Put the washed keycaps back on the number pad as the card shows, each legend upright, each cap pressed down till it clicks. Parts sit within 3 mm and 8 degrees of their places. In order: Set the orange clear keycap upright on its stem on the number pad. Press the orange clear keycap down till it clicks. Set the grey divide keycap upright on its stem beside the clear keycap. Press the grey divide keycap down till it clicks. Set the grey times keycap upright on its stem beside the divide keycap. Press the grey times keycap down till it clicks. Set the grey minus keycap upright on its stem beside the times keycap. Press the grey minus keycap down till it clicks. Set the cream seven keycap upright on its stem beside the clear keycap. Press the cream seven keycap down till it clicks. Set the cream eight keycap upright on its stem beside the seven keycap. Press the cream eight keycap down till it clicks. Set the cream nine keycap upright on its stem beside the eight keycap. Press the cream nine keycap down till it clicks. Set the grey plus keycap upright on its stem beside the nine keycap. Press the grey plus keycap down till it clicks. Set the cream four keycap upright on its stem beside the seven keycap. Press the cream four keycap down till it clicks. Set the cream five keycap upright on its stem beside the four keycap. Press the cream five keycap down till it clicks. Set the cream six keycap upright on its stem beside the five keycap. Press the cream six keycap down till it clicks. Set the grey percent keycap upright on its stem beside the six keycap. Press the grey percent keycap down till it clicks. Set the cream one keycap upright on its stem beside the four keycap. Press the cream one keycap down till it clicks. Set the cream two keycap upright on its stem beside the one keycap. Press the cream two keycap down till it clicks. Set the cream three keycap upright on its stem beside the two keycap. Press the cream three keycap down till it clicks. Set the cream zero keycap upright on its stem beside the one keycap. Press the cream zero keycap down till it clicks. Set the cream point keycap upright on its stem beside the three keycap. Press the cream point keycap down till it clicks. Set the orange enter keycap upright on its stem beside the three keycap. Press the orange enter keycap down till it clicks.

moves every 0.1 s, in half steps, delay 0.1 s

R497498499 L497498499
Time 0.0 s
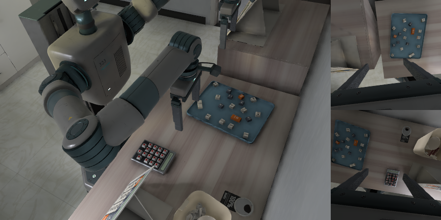C549 R508677401500600500454500411128e450624340 L558681506500600500454500411128e536628587

B497499495
B490495482
B480491465
B471487450
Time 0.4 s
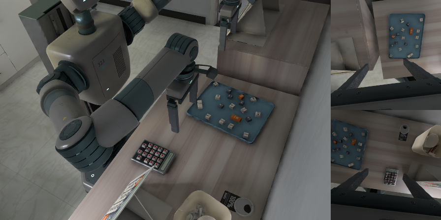C549 R503678398499600500451500413128e446624339 L557681501499600500451499413128e537628584

B465485439
B461484434
B461484433
B464485438
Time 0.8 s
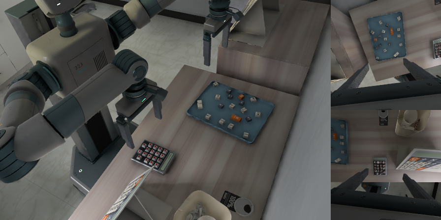C549 R468677383500600500436500423128e405624336 L539680476500600500437500423128e536628563

B471488448
B479491462
B489495479
hold
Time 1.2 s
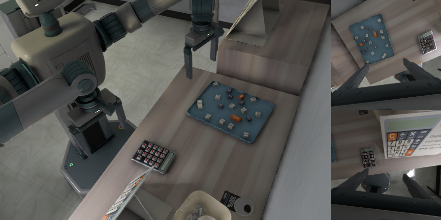C549 R441677378501600500426501432128e369625340 L524680459500600500427500432128e533628543

hold
hold
hold
hold
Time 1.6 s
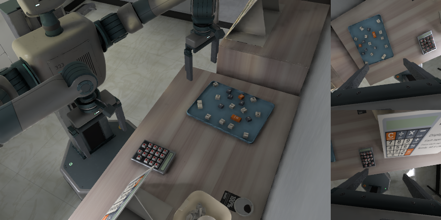C549 R442678377500600500426500433128e366625340 L525681458499600500426500432128e533628542

hold
hold
R496500499
R485498492
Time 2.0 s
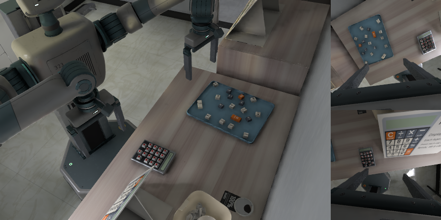C549 R441677378500600500426500433128e366624340 L525681459500600500426500432128e533628542

R471498482 L497498500500502500460
R452498467 L505506491500516500460
R434498453 L515516481500534500460
R418498441 L530530465500560500460
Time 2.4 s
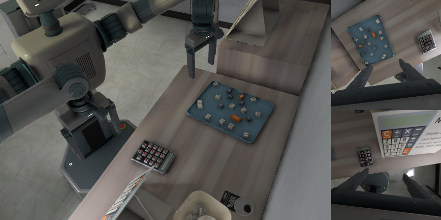C549 R437677374500600500426500432128e362625339 L526681458500600500423500436088e533628542

R406498433e397522485 L540542453499582499460
R401500431e389526488 L553554442499604499464
R399498430e389526494 L559562435499616499500
R405498435e399528497 L561562436499616499500e515530436
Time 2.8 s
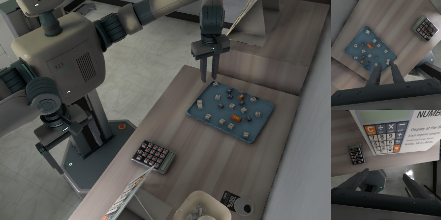C549 R422677363501600500426501433128e346629336 L533689450499600500402499478032e535632536

R414498440e412526501 L557558441499608499500e513528439
R430498452e432520503 L546546453500590497500
R447498466 L534534463500568497500
R468498482 L520520478497542497500
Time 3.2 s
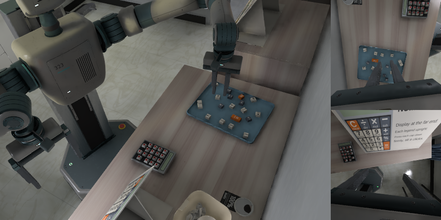C549 R408677353501600500426501433128e329634336 L542698441499600501407499537032e538636526

hold
hold
R499498501
hold
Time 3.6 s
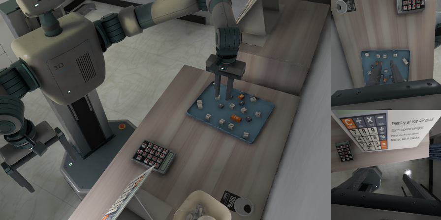C549 R405677352500600500426500433128e325635337 L544700438500600500413500549032e538638524

hold
hold
hold
R497496503 L497496503
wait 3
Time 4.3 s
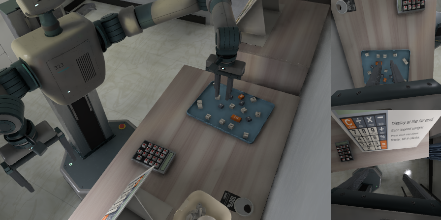C549 R405677352500600500426500433128e325635337 L544700439500600500413500549032e538638524

hold
L509508514500504500500
L521522527500510500500
L538540548500518500500
L551556566500524500500
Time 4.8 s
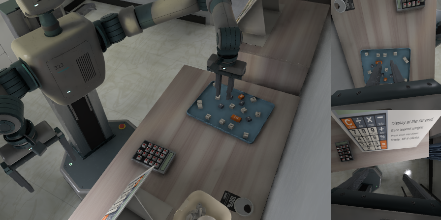C549 R405677351500600500426500433128e325635337 L545701440500600500414500551032e538639525

L565568581500530500500
L573580592500534500500e498544571
L578584598500538500500
L578586598501538499500
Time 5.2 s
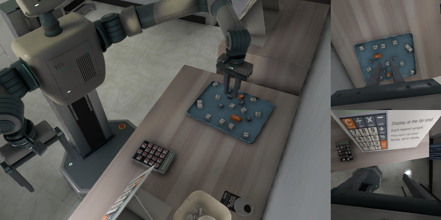C549 R405677352500600500426500433128e325635337 L556714454499600500425499566032e539646536

L574580594500536497500
L567572583500532497500
L554556568500526497500
L541542551500520500500
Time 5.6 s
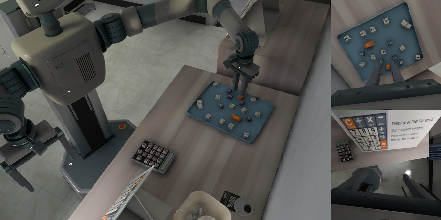C549 R405677352500600500426500433128e325635337 L569727469500600500440500580032e537654547

L523524532
hold
hold
hold
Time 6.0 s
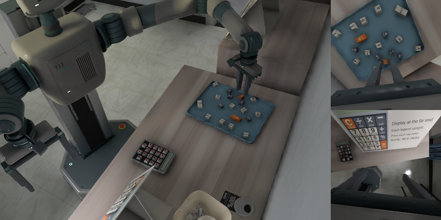C549 R405677352500600500426500433128e325635337 L573732474499600500445500584032e536656551

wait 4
L497498497
hold
hold
hold
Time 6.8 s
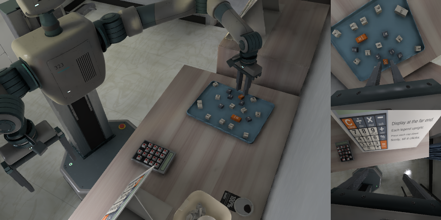C549 R405677352500600500426500433128e326635337 L573732474499600500445500584032e536656550

hold
L500516503
L501534501499498499500
L501542501e504506490
L500538503e504504490
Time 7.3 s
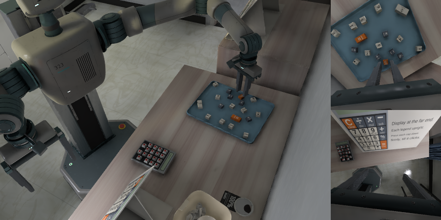C549 R405677352500600500426500433128e326635337 L573733474499600500445500584032e536657550

L499524501e504504490
L499512501
hold
hold
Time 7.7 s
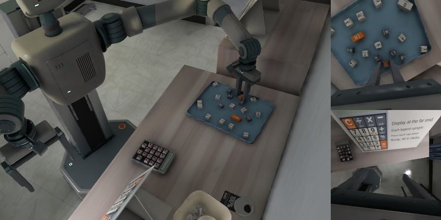C549 R405677352500600500426500433128e326635337 L573739474500600500444500583032e537658550

hold
L497498500501500499469
hold
hold
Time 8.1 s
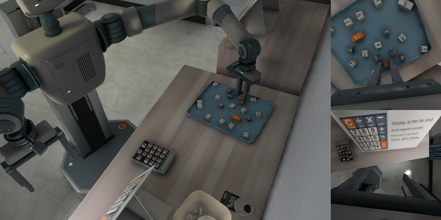C549 R405677352500600500426500433128e326635337 L573740474500600500444500583020e536658550

L499498501
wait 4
L499498501
hold
hold
L499482501
L496466499500498500500
L484452488500490500500
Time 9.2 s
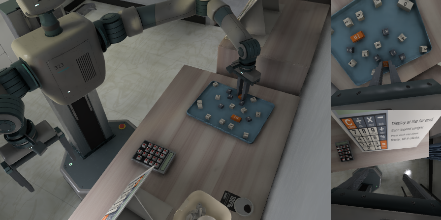C549 R405677352500600500426500433128e326635337 L573739474500600500444500583020e537658550

L465448473500478500500
L438452452500462500500
L415460433500446500500e510480460
L393472418500432503500e512476446
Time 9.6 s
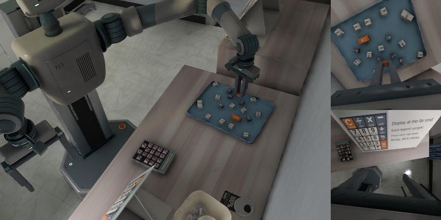C549 R405677352500600500426500433128e326635337 L569732471501600500436501577020e537656549

L380480406500424503500
L371488401500418503500
L368492398500416500500
L368496398500416500500e512484398
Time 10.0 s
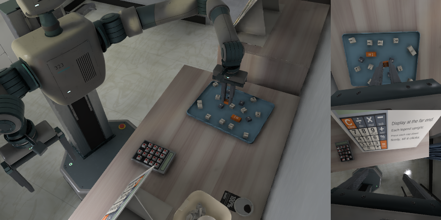C549 R405677352500600500426500433128e326635337 L551728456500600500410500544020e539652539

L368498398499416501500e508480388
L368500398499416501500e503478381
L368500398499416501500e497480373
L368498398499416501500e490482366
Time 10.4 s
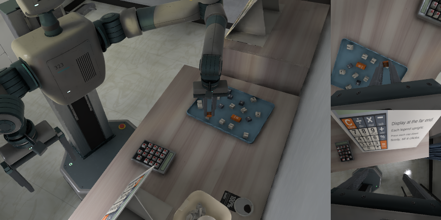C549 R405677352500600500426500433128e326635337 L529728439501600501400501498020e540649522

L369498400499414501500e482484362
L369500400499414501500e474488357
L371500401499416501500e465488357
L377502406499422501500e458490362
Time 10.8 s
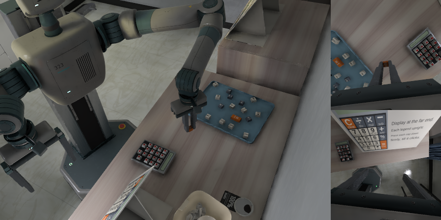C549 R405677351500600500426500433128e326635337 L508728421500600501413501451020e538645499

L389502414497428500500
L411502432497442500500
L434502451499456501500
L461502472499474501500
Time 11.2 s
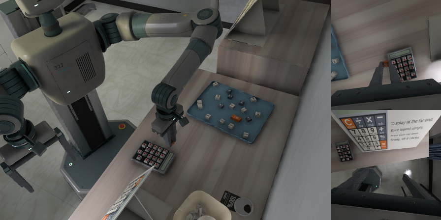C549 R405677351500600500426500433128e325634337 L490729408500600501438501422020e531643478

L481500488
hold
hold
hold
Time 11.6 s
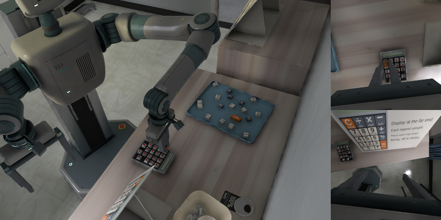C549 R405677351500600500426500433128e325635337 L484729403500600500450500413020e528644473

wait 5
L502514504
L503526506
L503530506
L502520504499500499510
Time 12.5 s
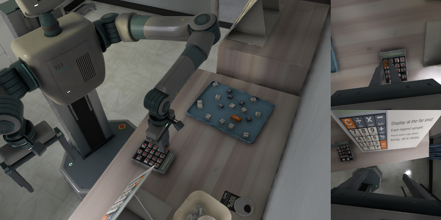C549 R405677351500600500426500433128e325635337 L484731403500600500450500413020e529645473

L500510503
hold
L500500503500500500500
hold
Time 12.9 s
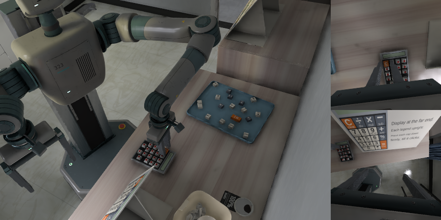C549 R405677351500600500426500433128e325635337 L484734403500600500450500413030e529646472

hold
L502490504
L503482508
L508482521
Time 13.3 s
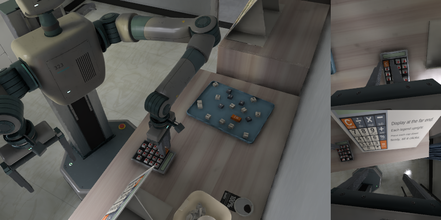C549 R405677351500600500426500433128e325635337 L484734403500600500450500413030e529646473

L514490532
L513504528e511500524
R500498503 L508516518
L502522507
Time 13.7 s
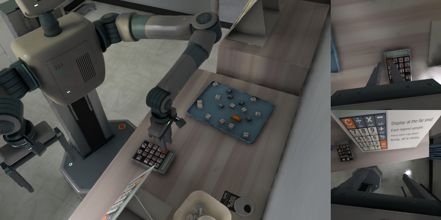C549 R405677351500600500426500433128e325635337 L486732406500600500450500413030e531645477

L500524503
L500522503
L500522503
hold
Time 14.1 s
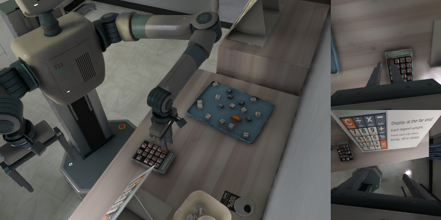C549 R405677352500600500426500433128e325635337 L486733407500600499450499413029e531646477

hold
L500500503
L503480506503498500503
L517472511503494500500
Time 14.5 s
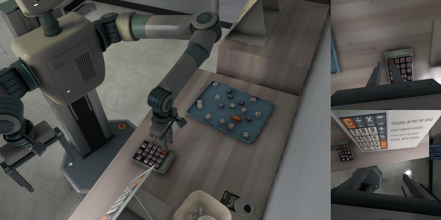C549 R405677351500600500426500433128e326635337 L486733407500600499450499413030e531646477

L538468518501488499500
L566476528500482500500
L592484535500474500500e523494567
L617490544500468500500e526498584
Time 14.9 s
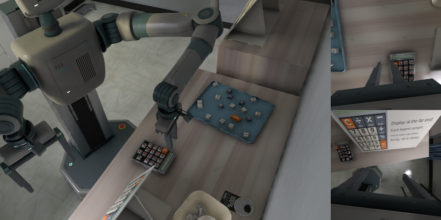C549 R405677351500600500426500433128e325635337 L493729410500600500456500410032e533644482

L631492552500462500500e527504592
L641496556500460500500e524508592
L646496557500458500500
L646498557501458499500
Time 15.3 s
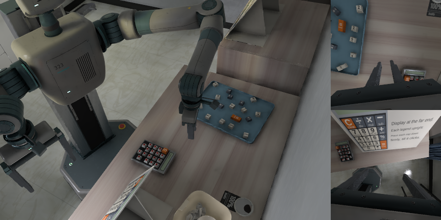C549 R405677351500600500426500433128e325635337 L515728418499600500477500403032e537644497

L646498557500458497500
L644500556500458497500
L644502556500458497500e507514552
L643506557501458499500e505514539
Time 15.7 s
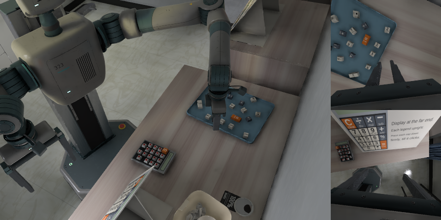C549 R405677351500600500426500433128e325635337 L536728426499600500498500400032e540647510

L643512557501460499500e503512530
L633518553499462499500e504518520
L621524548499466499500e503522511
L597528540500472497500e503524503
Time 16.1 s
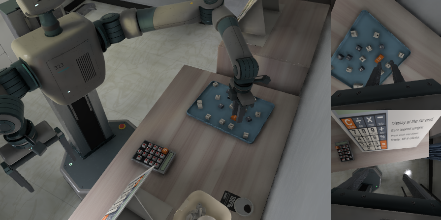C549 R405677351500600500426500433128e325635337 L563731436499600500524500403032e540649517

L574526529500478497500e503520494
L543518515
hold
hold
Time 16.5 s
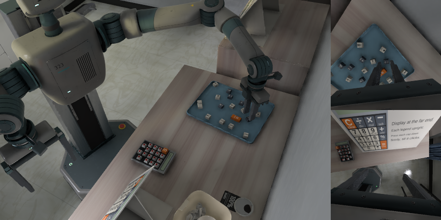C549 R405677352500600500426500433128e325635337 L575735441499600500535500406032e541652518

hold
L499498501
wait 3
L496498499
hold
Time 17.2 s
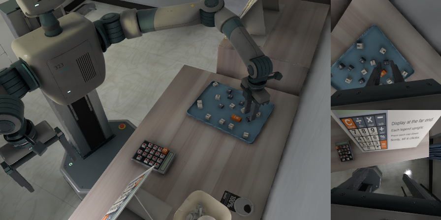C549 R405677352500600500426500433128e325635337 L575735441500600500535500406032e541652518

hold
hold
hold
L499508501500504500500
L497516500500506500500
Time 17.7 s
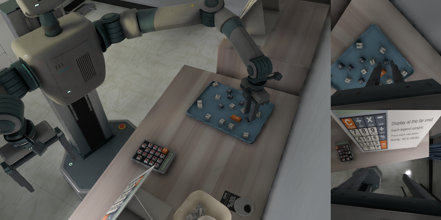C549 R405677352500600500426500433128e325635337 L575735441500600500535500406032e541652518

L499522499500506500500
L499522499
L499516501
L499508501500500500468
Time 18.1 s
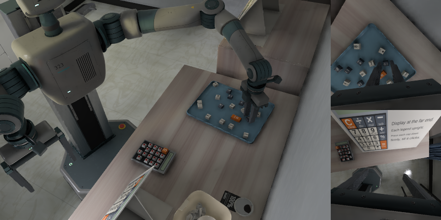C549 R405677352500600500426500433128e325635337 L575738440500600500532500405032e541654517

hold
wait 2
L499496501
L499482501
L494466500500502500500
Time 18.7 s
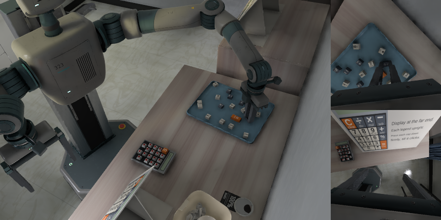C549 R405677352500600500426500433128e325635337 L575740440500600500532500405020e541655517

L480452492500514500500
L458450483500530500500
L428456469500552500500e497474489
L399464456500572500500
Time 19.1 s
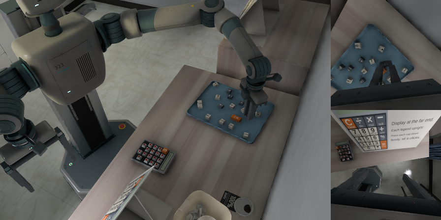C549 R405677352500600500426500433128e325635337 L572734439500600500526500403020e541652518

L373474446501592501500
L358480438501604501500
L348488435501610501500e495490444
L345494432500612500500e493490431
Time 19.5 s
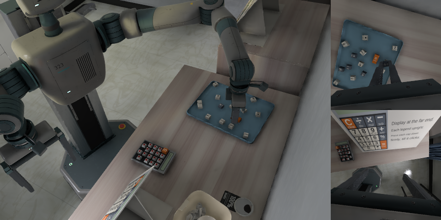C549 R405677352500600500426500433128e325635337 L554729431500600500479500402020e540649514

L344498433499614501500e489490423
L344498433500614503500
L344500433500614503500
L343500432501614501500
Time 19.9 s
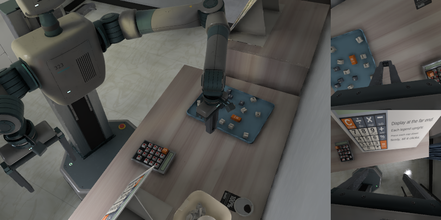C549 R405677351500600500426500433128e325635337 L528728419501600500424501435020e539647503

L344502433500614500500e471500389
L347502433499612501500e464500386
L356504439499606501500e460500390
L370506444499596501500
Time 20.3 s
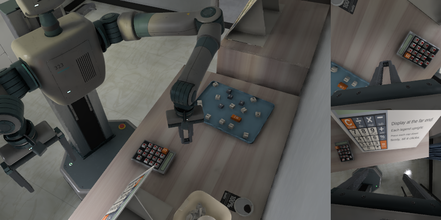C549 R405677351500600500426500433128e325634337 L503729408501600500400501496020e534646485

L395506455499578501500
L421506465499558501500
L452504481499534501500
hold
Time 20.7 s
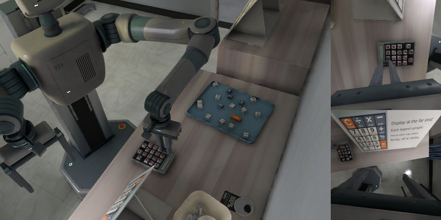C549 R405677351500600500426500433128e325635337 L484730399500600500410500543020e528647470

hold
hold
L500498503500500500500
hold
L500504503
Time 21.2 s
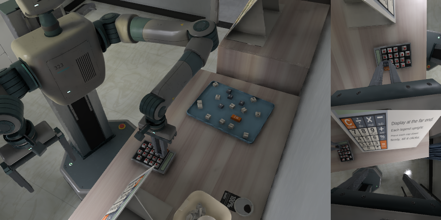C549 R405677351500600500426500433128e325635337 L481730398500600500413500550020e527648468

L502514504
L502522504
L502520504
L501512501500502500510
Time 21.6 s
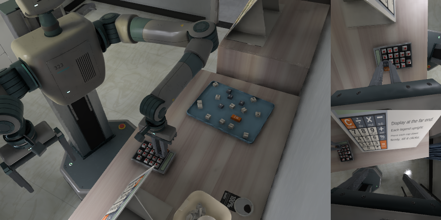C549 R405677351500600500426500433128e325635337 L481732398500600500413500550020e527649468

hold
hold
hold
L501494501
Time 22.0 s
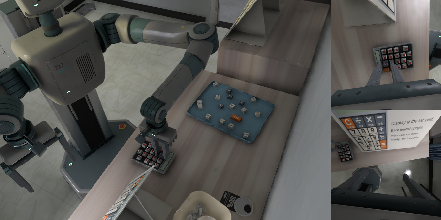C549 R405677351500600500426500433128e325635337 L481734398500600500414500550030e527650467

L503486500
L511484497
L524488489
L526498486
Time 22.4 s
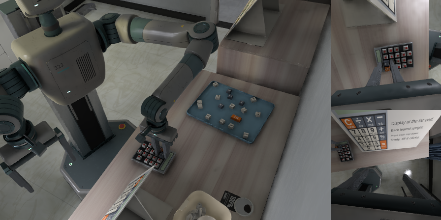C549 R405677351500600500426500433128e325635337 L481733397500600500414500551030e527650468

L519508491
L508518497
L501522501
L500522503
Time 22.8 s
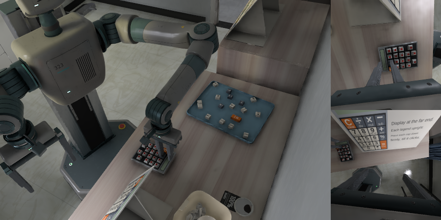C549 R405677351500600500426500433128e325635337 L485733395500600500414500550030e527651468

L500522503
hold
hold
L500500503e499494499
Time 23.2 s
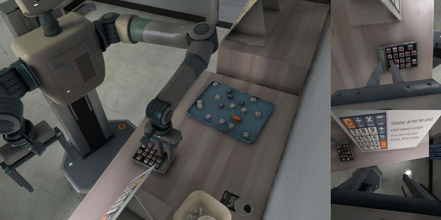C549 R405677352500600500426500433128e325635337 L485733395499600500414499550030e527651468

L503480506499496499500e499484501
L512472516499482499500e505478515
R499496504 L527468533499464499500e516478536
L548474554499440499500e527482560
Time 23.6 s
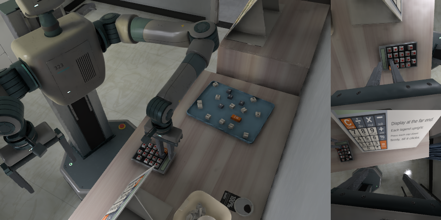C549 R405677351500600500426500433128e325635337 L486732396499600501412499548030e527649468

L566484573499416499500e536486585
L583490590500394500500e542492606
L595494600500380500500e539490617
L600496607501372501500
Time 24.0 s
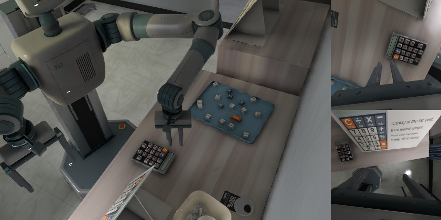C549 R405677351500600500426500433128e325635337 L497729408500600500400500499030e533646481

L601496612501368501500
L601496612500366500500
L603498613500366500500e516502628
L603500610501368499500
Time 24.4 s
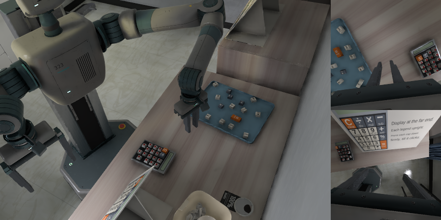C549 R405677351500600500426500433128e325635337 L514728426500600499429500430030e539646504

L603502610501368501500
L601508612501368501500
L601512609500368500500e494518614
L595518603501376499500e490518600
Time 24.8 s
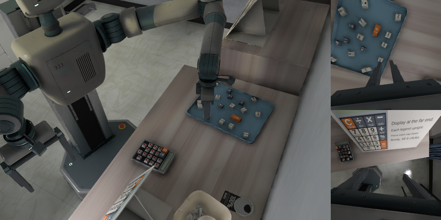C549 R405677351500600500426500433128e325635337 L531729444499600500497500400030e540647526

L585522594501388499500e489518580
L569526576501410499500e490518564
L551528557501432499500
L530520535501458499500
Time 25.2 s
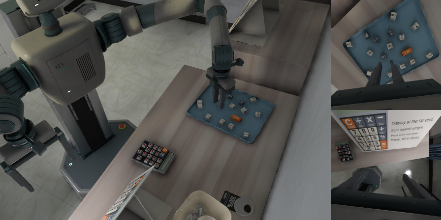C549 R405677352500600500426500433128e325635337 L544732458500600500551500414030e538650542

hold
L503502506500494500500
hold
hold
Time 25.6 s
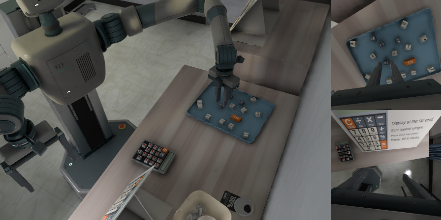C549 R405677352500600500426500433128e325635337 L548735462500600500566500425030e537652545

hold
L499508499
L499516499500498500500
L499522499
L499522501
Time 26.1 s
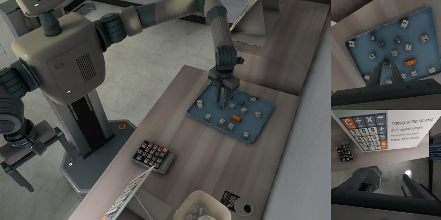C549 R405677352500600500426500433128e325635337 L548737462500600500567500425030e537652545

L499516501
L499508501499500499470
hold
hold
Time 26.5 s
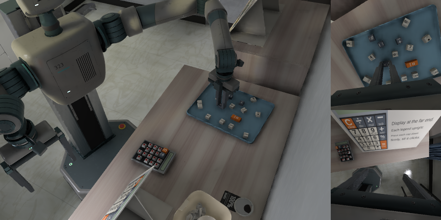C549 R405677352500600500426500433128e325635337 L548740462500600500567500426020e538654545

hold
L497496500
L497482500
L496466499500502500500
L485454487500516500500
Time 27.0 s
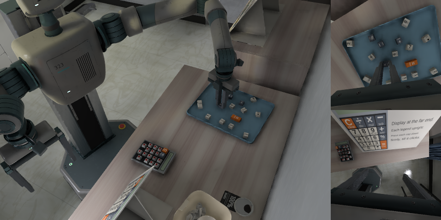C549 R405677352500600500426500433128e325635337 L548739462500600500567500426020e538654545

L469452472500534500500
L445456447501562499500
L425462428503584500500e511470426
L405472411501606501500e512474400
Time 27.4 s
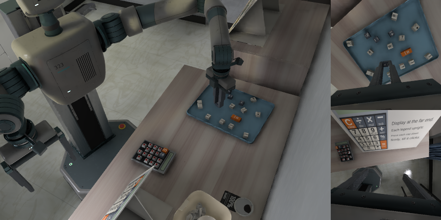C549 R405677352500600500426500433128e325635337 L544732458500600499554499416020e538651542

L393480397501620501500e510474385
L386490390499630501500e507484374
L382496389499632501500e501486365
L382498389499634501500e494492359
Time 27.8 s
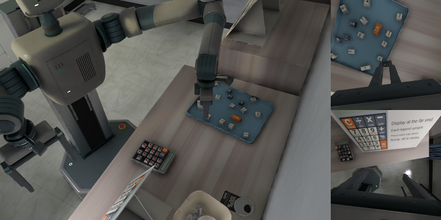C549 R405677351500600500426500433128e325635337 L526728439500600500482500402020e540646524

L385498389499632501500e487494358
L383498388499634501500e478500352
L385500389499634501500e471506354
L383500388497634500500e462508354
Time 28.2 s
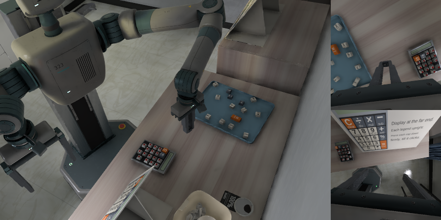C549 R405677351500600500426500433128e325635337 L506728421500600501418500442020e538645501

L385502392497632500500e454510358
L391504397497624500500e449512366
L402506408500612500500e446514378
L420506424499590501500
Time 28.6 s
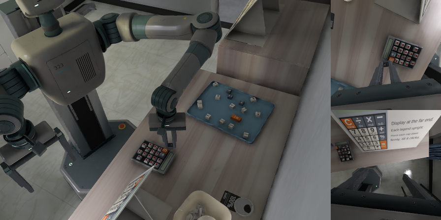C549 R405677351500600500426500433128e325635337 L488729402500600501401500513020e531646477

L439506445499568501500
L465504468497542500500
hold
hold
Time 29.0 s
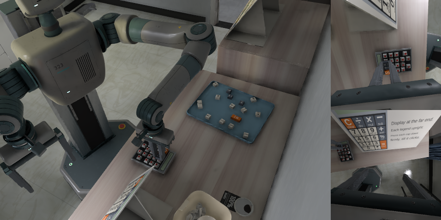C549 R405677351500600500426500433128e325635337 L478730393500600501413500549020e524648463

hold
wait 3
L502498504
hold
hold
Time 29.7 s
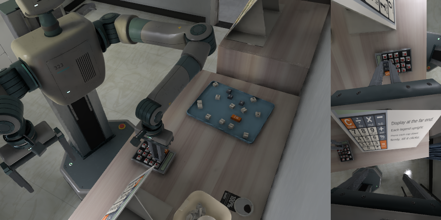C549 R405677351500600500426500433128e325635337 L478730393500600500413500550020e524648463

hold
hold
L500510503
L500520503
L500524503
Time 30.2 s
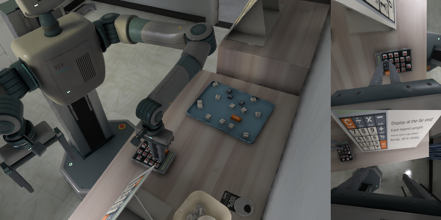C549 R405677351500600500426500433128e325635337 L478730393500600500413500550020e524648463

L500516500500500500510
L500508500
hold
L500500503
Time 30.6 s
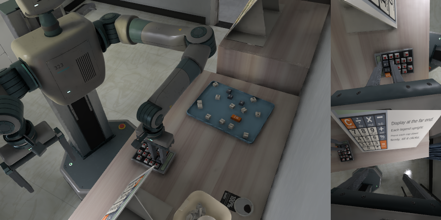C549 R405677351500600500426500433128e325635337 L478734393500600500413500550030e524651462

L500498503
L503490503
L507482498
L520484493
L528492487
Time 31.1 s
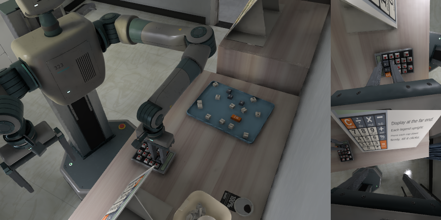C549 R405677351500600500426500433128e325635337 L479733393500600500413500550030e524650463

L525504490
L515514495
L506520500
L500524503
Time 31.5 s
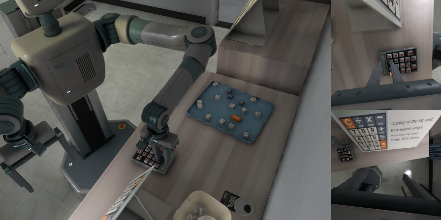C549 R405677351500600500426500433128e325635337 L482733391500600500413500550030e524651463

L500524503
L500524503
hold
hold
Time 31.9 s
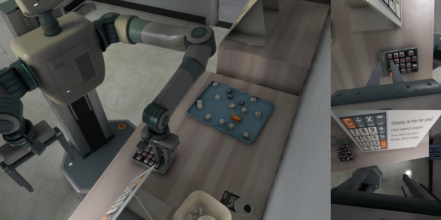C549 R405677352500600500426500433128e325635337 L482733391499600500413499550030e525652463

hold
L500500503e497492497
L503480506499496499500
L515472516499484499500
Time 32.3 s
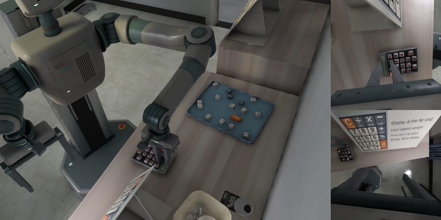C549 R405677351500600500426500433128e325635337 L482733391499600501413499550030e525652463

L531468534497466497500
L552474561499440499500
L572482582499418499500e544484591
L592490601500398500500e547484611
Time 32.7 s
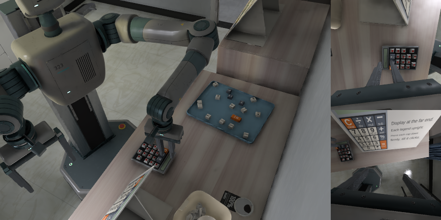C549 R405677351500600500426500433128e325635337 L488729397500600500404500530030e527648469

L603494613500384500500
L609496621501374501500
L610498625501372501500
L613498625501370501500e528498645
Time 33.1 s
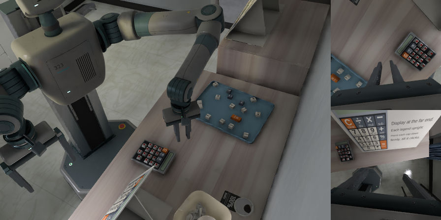C549 R405677351500600500426500433128e325635337 L505728415500600499407500464030e536646490

L613498625500370500500
L612498624501370499500
L612498624503372500500
L612500624501372501500
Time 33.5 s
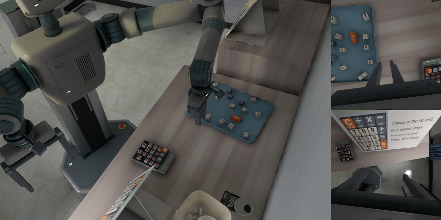C549 R405677352500600500426500433128e325635337 L524728435500600499456499410030e540646515

L612502624501370501500e490514626
L613506625501370499500e485516617
L610510622501372499500e482518606
L603518616501380499500e481524591
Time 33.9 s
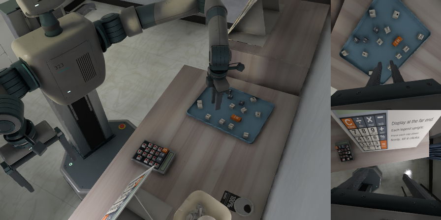C549 R405677352500600500426500433128e325635337 L543729456499600500529500404030e539649538

L592524603501392499500e482524576
L575528584501412499500e484520559
L555526564501434499500
L533518538501460499500
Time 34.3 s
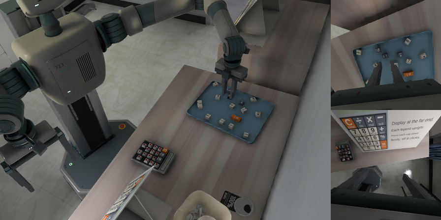C549 R405677352500600500426500433128e325635337 L558733472499600500578500438030e535653552

L515508519
hold
hold
hold
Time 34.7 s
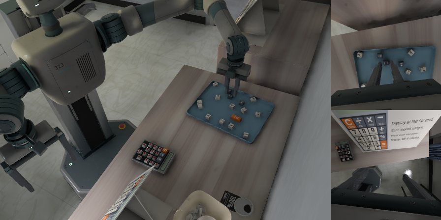C549 R405677352500600500426500433128e325635337 L561735476500600500585500448030e534654555

hold
hold
L499498499
L497498497
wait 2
L497496500
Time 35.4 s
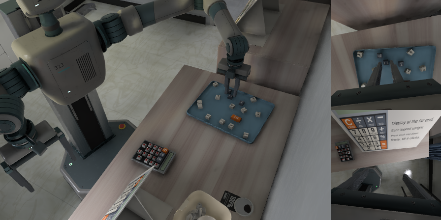C549 R405677352500600500426500433128e325635337 L561735475500600500585500448030e535654555

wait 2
L497508500
L497518500
L497524500
L499522501
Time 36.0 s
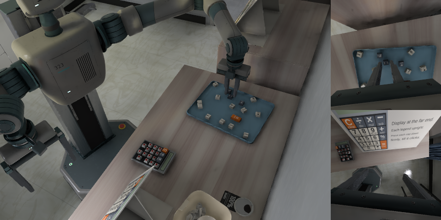C549 R405677352500600500426500433128e325635337 L561736475500600500585500448030e535654555

L500516500
L500508500499500499470
hold
hold
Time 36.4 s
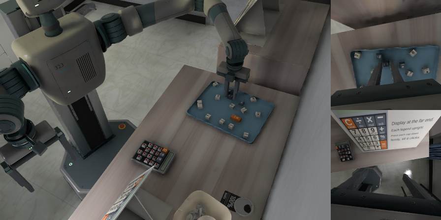C549 R405677352500600500426500433128e325635337 L561740475500600500585500448019e535655555

hold
L497496500
L497482500
L496466499500504500500
L484454485500516500500
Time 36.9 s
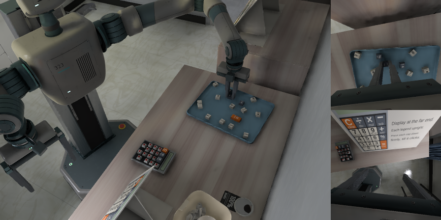C549 R405677352500600500426500433128e325635337 L561739475500600500585500448020e535655555

L466450469500534500500
L441456443501560501500e512472454
L419462420501582501500
L399472400500602500500
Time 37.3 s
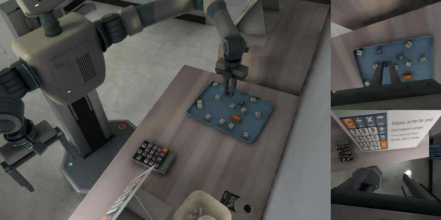C549 R405677352500600500426500433128e325635337 L557732471500600500576500435020e535653553

L384480386500616500500
L377490380499624501500e520480377
L374494377500628503500e515476365
L374496374499630501500
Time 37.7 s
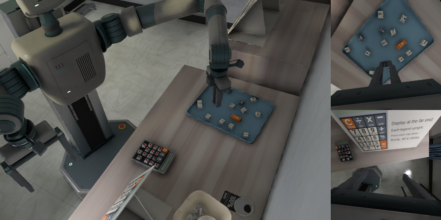C549 R405677352500600500426500433128e325635337 L542728455501600500531500405020e539649537

L374498374499630501500
L373498375499630501500
L374498377499628501500e484494342
L374500377499628501500e473494337
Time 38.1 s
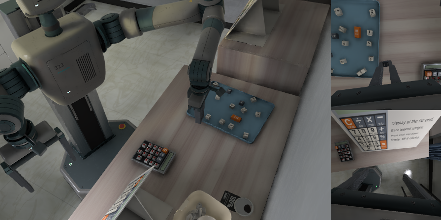C549 R405677351500600500426500433128e325635337 L519728432500600501450500414020e540646513

L375500375499628501500
L375500375499630501500
L376502378497628500500
L383504385497620500500e440512358
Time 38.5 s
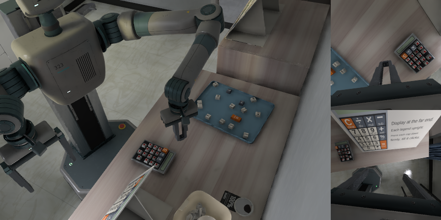C549 R405677351500600500426500433128e325635337 L498728411500600501404500470020e534645486

L393506397497608500500
L416506417497588500500
L436506439497566500500
L464504465497540500500
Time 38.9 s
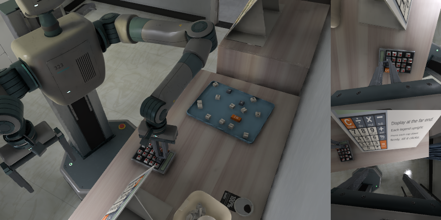C549 R405677351500600500426500433128e325635337 L480729393500600501406500534020e524647463

L484502485
L496500496500506500500
hold
hold
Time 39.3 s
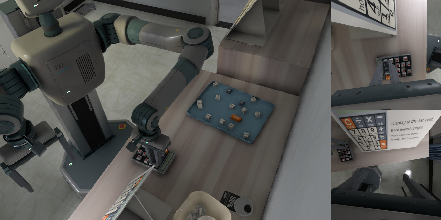C549 R405677351500600500426500433128e325635337 L475730388500600500413500550020e521649458

L500498503
hold
hold
L503498506
hold
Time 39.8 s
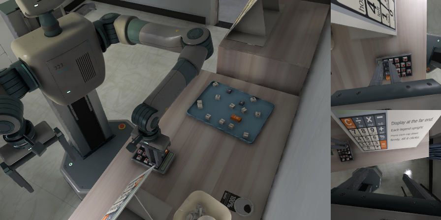C549 R405677351500600500426500433128e325635337 L475730388500600501413500550020e521649458

hold
hold
hold
L500510503
L499520501
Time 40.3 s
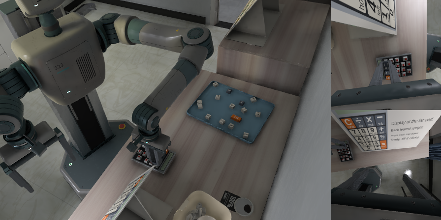C549 R405677351500600500426500433128e325635337 L475730388500600501413500550020e521649458

L499522501
L499516501497500500510
L500508503
hold
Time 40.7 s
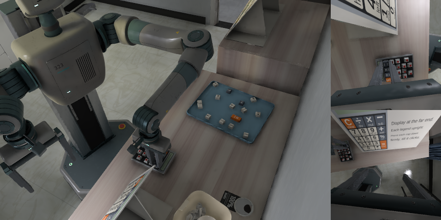C549 R405677351500600500426500433128e325635337 L475733388500600500413500550022e521651458

L500500503500500500500
L501496501
L503490500
L507482498
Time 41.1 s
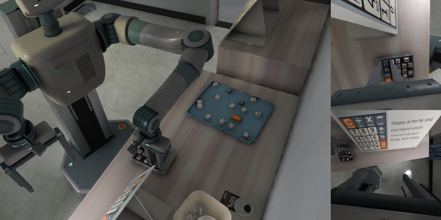C549 R405677351500600500426500433128e325635337 L475734388500600500413500550030e521651458

L517484494
L526492489
L525504490
L515514495
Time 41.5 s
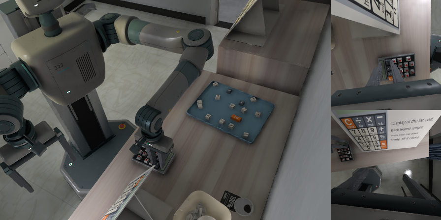C549 R405677351500600500426500433128e325635337 L478732386500600500413500550030e521650459

L506520500e498510496
L501522501
L501522501
L501522501
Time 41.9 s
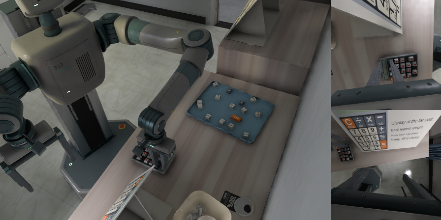C549 R405677352500600500426500433128e325635337 L479733386500600500413500550030e522651458

hold
hold
L501500501
L504480504
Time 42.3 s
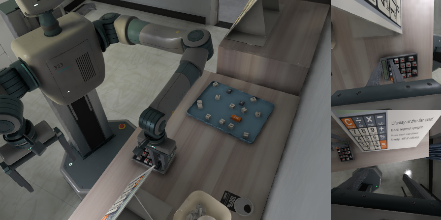C549 R405677352500600500426500433128e325635337 L479733386499600500413499550030e521651458

L518472513499502499500
L537468528499506499500
L560474550499510499500
L584482566499514499500e545490579
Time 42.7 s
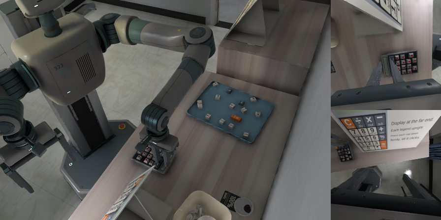C549 R405677351500600500426500433128e325635337 L482731387499600500414499551030e523650461

L608488580500518500500e551494598
L623494591500522500500e553500614
L630496597500522500500e551508622
L632498599500522500500e545510628
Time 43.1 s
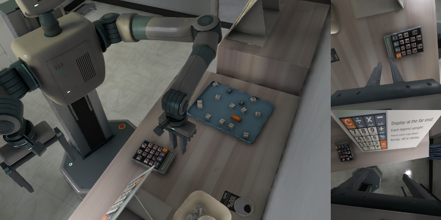C549 R405677351500600500426500433128e325635337 L501728401500600500420500560030e531648477

L633498600500522500500e537510623
L633498600501522499500e529512619
L633498600501522499500e522512612
L633498600501522499500e516512607
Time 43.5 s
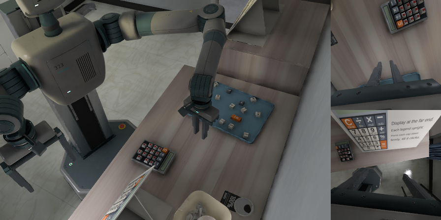C549 R405677351500600500426500433128e325635337 L523728417500600500429500570030e538650498

L633500600501522499500e510510601
L633502600500522500500
L633506600500524500500
L632510599501522499500
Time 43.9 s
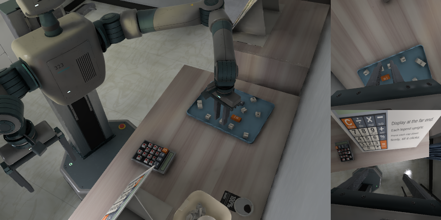C549 R405677352500600500426500433128e325635337 L545729434499600500438500579030e541652516

L624518592500522497500e499518564
L611524583500518497500e499518545
L589528568500516497500e499512531
L566526552501512499500e498512520
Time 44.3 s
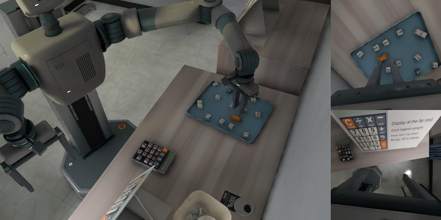C549 R405677352500600500426500433128e325635337 L566732448499600500448500586030e540655529

L540518531e500510506
L518508513
hold
hold
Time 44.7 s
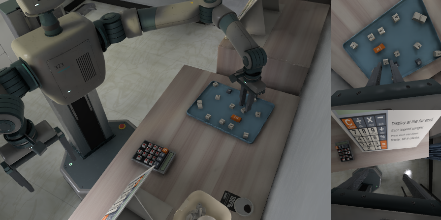C549 R405677352500600500426500433128e325634337 L573735454499600500452499588030e540657531

hold
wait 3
L497496497
hold
hold
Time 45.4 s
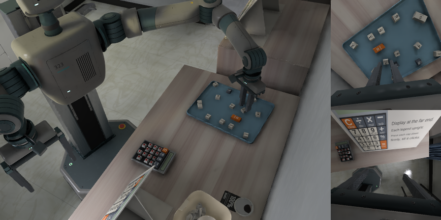C549 R405677352500600500426500433128e325634337 L573735454500600500452500588030e540657532

L497498500
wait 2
L499508501
L497518503
L497524503
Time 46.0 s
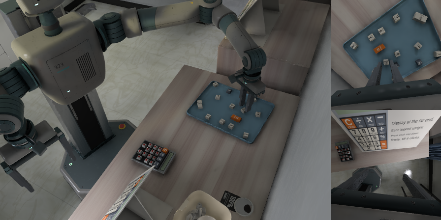C549 R405677352500600500426500433128e325634337 L572735453500600500452500588030e540657531

L499522501
L499516501
L497508500499500499470
L497502500
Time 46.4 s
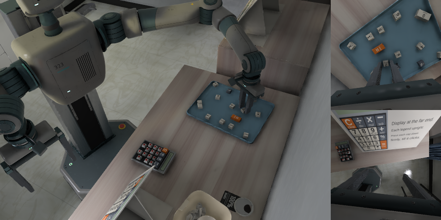C549 R405677352500600500426500433128e325634337 L573739453500600500452499588030e540659531

hold
hold
L499496501
L499482501
L496466499500502500500
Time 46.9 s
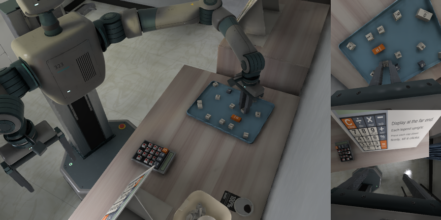C549 R405677352500600500426500433128e325634337 L572740453500600500452500588020e540659532

L481452491500506500500
L458450481500512500500
L426454465501522501500
L399462451501532501500e501478469
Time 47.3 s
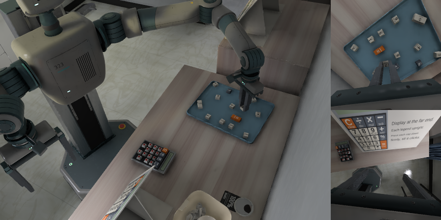C549 R405677352500600500426500433128e325634337 L570734452500600500454500589020e540657532

L374474439501540501500e502480456
L358482430500544500500e502480448
L350490428499546501500
L345494423499548501500
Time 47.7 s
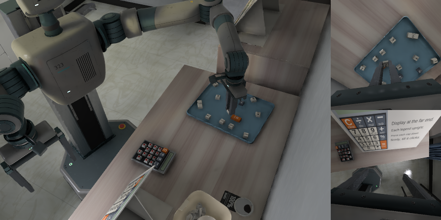C549 R405677352500600500426500433128e325635337 L552729443501600500473500596020e540653527

L345496423500548503500
L345498423500548503500e494490394
L345498423500548503500
L344498425499548501500
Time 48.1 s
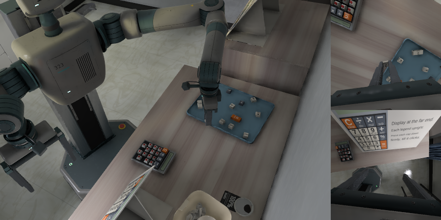C549 R405677352500600500426500433128e325635337 L529728431501600500497500600020e540652513

L344500425499548501500
L345502426499548501500e469496368
L355506430500544500500e461496367
L368506437500540500500e459500379
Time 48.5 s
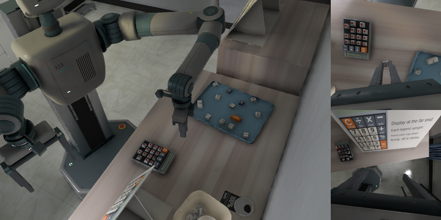C549 R405677351500600500426500433128e325635337 L501729417500600500528500596020e537651493

L394506450499532501500e463502404
L420506463499526501500e471506431
L454504479
L478502491
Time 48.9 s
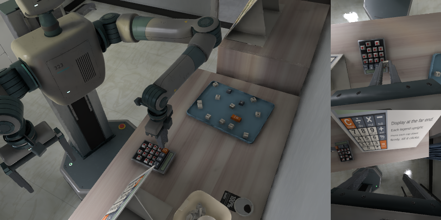C549 R405677351500600500426500433128e325635337 L481730407500600500547499588020e531650475

hold
hold
hold
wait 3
L502500504
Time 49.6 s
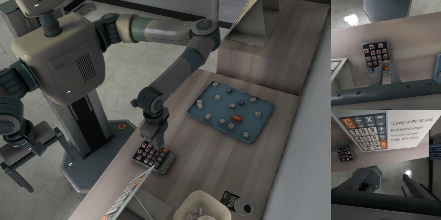C549 R405677351500600500426500433128e325635337 L479730406500600500550500587020e530650472

hold
hold
hold
L500508503
L500518503
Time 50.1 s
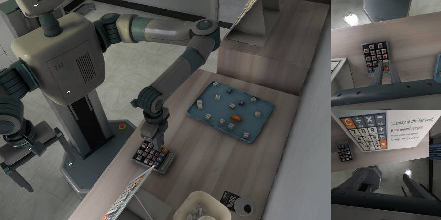C549 R405677351500600500426500433128e325635337 L479730406500600500550500587020e530650473

L500522503
L500516503500500500510
L501508501
hold
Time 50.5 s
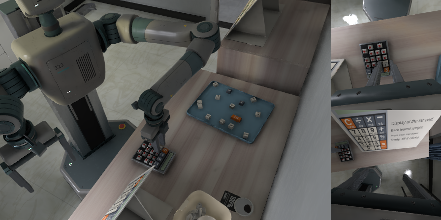C549 R405677351500600500426500433128e325635337 L479734406500600500550500587030e530653472

hold
L500498503
L500490506
L503484508
L509484519
L515492528
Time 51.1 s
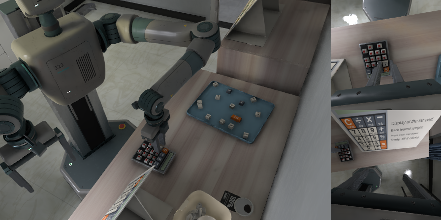C549 R405677351500600500426500433128e325635337 L479733406500600500550500587030e530652473

L514504526
L508514518
L503522508
L500524503
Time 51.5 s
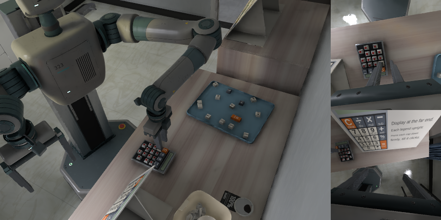C549 R405677351500600500426500433128e325635337 L481733410500600500550500587030e532652477

L500524503
hold
hold
L502522504
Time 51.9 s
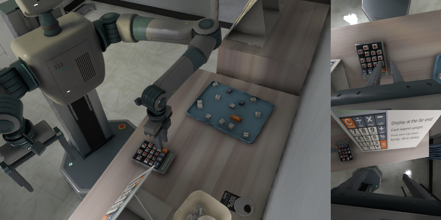C549 R405677352500600500426500433128e325635337 L481733410500600499550501587029e532653477

L502522504503500500500
hold
L502510504
L502490504
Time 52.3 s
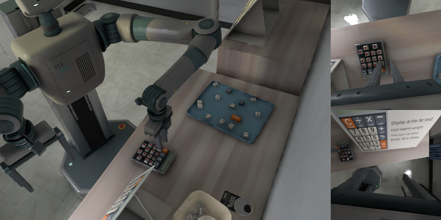C549 R405677352500600500426500433128e326635337 L481733410499600498550502587030e532654478

L510476509504494498497
L528470517503482497500e508476524
L554470533501466499500e518478552
L583480551500448500500e526486581
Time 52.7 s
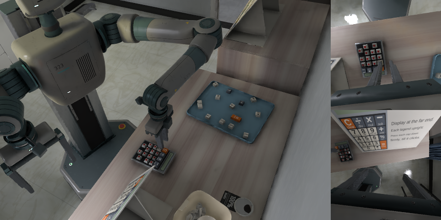C549 R405677351500600500426500433128e325635337 L483731410500600500547500588027e533652479

L611488566500432500500e532496605
L632492575500418500500e533500625
L642494581500410500500e527504630
L648496587500406500500e520506629
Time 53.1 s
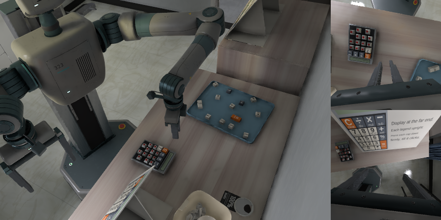C549 R405677351500600500426500433128e325635337 L496729418500600500520500598027e538650495

L651498587501406499500
L651498587501406499500
L651500587501406499500
L651500587501406499500e498510591
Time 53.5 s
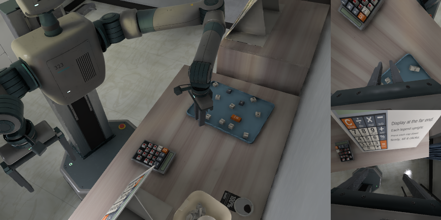C549 R405677352500600500426500433128e325635337 L521728432499600500467500594027e540651517

L651500587501406499500e495506579
L650500585501406499500e493506570
L650502585500406497500e494510554
L650508585500406497500e495514544
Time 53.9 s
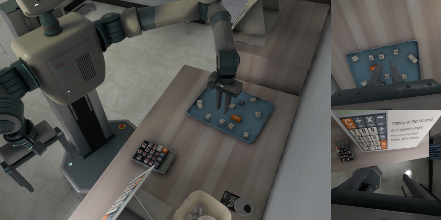C549 R405677352500600500426500433128e325635337 L549729448499600500418499558027e540653532

L644514583501408499500e497512527
L632520578501416499500
L613526566501428499500
L589528551500444497500
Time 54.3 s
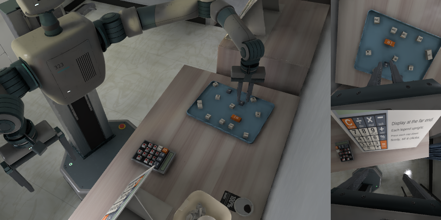C549 R405677352500600500426500433128e325634337 L574731462499600500400499508027e539655539

L561522534500462497500
L532514518500480497500
hold
hold
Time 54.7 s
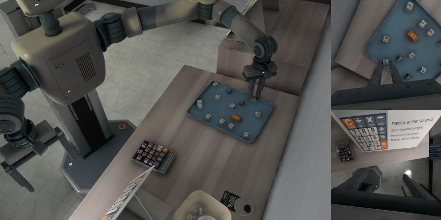C549 R405677352500600500426500433128e325635337 L586735469499600500402499482027e539657539

hold
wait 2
L497496497
L496496496
hold
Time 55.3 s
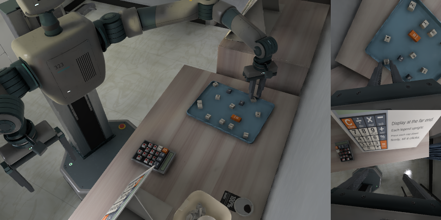C549 R405677352500600500426500433128e325634337 L587735469500600500402500481027e539657539

hold
hold
hold
L497510500500504500500
L496520502500508500500
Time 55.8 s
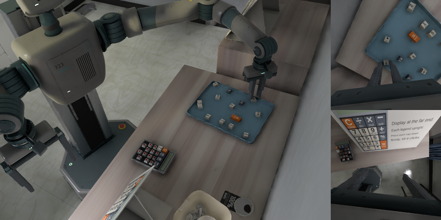C549 R405677352500600500426500433128e325634337 L586735468500600500402500481027e539657539

L496522502500508500500
L497514500
L493504499
L487500499
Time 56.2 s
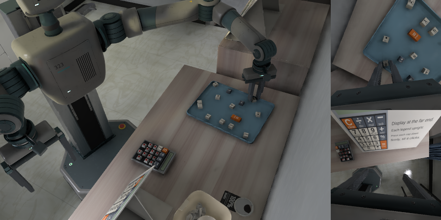C549 R405677352500600500426500433128e325635337 L586738468500600500401500485027e539659539

L483498498
L482498499
L482498499
L483498498
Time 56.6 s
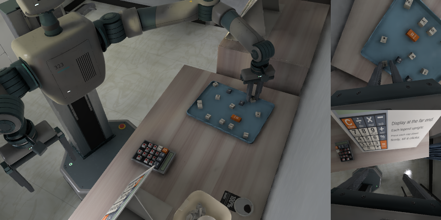C549 R405677352500600500426500433128e325634337 L584739468500600500401500485027e539659540

L487502499
L493504499
L494506500
hold
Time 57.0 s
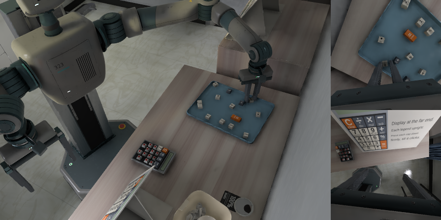C549 R405677352500600500426500433128e325635337 L582739468500600500401500485027e539659541

L497500500
hold
L499498501500500500473
hold
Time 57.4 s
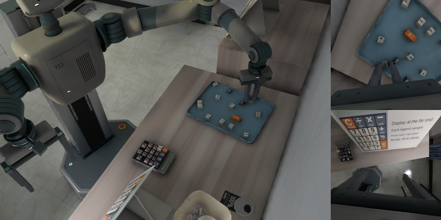C549 R405677352500600500426500433128e325635337 L582740468500600500401500485027e539659540

hold
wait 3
L497482500e501488493
L496464499500502500500
L481450488500510500500
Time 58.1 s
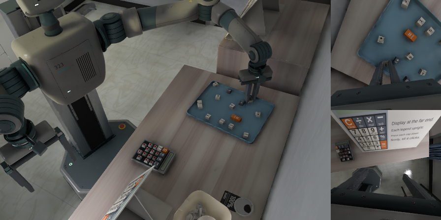C549 R405677352500600500426500433128e325635337 L582739468500600500401500485020e539659541

L464448478500522500500
L436456460501538499500
L411462446500554500500
L388472433500566500500e504482469
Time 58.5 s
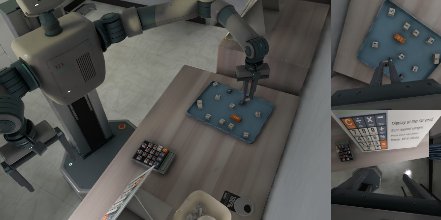C549 R405677352500600500426500433128e325635337 L577732464500600500400500495020e539656540

L375480424500576500500
L366488418500580500500
L362494414500582503500
L360496416500582503500e508492423
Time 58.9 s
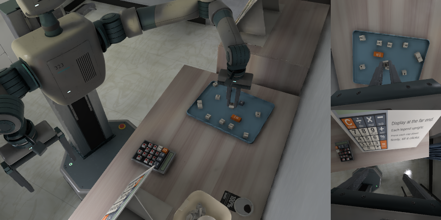C549 R405677352500600500426500433128e325635337 L555728450501600500409501541020e539653535

L360498416500582503500e506492413
L360498416499584501500e503490405
L360500416499584501500e500492400
L360498416499582501500e495492390
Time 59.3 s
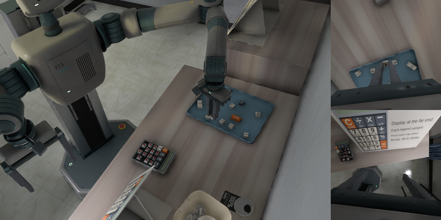C549 R405677352500600500426500433128e325635337 L532728436501600500438500579020e541652522

L363498416499582501500e489492382
L363498416500582500500
L363500416500582500500
L362500417500582500500
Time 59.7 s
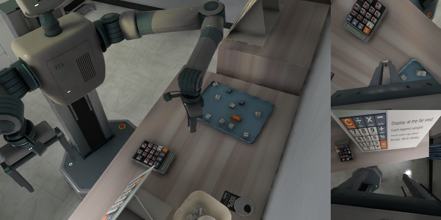C549 R405677351500600500426500433128e325635337 L512728424500600500476500597020e539650503

L363502418499582501500e461502367
L371504422499578501500e456504373
L385506430499570501500e454506385
L407508445499556501500e459506408
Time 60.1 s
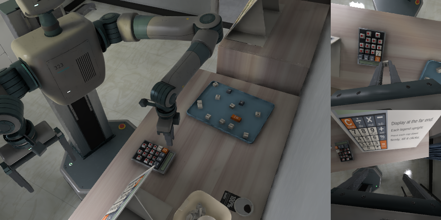C549 R405677351500600500426500433128e325635337 L490729409501600500523499597020e533650481

L430506458499542501500e467506432
L459504476499524501500e480508460
L480502490499512501500
hold
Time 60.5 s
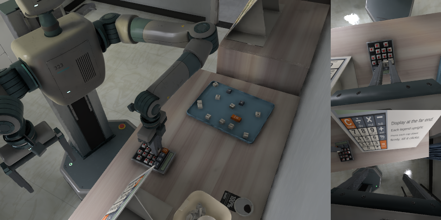C549 R405677351500600500426500433128e325635337 L477730401500600500548500587020e527650468

hold
L500498503
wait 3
L503498506
hold
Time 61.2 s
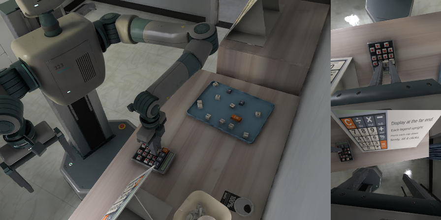C549 R405677351500600500426500433128e325635337 L476730401500600500550500587020e527651467

hold
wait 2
L500506503
L500514503
L500516503
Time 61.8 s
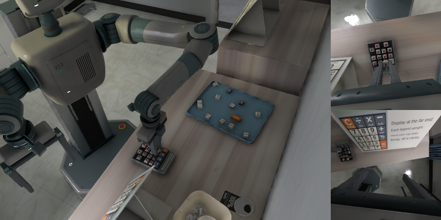C549 R405677351500600500426500433128e325635337 L476730401500600500550500587020e527651468

L499512501500498500510
L499506501
hold
L499494499
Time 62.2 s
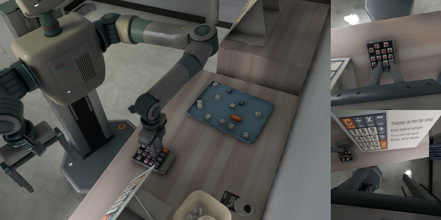C549 R405677351500600500426500433128e325635337 L476733401500600500549500587030e527652468

L496490496
L489490485
L485496475
L485504478
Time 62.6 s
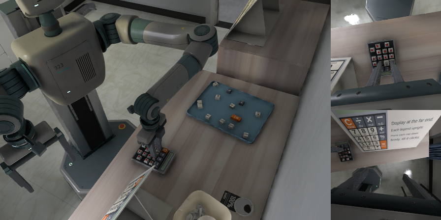C549 R405677351500600500426500433128e325635337 L475732400500600500549500587030e527652467

L491514489
L497520497
L500522503
L500522503
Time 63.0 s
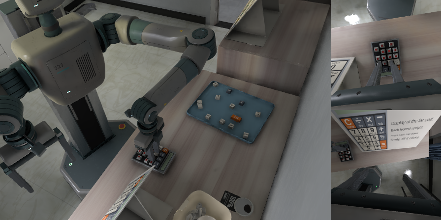C549 R405677351500600500426500433128e325635337 L474733397500600500549500587030e525653463

hold
hold
hold
hold
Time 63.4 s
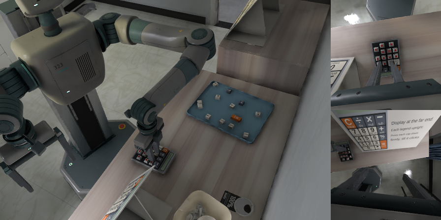C549 R405677352500600500426500433128e325635337 L474733397501600501549499587030e525653463

L500500503
L503480506499502501496
L518472516
L534468531e525478547
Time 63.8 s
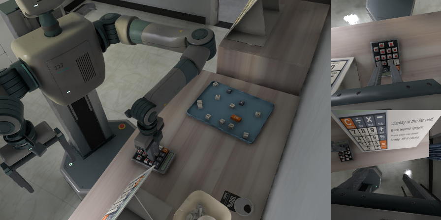C549 R405677351500600500426500433128e325635337 L474733397500600501549499587026e525653463

L559476557497504500500
L583484576497506500500
L606490594500508500500
L622494606500508500500e553500643
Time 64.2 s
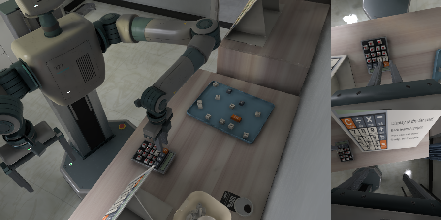C549 R405677351500600500426500433128e325635337 L484729406500600500552500586026e530650474

L628496615500508500500
L630500616500508500500
L628506617501508501500
L630512616503508500500e518518649
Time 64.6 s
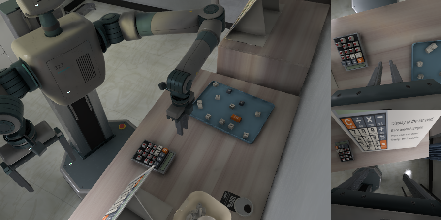C549 R405677351500600500426500433128e325635337 L505728424500600499556501583026e539651499

L621518611501508499500e509518638
L609522600501506499500e501516615
L587528580501506499500
L566528558
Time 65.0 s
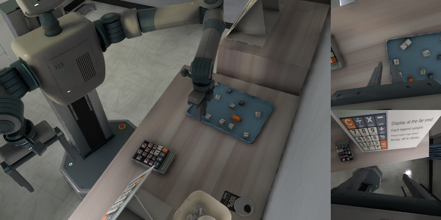C549 R405677352500600500426500433128e325634337 L525732442499600500559501581026e541654523

L538518535
L518510519
L505502507
hold
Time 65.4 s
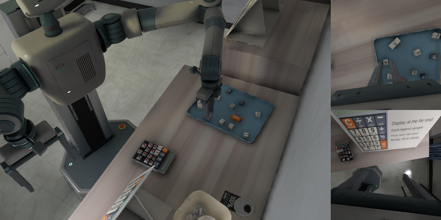C549 R405677352500600500426500433128e325635337 L532735448500600500560500580026e540657532

hold
hold
hold
L497498500
hold
L499498499
L499498499
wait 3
L499508501500502500500
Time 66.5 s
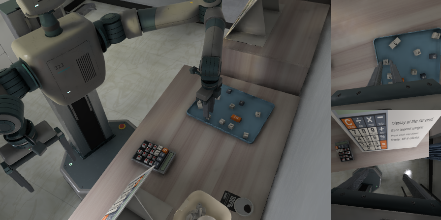C549 R405677352500600500426500433128e325635337 L532735447500600500560500580026e540657531

L499518501
L500524503
L500524503
L499516501
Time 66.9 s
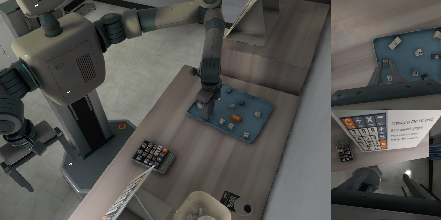C549 R405677352500600500426500433128e325635337 L532738448500600500561500579026e540658531

L499508501500502500474
hold
hold
hold
L499496501
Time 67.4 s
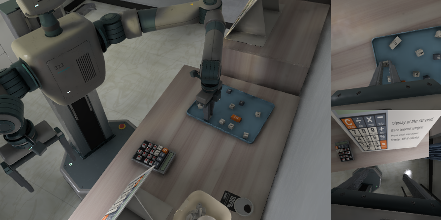C549 R405677352500600500426500433128e325635337 L532740448500600500561500579020e540659531

L499484501
L496466499499496499500
L488454492499482499500
L477450481500464500500
L460456466500438500500e502474456
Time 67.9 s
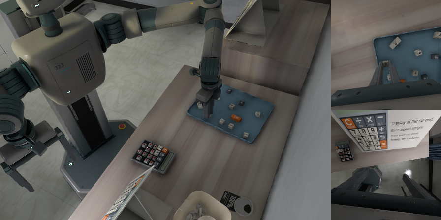C549 R405677352500600500426500433128e325635337 L532736447500600500559500581020e540657531

L445464453500416500500e503476440
L434474445500398500500e501474425
L428482440500388500500
L425488437500384500500
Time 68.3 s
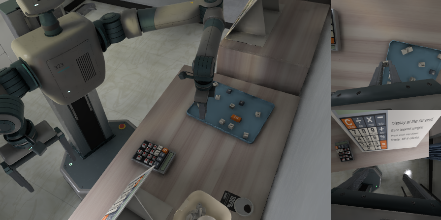C549 R405677351500600500426500433128e325635337 L524730440500600500521500598020e541653523

L425492437499382501500
L423496436499380501500e492486411
L423498435499378501500
L422498434500376500500
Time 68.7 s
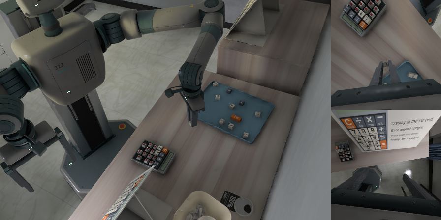C549 R405677351500600500426500433128e325635337 L513728431500600500463500593020e540651509

L422498434500376500500
L422498434500376500500e476490402
L422500434499376501500e472488404
L421500436499376501500
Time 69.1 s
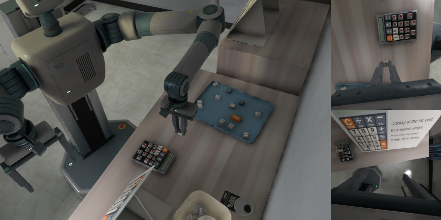C549 R405677351500600500426500433128e325635337 L499728418500600501408500538020e537649493

L419500434499374501500
L419502434500372500500
L422504434500376500500e455492404
L426506438499382499500
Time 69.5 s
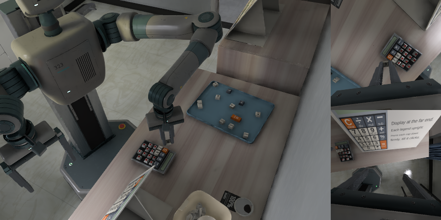C549 R405677351500600500426500433128e325634337 L486729407500600501405500468020e531647477

L438506449497400500500
L452506461497422500500
L471504476499450501500
L485502489
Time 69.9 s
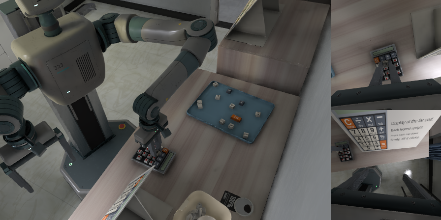C549 R405677351500600500426500433128e325635337 L475730398500600501440501420020e524645464

L494500497
hold
L500498503500498500500
hold
hold
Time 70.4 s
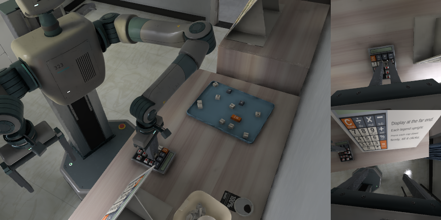C549 R405677351500600500426500433128e325635337 L473730396500600500450500413020e523646462

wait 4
L502498504
hold
hold
hold
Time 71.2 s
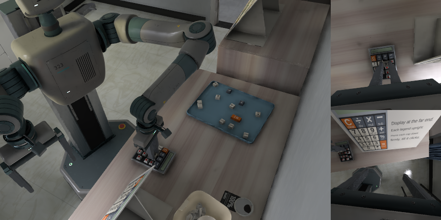C549 R405677351500600500426500433128e325635337 L473730396500600501451500413020e523646463

L500506503
L499514501499500499500
L499516501
L500512500499500499510
L501506501
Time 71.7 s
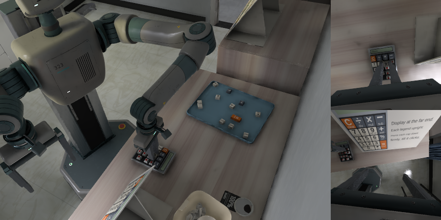C549 R405677351500600500426500433128e325635337 L473732396500600500450500413020e523647462

hold
L500500503
hold
L497494500
L496490496
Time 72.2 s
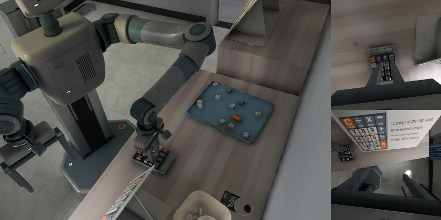C549 R405677351500600500426500433128e325635337 L473733396500600500451500413030e523647462

L489490485
L483494477
L484504480
L490514488e489508482
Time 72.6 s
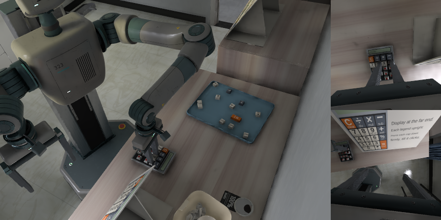C549 R405677351500600500426500433128e325635337 L472732394500600500451500413030e522647460

L497522497e495512490
L500522503e500512497
L500522503
hold
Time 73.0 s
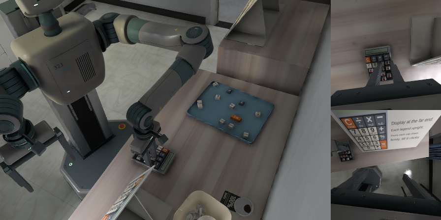C549 R405677351500600500426500433128e325634337 L471733392501600500451501413030e521647458

hold
L500500503
L503482503497502503500
L516472512497508503500
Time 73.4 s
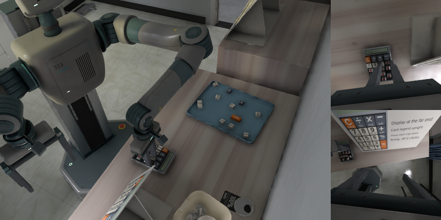C549 R405677351500600500426500433128e325635337 L471733392501600501451501413030e520647457

L534468525499516501500
L560474547499528501500
L582484564500538500500e549494586
L605490577500548500500
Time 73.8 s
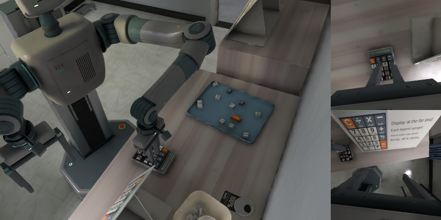C549 R405677351500600500426500433128e325635337 L475730395500600500444500417030e524646463

L619494587500554500500
L626496593500558500500
L629498596500558500500e547512632
L630498597501558499500
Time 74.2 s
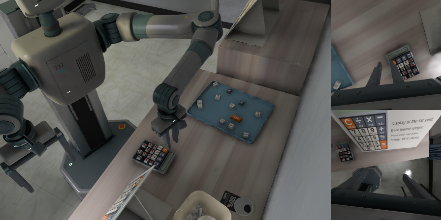C549 R405677351500600500426500433128e325635337 L491728406500600500425500434030e533647483

L630498597501560499500
L629498596501560499500
L630498595501560499500e515514620
L630498595501560499500e509516614
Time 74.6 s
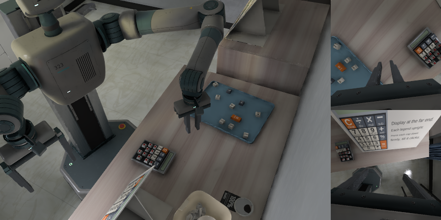C549 R405677351500600500426500433128e325635337 L516728424500600500406500467030e539649505

L630498595501560499500e503510606
L629500596501560499500
L629502596500558500500
L629506596500558500500
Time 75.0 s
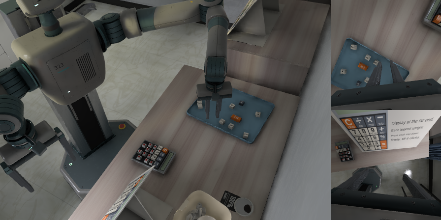C549 R405677352500600500426500433128e325635337 L537728440499600500400499501030e540651524

L627512595500558497500e493520570
L620518588500556497500e493514556
L607524579500552497500
L588526564500542497500
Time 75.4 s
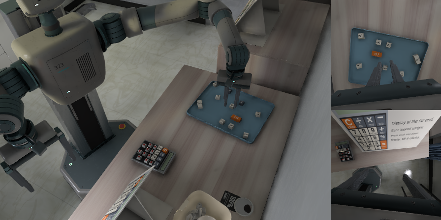C549 R405677352500600500426500433128e325635337 L559730455499600500406499533030e539654538

L566526549500530497500
L539518528500518497500
hold
hold
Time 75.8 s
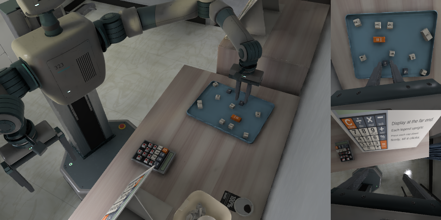C549 R405677352500600500426500433128e325635337 L571735464499600500414500551030e538657542

L499498501
hold
hold
hold
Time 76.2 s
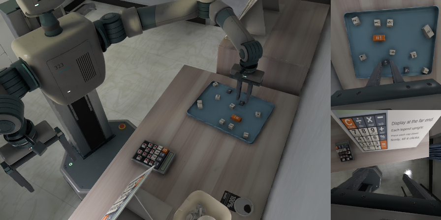C549 R405677352500600500426500433128e325635337 L572735465500600500415500553030e538657543

hold
L497496497
hold
hold
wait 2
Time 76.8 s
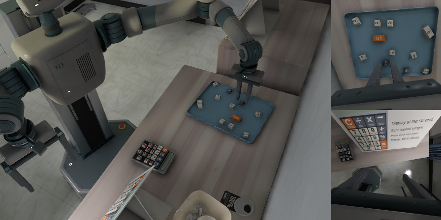C549 R405677352500600500426500433128e325635337 L572735464500600500415500552030e538657542

L497508500500502500500
L497518500500504500500
L497524500
L499522501
L499516501
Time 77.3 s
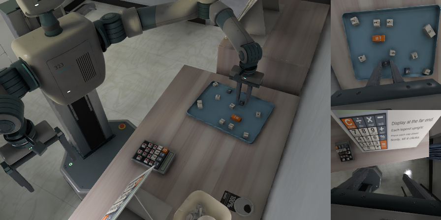C549 R405677352500600500426500433128e325635337 L572738464500600500416500554030e539658542

L499508501500500500470
hold
hold
hold
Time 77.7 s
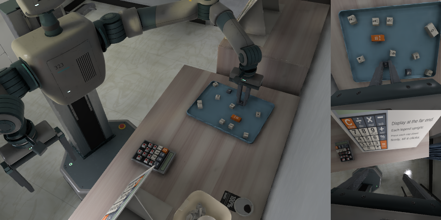C549 R405677352500600500426500433128e325635337 L572740464500600500416500554020e539659542

L499496501
L499482501
L496464499
L481452488500492500500
L462450476500484500500
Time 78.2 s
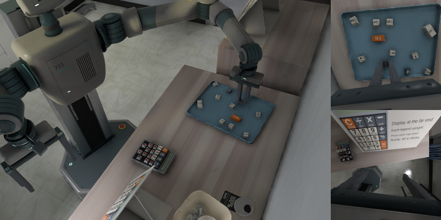C549 R405677352500600500426500433128e325635337 L572738464500600500416500554020e539658542

L436456458500472500500e503474476
L414462440500462500500
L393472424501452501500
L379482413501446501500
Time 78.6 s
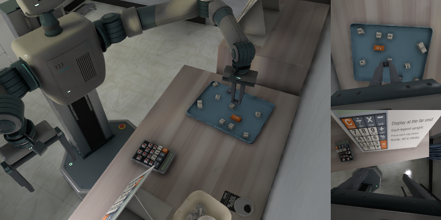C549 R405677352500600500426500433128e325635337 L561730457500600500408501539020e539655540

L371490410501442501500e509486419
L367494408500442500500e507486409
L367496408499440501500e504484404
L366498407499440501500e499482394
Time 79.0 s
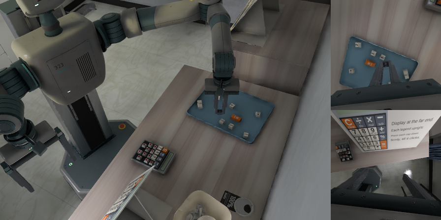C549 R405677351500600500426500433128e325635337 L541728441501600501400501507020e540652528

L366498407499440501500
L367498405499440501500
L368498407499440501500
L367498408499440501500e477490371
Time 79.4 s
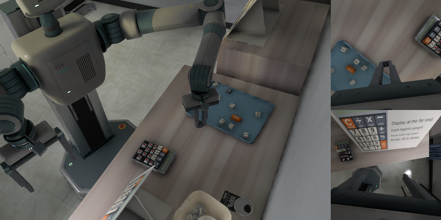C549 R405677351500600500426500433128e325635337 L519728426501600500404501473020e540649510

L367500408499440501500e467484364
L366498407499440501500
L366500407499440501500
L370502408499440501500
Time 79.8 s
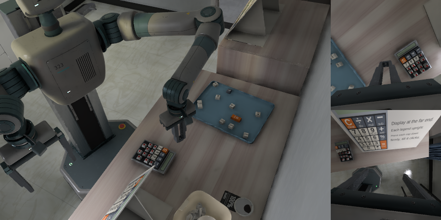C549 R405677351500600500426500433128e325635337 L497728410500600501419501442020e535646487

L377504415499444501500
L389506423499448501500e438500387
L409506439497458500500e445498409
L433506455497468500500
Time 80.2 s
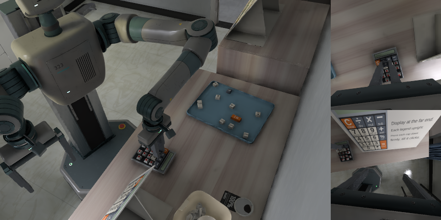C549 R405677351500600500426500433128e325635337 L477729395500600501441501419020e525646466

L461504475
L483502489
hold
hold
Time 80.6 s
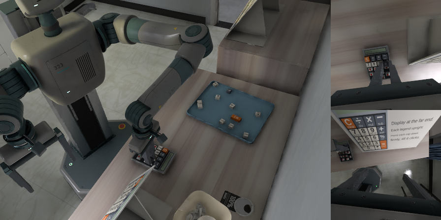C549 R405677351500600500426500433128e325634337 L470730391500600500450500413020e520645458

L499498501500500500500
hold
L500502503
L502510504
L503514503
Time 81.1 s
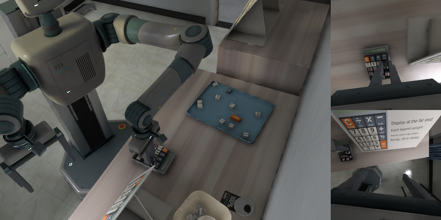C549 R405677351500600500426500433128e325635337 L470730390500600500450500413020e520646457

L503514503
L501510501500500500510
hold
hold
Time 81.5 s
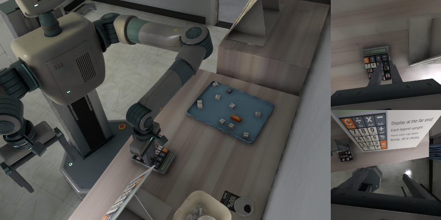C549 R405677351500600500426500433128e325635337 L470733391500600500450500413030e520647457

hold
L502496504
L502490507
L505488515
L513492528
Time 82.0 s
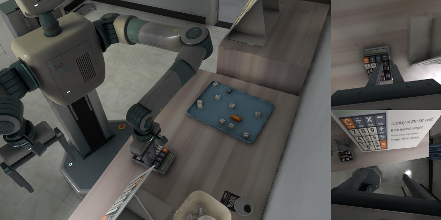C549 R405677351500600500426500433128e325635337 L470733391500600500450500413030e520647457

L516500530
L512510522
L506518511
L499522504
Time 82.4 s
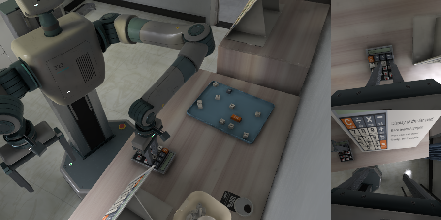C549 R405677351500600500426500433128e325635337 L472732394500600500450500413030e523647461

L500522503
hold
hold
hold
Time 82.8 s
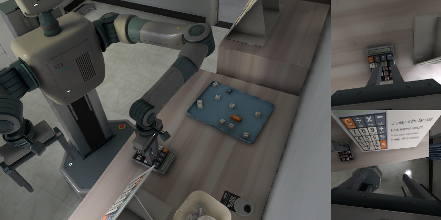C549 R405677352500600500426500433128e325635337 L472733395500600499450500413030e523648461

L500500503
L502482507500498500500
L514472518500490500500e506480517
L527468536500480500500e519472539
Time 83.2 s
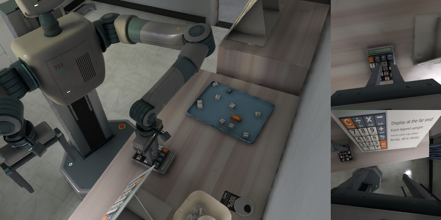C549 R405678351500600500426500433128e325635337 L473733395500600500451500413030e523648461

L549474559500466500500
L567484578500454500500
L585490597500442500500
L597494607500434500500
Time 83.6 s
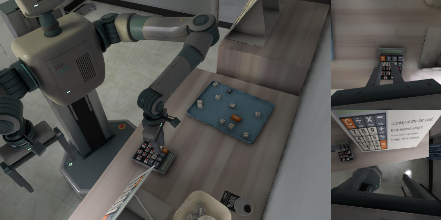C549 R405677351500600500426500433128e325635337 L481729404500600500469500405030e527644470

L603496616500428500500e549498639
L604498620500426500500e542500647
L606498621500426500500e532502649
L606498621501428501500
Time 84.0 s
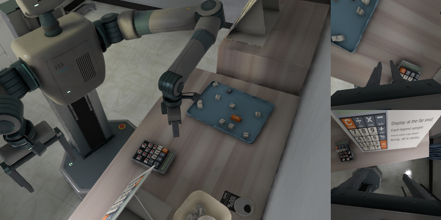C549 R405677351500600500426500433128e325635337 L498728423500600499509499400030e536643494

L607498620501428501500
L605498620503426500500
L606500618501426499500e498516644
L605502620501426499500e489518639
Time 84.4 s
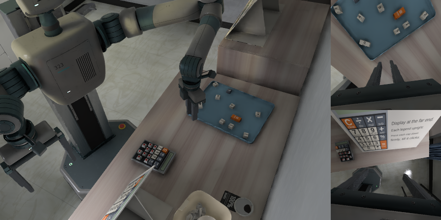C549 R405677352500600500426500433128e325635337 L516728443499600499550500413030e540645520

L606506618501428499500e483522634
L604510617501428499500e479530624
L597518610503432500500e477532611
L588524599501438499500e476530595
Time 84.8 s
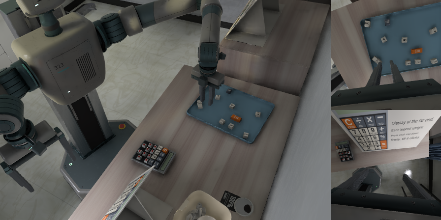C549 R405677352500600500426500433128e325635337 L534730462500600500581500441030e537649544

L570528580501450499500e480526569
L552528561501462499500e485520549
L530518538501478499500
L514510518
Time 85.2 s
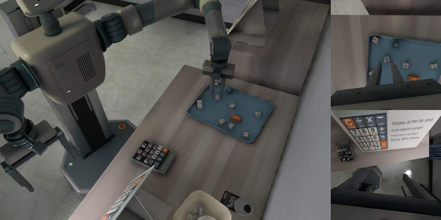C549 R405677352500600500426500433128e325635337 L545734475500600500594500466030e534654558

hold
hold
hold
L500506500
L500516500500502500500
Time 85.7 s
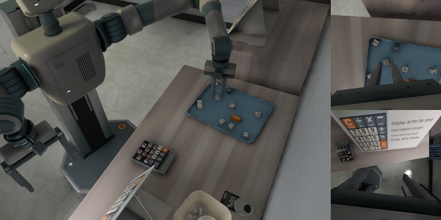C549 R405677352500600500426500433128e325635337 L546735476500600500595500469030e533655559

L500524500
L499522499
L497516500
L497508500500500500470
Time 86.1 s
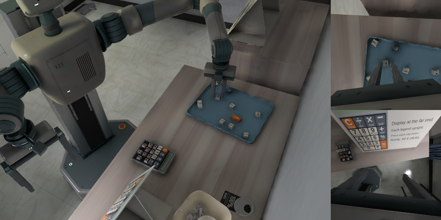C549 R405677352500600500426500433128e325635337 L547739476500600500595500468030e533655559

hold
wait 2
L499496501
L499482501
L496466499499502499500
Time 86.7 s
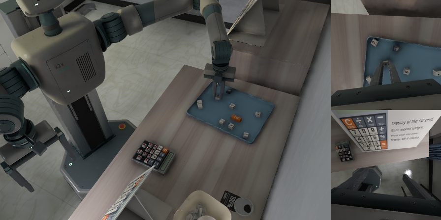C549 R405677352500600500426500433128e325634337 L546740476500600501595500468020e534656558

L485454487499510499500
L466450472500522500500
L444456449500538500500e515472451
L423462430500552500500e520466431
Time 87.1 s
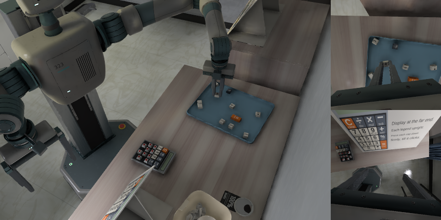C549 R405677352500600500426500433128e325634337 L545734474500600500593500463020e533654558

L403472411500566500500
L389482402501576501500
L381490394501580501500
L378494391499582501500e518474356
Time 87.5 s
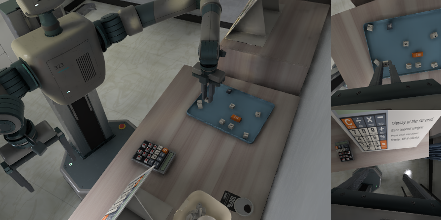C549 R405677352500600500426500433128e325635337 L533729463501600500579499439020e537649545

L378498391499582501500e512476354
L378498391499584501500e503478346
L379498392499584501500e494484343
L378500391499584501500e483488335
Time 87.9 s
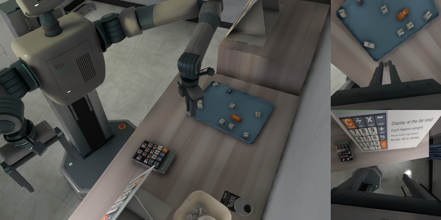C549 R405677351500600500426500433128e325635337 L511728443501600501536500407020e540644520

L379502392499582501500e474494338
L380502391499582501500e466498342
L389504399499576501500e458506350
L398506410499570501500e456508368
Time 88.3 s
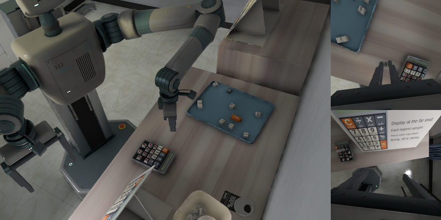C549 R405677351500600500426500433128e325635337 L491729424500600501489501401020e536642493

L417506427499556501500
L438506446497542500500
L463504469497526500500
L482502487
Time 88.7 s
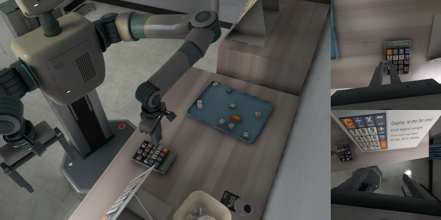C549 R405677351500600500426500433128e325634337 L476730411500600501455501411020e529643474

hold
hold
hold
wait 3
L503500506
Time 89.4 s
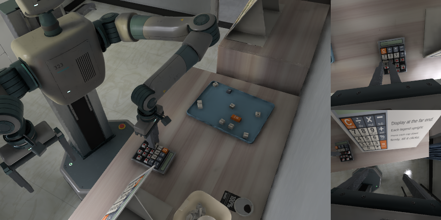C549 R405677351500600500426500433128e325634337 L474730409500600500450500413020e528644471

hold
hold
hold
hold
L500508503
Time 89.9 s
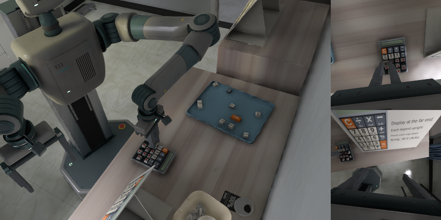C549 R405677351500600500426500433128e325634337 L474730409500600500450500413020e528644472

L500518503
L501522501
L501516501500500500510
hold
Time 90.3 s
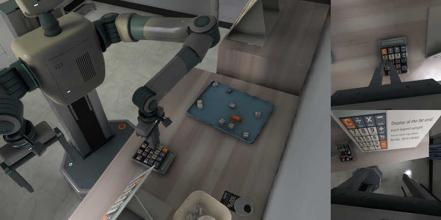C549 R405677351500600500426500433128e325635337 L474733409500600500450500413020e528645471

L500502503
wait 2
L500490506
L503484508
L509484519
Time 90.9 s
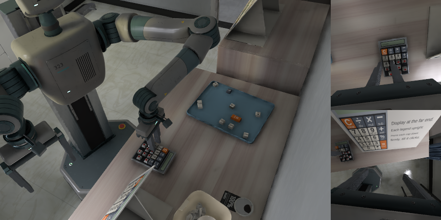C549 R405677351500600500426500433128e325634337 L474734409500600500450500413030e528646471

L514492529
L513504528
L508514518
L503522508
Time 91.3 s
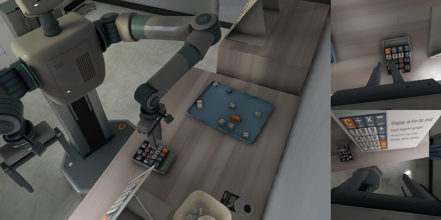C549 R405677351500600500426500433128e325634337 L476732412500600500450500413030e530645475

L500522503
L500524503
hold
hold
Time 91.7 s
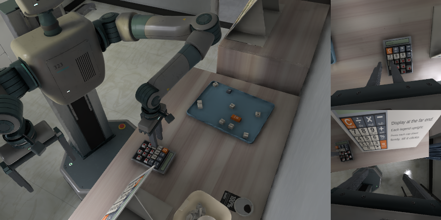C549 R405677352500600500426500433128e325634337 L476733413500600499450499413030e531647476

hold
L502500504
L503480506e496482499
L520472510504502498500e501478511
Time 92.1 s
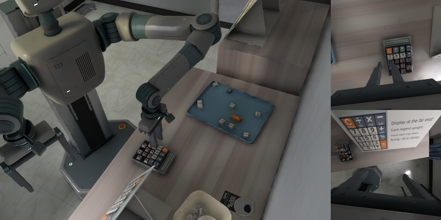C549 R405677351500600500426500433128e325635337 L476733413500600499450499413030e531647476

L540468518501504499500e510480534
L572476531500508500500e523490564
L601484541500510500500
L627490551500512500500
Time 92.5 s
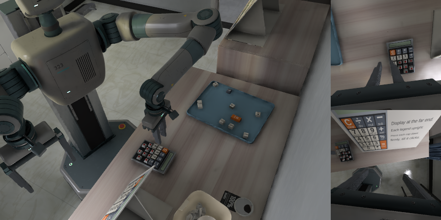C549 R405677351500600500426500433128e325635337 L480730414500600500449500414030e532644481

L644494556500514500500
L653496561500514500500
L657500562501514499500e522518612
L657506562501514499500e514514600
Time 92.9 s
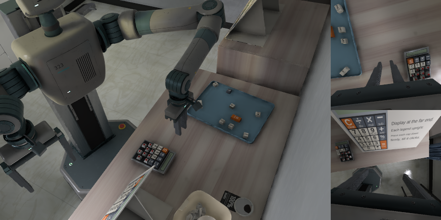C549 R405677351500600500426500433128e325635337 L504728423499600500442499419030e538646500

L656512561500516497500
L646518557500514497500
L631524552500514497500
L607528543501510499500
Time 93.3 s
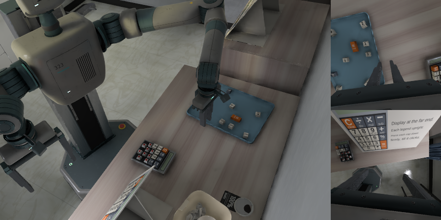C549 R405677351500600500426500433128e325635337 L530730433499600500435499424030e540649517

L581528533501508499500
L548518519
hold
hold
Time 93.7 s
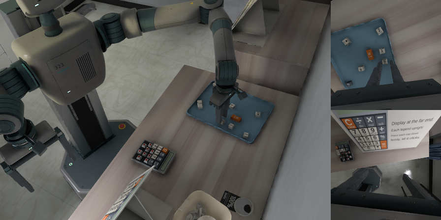C549 R405677352500600500426500433128e325635337 L546735439499600501431500427030e541653523

hold
L499498501499500499500
hold
hold
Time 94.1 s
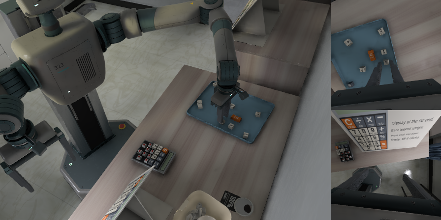C549 R405677352500600500426500433128e325635337 L546735440500600500431500427030e541653523

L499508501500502500500
L497518500500504500500e501506490
L497524500e501506490
L499522499
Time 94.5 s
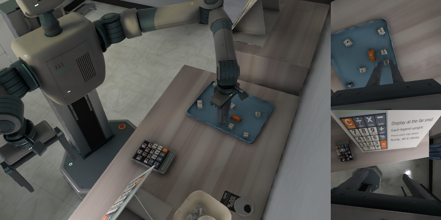C549 R405677352500600500426500433128e325635337 L546736440500600500431500428030e541654523

L499516501
L499508501500500500470
L499504501
L499500501
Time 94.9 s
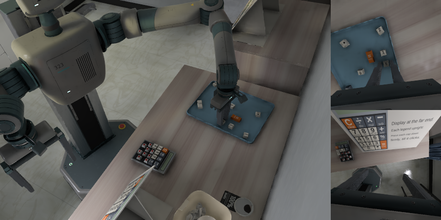C549 R405677351500600500426500433128e325635337 L546739439500600500430500429030e541654523

hold
L499496501
L499482501
L497466500
L481454494500498500500
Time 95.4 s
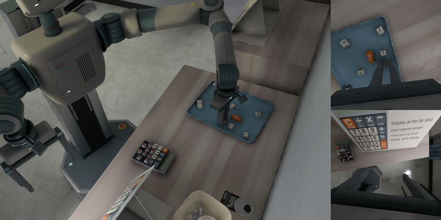C549 R405677351500600500426500433128e325635337 L546739440500600500430500429020e541654523

L461452483500496500500
L433456469500494500500
L409462457500492500500e496472451
L383472447500490500500
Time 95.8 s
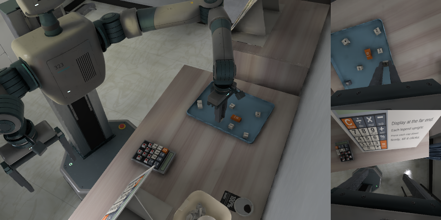C549 R405677352500600500426500433128e325635337 L541732437500600500431500427020e540651521

L367480438500488500500
L358490436500486500500
L355494433499486501500e485486394
L356498436500486503500e479484389
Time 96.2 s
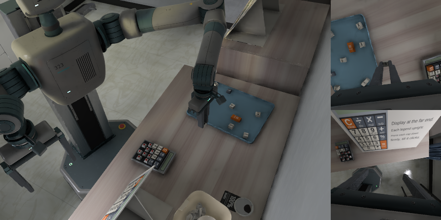C549 R405677352500600500426500433128e325635337 L524729429501600500435501424020e539647509

L356500436500486503500e474486384
L356502436499486501500e465490376
L357502434499488501500e460494377
L366504440499488501500e453496379
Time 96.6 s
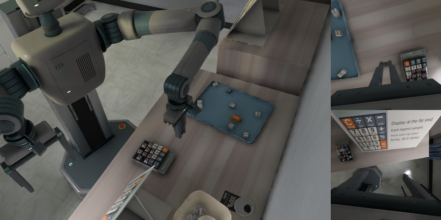C549 R405677351500600500426500433128e325635337 L497728416500600500443501418020e535644490

L379506446499490501500
L402508456499490501500
L426506468
L457504482499496501500
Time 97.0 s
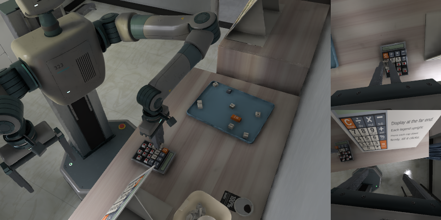C549 R405677351500600500426500433128e325635337 L479729407501600500448501415020e528643471

hold
L493500499
hold
hold
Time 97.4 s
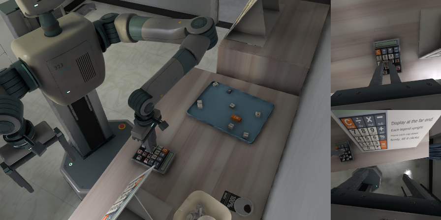C549 R405677351500600500426500433128e325635337 L471730404500600500450500413020e525644467

L500498503
L500502503
L500508503
L500514503
L500514503
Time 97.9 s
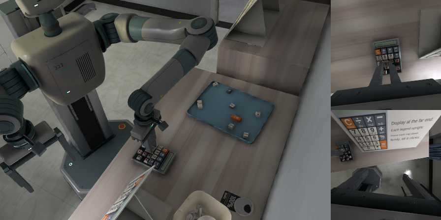C549 R405677351500600500426500433128e325635337 L471731404500600500450500413020e525644466

L500510503500500500510
hold
hold
hold
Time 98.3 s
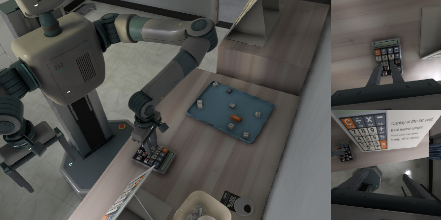C549 R405677351500600500426500433128e325635337 L471733404500600500450500413030e525646466

L499496501
L497492500
L494490492
L488492478
L485500475
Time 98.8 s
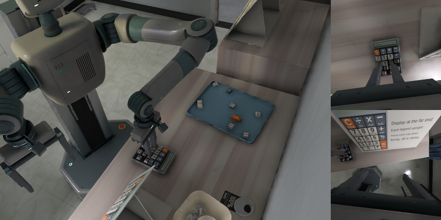C549 R405677351500600500426500433128e325635337 L470732403500600500450500413030e525645466

L489510482
L495518493
L500522500
L500522503
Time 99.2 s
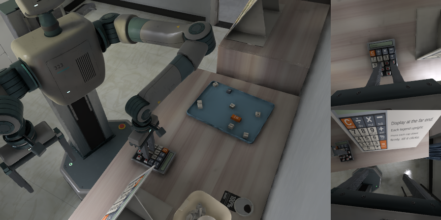C549 R405677351500600500426500433128e325635337 L469733400500600500450500413030e523646462

hold
L500520503
hold
hold
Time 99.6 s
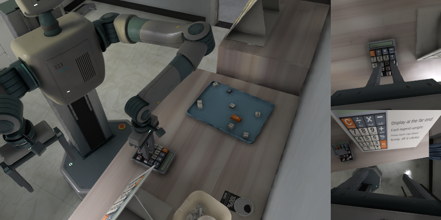C549 R405677352500600500426500433128e325635337 L469733400501600501450501413030e523647461

L500498503e500494503
L503480506499498501500
L515472513499492501500
L534468525497486500500
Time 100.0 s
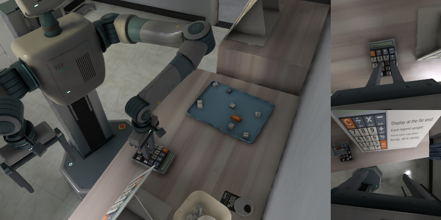C549 R405677351500600500426500433128e325635337 L469733400500600501450501413030e522645461

L560476544497476500500
L586484560497468500500
L608490574500458500500
L621494584500452500500e552498626
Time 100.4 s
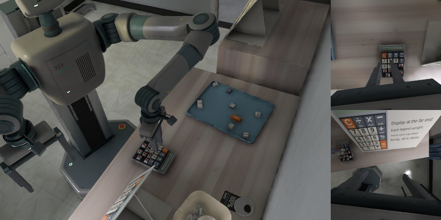C549 R405677351500600500426500433128e325635337 L479729407500600500463500407030e528643471

L629496588500448500500e546500631
L630496589500448500500e540504634
L631498590500448500500e531510632
L631498590501448499500e524512625
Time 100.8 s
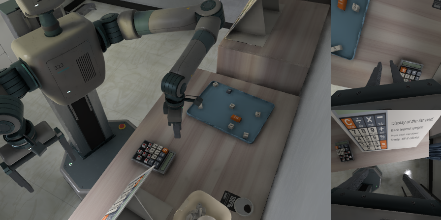C549 R405677351500600500426500433128e325635337 L501728421500600499492499400030e536643493

L631500590501448499500e517514621
L631498590501448499500e511516618
L631500590500448500500e505516613
L631502590500446500500e500516603
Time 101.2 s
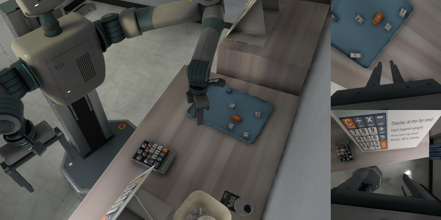C549 R405677351500600500426500433128e325635337 L523728435500600500522500402030e540645515

L631506590501446499500
L630510589501448499500
L621518584501452499500
L610524576501456499500
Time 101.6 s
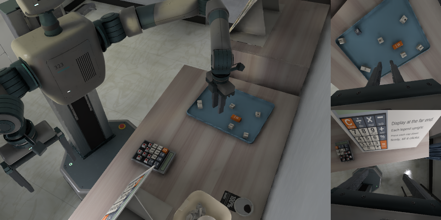C549 R405677352500600500426500433128e325635337 L545730450499600500550500414030e539648533

L588528561501464499500e496518534
L566526547500474497500e497510521
L539518528500484497500e498504511
Le500506503
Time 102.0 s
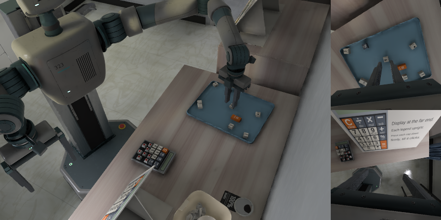C549 R405677352500600500426500433128e325635337 L558734459499600500566501424030e538652541

hold
hold
L497500500500500500500
hold
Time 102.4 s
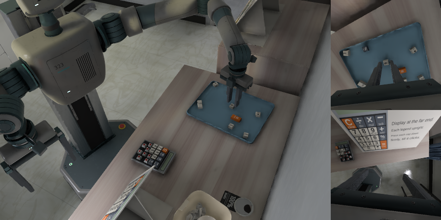C549 R405677352500600500426500433128e325635337 L561735461500600500568500427030e538652542

L497504500500496500500
L497512500500490500500
L497520500500488500500
L499524499
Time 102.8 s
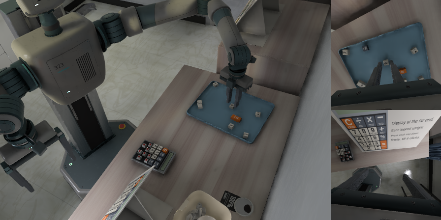C549 R405677352500600500426500433128e325635337 L560736461500600500570500429030e538653542

L500518500
L499512501
L499504501500500500470
hold
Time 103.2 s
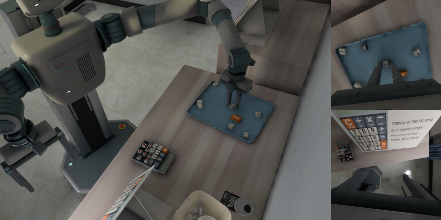C549 R405677352500600500426500433128e325635337 L561740461500600500572500431030e539654541

hold
hold
L497490500
L497474500
L488458495500508500500
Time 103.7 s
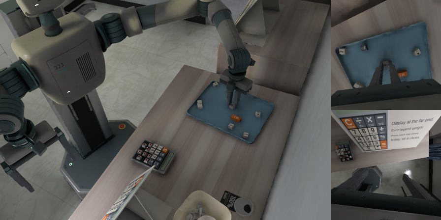C549 R405677352500600500426500433128e325635337 L561739461500600500572500431020e539654541

L474450484500522500500
L450452468500544500500e502476477
L426458451500566500500e504474463
L401468437500586500500e506476446
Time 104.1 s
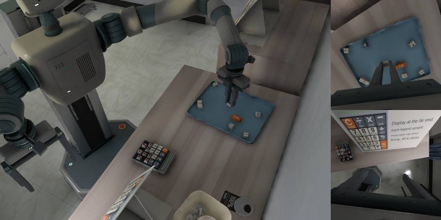C549 R405677352500600500426500433128e325635337 L556732457500600500561500421020e538652540

L382476425500602500500e507478430
L372486418500612500500
L367492414500618500500
L366496413501620501500
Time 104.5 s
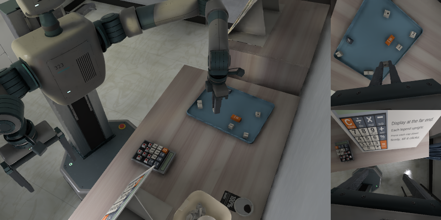C549 R405677352500600500426500433128e325635337 L540729447501600500515500401020e539647531

L364498411500620503500e499490383
L363500413500620503500e493488377
L363498413499620501500
L364498414499620501500
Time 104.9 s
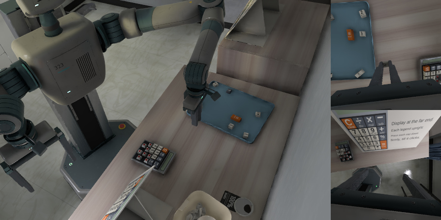C549 R405677351500600500426500433128e325635337 L515728430500600501441501419020e539645512

L366498413499620501500
L366500413499620501500e464502361
L366502413499620501500e454502358
L370504417499616501500
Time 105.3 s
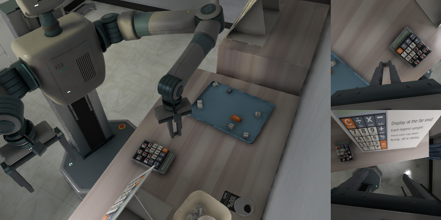C549 R405677351500600500426500433128e325635337 L492728415500600500403500476020e535645490

L379506422500608500500
L398506434499592501500
L420508448499572501500
L446506467499548501500
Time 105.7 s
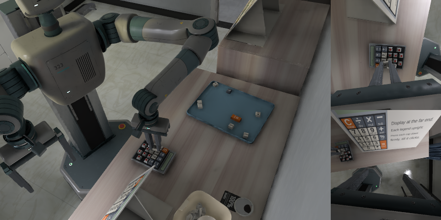C549 R405677351500600500426500433128e325635337 L473730402500600501406500535020e527646468

L470502483497526500500
hold
hold
hold
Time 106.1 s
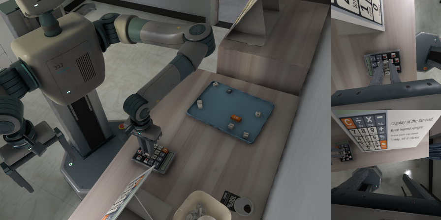C549 R405677351500600500426500433128e325635337 L468730399500600500413500550020e523647461

hold
L501506501
L501514501
L501516501
L501512501500502500510
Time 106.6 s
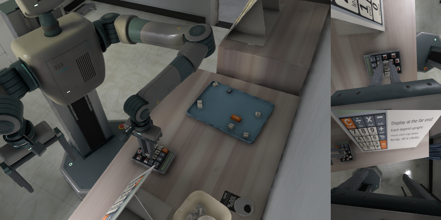C549 R405677351500600500426500433128e325635337 L468732398500600500413500550020e523648461

L500506503
L500502503
hold
hold
L497494503
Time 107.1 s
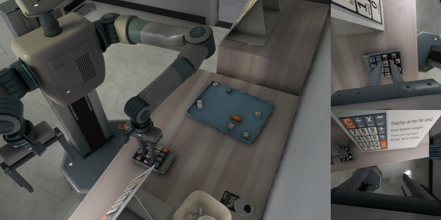C549 R405677351500600500426500433128e325635337 L468733399500600500414500551030e523649461

L495490506e497492497
L482490514e496490496
L474494520e496490496
L477504519
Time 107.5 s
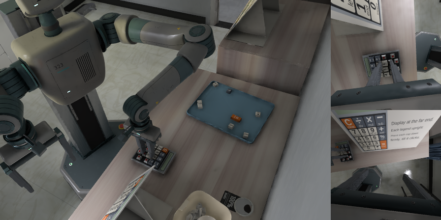C549 R405677351500600500426500433128e325634337 L466732399500600500414500551030e523648461

L486512512
L495520506
L499520504
L500520503
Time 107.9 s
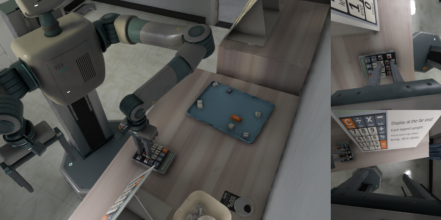C549 R405677351500600500426500433128e325635337 L464733401501600500414501550030e522648460

hold
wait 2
L499498504
L500482506
L515474516
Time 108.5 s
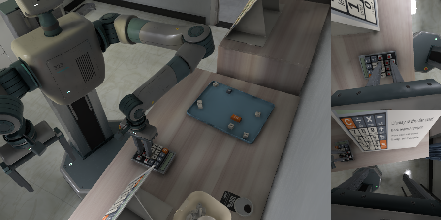C549 R405677351500600500426500433128e325635337 L464733401501600499414501551030e522648460

L531470531
L558476553500502500500
L580482573e551492595
L600488589500504500500e558496621
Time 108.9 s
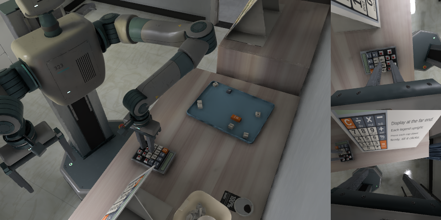C549 R405677351500600500426500433128e325635337 L468730405500600500414500551030e525647466

L614492601500506500500e560500645
L619496606e555506656
L622498609500506500500e545512661
L625498609e533512657
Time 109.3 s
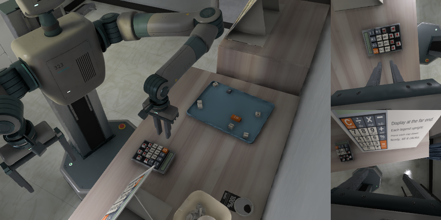C549 R405677351500600500426500433128e325635337 L486728420500600499415500553030e535646488

L624498610503506500500
L624498610503506500500
L624500610
L622500609501504499500e495518645
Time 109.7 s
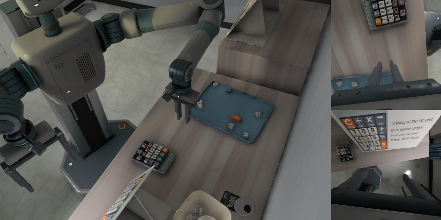C549 R405677351500600500426500433128e325635337 L504728436500600500417500555030e540648516

L624500610501504499500e488520638
L622500609501506499500e482520627
L622502609500506500500e476520621
L622506609501506499500
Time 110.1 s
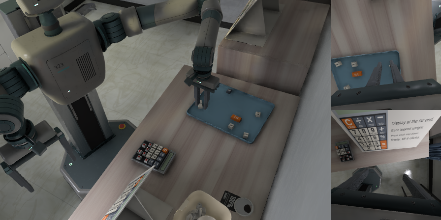C549 R405677352500600500426500433128e325634337 L525728454499600500418500558030e539652540

L622510606500506497500
L614516601
L603524592500504497500
L584528574
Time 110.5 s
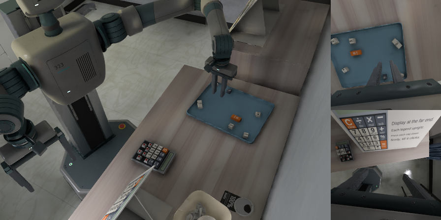C549 R405677352500600500426500433128e325635337 L548730474499600500421500561030e534656558

L562528557501502499500
L537518534
hold
hold
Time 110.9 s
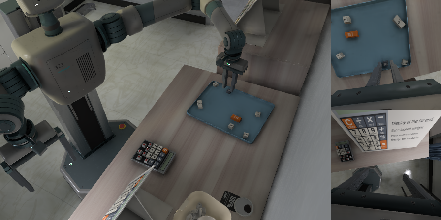C549 R405677352500600500426500433128e325635337 L560734484499600500421500562030e531659564

hold
hold
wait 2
L497498497
hold
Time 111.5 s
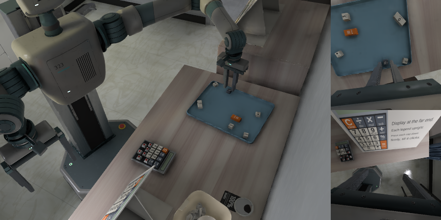C549 R405677352500600500426500433128e325635337 L561735485500600500422500562030e531659564

hold
L496496499
hold
hold
hold
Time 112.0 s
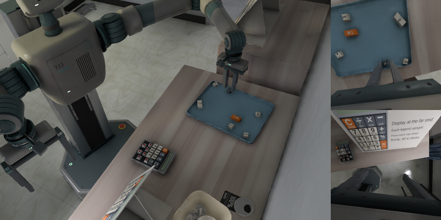C549 R405677352500600500426500433128e325635337 L561735484500600500422500562030e531659564

L499508501
L500518503500498500500
L499524504
L499522501e501496496
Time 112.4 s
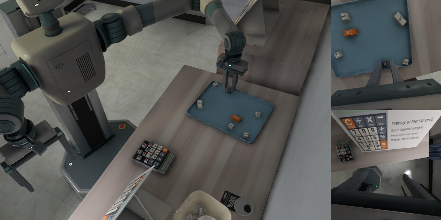C549 R405677352500600500426500433128e325635337 L561736484500600500421500562030e531659564

L497516500e503496494
L497508500500500500470
hold
hold
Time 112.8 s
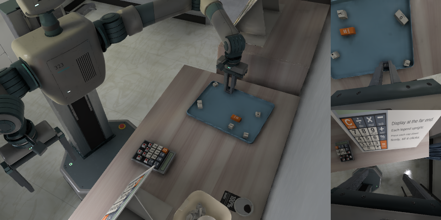C549 R405677352500600500426500433128e325635337 L561740485500600500421500561020e531659564

hold
L499496501
L499482501
L497466497
L484454485499498499500
L466450469
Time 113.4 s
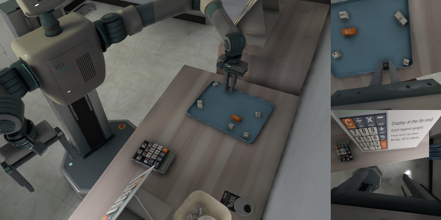C549 R405677352500600500426500433128e325635337 L561738485500600500421500561020e531659564

L441456446500498500500
L419462426501498501500
L399472405501496501500e528474422
L385480395
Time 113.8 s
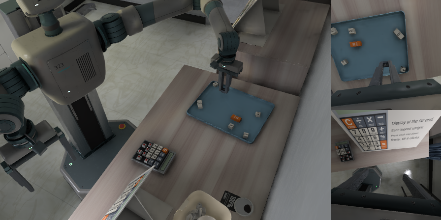C549 R405677352500600500426500433128e325635337 L551730475500600500420500560020e533657560

L377488388500496500500
L374494385499496501500
L373498384499494501500e524478367
L374498383499494501500e517476353
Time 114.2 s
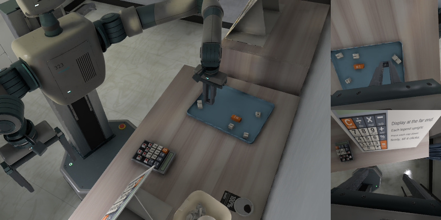C549 R405677352500600500426500433128e325635337 L531728457501600501419500558020e538653543

L373498384e510474349
L373498384499496501500
L375498385499496501500
L376498384499494501500
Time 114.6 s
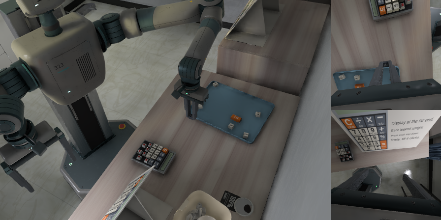C549 R405677351500600500426500433128e325635337 L513728439500600501417500556020e540648518

L376500384e470490334
L375500385499496501500e459490335
L375500385497496500500e447490338
L376502387497496500500
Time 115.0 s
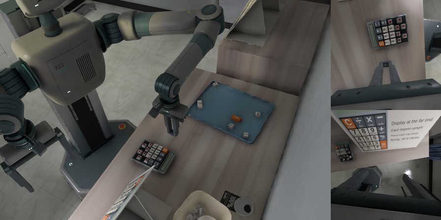C549 R405677351500600500426500433128e325635337 L490728417500600501415500553020e536646491

L383504393497496500500
L395506404499496501500
L416506423499496501500
L437506442
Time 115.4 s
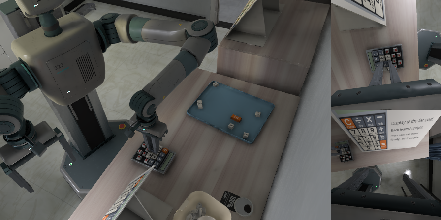C549 R405677351500600500426500433128e325635337 L471729399500600501414500551020e525646466

L463504466497498500500
hold
hold
hold
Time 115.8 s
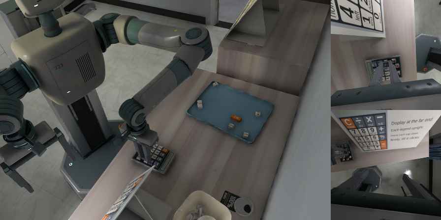C549 R405677351500600500426500433128e325635337 L465730393500600500414500550020e520648457

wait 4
L502500504
L503500506
hold
hold
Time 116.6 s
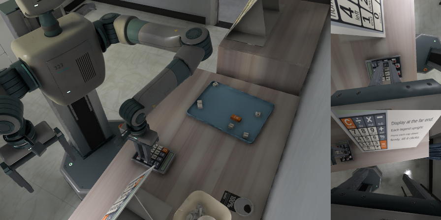C549 R405677351500600500426500433128e325635337 L465730393500600500414500550020e520648457

hold
hold
L499504501
L499512499e495504493
L499514499
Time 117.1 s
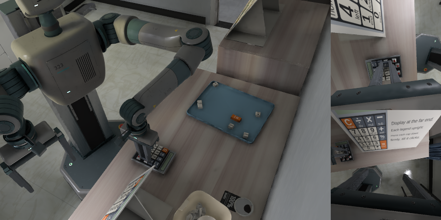C549 R405677351500600500426500433128e325635337 L465731394500600500414500550020e520648457

L499512499500500500510
L499506501
hold
hold
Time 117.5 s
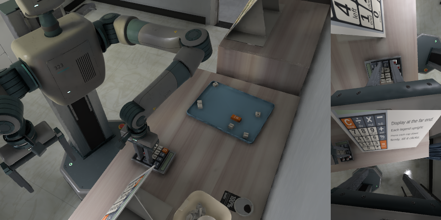C549 R405677351500600500426500433128e325635337 L465733393500600500414500550030e519648456

L500498503
L499494504
L495490506
L484490515
L475494521
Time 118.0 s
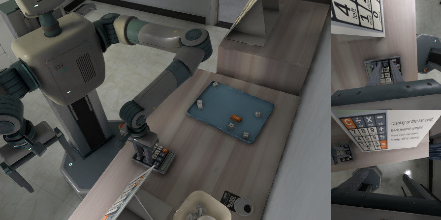C549 R405677351500600500426500433128e325635337 L465732394500600500414500550030e519648456

L477504519
L486514512
L495520506
L499522501
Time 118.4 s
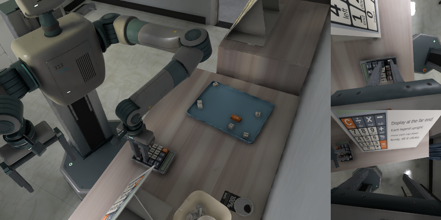C549 R405677351500600500426500433128e325635337 L461733396500600500413500550030e519648456

L500522503
hold
hold
hold
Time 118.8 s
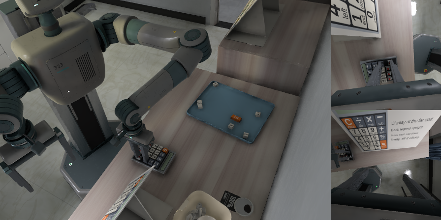C549 R405677352500600500426500433128e325635337 L461733396501600499413501550030e519649455

L499500504
L502480504
L517472511
L540468518
L571476532499504501500e537488558
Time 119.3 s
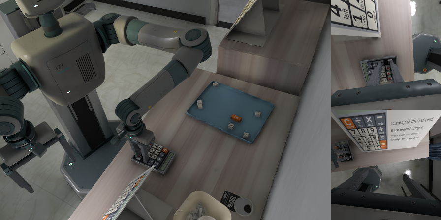C549 R405678351500600500426500433128e326635337 L461733396501600500414500550030e519648456

L597484542
L623490550500506500500
L638492556500506500500
L649496560500508500500e553508617
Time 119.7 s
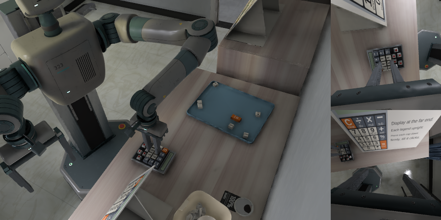C549 R405677351500600500426500433128e325635337 L476729402500600500415500552030e527646469

L653498561500508500500e546508615
L654498562501508499500
L654498562501508499500
L653500561
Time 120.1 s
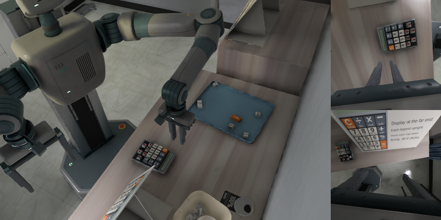C549 R405677351500600500426500433128e325635337 L498728410499600500417500555030e535648488

L653502561499506499500e520514591
L651506563500506497500e515514581
L650510561500508497500e510512572
L640518557501508499500
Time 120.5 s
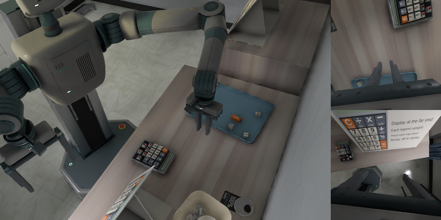C549 R405677351500600500426500433128e325635337 L527729421499600500419500559030e539650505

L628524552
L604528543501504499500
L578528533500504497500
L545520519
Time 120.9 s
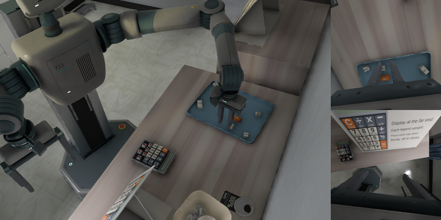C549 R405677351500600500426500433128e325635337 L549732430499600500422499562030e541653514

L522508509
hold
hold
hold
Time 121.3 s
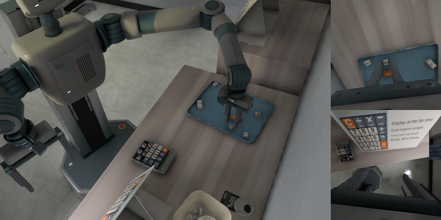C549 R405677352500600500426500433128e325635337 L555735432500600500422500563030e541655516

hold
hold
L497498500
L496498499
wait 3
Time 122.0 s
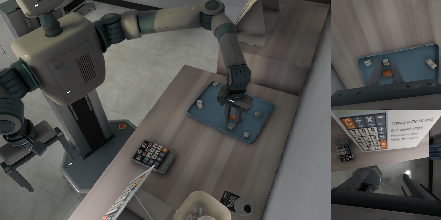C549 R405677352500600500426500433128e325635337 L554735432500600500422500563030e541655515

L499508501500498500500
L500518503
L500524503
L500522503
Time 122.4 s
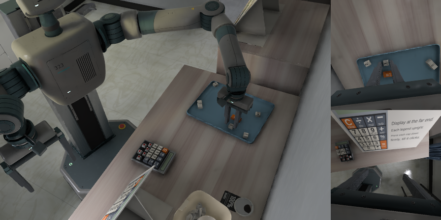C549 R405677352500600500426500433128e325635337 L554737432500600500422500563030e541656515

L499514501
L499508501500498500470
hold
hold
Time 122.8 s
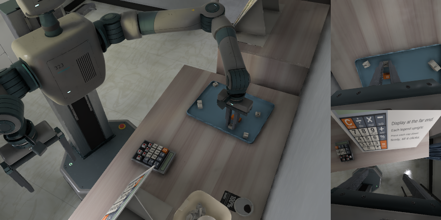C549 R405677352500600500426500433128e325635337 L555740432500600500422500562019e541657515

hold
L499498501
L499484501e499486499
L494466500
L479452497
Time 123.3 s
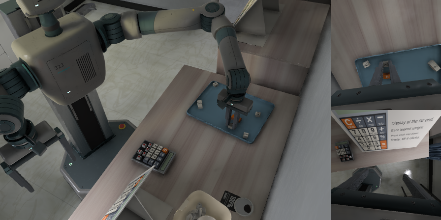C549 R405677351500600500426500433128e325635337 L555739432500600500421500562020e541657515

L457448491500498500500
L424456482
L396462475499496501500
L367474471500494500500e496478466
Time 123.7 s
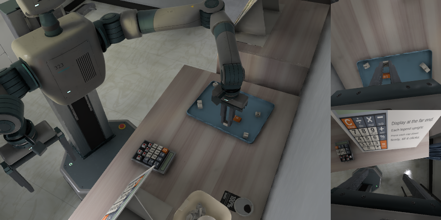C549 R405677352500600500426500433128e325635337 L547731430500600500421500561020e541653515

L350482466500492500500
L338488463501492501500
L336494464500492503500
L336498464500492503500e485488413
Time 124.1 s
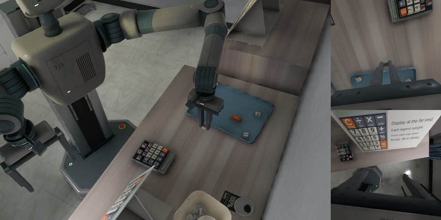C549 R405677351500600500426500433128e325635337 L522728424501600500418501558020e540649508

L336500464500492503500e480490403
L334500462500492503500e474486395
L337502462499492501500e465492384
L347504466499494501500e462494390
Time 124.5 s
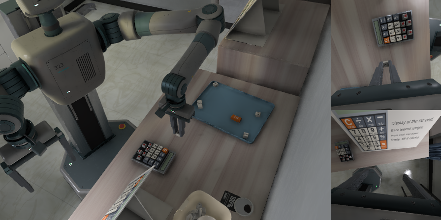C549 R405677351500600500426500433128e325635337 L499728419501600500416500554020e537647493

L363506469499494501500e460498396
L389508477
L416508483500496503500
L449506491
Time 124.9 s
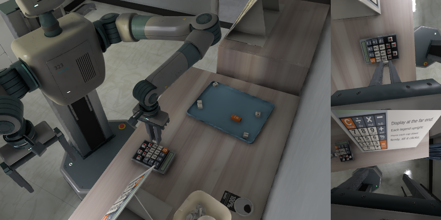C549 R405677351500600500426500433128e325635337 L475729413501600500414501551020e530646475

L476502497
hold
hold
hold
hold
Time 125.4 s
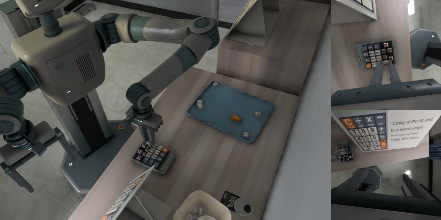C549 R405677351500600500426500433128e325635337 L469730411500600500413500550020e528646470

hold
hold
L502498504
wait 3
L500506500
L500514500499498499500
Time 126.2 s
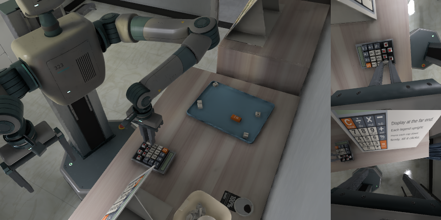C549 R405677351500600500426500433128e325635337 L469730412500600500413500550020e528646470

L500516500
L499514501500498500510
L500508503500500500500
hold
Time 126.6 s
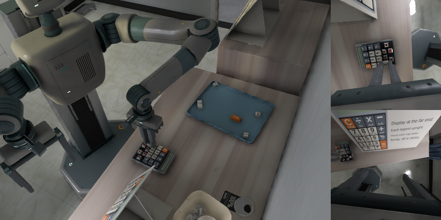C549 R405677351500600500426500433128e325635337 L469732411500600500413500549021e528648470

L500500503
hold
L496494504
L493490507
L482490514
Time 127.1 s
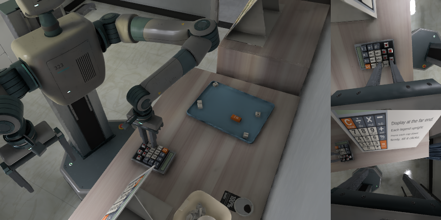C549 R405677351500600500426500433128e325635337 L469733411500600500413500549030e528648470

L474494520
L477504517
L485514511
L495520506
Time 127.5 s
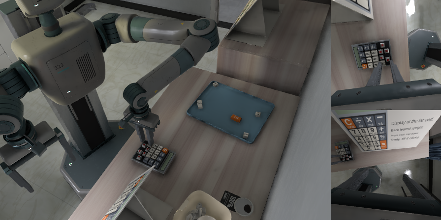C549 R405677351500600500426500433128e325635337 L465732414500600500413500550030e527648469

L500522503
L500522503
hold
L499520504
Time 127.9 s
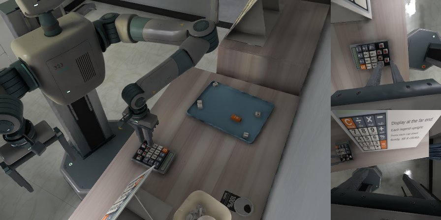C549 R405677352500600500426500433128e325635337 L465733414501600499413501549030e527648468

hold
hold
L499500504
L503480506e500488506
L520472505502500504497e508484521
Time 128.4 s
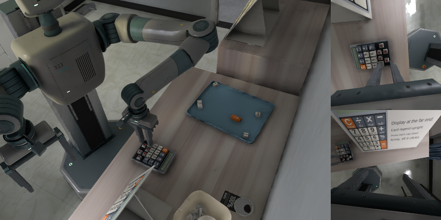C549 R405677352500600500426500433128e325635337 L465734414502600499413502549030e527648468

L544468505500498503500e517480540
L577476508500496500500
L608484509500494500500
L636490511500494500500
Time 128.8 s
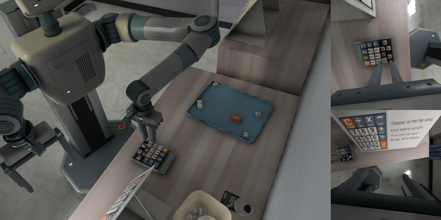C549 R405677351500600500426500433128e325635337 L469730414500600500413500549027e529645473

L655494511500494500500
L665496512500494500500
L668498512500494500500e525514580
L668498512500492500500e519510569
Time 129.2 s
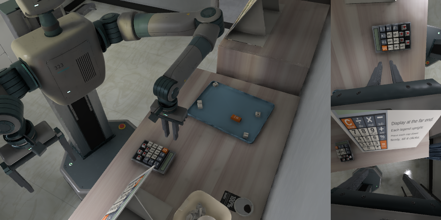C549 R405677351500600500426500433128e325635337 L495728415500600500411500546027e536647489

L668498512e514510556
L669500511500492497500e511512545
L669502511e507514531
L670506512500492497500e505516518
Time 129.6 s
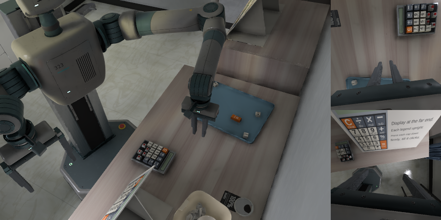C549 R405677351500600500426500433128e325635337 L523728417499600500409499542027e538649500

L666510511500494497500
L658516511500492497500
L641524509498494496500
L615528508
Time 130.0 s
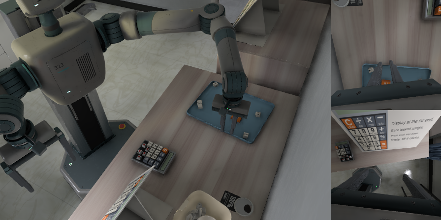C549 R405677351500600500426500433128e325635337 L550730419499600501408498539027e539652502

L585526505498496496500
L550518502
L523508499
hold
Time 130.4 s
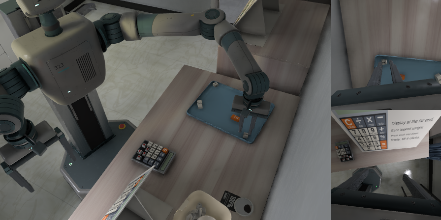C549 R405677351500600500426500433128e325635337 L567735420499600500407499536027e539656500

hold
hold
hold
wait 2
L497498500
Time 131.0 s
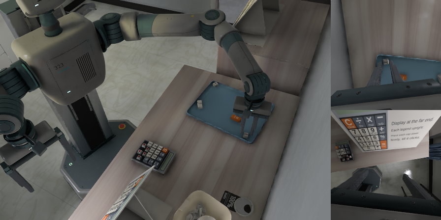C549 R405677351500600500426500433128e325635337 L568735420500600500407500536027e539657500

hold
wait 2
L499508501
L499516501500502500500
L499524501
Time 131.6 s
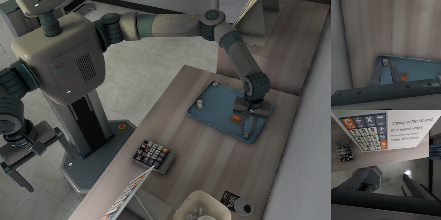C549 R405677351500600500426500433128e325635337 L568736420500600500407500536027e539657500

L499522501
L499514501
L499508501500500500473e498502490
hold
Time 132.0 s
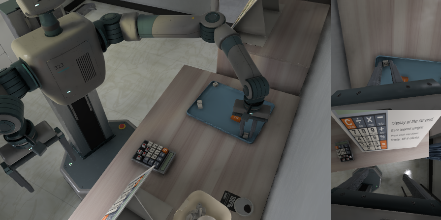C549 R405677351500600500426500433128e325635337 L568739420500600500407500537027e539659499

hold
hold
L499498501
L499484501
L494468500
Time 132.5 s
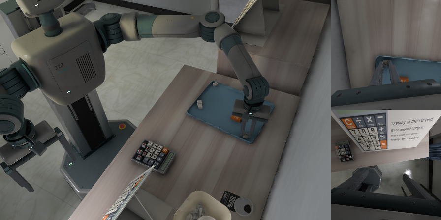C549 R405677351500600500426500433128e325635337 L568740420500600500407500537020e539658499

L477452498
L455448496500502500500
L422454494500504500500
L393462489e499474504
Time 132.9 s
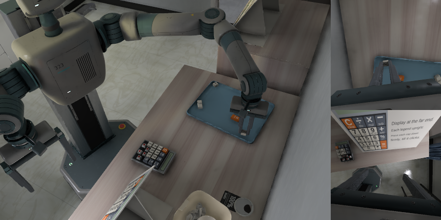C549 R405677352500600500426500433128e325635337 L563733419500600500407500537020e539655500

L366474483499506501500e497472497
L346482481500506503500
L336490481500506503500
L332494482501506501500
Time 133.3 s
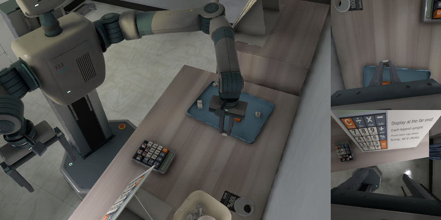C549 R405677351500600500426500433128e325635337 L542729416501600500408501540020e539651501

L331498481501506501500
L331498481500508503500e485488440
L331498481500508503500
L331498481500508503500
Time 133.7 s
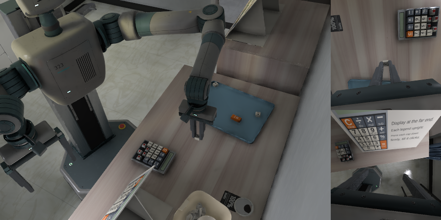C549 R405677351500600500426500433128e325635337 L514728413501600500410501544020e537649495

L331502481
L332504482500506503500e465494405
L344506484500506503500e459494403
L359506485
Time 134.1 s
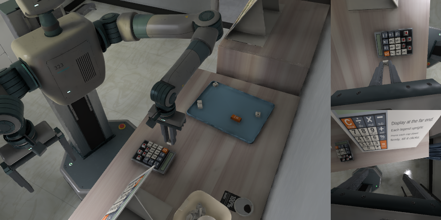C549 R405677351500600500426500433128e325635337 L486729409501600500412501547020e533647481

L386508488499504501500
L415508493500504500500
L449504497
hold
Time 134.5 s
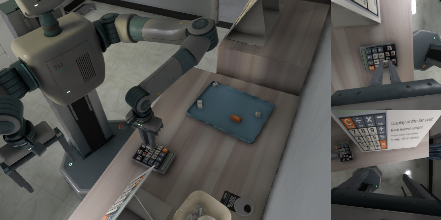C549 R405677351500600500426500433128e325635337 L468730407501600500413500549020e526646468

hold
L499498501499500501500
hold
hold
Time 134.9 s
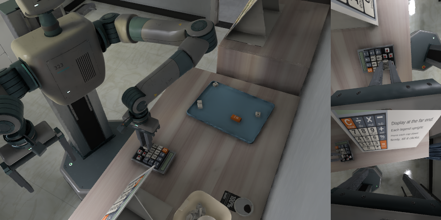C549 R405677351500600500426500433128e325635337 L466730407500600500413500549020e525646465

L500506503
L499514501
L499516501
L500514500500500500510
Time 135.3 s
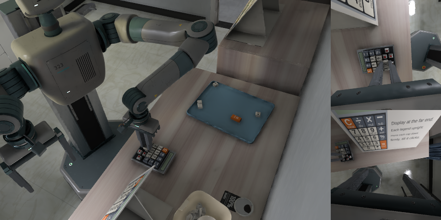C549 R405677351500600500426500433128e325635337 L466731407500600500413500549020e525647465

hold
hold
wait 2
L499494504
L493490507
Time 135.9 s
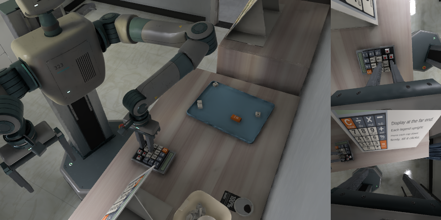C549 R405677351500600500426500433128e325635337 L466733406500600500413500549030e525648465

L481490512
L471496517
L475504515
L485514511
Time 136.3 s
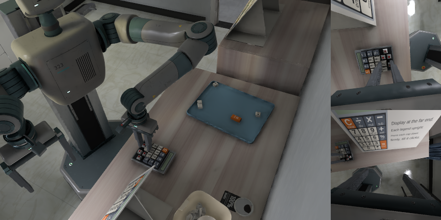C549 R405677351500600500426500433128e325635337 L464732408500600500413500549030e525647464

L496520504
L499522501
L500522503
hold
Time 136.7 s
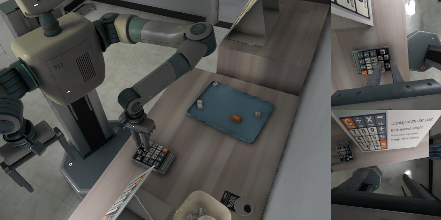C549 R405677351500600500426500433128e325635337 L462733409501600500413501549030e524648463

hold
hold
L500498503
L500480506502498504497e500488506
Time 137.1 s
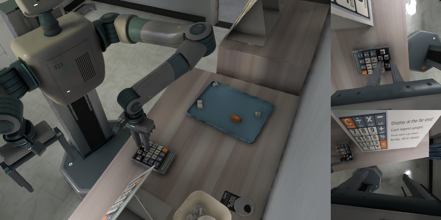C549 R405677352500600500426500433128e325635337 L462733409501600499413502549030e524648463

L514472518502488504500e511482524
L531470537500472503500e523478548
L555476564500450500500
L577484584500430500500
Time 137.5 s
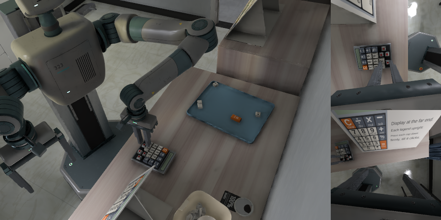C549 R405677351500600500426500433128e325634337 L465730412500600500409500541027e526646466

L597488605500412500500
L611492618500400500500
L619496628500394500500e549504680
L619498631500392500500e537508688
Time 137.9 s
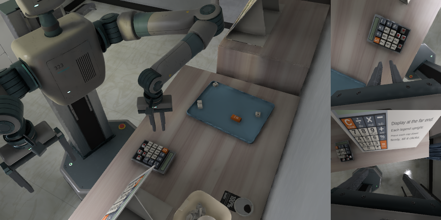C549 R405677351500600500426500433128e325635337 L481728428500600499400500492027e535644488

L618498632501390501500e523510694
L619498631501390501500e509518695
L621500632503390500500e494524687
L621500629501390499500e481528683
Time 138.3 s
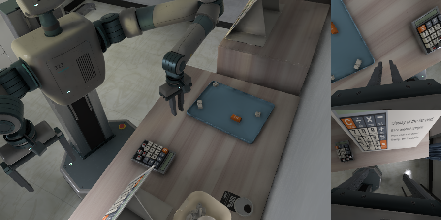C549 R405677351500600500426500433128e325635337 L499728447499600499420499441027e540646521

L619502631501390499500e468532674
L621502629501390499500
L620506629501392499500
L619510628503392500500
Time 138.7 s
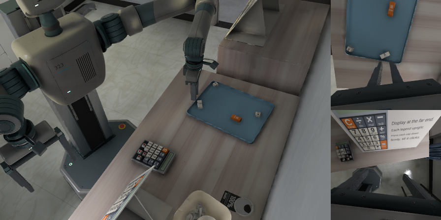C549 R405677352500600500426500433128e325635337 L521729471500600499479499402027e535651552

L613518622501398499500
L603522610501408499500
L583526590501426499500
L562526565501444499500
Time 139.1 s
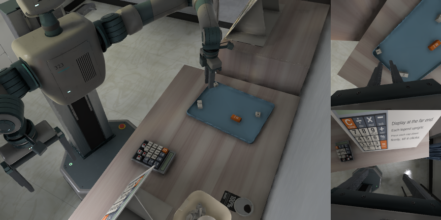C549 R405677352500600500426500433128e325635337 L539732491499600499535499406027e526659574

L537520539501466499500
hold
L505502507
hold
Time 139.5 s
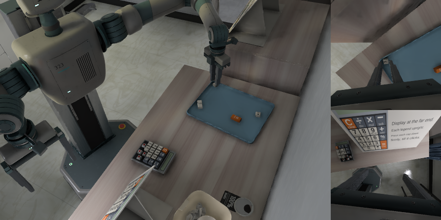C549 R405677352500600500426500433128e326635337 L546735498499600499553500415027e523662579

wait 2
L499508499501504499500
L499518499501506499500
L499522499
L499514499500504500500
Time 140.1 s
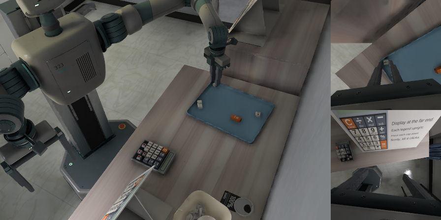C549 R405677352500600500426500433128e326635337 L546737498500600500552500414027e523662579

L501506493
L505500488
L508498483
L509498481
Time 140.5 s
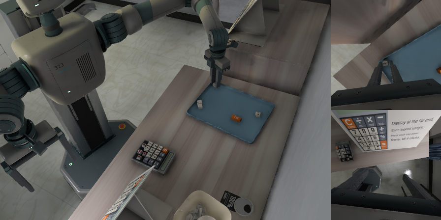C549 R405677352500600500426500433128e326635337 L546739497500600500550500414027e524662578

L506502487e509490481
L503506494
hold
hold
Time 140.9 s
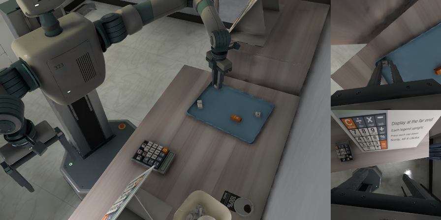C549 R405677352500600500426500433128e326635337 L548739494500600500550500414027e525661575

L497500500
hold
L499500501500500500474
hold
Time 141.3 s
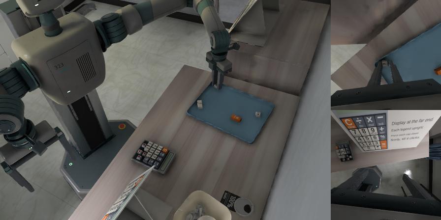C549 R405677352500600500426500433128e325635337 L548740494500600500550500414024e525661575

L499498501
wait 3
L497482500
L497466497500502500500
L487452485500512500500
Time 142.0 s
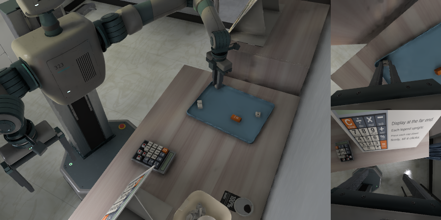C549 R405677352500600500426500433128e325635337 L548740494500600500550500414020e525661575

L470450470500526500500
L448454444500544500500
L427462425500560500500
L411472405500576500500e540464417
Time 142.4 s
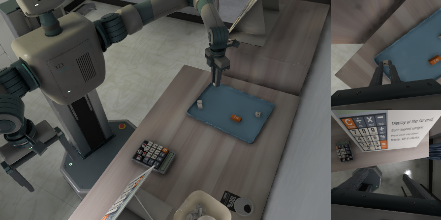C549 R405677352500600500426500433128e326635337 L545733491500600500543500410020e527659573

L397482393500588500500e545460397
L391490385500594500500e547460378
L390494383500596500500e543462364
L388496382499596501500e537468353
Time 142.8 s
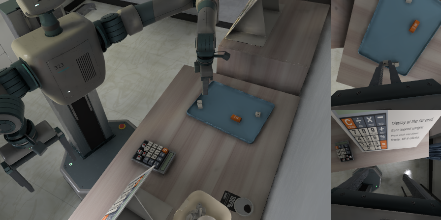C549 R405677352500600500426500433128e326635337 L529728473501600501493501400020e534653557

L388498382499598501500e530470343
L389498382499598501500e521476338
L389498385499598501500e509480330
L387498383499596501500e499484329
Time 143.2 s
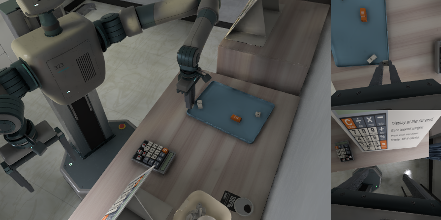C549 R405677352500600500426500433128e325635337 L511728453501600500441501419020e539647532

L387498383499596501500e488486326
L390500383499596501500e477490327
L390500383499596501500
L390502383499596501500
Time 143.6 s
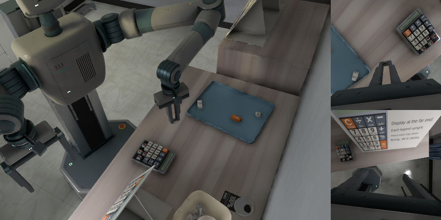C549 R405677351500600500426500433128e325635337 L492728433501600500407501463020e538644503

L391502385499596501500
L399504391499590501500
L408506402499580501500e442510374
L424506423497564500500
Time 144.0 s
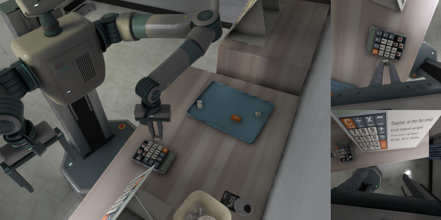C549 R405677351500600500426500433128e325635337 L477729416500600501401500511020e530645475

L444506443497550500500
L466504466497530500500
hold
hold
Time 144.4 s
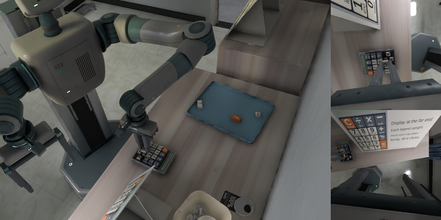C549 R405677351500600500426500433128e325634337 L464730403500600500412500548020e523646461

hold
hold
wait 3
L502498504
L503498506
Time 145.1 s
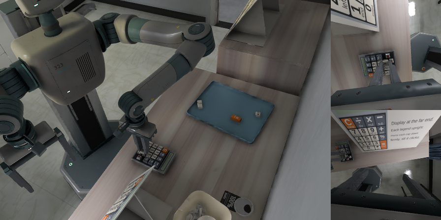C549 R405677351500600500426500433128e325634337 L463730402500600500413500549020e522646461

hold
hold
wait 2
L500506503
L500514503500502500500
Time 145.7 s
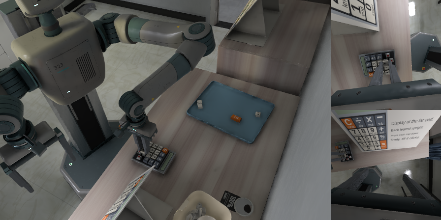C549 R405677351500600500426500433128e325634337 L464730402500600500413500549020e523646461

L500518503
L500514503500502500510
hold
hold
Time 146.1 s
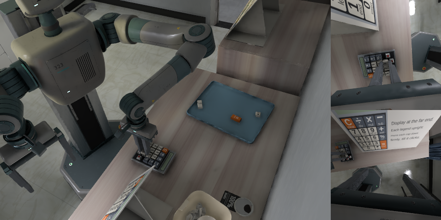C549 R405677351500600500426500433128e325634337 L464733402500600500414500550030e523648461

hold
hold
L497494503
L493490505
L481490509
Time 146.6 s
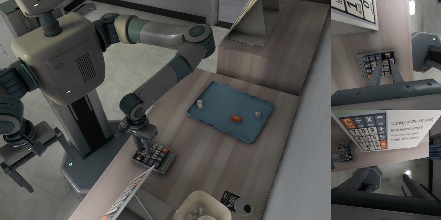C549 R405677351500600500426500433128e325634337 L464733402500600500414500550030e523648461

L471496514
L472506513
L485514508
L493520505
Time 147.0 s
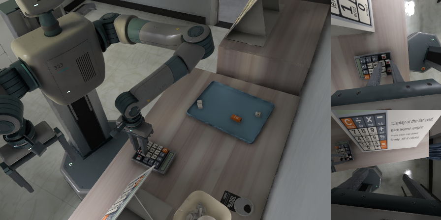C549 R405677351500600500426500433128e325634337 L460733404500600500414500550030e522648459

L499522504
hold
hold
L499520504
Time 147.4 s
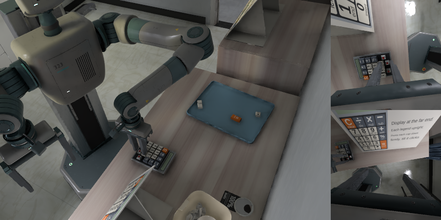C549 R405677352500600500426500433128e325634337 L459733404501600499414501550030e521648459

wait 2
L499500504
L502482507502498504497
L515472519502496504500e512482525
L533470535501492501500
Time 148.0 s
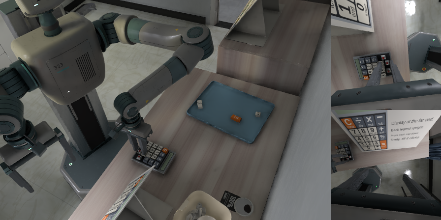C549 R405677351500600500426500433128e325635337 L459733404501600499414501550030e521648459

L556474560500486500500
L577484579500482500500
L601490597500476500500
L614494610500474500500e564500653
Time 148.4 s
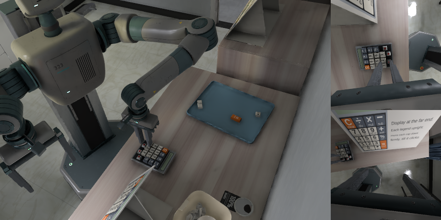C549 R405677351500600500426500433128e325635337 L465729410500600500411500546027e527645469

L621496619500470500500e556502667
L622496622500470500500e546506678
L623500623501470499500e535512681
L624502622501470499500e522518680
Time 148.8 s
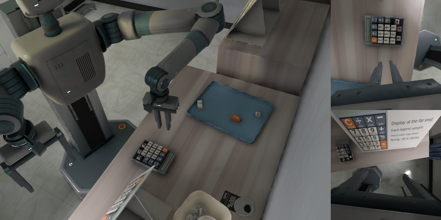C549 R405677351500600500426500433128e325635337 L487728430500600499404500529027e537645497

L623506620503472500500e509522677
L621510619501472499500e498528671
L614518612501472499500e489532658
L602524602501474499500e484534637
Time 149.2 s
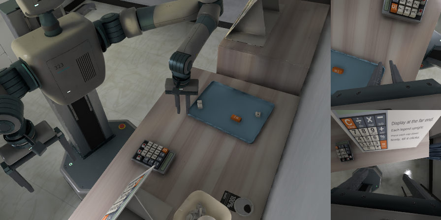C549 R405677352500600500426500433128e325635337 L505729447500600499401500515027e540649528

L582528583501480499500e482528603
L562528562501486499500
L539520538501492499500
hold
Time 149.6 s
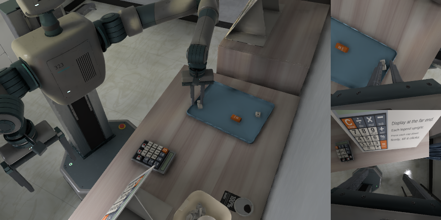C549 R405677352500600500426500433128e325635337 L522734465500600499400500500027e537654548

L505502507
hold
hold
hold
hold
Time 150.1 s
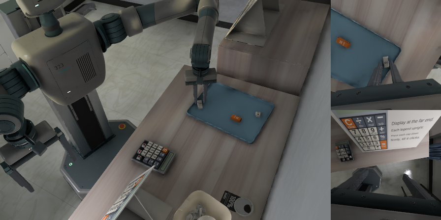C549 R405677352500600500426500433128e326635337 L525735467500600500400500498027e536655550

L496498499
hold
hold
L499498499
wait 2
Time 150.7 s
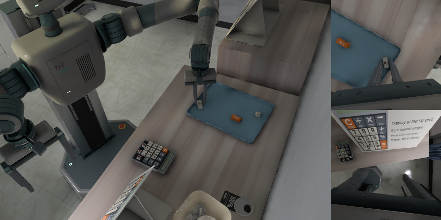C549 R405677352500600500426500433128e326635337 L525735467500600500400500499027e536655550

L499510501500506500500
L500520503500510500500
L500522503500510500500
L500516503
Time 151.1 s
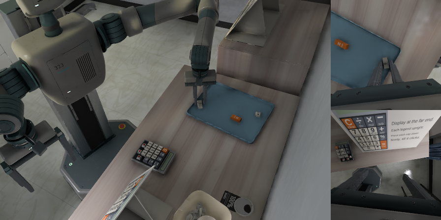C549 R405677352500600500426500433128e325635337 L525737467500600500400500502027e536655550

L504506501
L507502501
L510498501
L510500501
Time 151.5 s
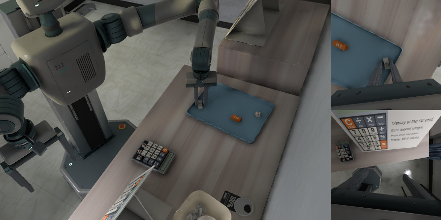C549 R405677352500600500426500433128e325635337 L526739467500600500400500504027e537656550

L507502501
L503506500
hold
L500504500
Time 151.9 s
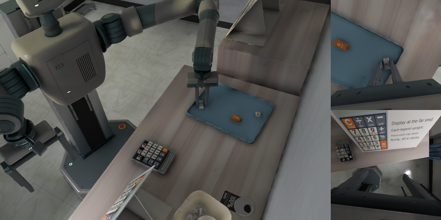C549 R405677352500600500426500433128e325635337 L527739467500600500400500504027e536656550

hold
L499498501500500500473
L499498501
hold
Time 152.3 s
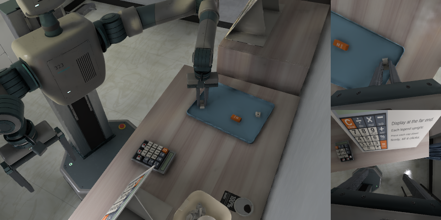C549 R405677352500600500426500433128e325635337 L527740467500600500400500504020e537657550

hold
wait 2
L499482501
L496466499
L484452488500504500500
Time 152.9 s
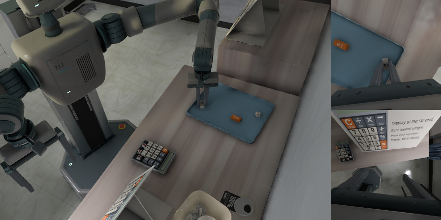C549 R405677352500600500426500433128e325635337 L527739467500600500400500504020e537657550

L466450475500508500500
L441456452500512500500e514472437
L421464433500516500500e517466407
L400474417500522500500e519466379
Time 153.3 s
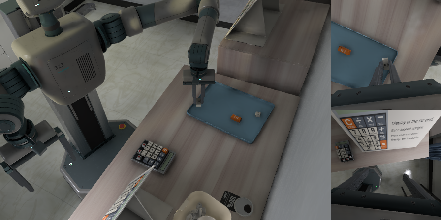C549 R405677352500600500426500433128e326635337 L521731462500600500400500508020e537653546

L385482406500524500500e515470356
L379488401500526500500e508476342
L376494398499526501500e500482337
L374498398499526501500e490484333
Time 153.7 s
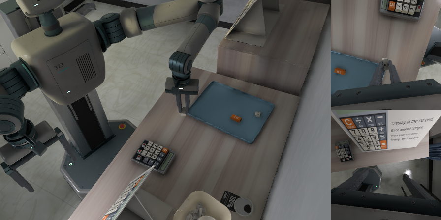C549 R405677351500600500426500433128e325635337 L503728446501600501402501522020e540648524

L374500398499526501500e478486331
L375500399499528501500e465490330
L378502399499528501500e456496335
L385504406499524501500e448502347
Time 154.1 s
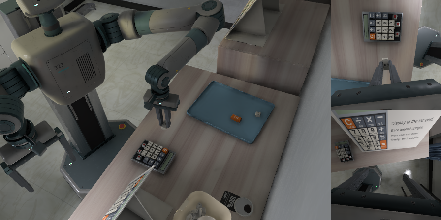C549 R405677351500600500426500433128e325635337 L485728431501600501406500535020e537645495

L396506416499522501500e447502368
L416506432499518501500
L435506449499514501500
L462504471
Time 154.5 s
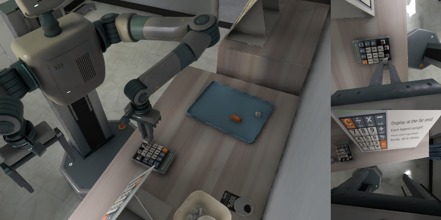C549 R405677351500600500426500433128e325635337 L466730415500600501412500548020e528644472

hold
hold
hold
hold
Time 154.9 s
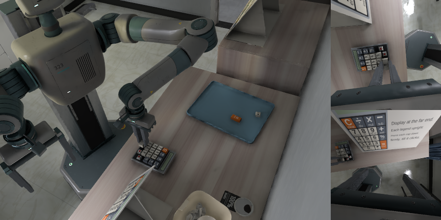C549 R405677351500600500426500433128e325635337 L462730412500600500413500550020e525645466

hold
hold
hold
L502500504
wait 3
L499506501
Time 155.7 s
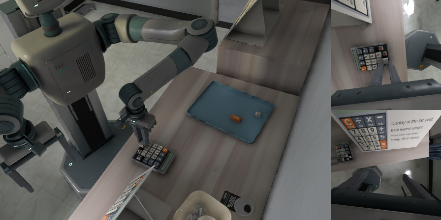C549 R405677351500600500426500433128e325635337 L463730412500600500413500550020e525645466

L499512501
L499516501
L500512500499500499510
hold
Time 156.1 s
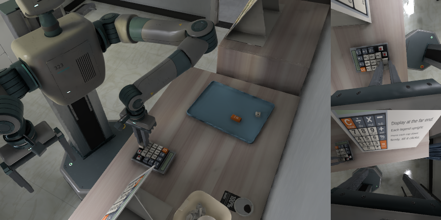C549 R405677351500600500426500433128e325635337 L462732412500600500413500550020e525646466

L500502503
hold
hold
L497494503
L495490506
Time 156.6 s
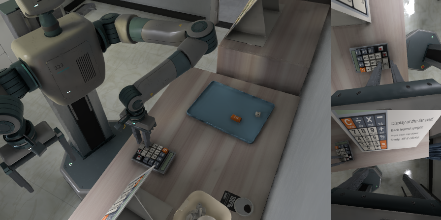C549 R405677351500600500426500433128e325635337 L462733412500600500413500550030e525647465

L482490514
L474494520
L477504517
L485514511
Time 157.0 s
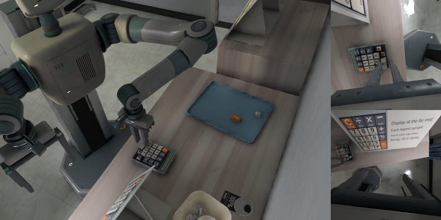C549 R405677351500600500426500433128e325635337 L460732413500600500413500550030e525646465

L495520506
L497522503
hold
L500522503
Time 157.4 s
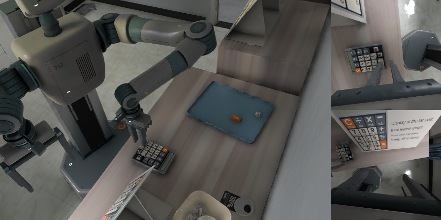C549 R405677351500600500426500433128e325635337 L459733414501600499413501550030e524647464

hold
hold
L499500504
L502482504
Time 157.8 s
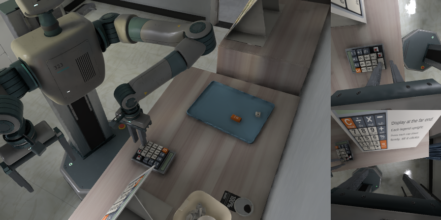C549 R405677352500600500426500433128e325635337 L459733414502600499413502550030e524647464

L519474509502506504500
L542470514500512503500
L575474522500524503500e537490572
L603482529500532500500
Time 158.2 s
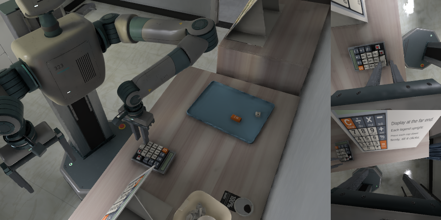C549 R405677351500600500426500433128e325635337 L461731415500600500415501552030e526646467

L633490535500540500500
L650494540500546500500
L661496544500550500500
L663498544500552500500e534514623
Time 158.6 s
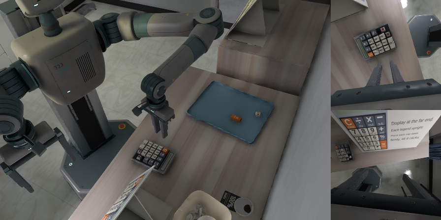C549 R405677351500600500426500433128e325635337 L484728420499600500430500571030e534646485

L665498545500552497500
L665498545500552497500
L663498544500552497500
L663498544499552499500
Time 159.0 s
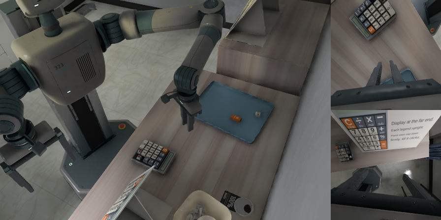C549 R405677351500600500426500433128e325635337 L512728427499600500454500589030e539649505

L665498542500552497500e506516568
L665498542500552497500e502508554
L665500542500552497500e502510537
L665502542500552497500e501512525
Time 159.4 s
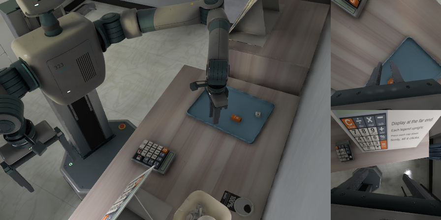C549 R405677352500600500426500433128e325635337 L539728434499600500482500598030e541652518

L665506542500552497500e502516510
L662510542500552497500e501514499
L652516538500548497500
L636522535500544497500
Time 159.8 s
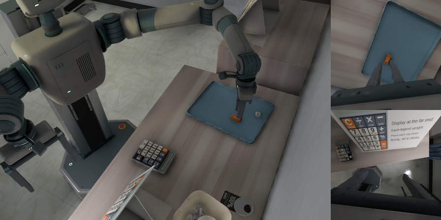C549 R405677352500600500426500433128e325635337 L566730441499600500512500599030e541654522

L610526528500536497500
L583526519500528497500
L550518510
hold
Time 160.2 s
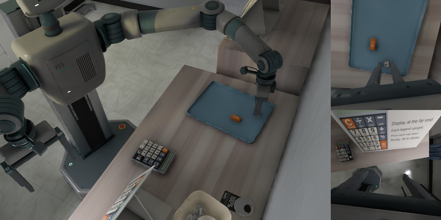C549 R405677352500600500426500433128e325635337 L585734446498600500531500595030e541657519

L506502500
hold
hold
hold
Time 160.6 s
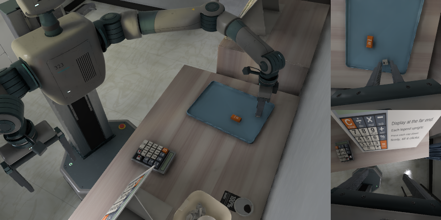C549 R405677352500600500426500433128e325635337 L586735446499600500533500594030e541658518

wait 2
L496496499
hold
L497496497
hold
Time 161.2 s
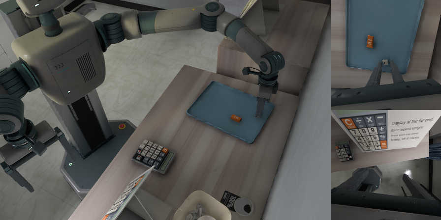C549 R405677352500600500426500433128e325635337 L586735446500600500533500594030e541658518

hold
hold
L497508503500496500500
L497518503499492499500
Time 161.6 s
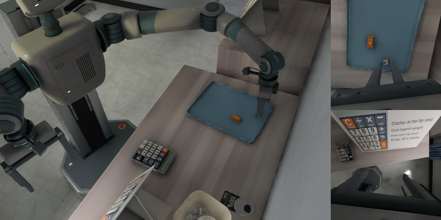C549 R405677352500600500426500433128e325635337 L586735446500600500533500594030e541658517

L497524503
L497522500
L497514500
L497508500500500500470
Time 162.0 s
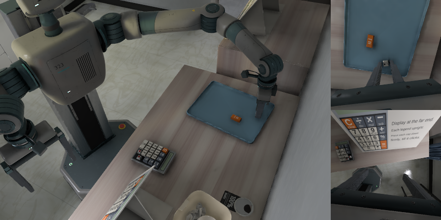C549 R405677352500600500426500433128e325635337 L586739446500600500530500596030e541660518

hold
hold
hold
L499496501
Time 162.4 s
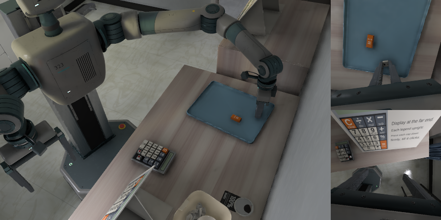C549 R405677352500600500426500433128e325635337 L586740446500600500530500596020e541661518

L499482501
L497466500500498500500e498482496
L478452494500494500500e499472499
L454450488500486500500
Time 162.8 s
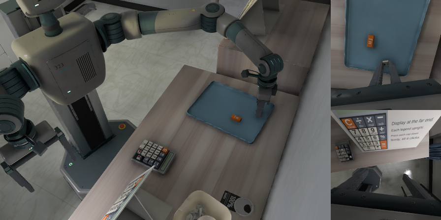C549 R405677352500600500426500433128e325635337 L586737446500600500529500596020e541659518

L421456477500478500500
L394462468500468500500
L367472459500460503500
L348480453500454503500e498480490
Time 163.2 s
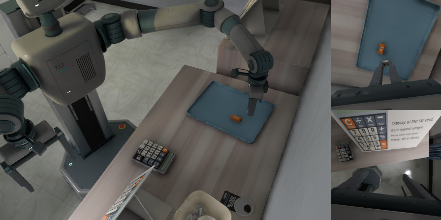C549 R405677352500600500426500433128e325635337 L573730442501600500516500599020e541655521

L336488448500452503500
L332494447500450503500
L332498447500450503500
L332498447500450503500e496486436
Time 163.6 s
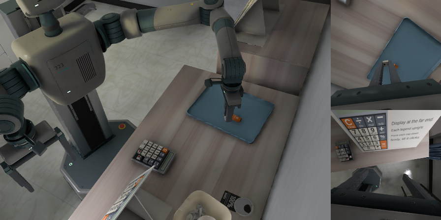C549 R405677352500600500426500433128e325635337 L547728433501600500488500599020e541652519

L331498448500450503500e494484427
L331498448500450503500e489482411
L331500448500450503500e486486403
L332500447500450503500e480488392
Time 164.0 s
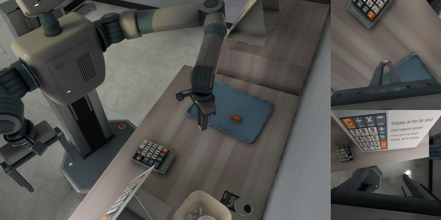C549 R405677351500600500426500433128e325635337 L519728424501600500460500592020e540649508

L332500447499450501500e472488382
L332500447499450501500e465488376
L332500450499450501500e454488369
L335502449500450503500e446490367
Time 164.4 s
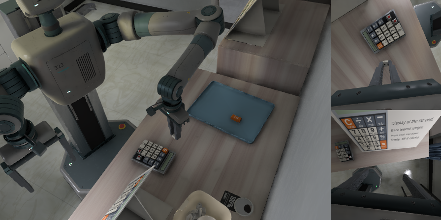C549 R405677351500600500426500433128e325635337 L492728415501600500436501577020e536646489

L345504453500454503500
L359506458500458503500
L388506468499466501500
L415508477499474501500
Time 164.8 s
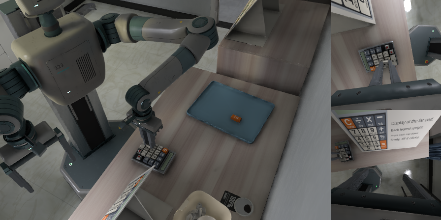C549 R405677351500600500426500433128e325635337 L469729408500600500420500560020e526644468

L450504487499484501500
L476502494
hold
hold
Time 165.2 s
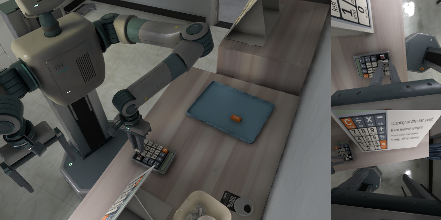C549 R405677351500600500426500433128e326635337 L458730404500600500413500550020e521645459

hold
hold
hold
L502498504
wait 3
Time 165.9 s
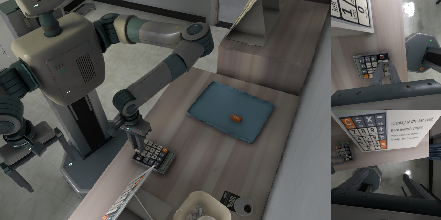C549 R405677351500600500426500433128e325635337 L458730404500600500413500550020e521645459

L500500503
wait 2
L502506504
L502512504
L502516504
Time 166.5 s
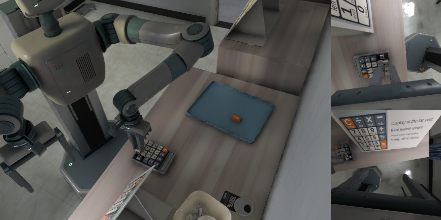C549 R405677351500600500426500433128e325635337 L458731404500600500413500550020e521645459

L502512504500500500510
hold
L500502503
hold
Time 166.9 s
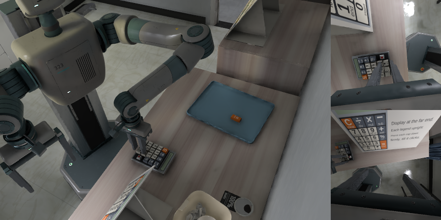C549 R405677351500600500426500433128e325635337 L458733405500600500413500550030e521647459

hold
L497494503
L495490506
L482490511
L471494517
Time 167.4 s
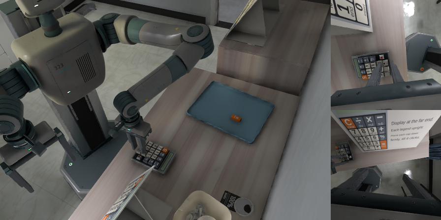C549 R405677351500600500426500433128e325635337 L458732405500600500413500550030e521647459

L475504515
L485514511
L495520506
L499520504
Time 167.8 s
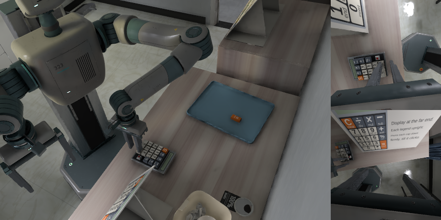C549 R405677351500600500426500433128e325635337 L454733407500600500413500550030e520647457

L499522504
hold
hold
hold
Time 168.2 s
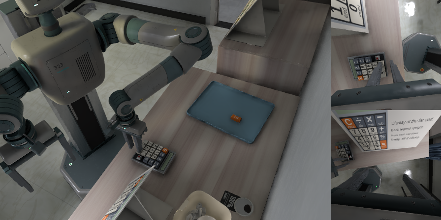C549 R405677352500600500426500433128e325635337 L454733407501600499413501549030e520647457

L499498504e500498500
L502482504503502503500e500482506
L517474511501510501500e511480521
L539470517501520501500
L572474528500532500500
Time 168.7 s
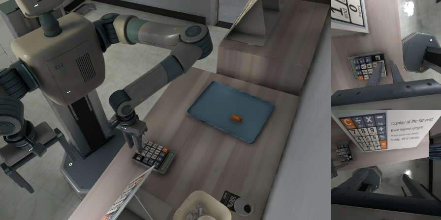C549 R405678351500600500426500433128e325635337 L455732407500600500414500551030e520645458

L599484537500544500500
L625490544500556500500
L640494549500564500500
L650496553500570500500e555514629
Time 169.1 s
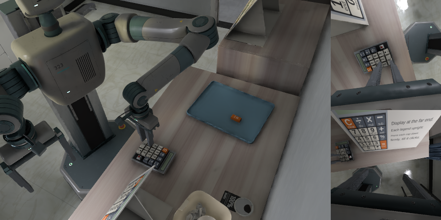C549 R405677351500600500426500433128e325635337 L469729412500600500428500569030e528645471

L654496554500572500500e547512630
L655498555500572500500
L657498554500572500500
L654500554500572497500
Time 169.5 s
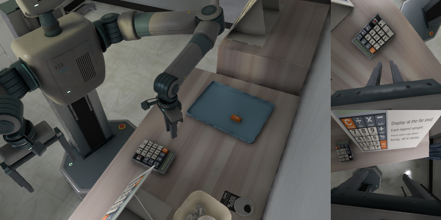C549 R405677351500600500426500433128e325635337 L491728419499600500456500590030e537647493

L654498554500572497500e516516598
L654500554500572497500e511514592
L655502552500572497500e506512579
L655506552499572499500e504518566
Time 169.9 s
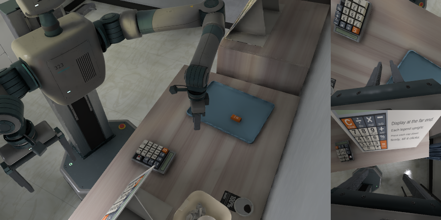C549 R405677351500600500426500433128e325635337 L520728429499600500501500600030e540650511

L652512553499570499500e503520557
L644516550500566497500e502522542
L629522545500560497500e501518525
L604526535500550497500e502520510
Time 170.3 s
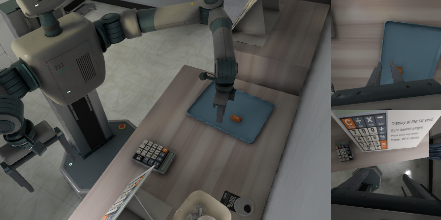C549 R405677352500600500426500433128e325635337 L546730437499600500540501592030e541653522

L578528528500538497500
L546520515
L523508507500510497500
hold
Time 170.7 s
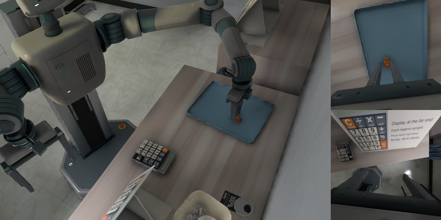C549 R405677352500600500426500433128e325635337 L560734442499600500560501580030e541656525

L500498500
L497498500
hold
hold
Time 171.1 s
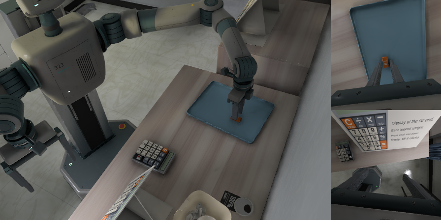C549 R405677352500600500426500433128e325635337 L562735443500600500562500579030e541656525

hold
L497498500
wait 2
L497508500500502500500
L497518500
L499524501
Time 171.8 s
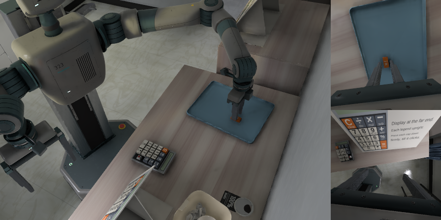C549 R405677352500600500426500433128e325635337 L562736442500600500562500578030e541656525

L500522500
L500514500
L499508501500500500470
L499502501
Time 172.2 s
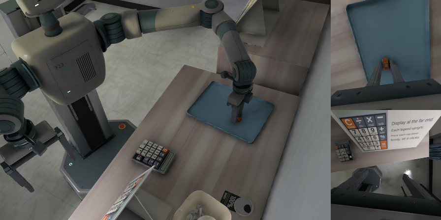C549 R405677352500600500426500433128e325635337 L562739442500600500562500578030e541658524

hold
hold
L499496501
L499482501
L496466499
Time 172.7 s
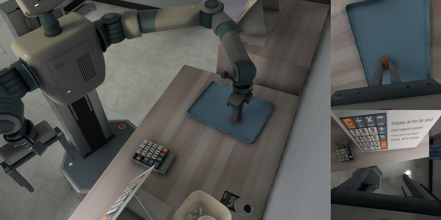C549 R405677352500600500426500433128e325635337 L562740443500600500562500578020e541659524

L480452492
L458450483500498500500
L428456472e499476480
L402464459500496500500e499476472
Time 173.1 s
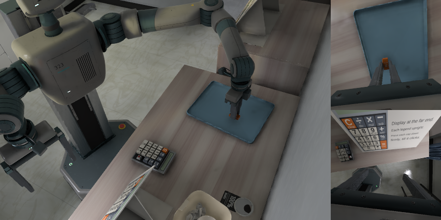C549 R405677352500600500426500433128e325635337 L558733441500600500562500579020e541656524

L377474450500496500500e498476455
L362480444499494501500
L353488439500494503500
L350492439500494503500
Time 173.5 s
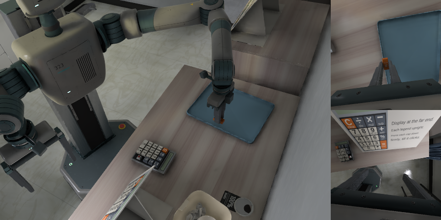C549 R405677352500600500426500433128e325635337 L538729432501600500560500580020e541652518

L349496437501494501500e491492406
L349498437500494500500e487490399
L349498437499494501500e479488389
L349500437499494501500e475490388
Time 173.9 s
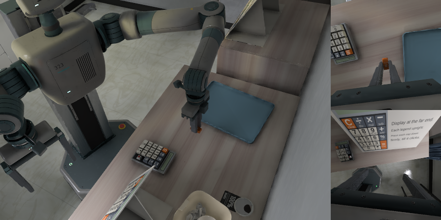C549 R405677351500600500426500433128e325635337 L513728422501600500557499582020e539650504

L349500437499494501500e466490380
L349498437499494501500e459490376
L347500439499494501500
L350502439499494501500
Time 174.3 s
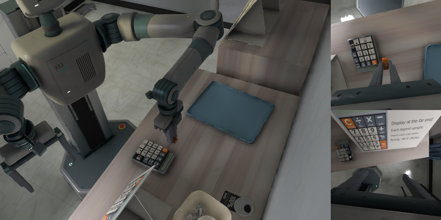C549 R405677351500600500426500433128e325635337 L488728411501600500554500584020e534648484

L359504444500494503500
L373506449500494503500e439500392
L398506461e444504411
L424508471500496500500e458502437
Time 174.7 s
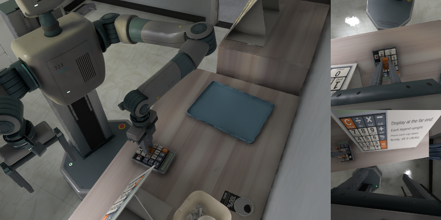C549 R405677351500600500426500433128e325635337 L468729402500600500551500586020e524648464

L454504485
L478502494
hold
hold
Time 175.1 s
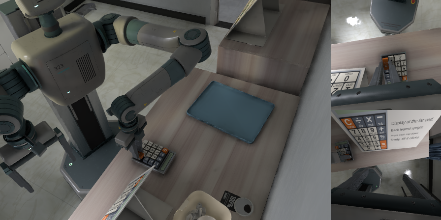C549 R405677351500600500426500433128e326635337 L458730398500600501550499587020e518648455

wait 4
L502500504
hold
hold
hold
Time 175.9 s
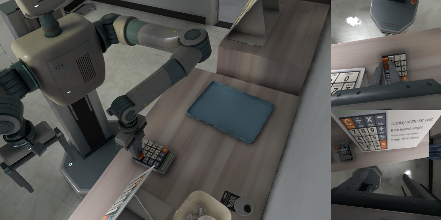C549 R405677351500600500426500433128e325635337 L458730398500600500550500587020e518648455

L501506501
L501512501
L501514501
L500512503497500500510
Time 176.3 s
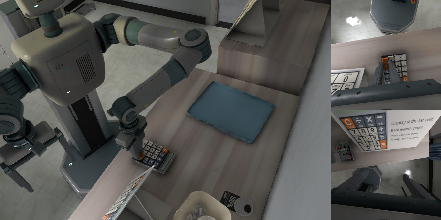C549 R405677351500600500426500433128e325635337 L458731398500600501550500587020e519649455

hold
hold
hold
hold
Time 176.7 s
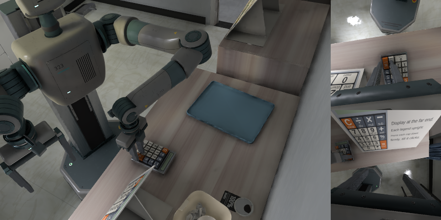C549 R405677351500600500426500433128e325635337 L458733398500600500550501587030e519650455

L500494500
L496490496
L489490485
L483494474
L486504477
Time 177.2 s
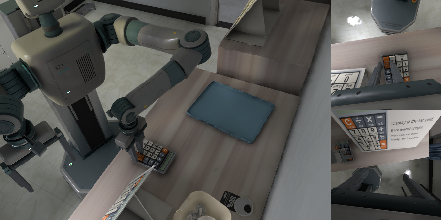C549 R405677351500600500426500433128e325635337 L457732397500600500550500587030e518649455

L492514488
L497520497500500500500
L499520501
L500522503
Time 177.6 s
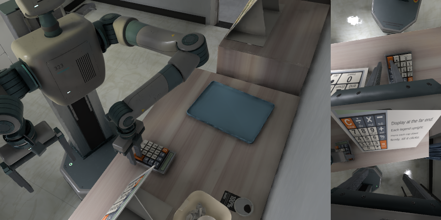C549 R405677351500600500426500433128e326635337 L456733394500600500550500587030e516650452

hold
hold
hold
L500496503
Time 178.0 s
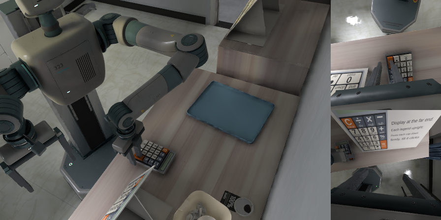C549 R405677352500600500426500433128e326635337 L456733394501600501550499587030e516651451

L499474504499500501540
L501458511
L501446523
L502436540e517460529
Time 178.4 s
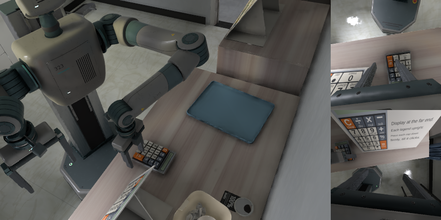C549 R405677351500600500426500433128e326635337 L456730394500600500550499587070e516649452

L504430552e520452537
L504420558e520446543
L504422561e519450544
L504432552e515454540
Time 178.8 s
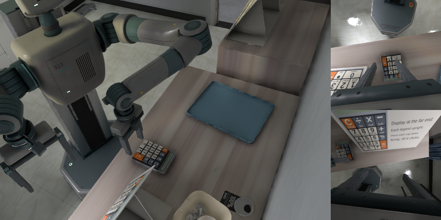C549 R405677351500600500426500433128e325634337 L456718402500600500550500587070e519641457

L503446541e511466532
L503466527
hold
hold
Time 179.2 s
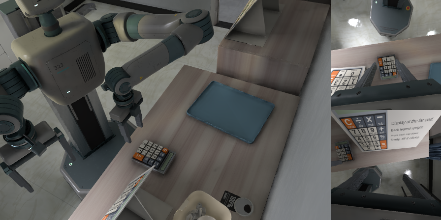C549 R405677351500600500426500433128e325635337 L457710409500600500550500587070e521634463

hold
hold
hold
hold
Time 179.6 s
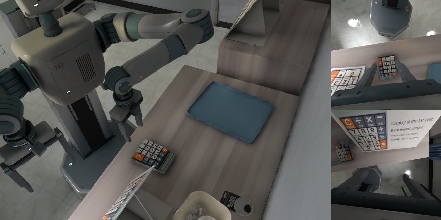C549 R405677351500600500426500433128e325635337 L457710409500600500550500587070e521634464

hold
hold
hold
hold
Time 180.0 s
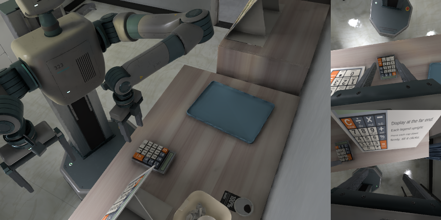C549 R405677351500600500426500433128e325635337 L457710409500600500550500587070e521634464

done
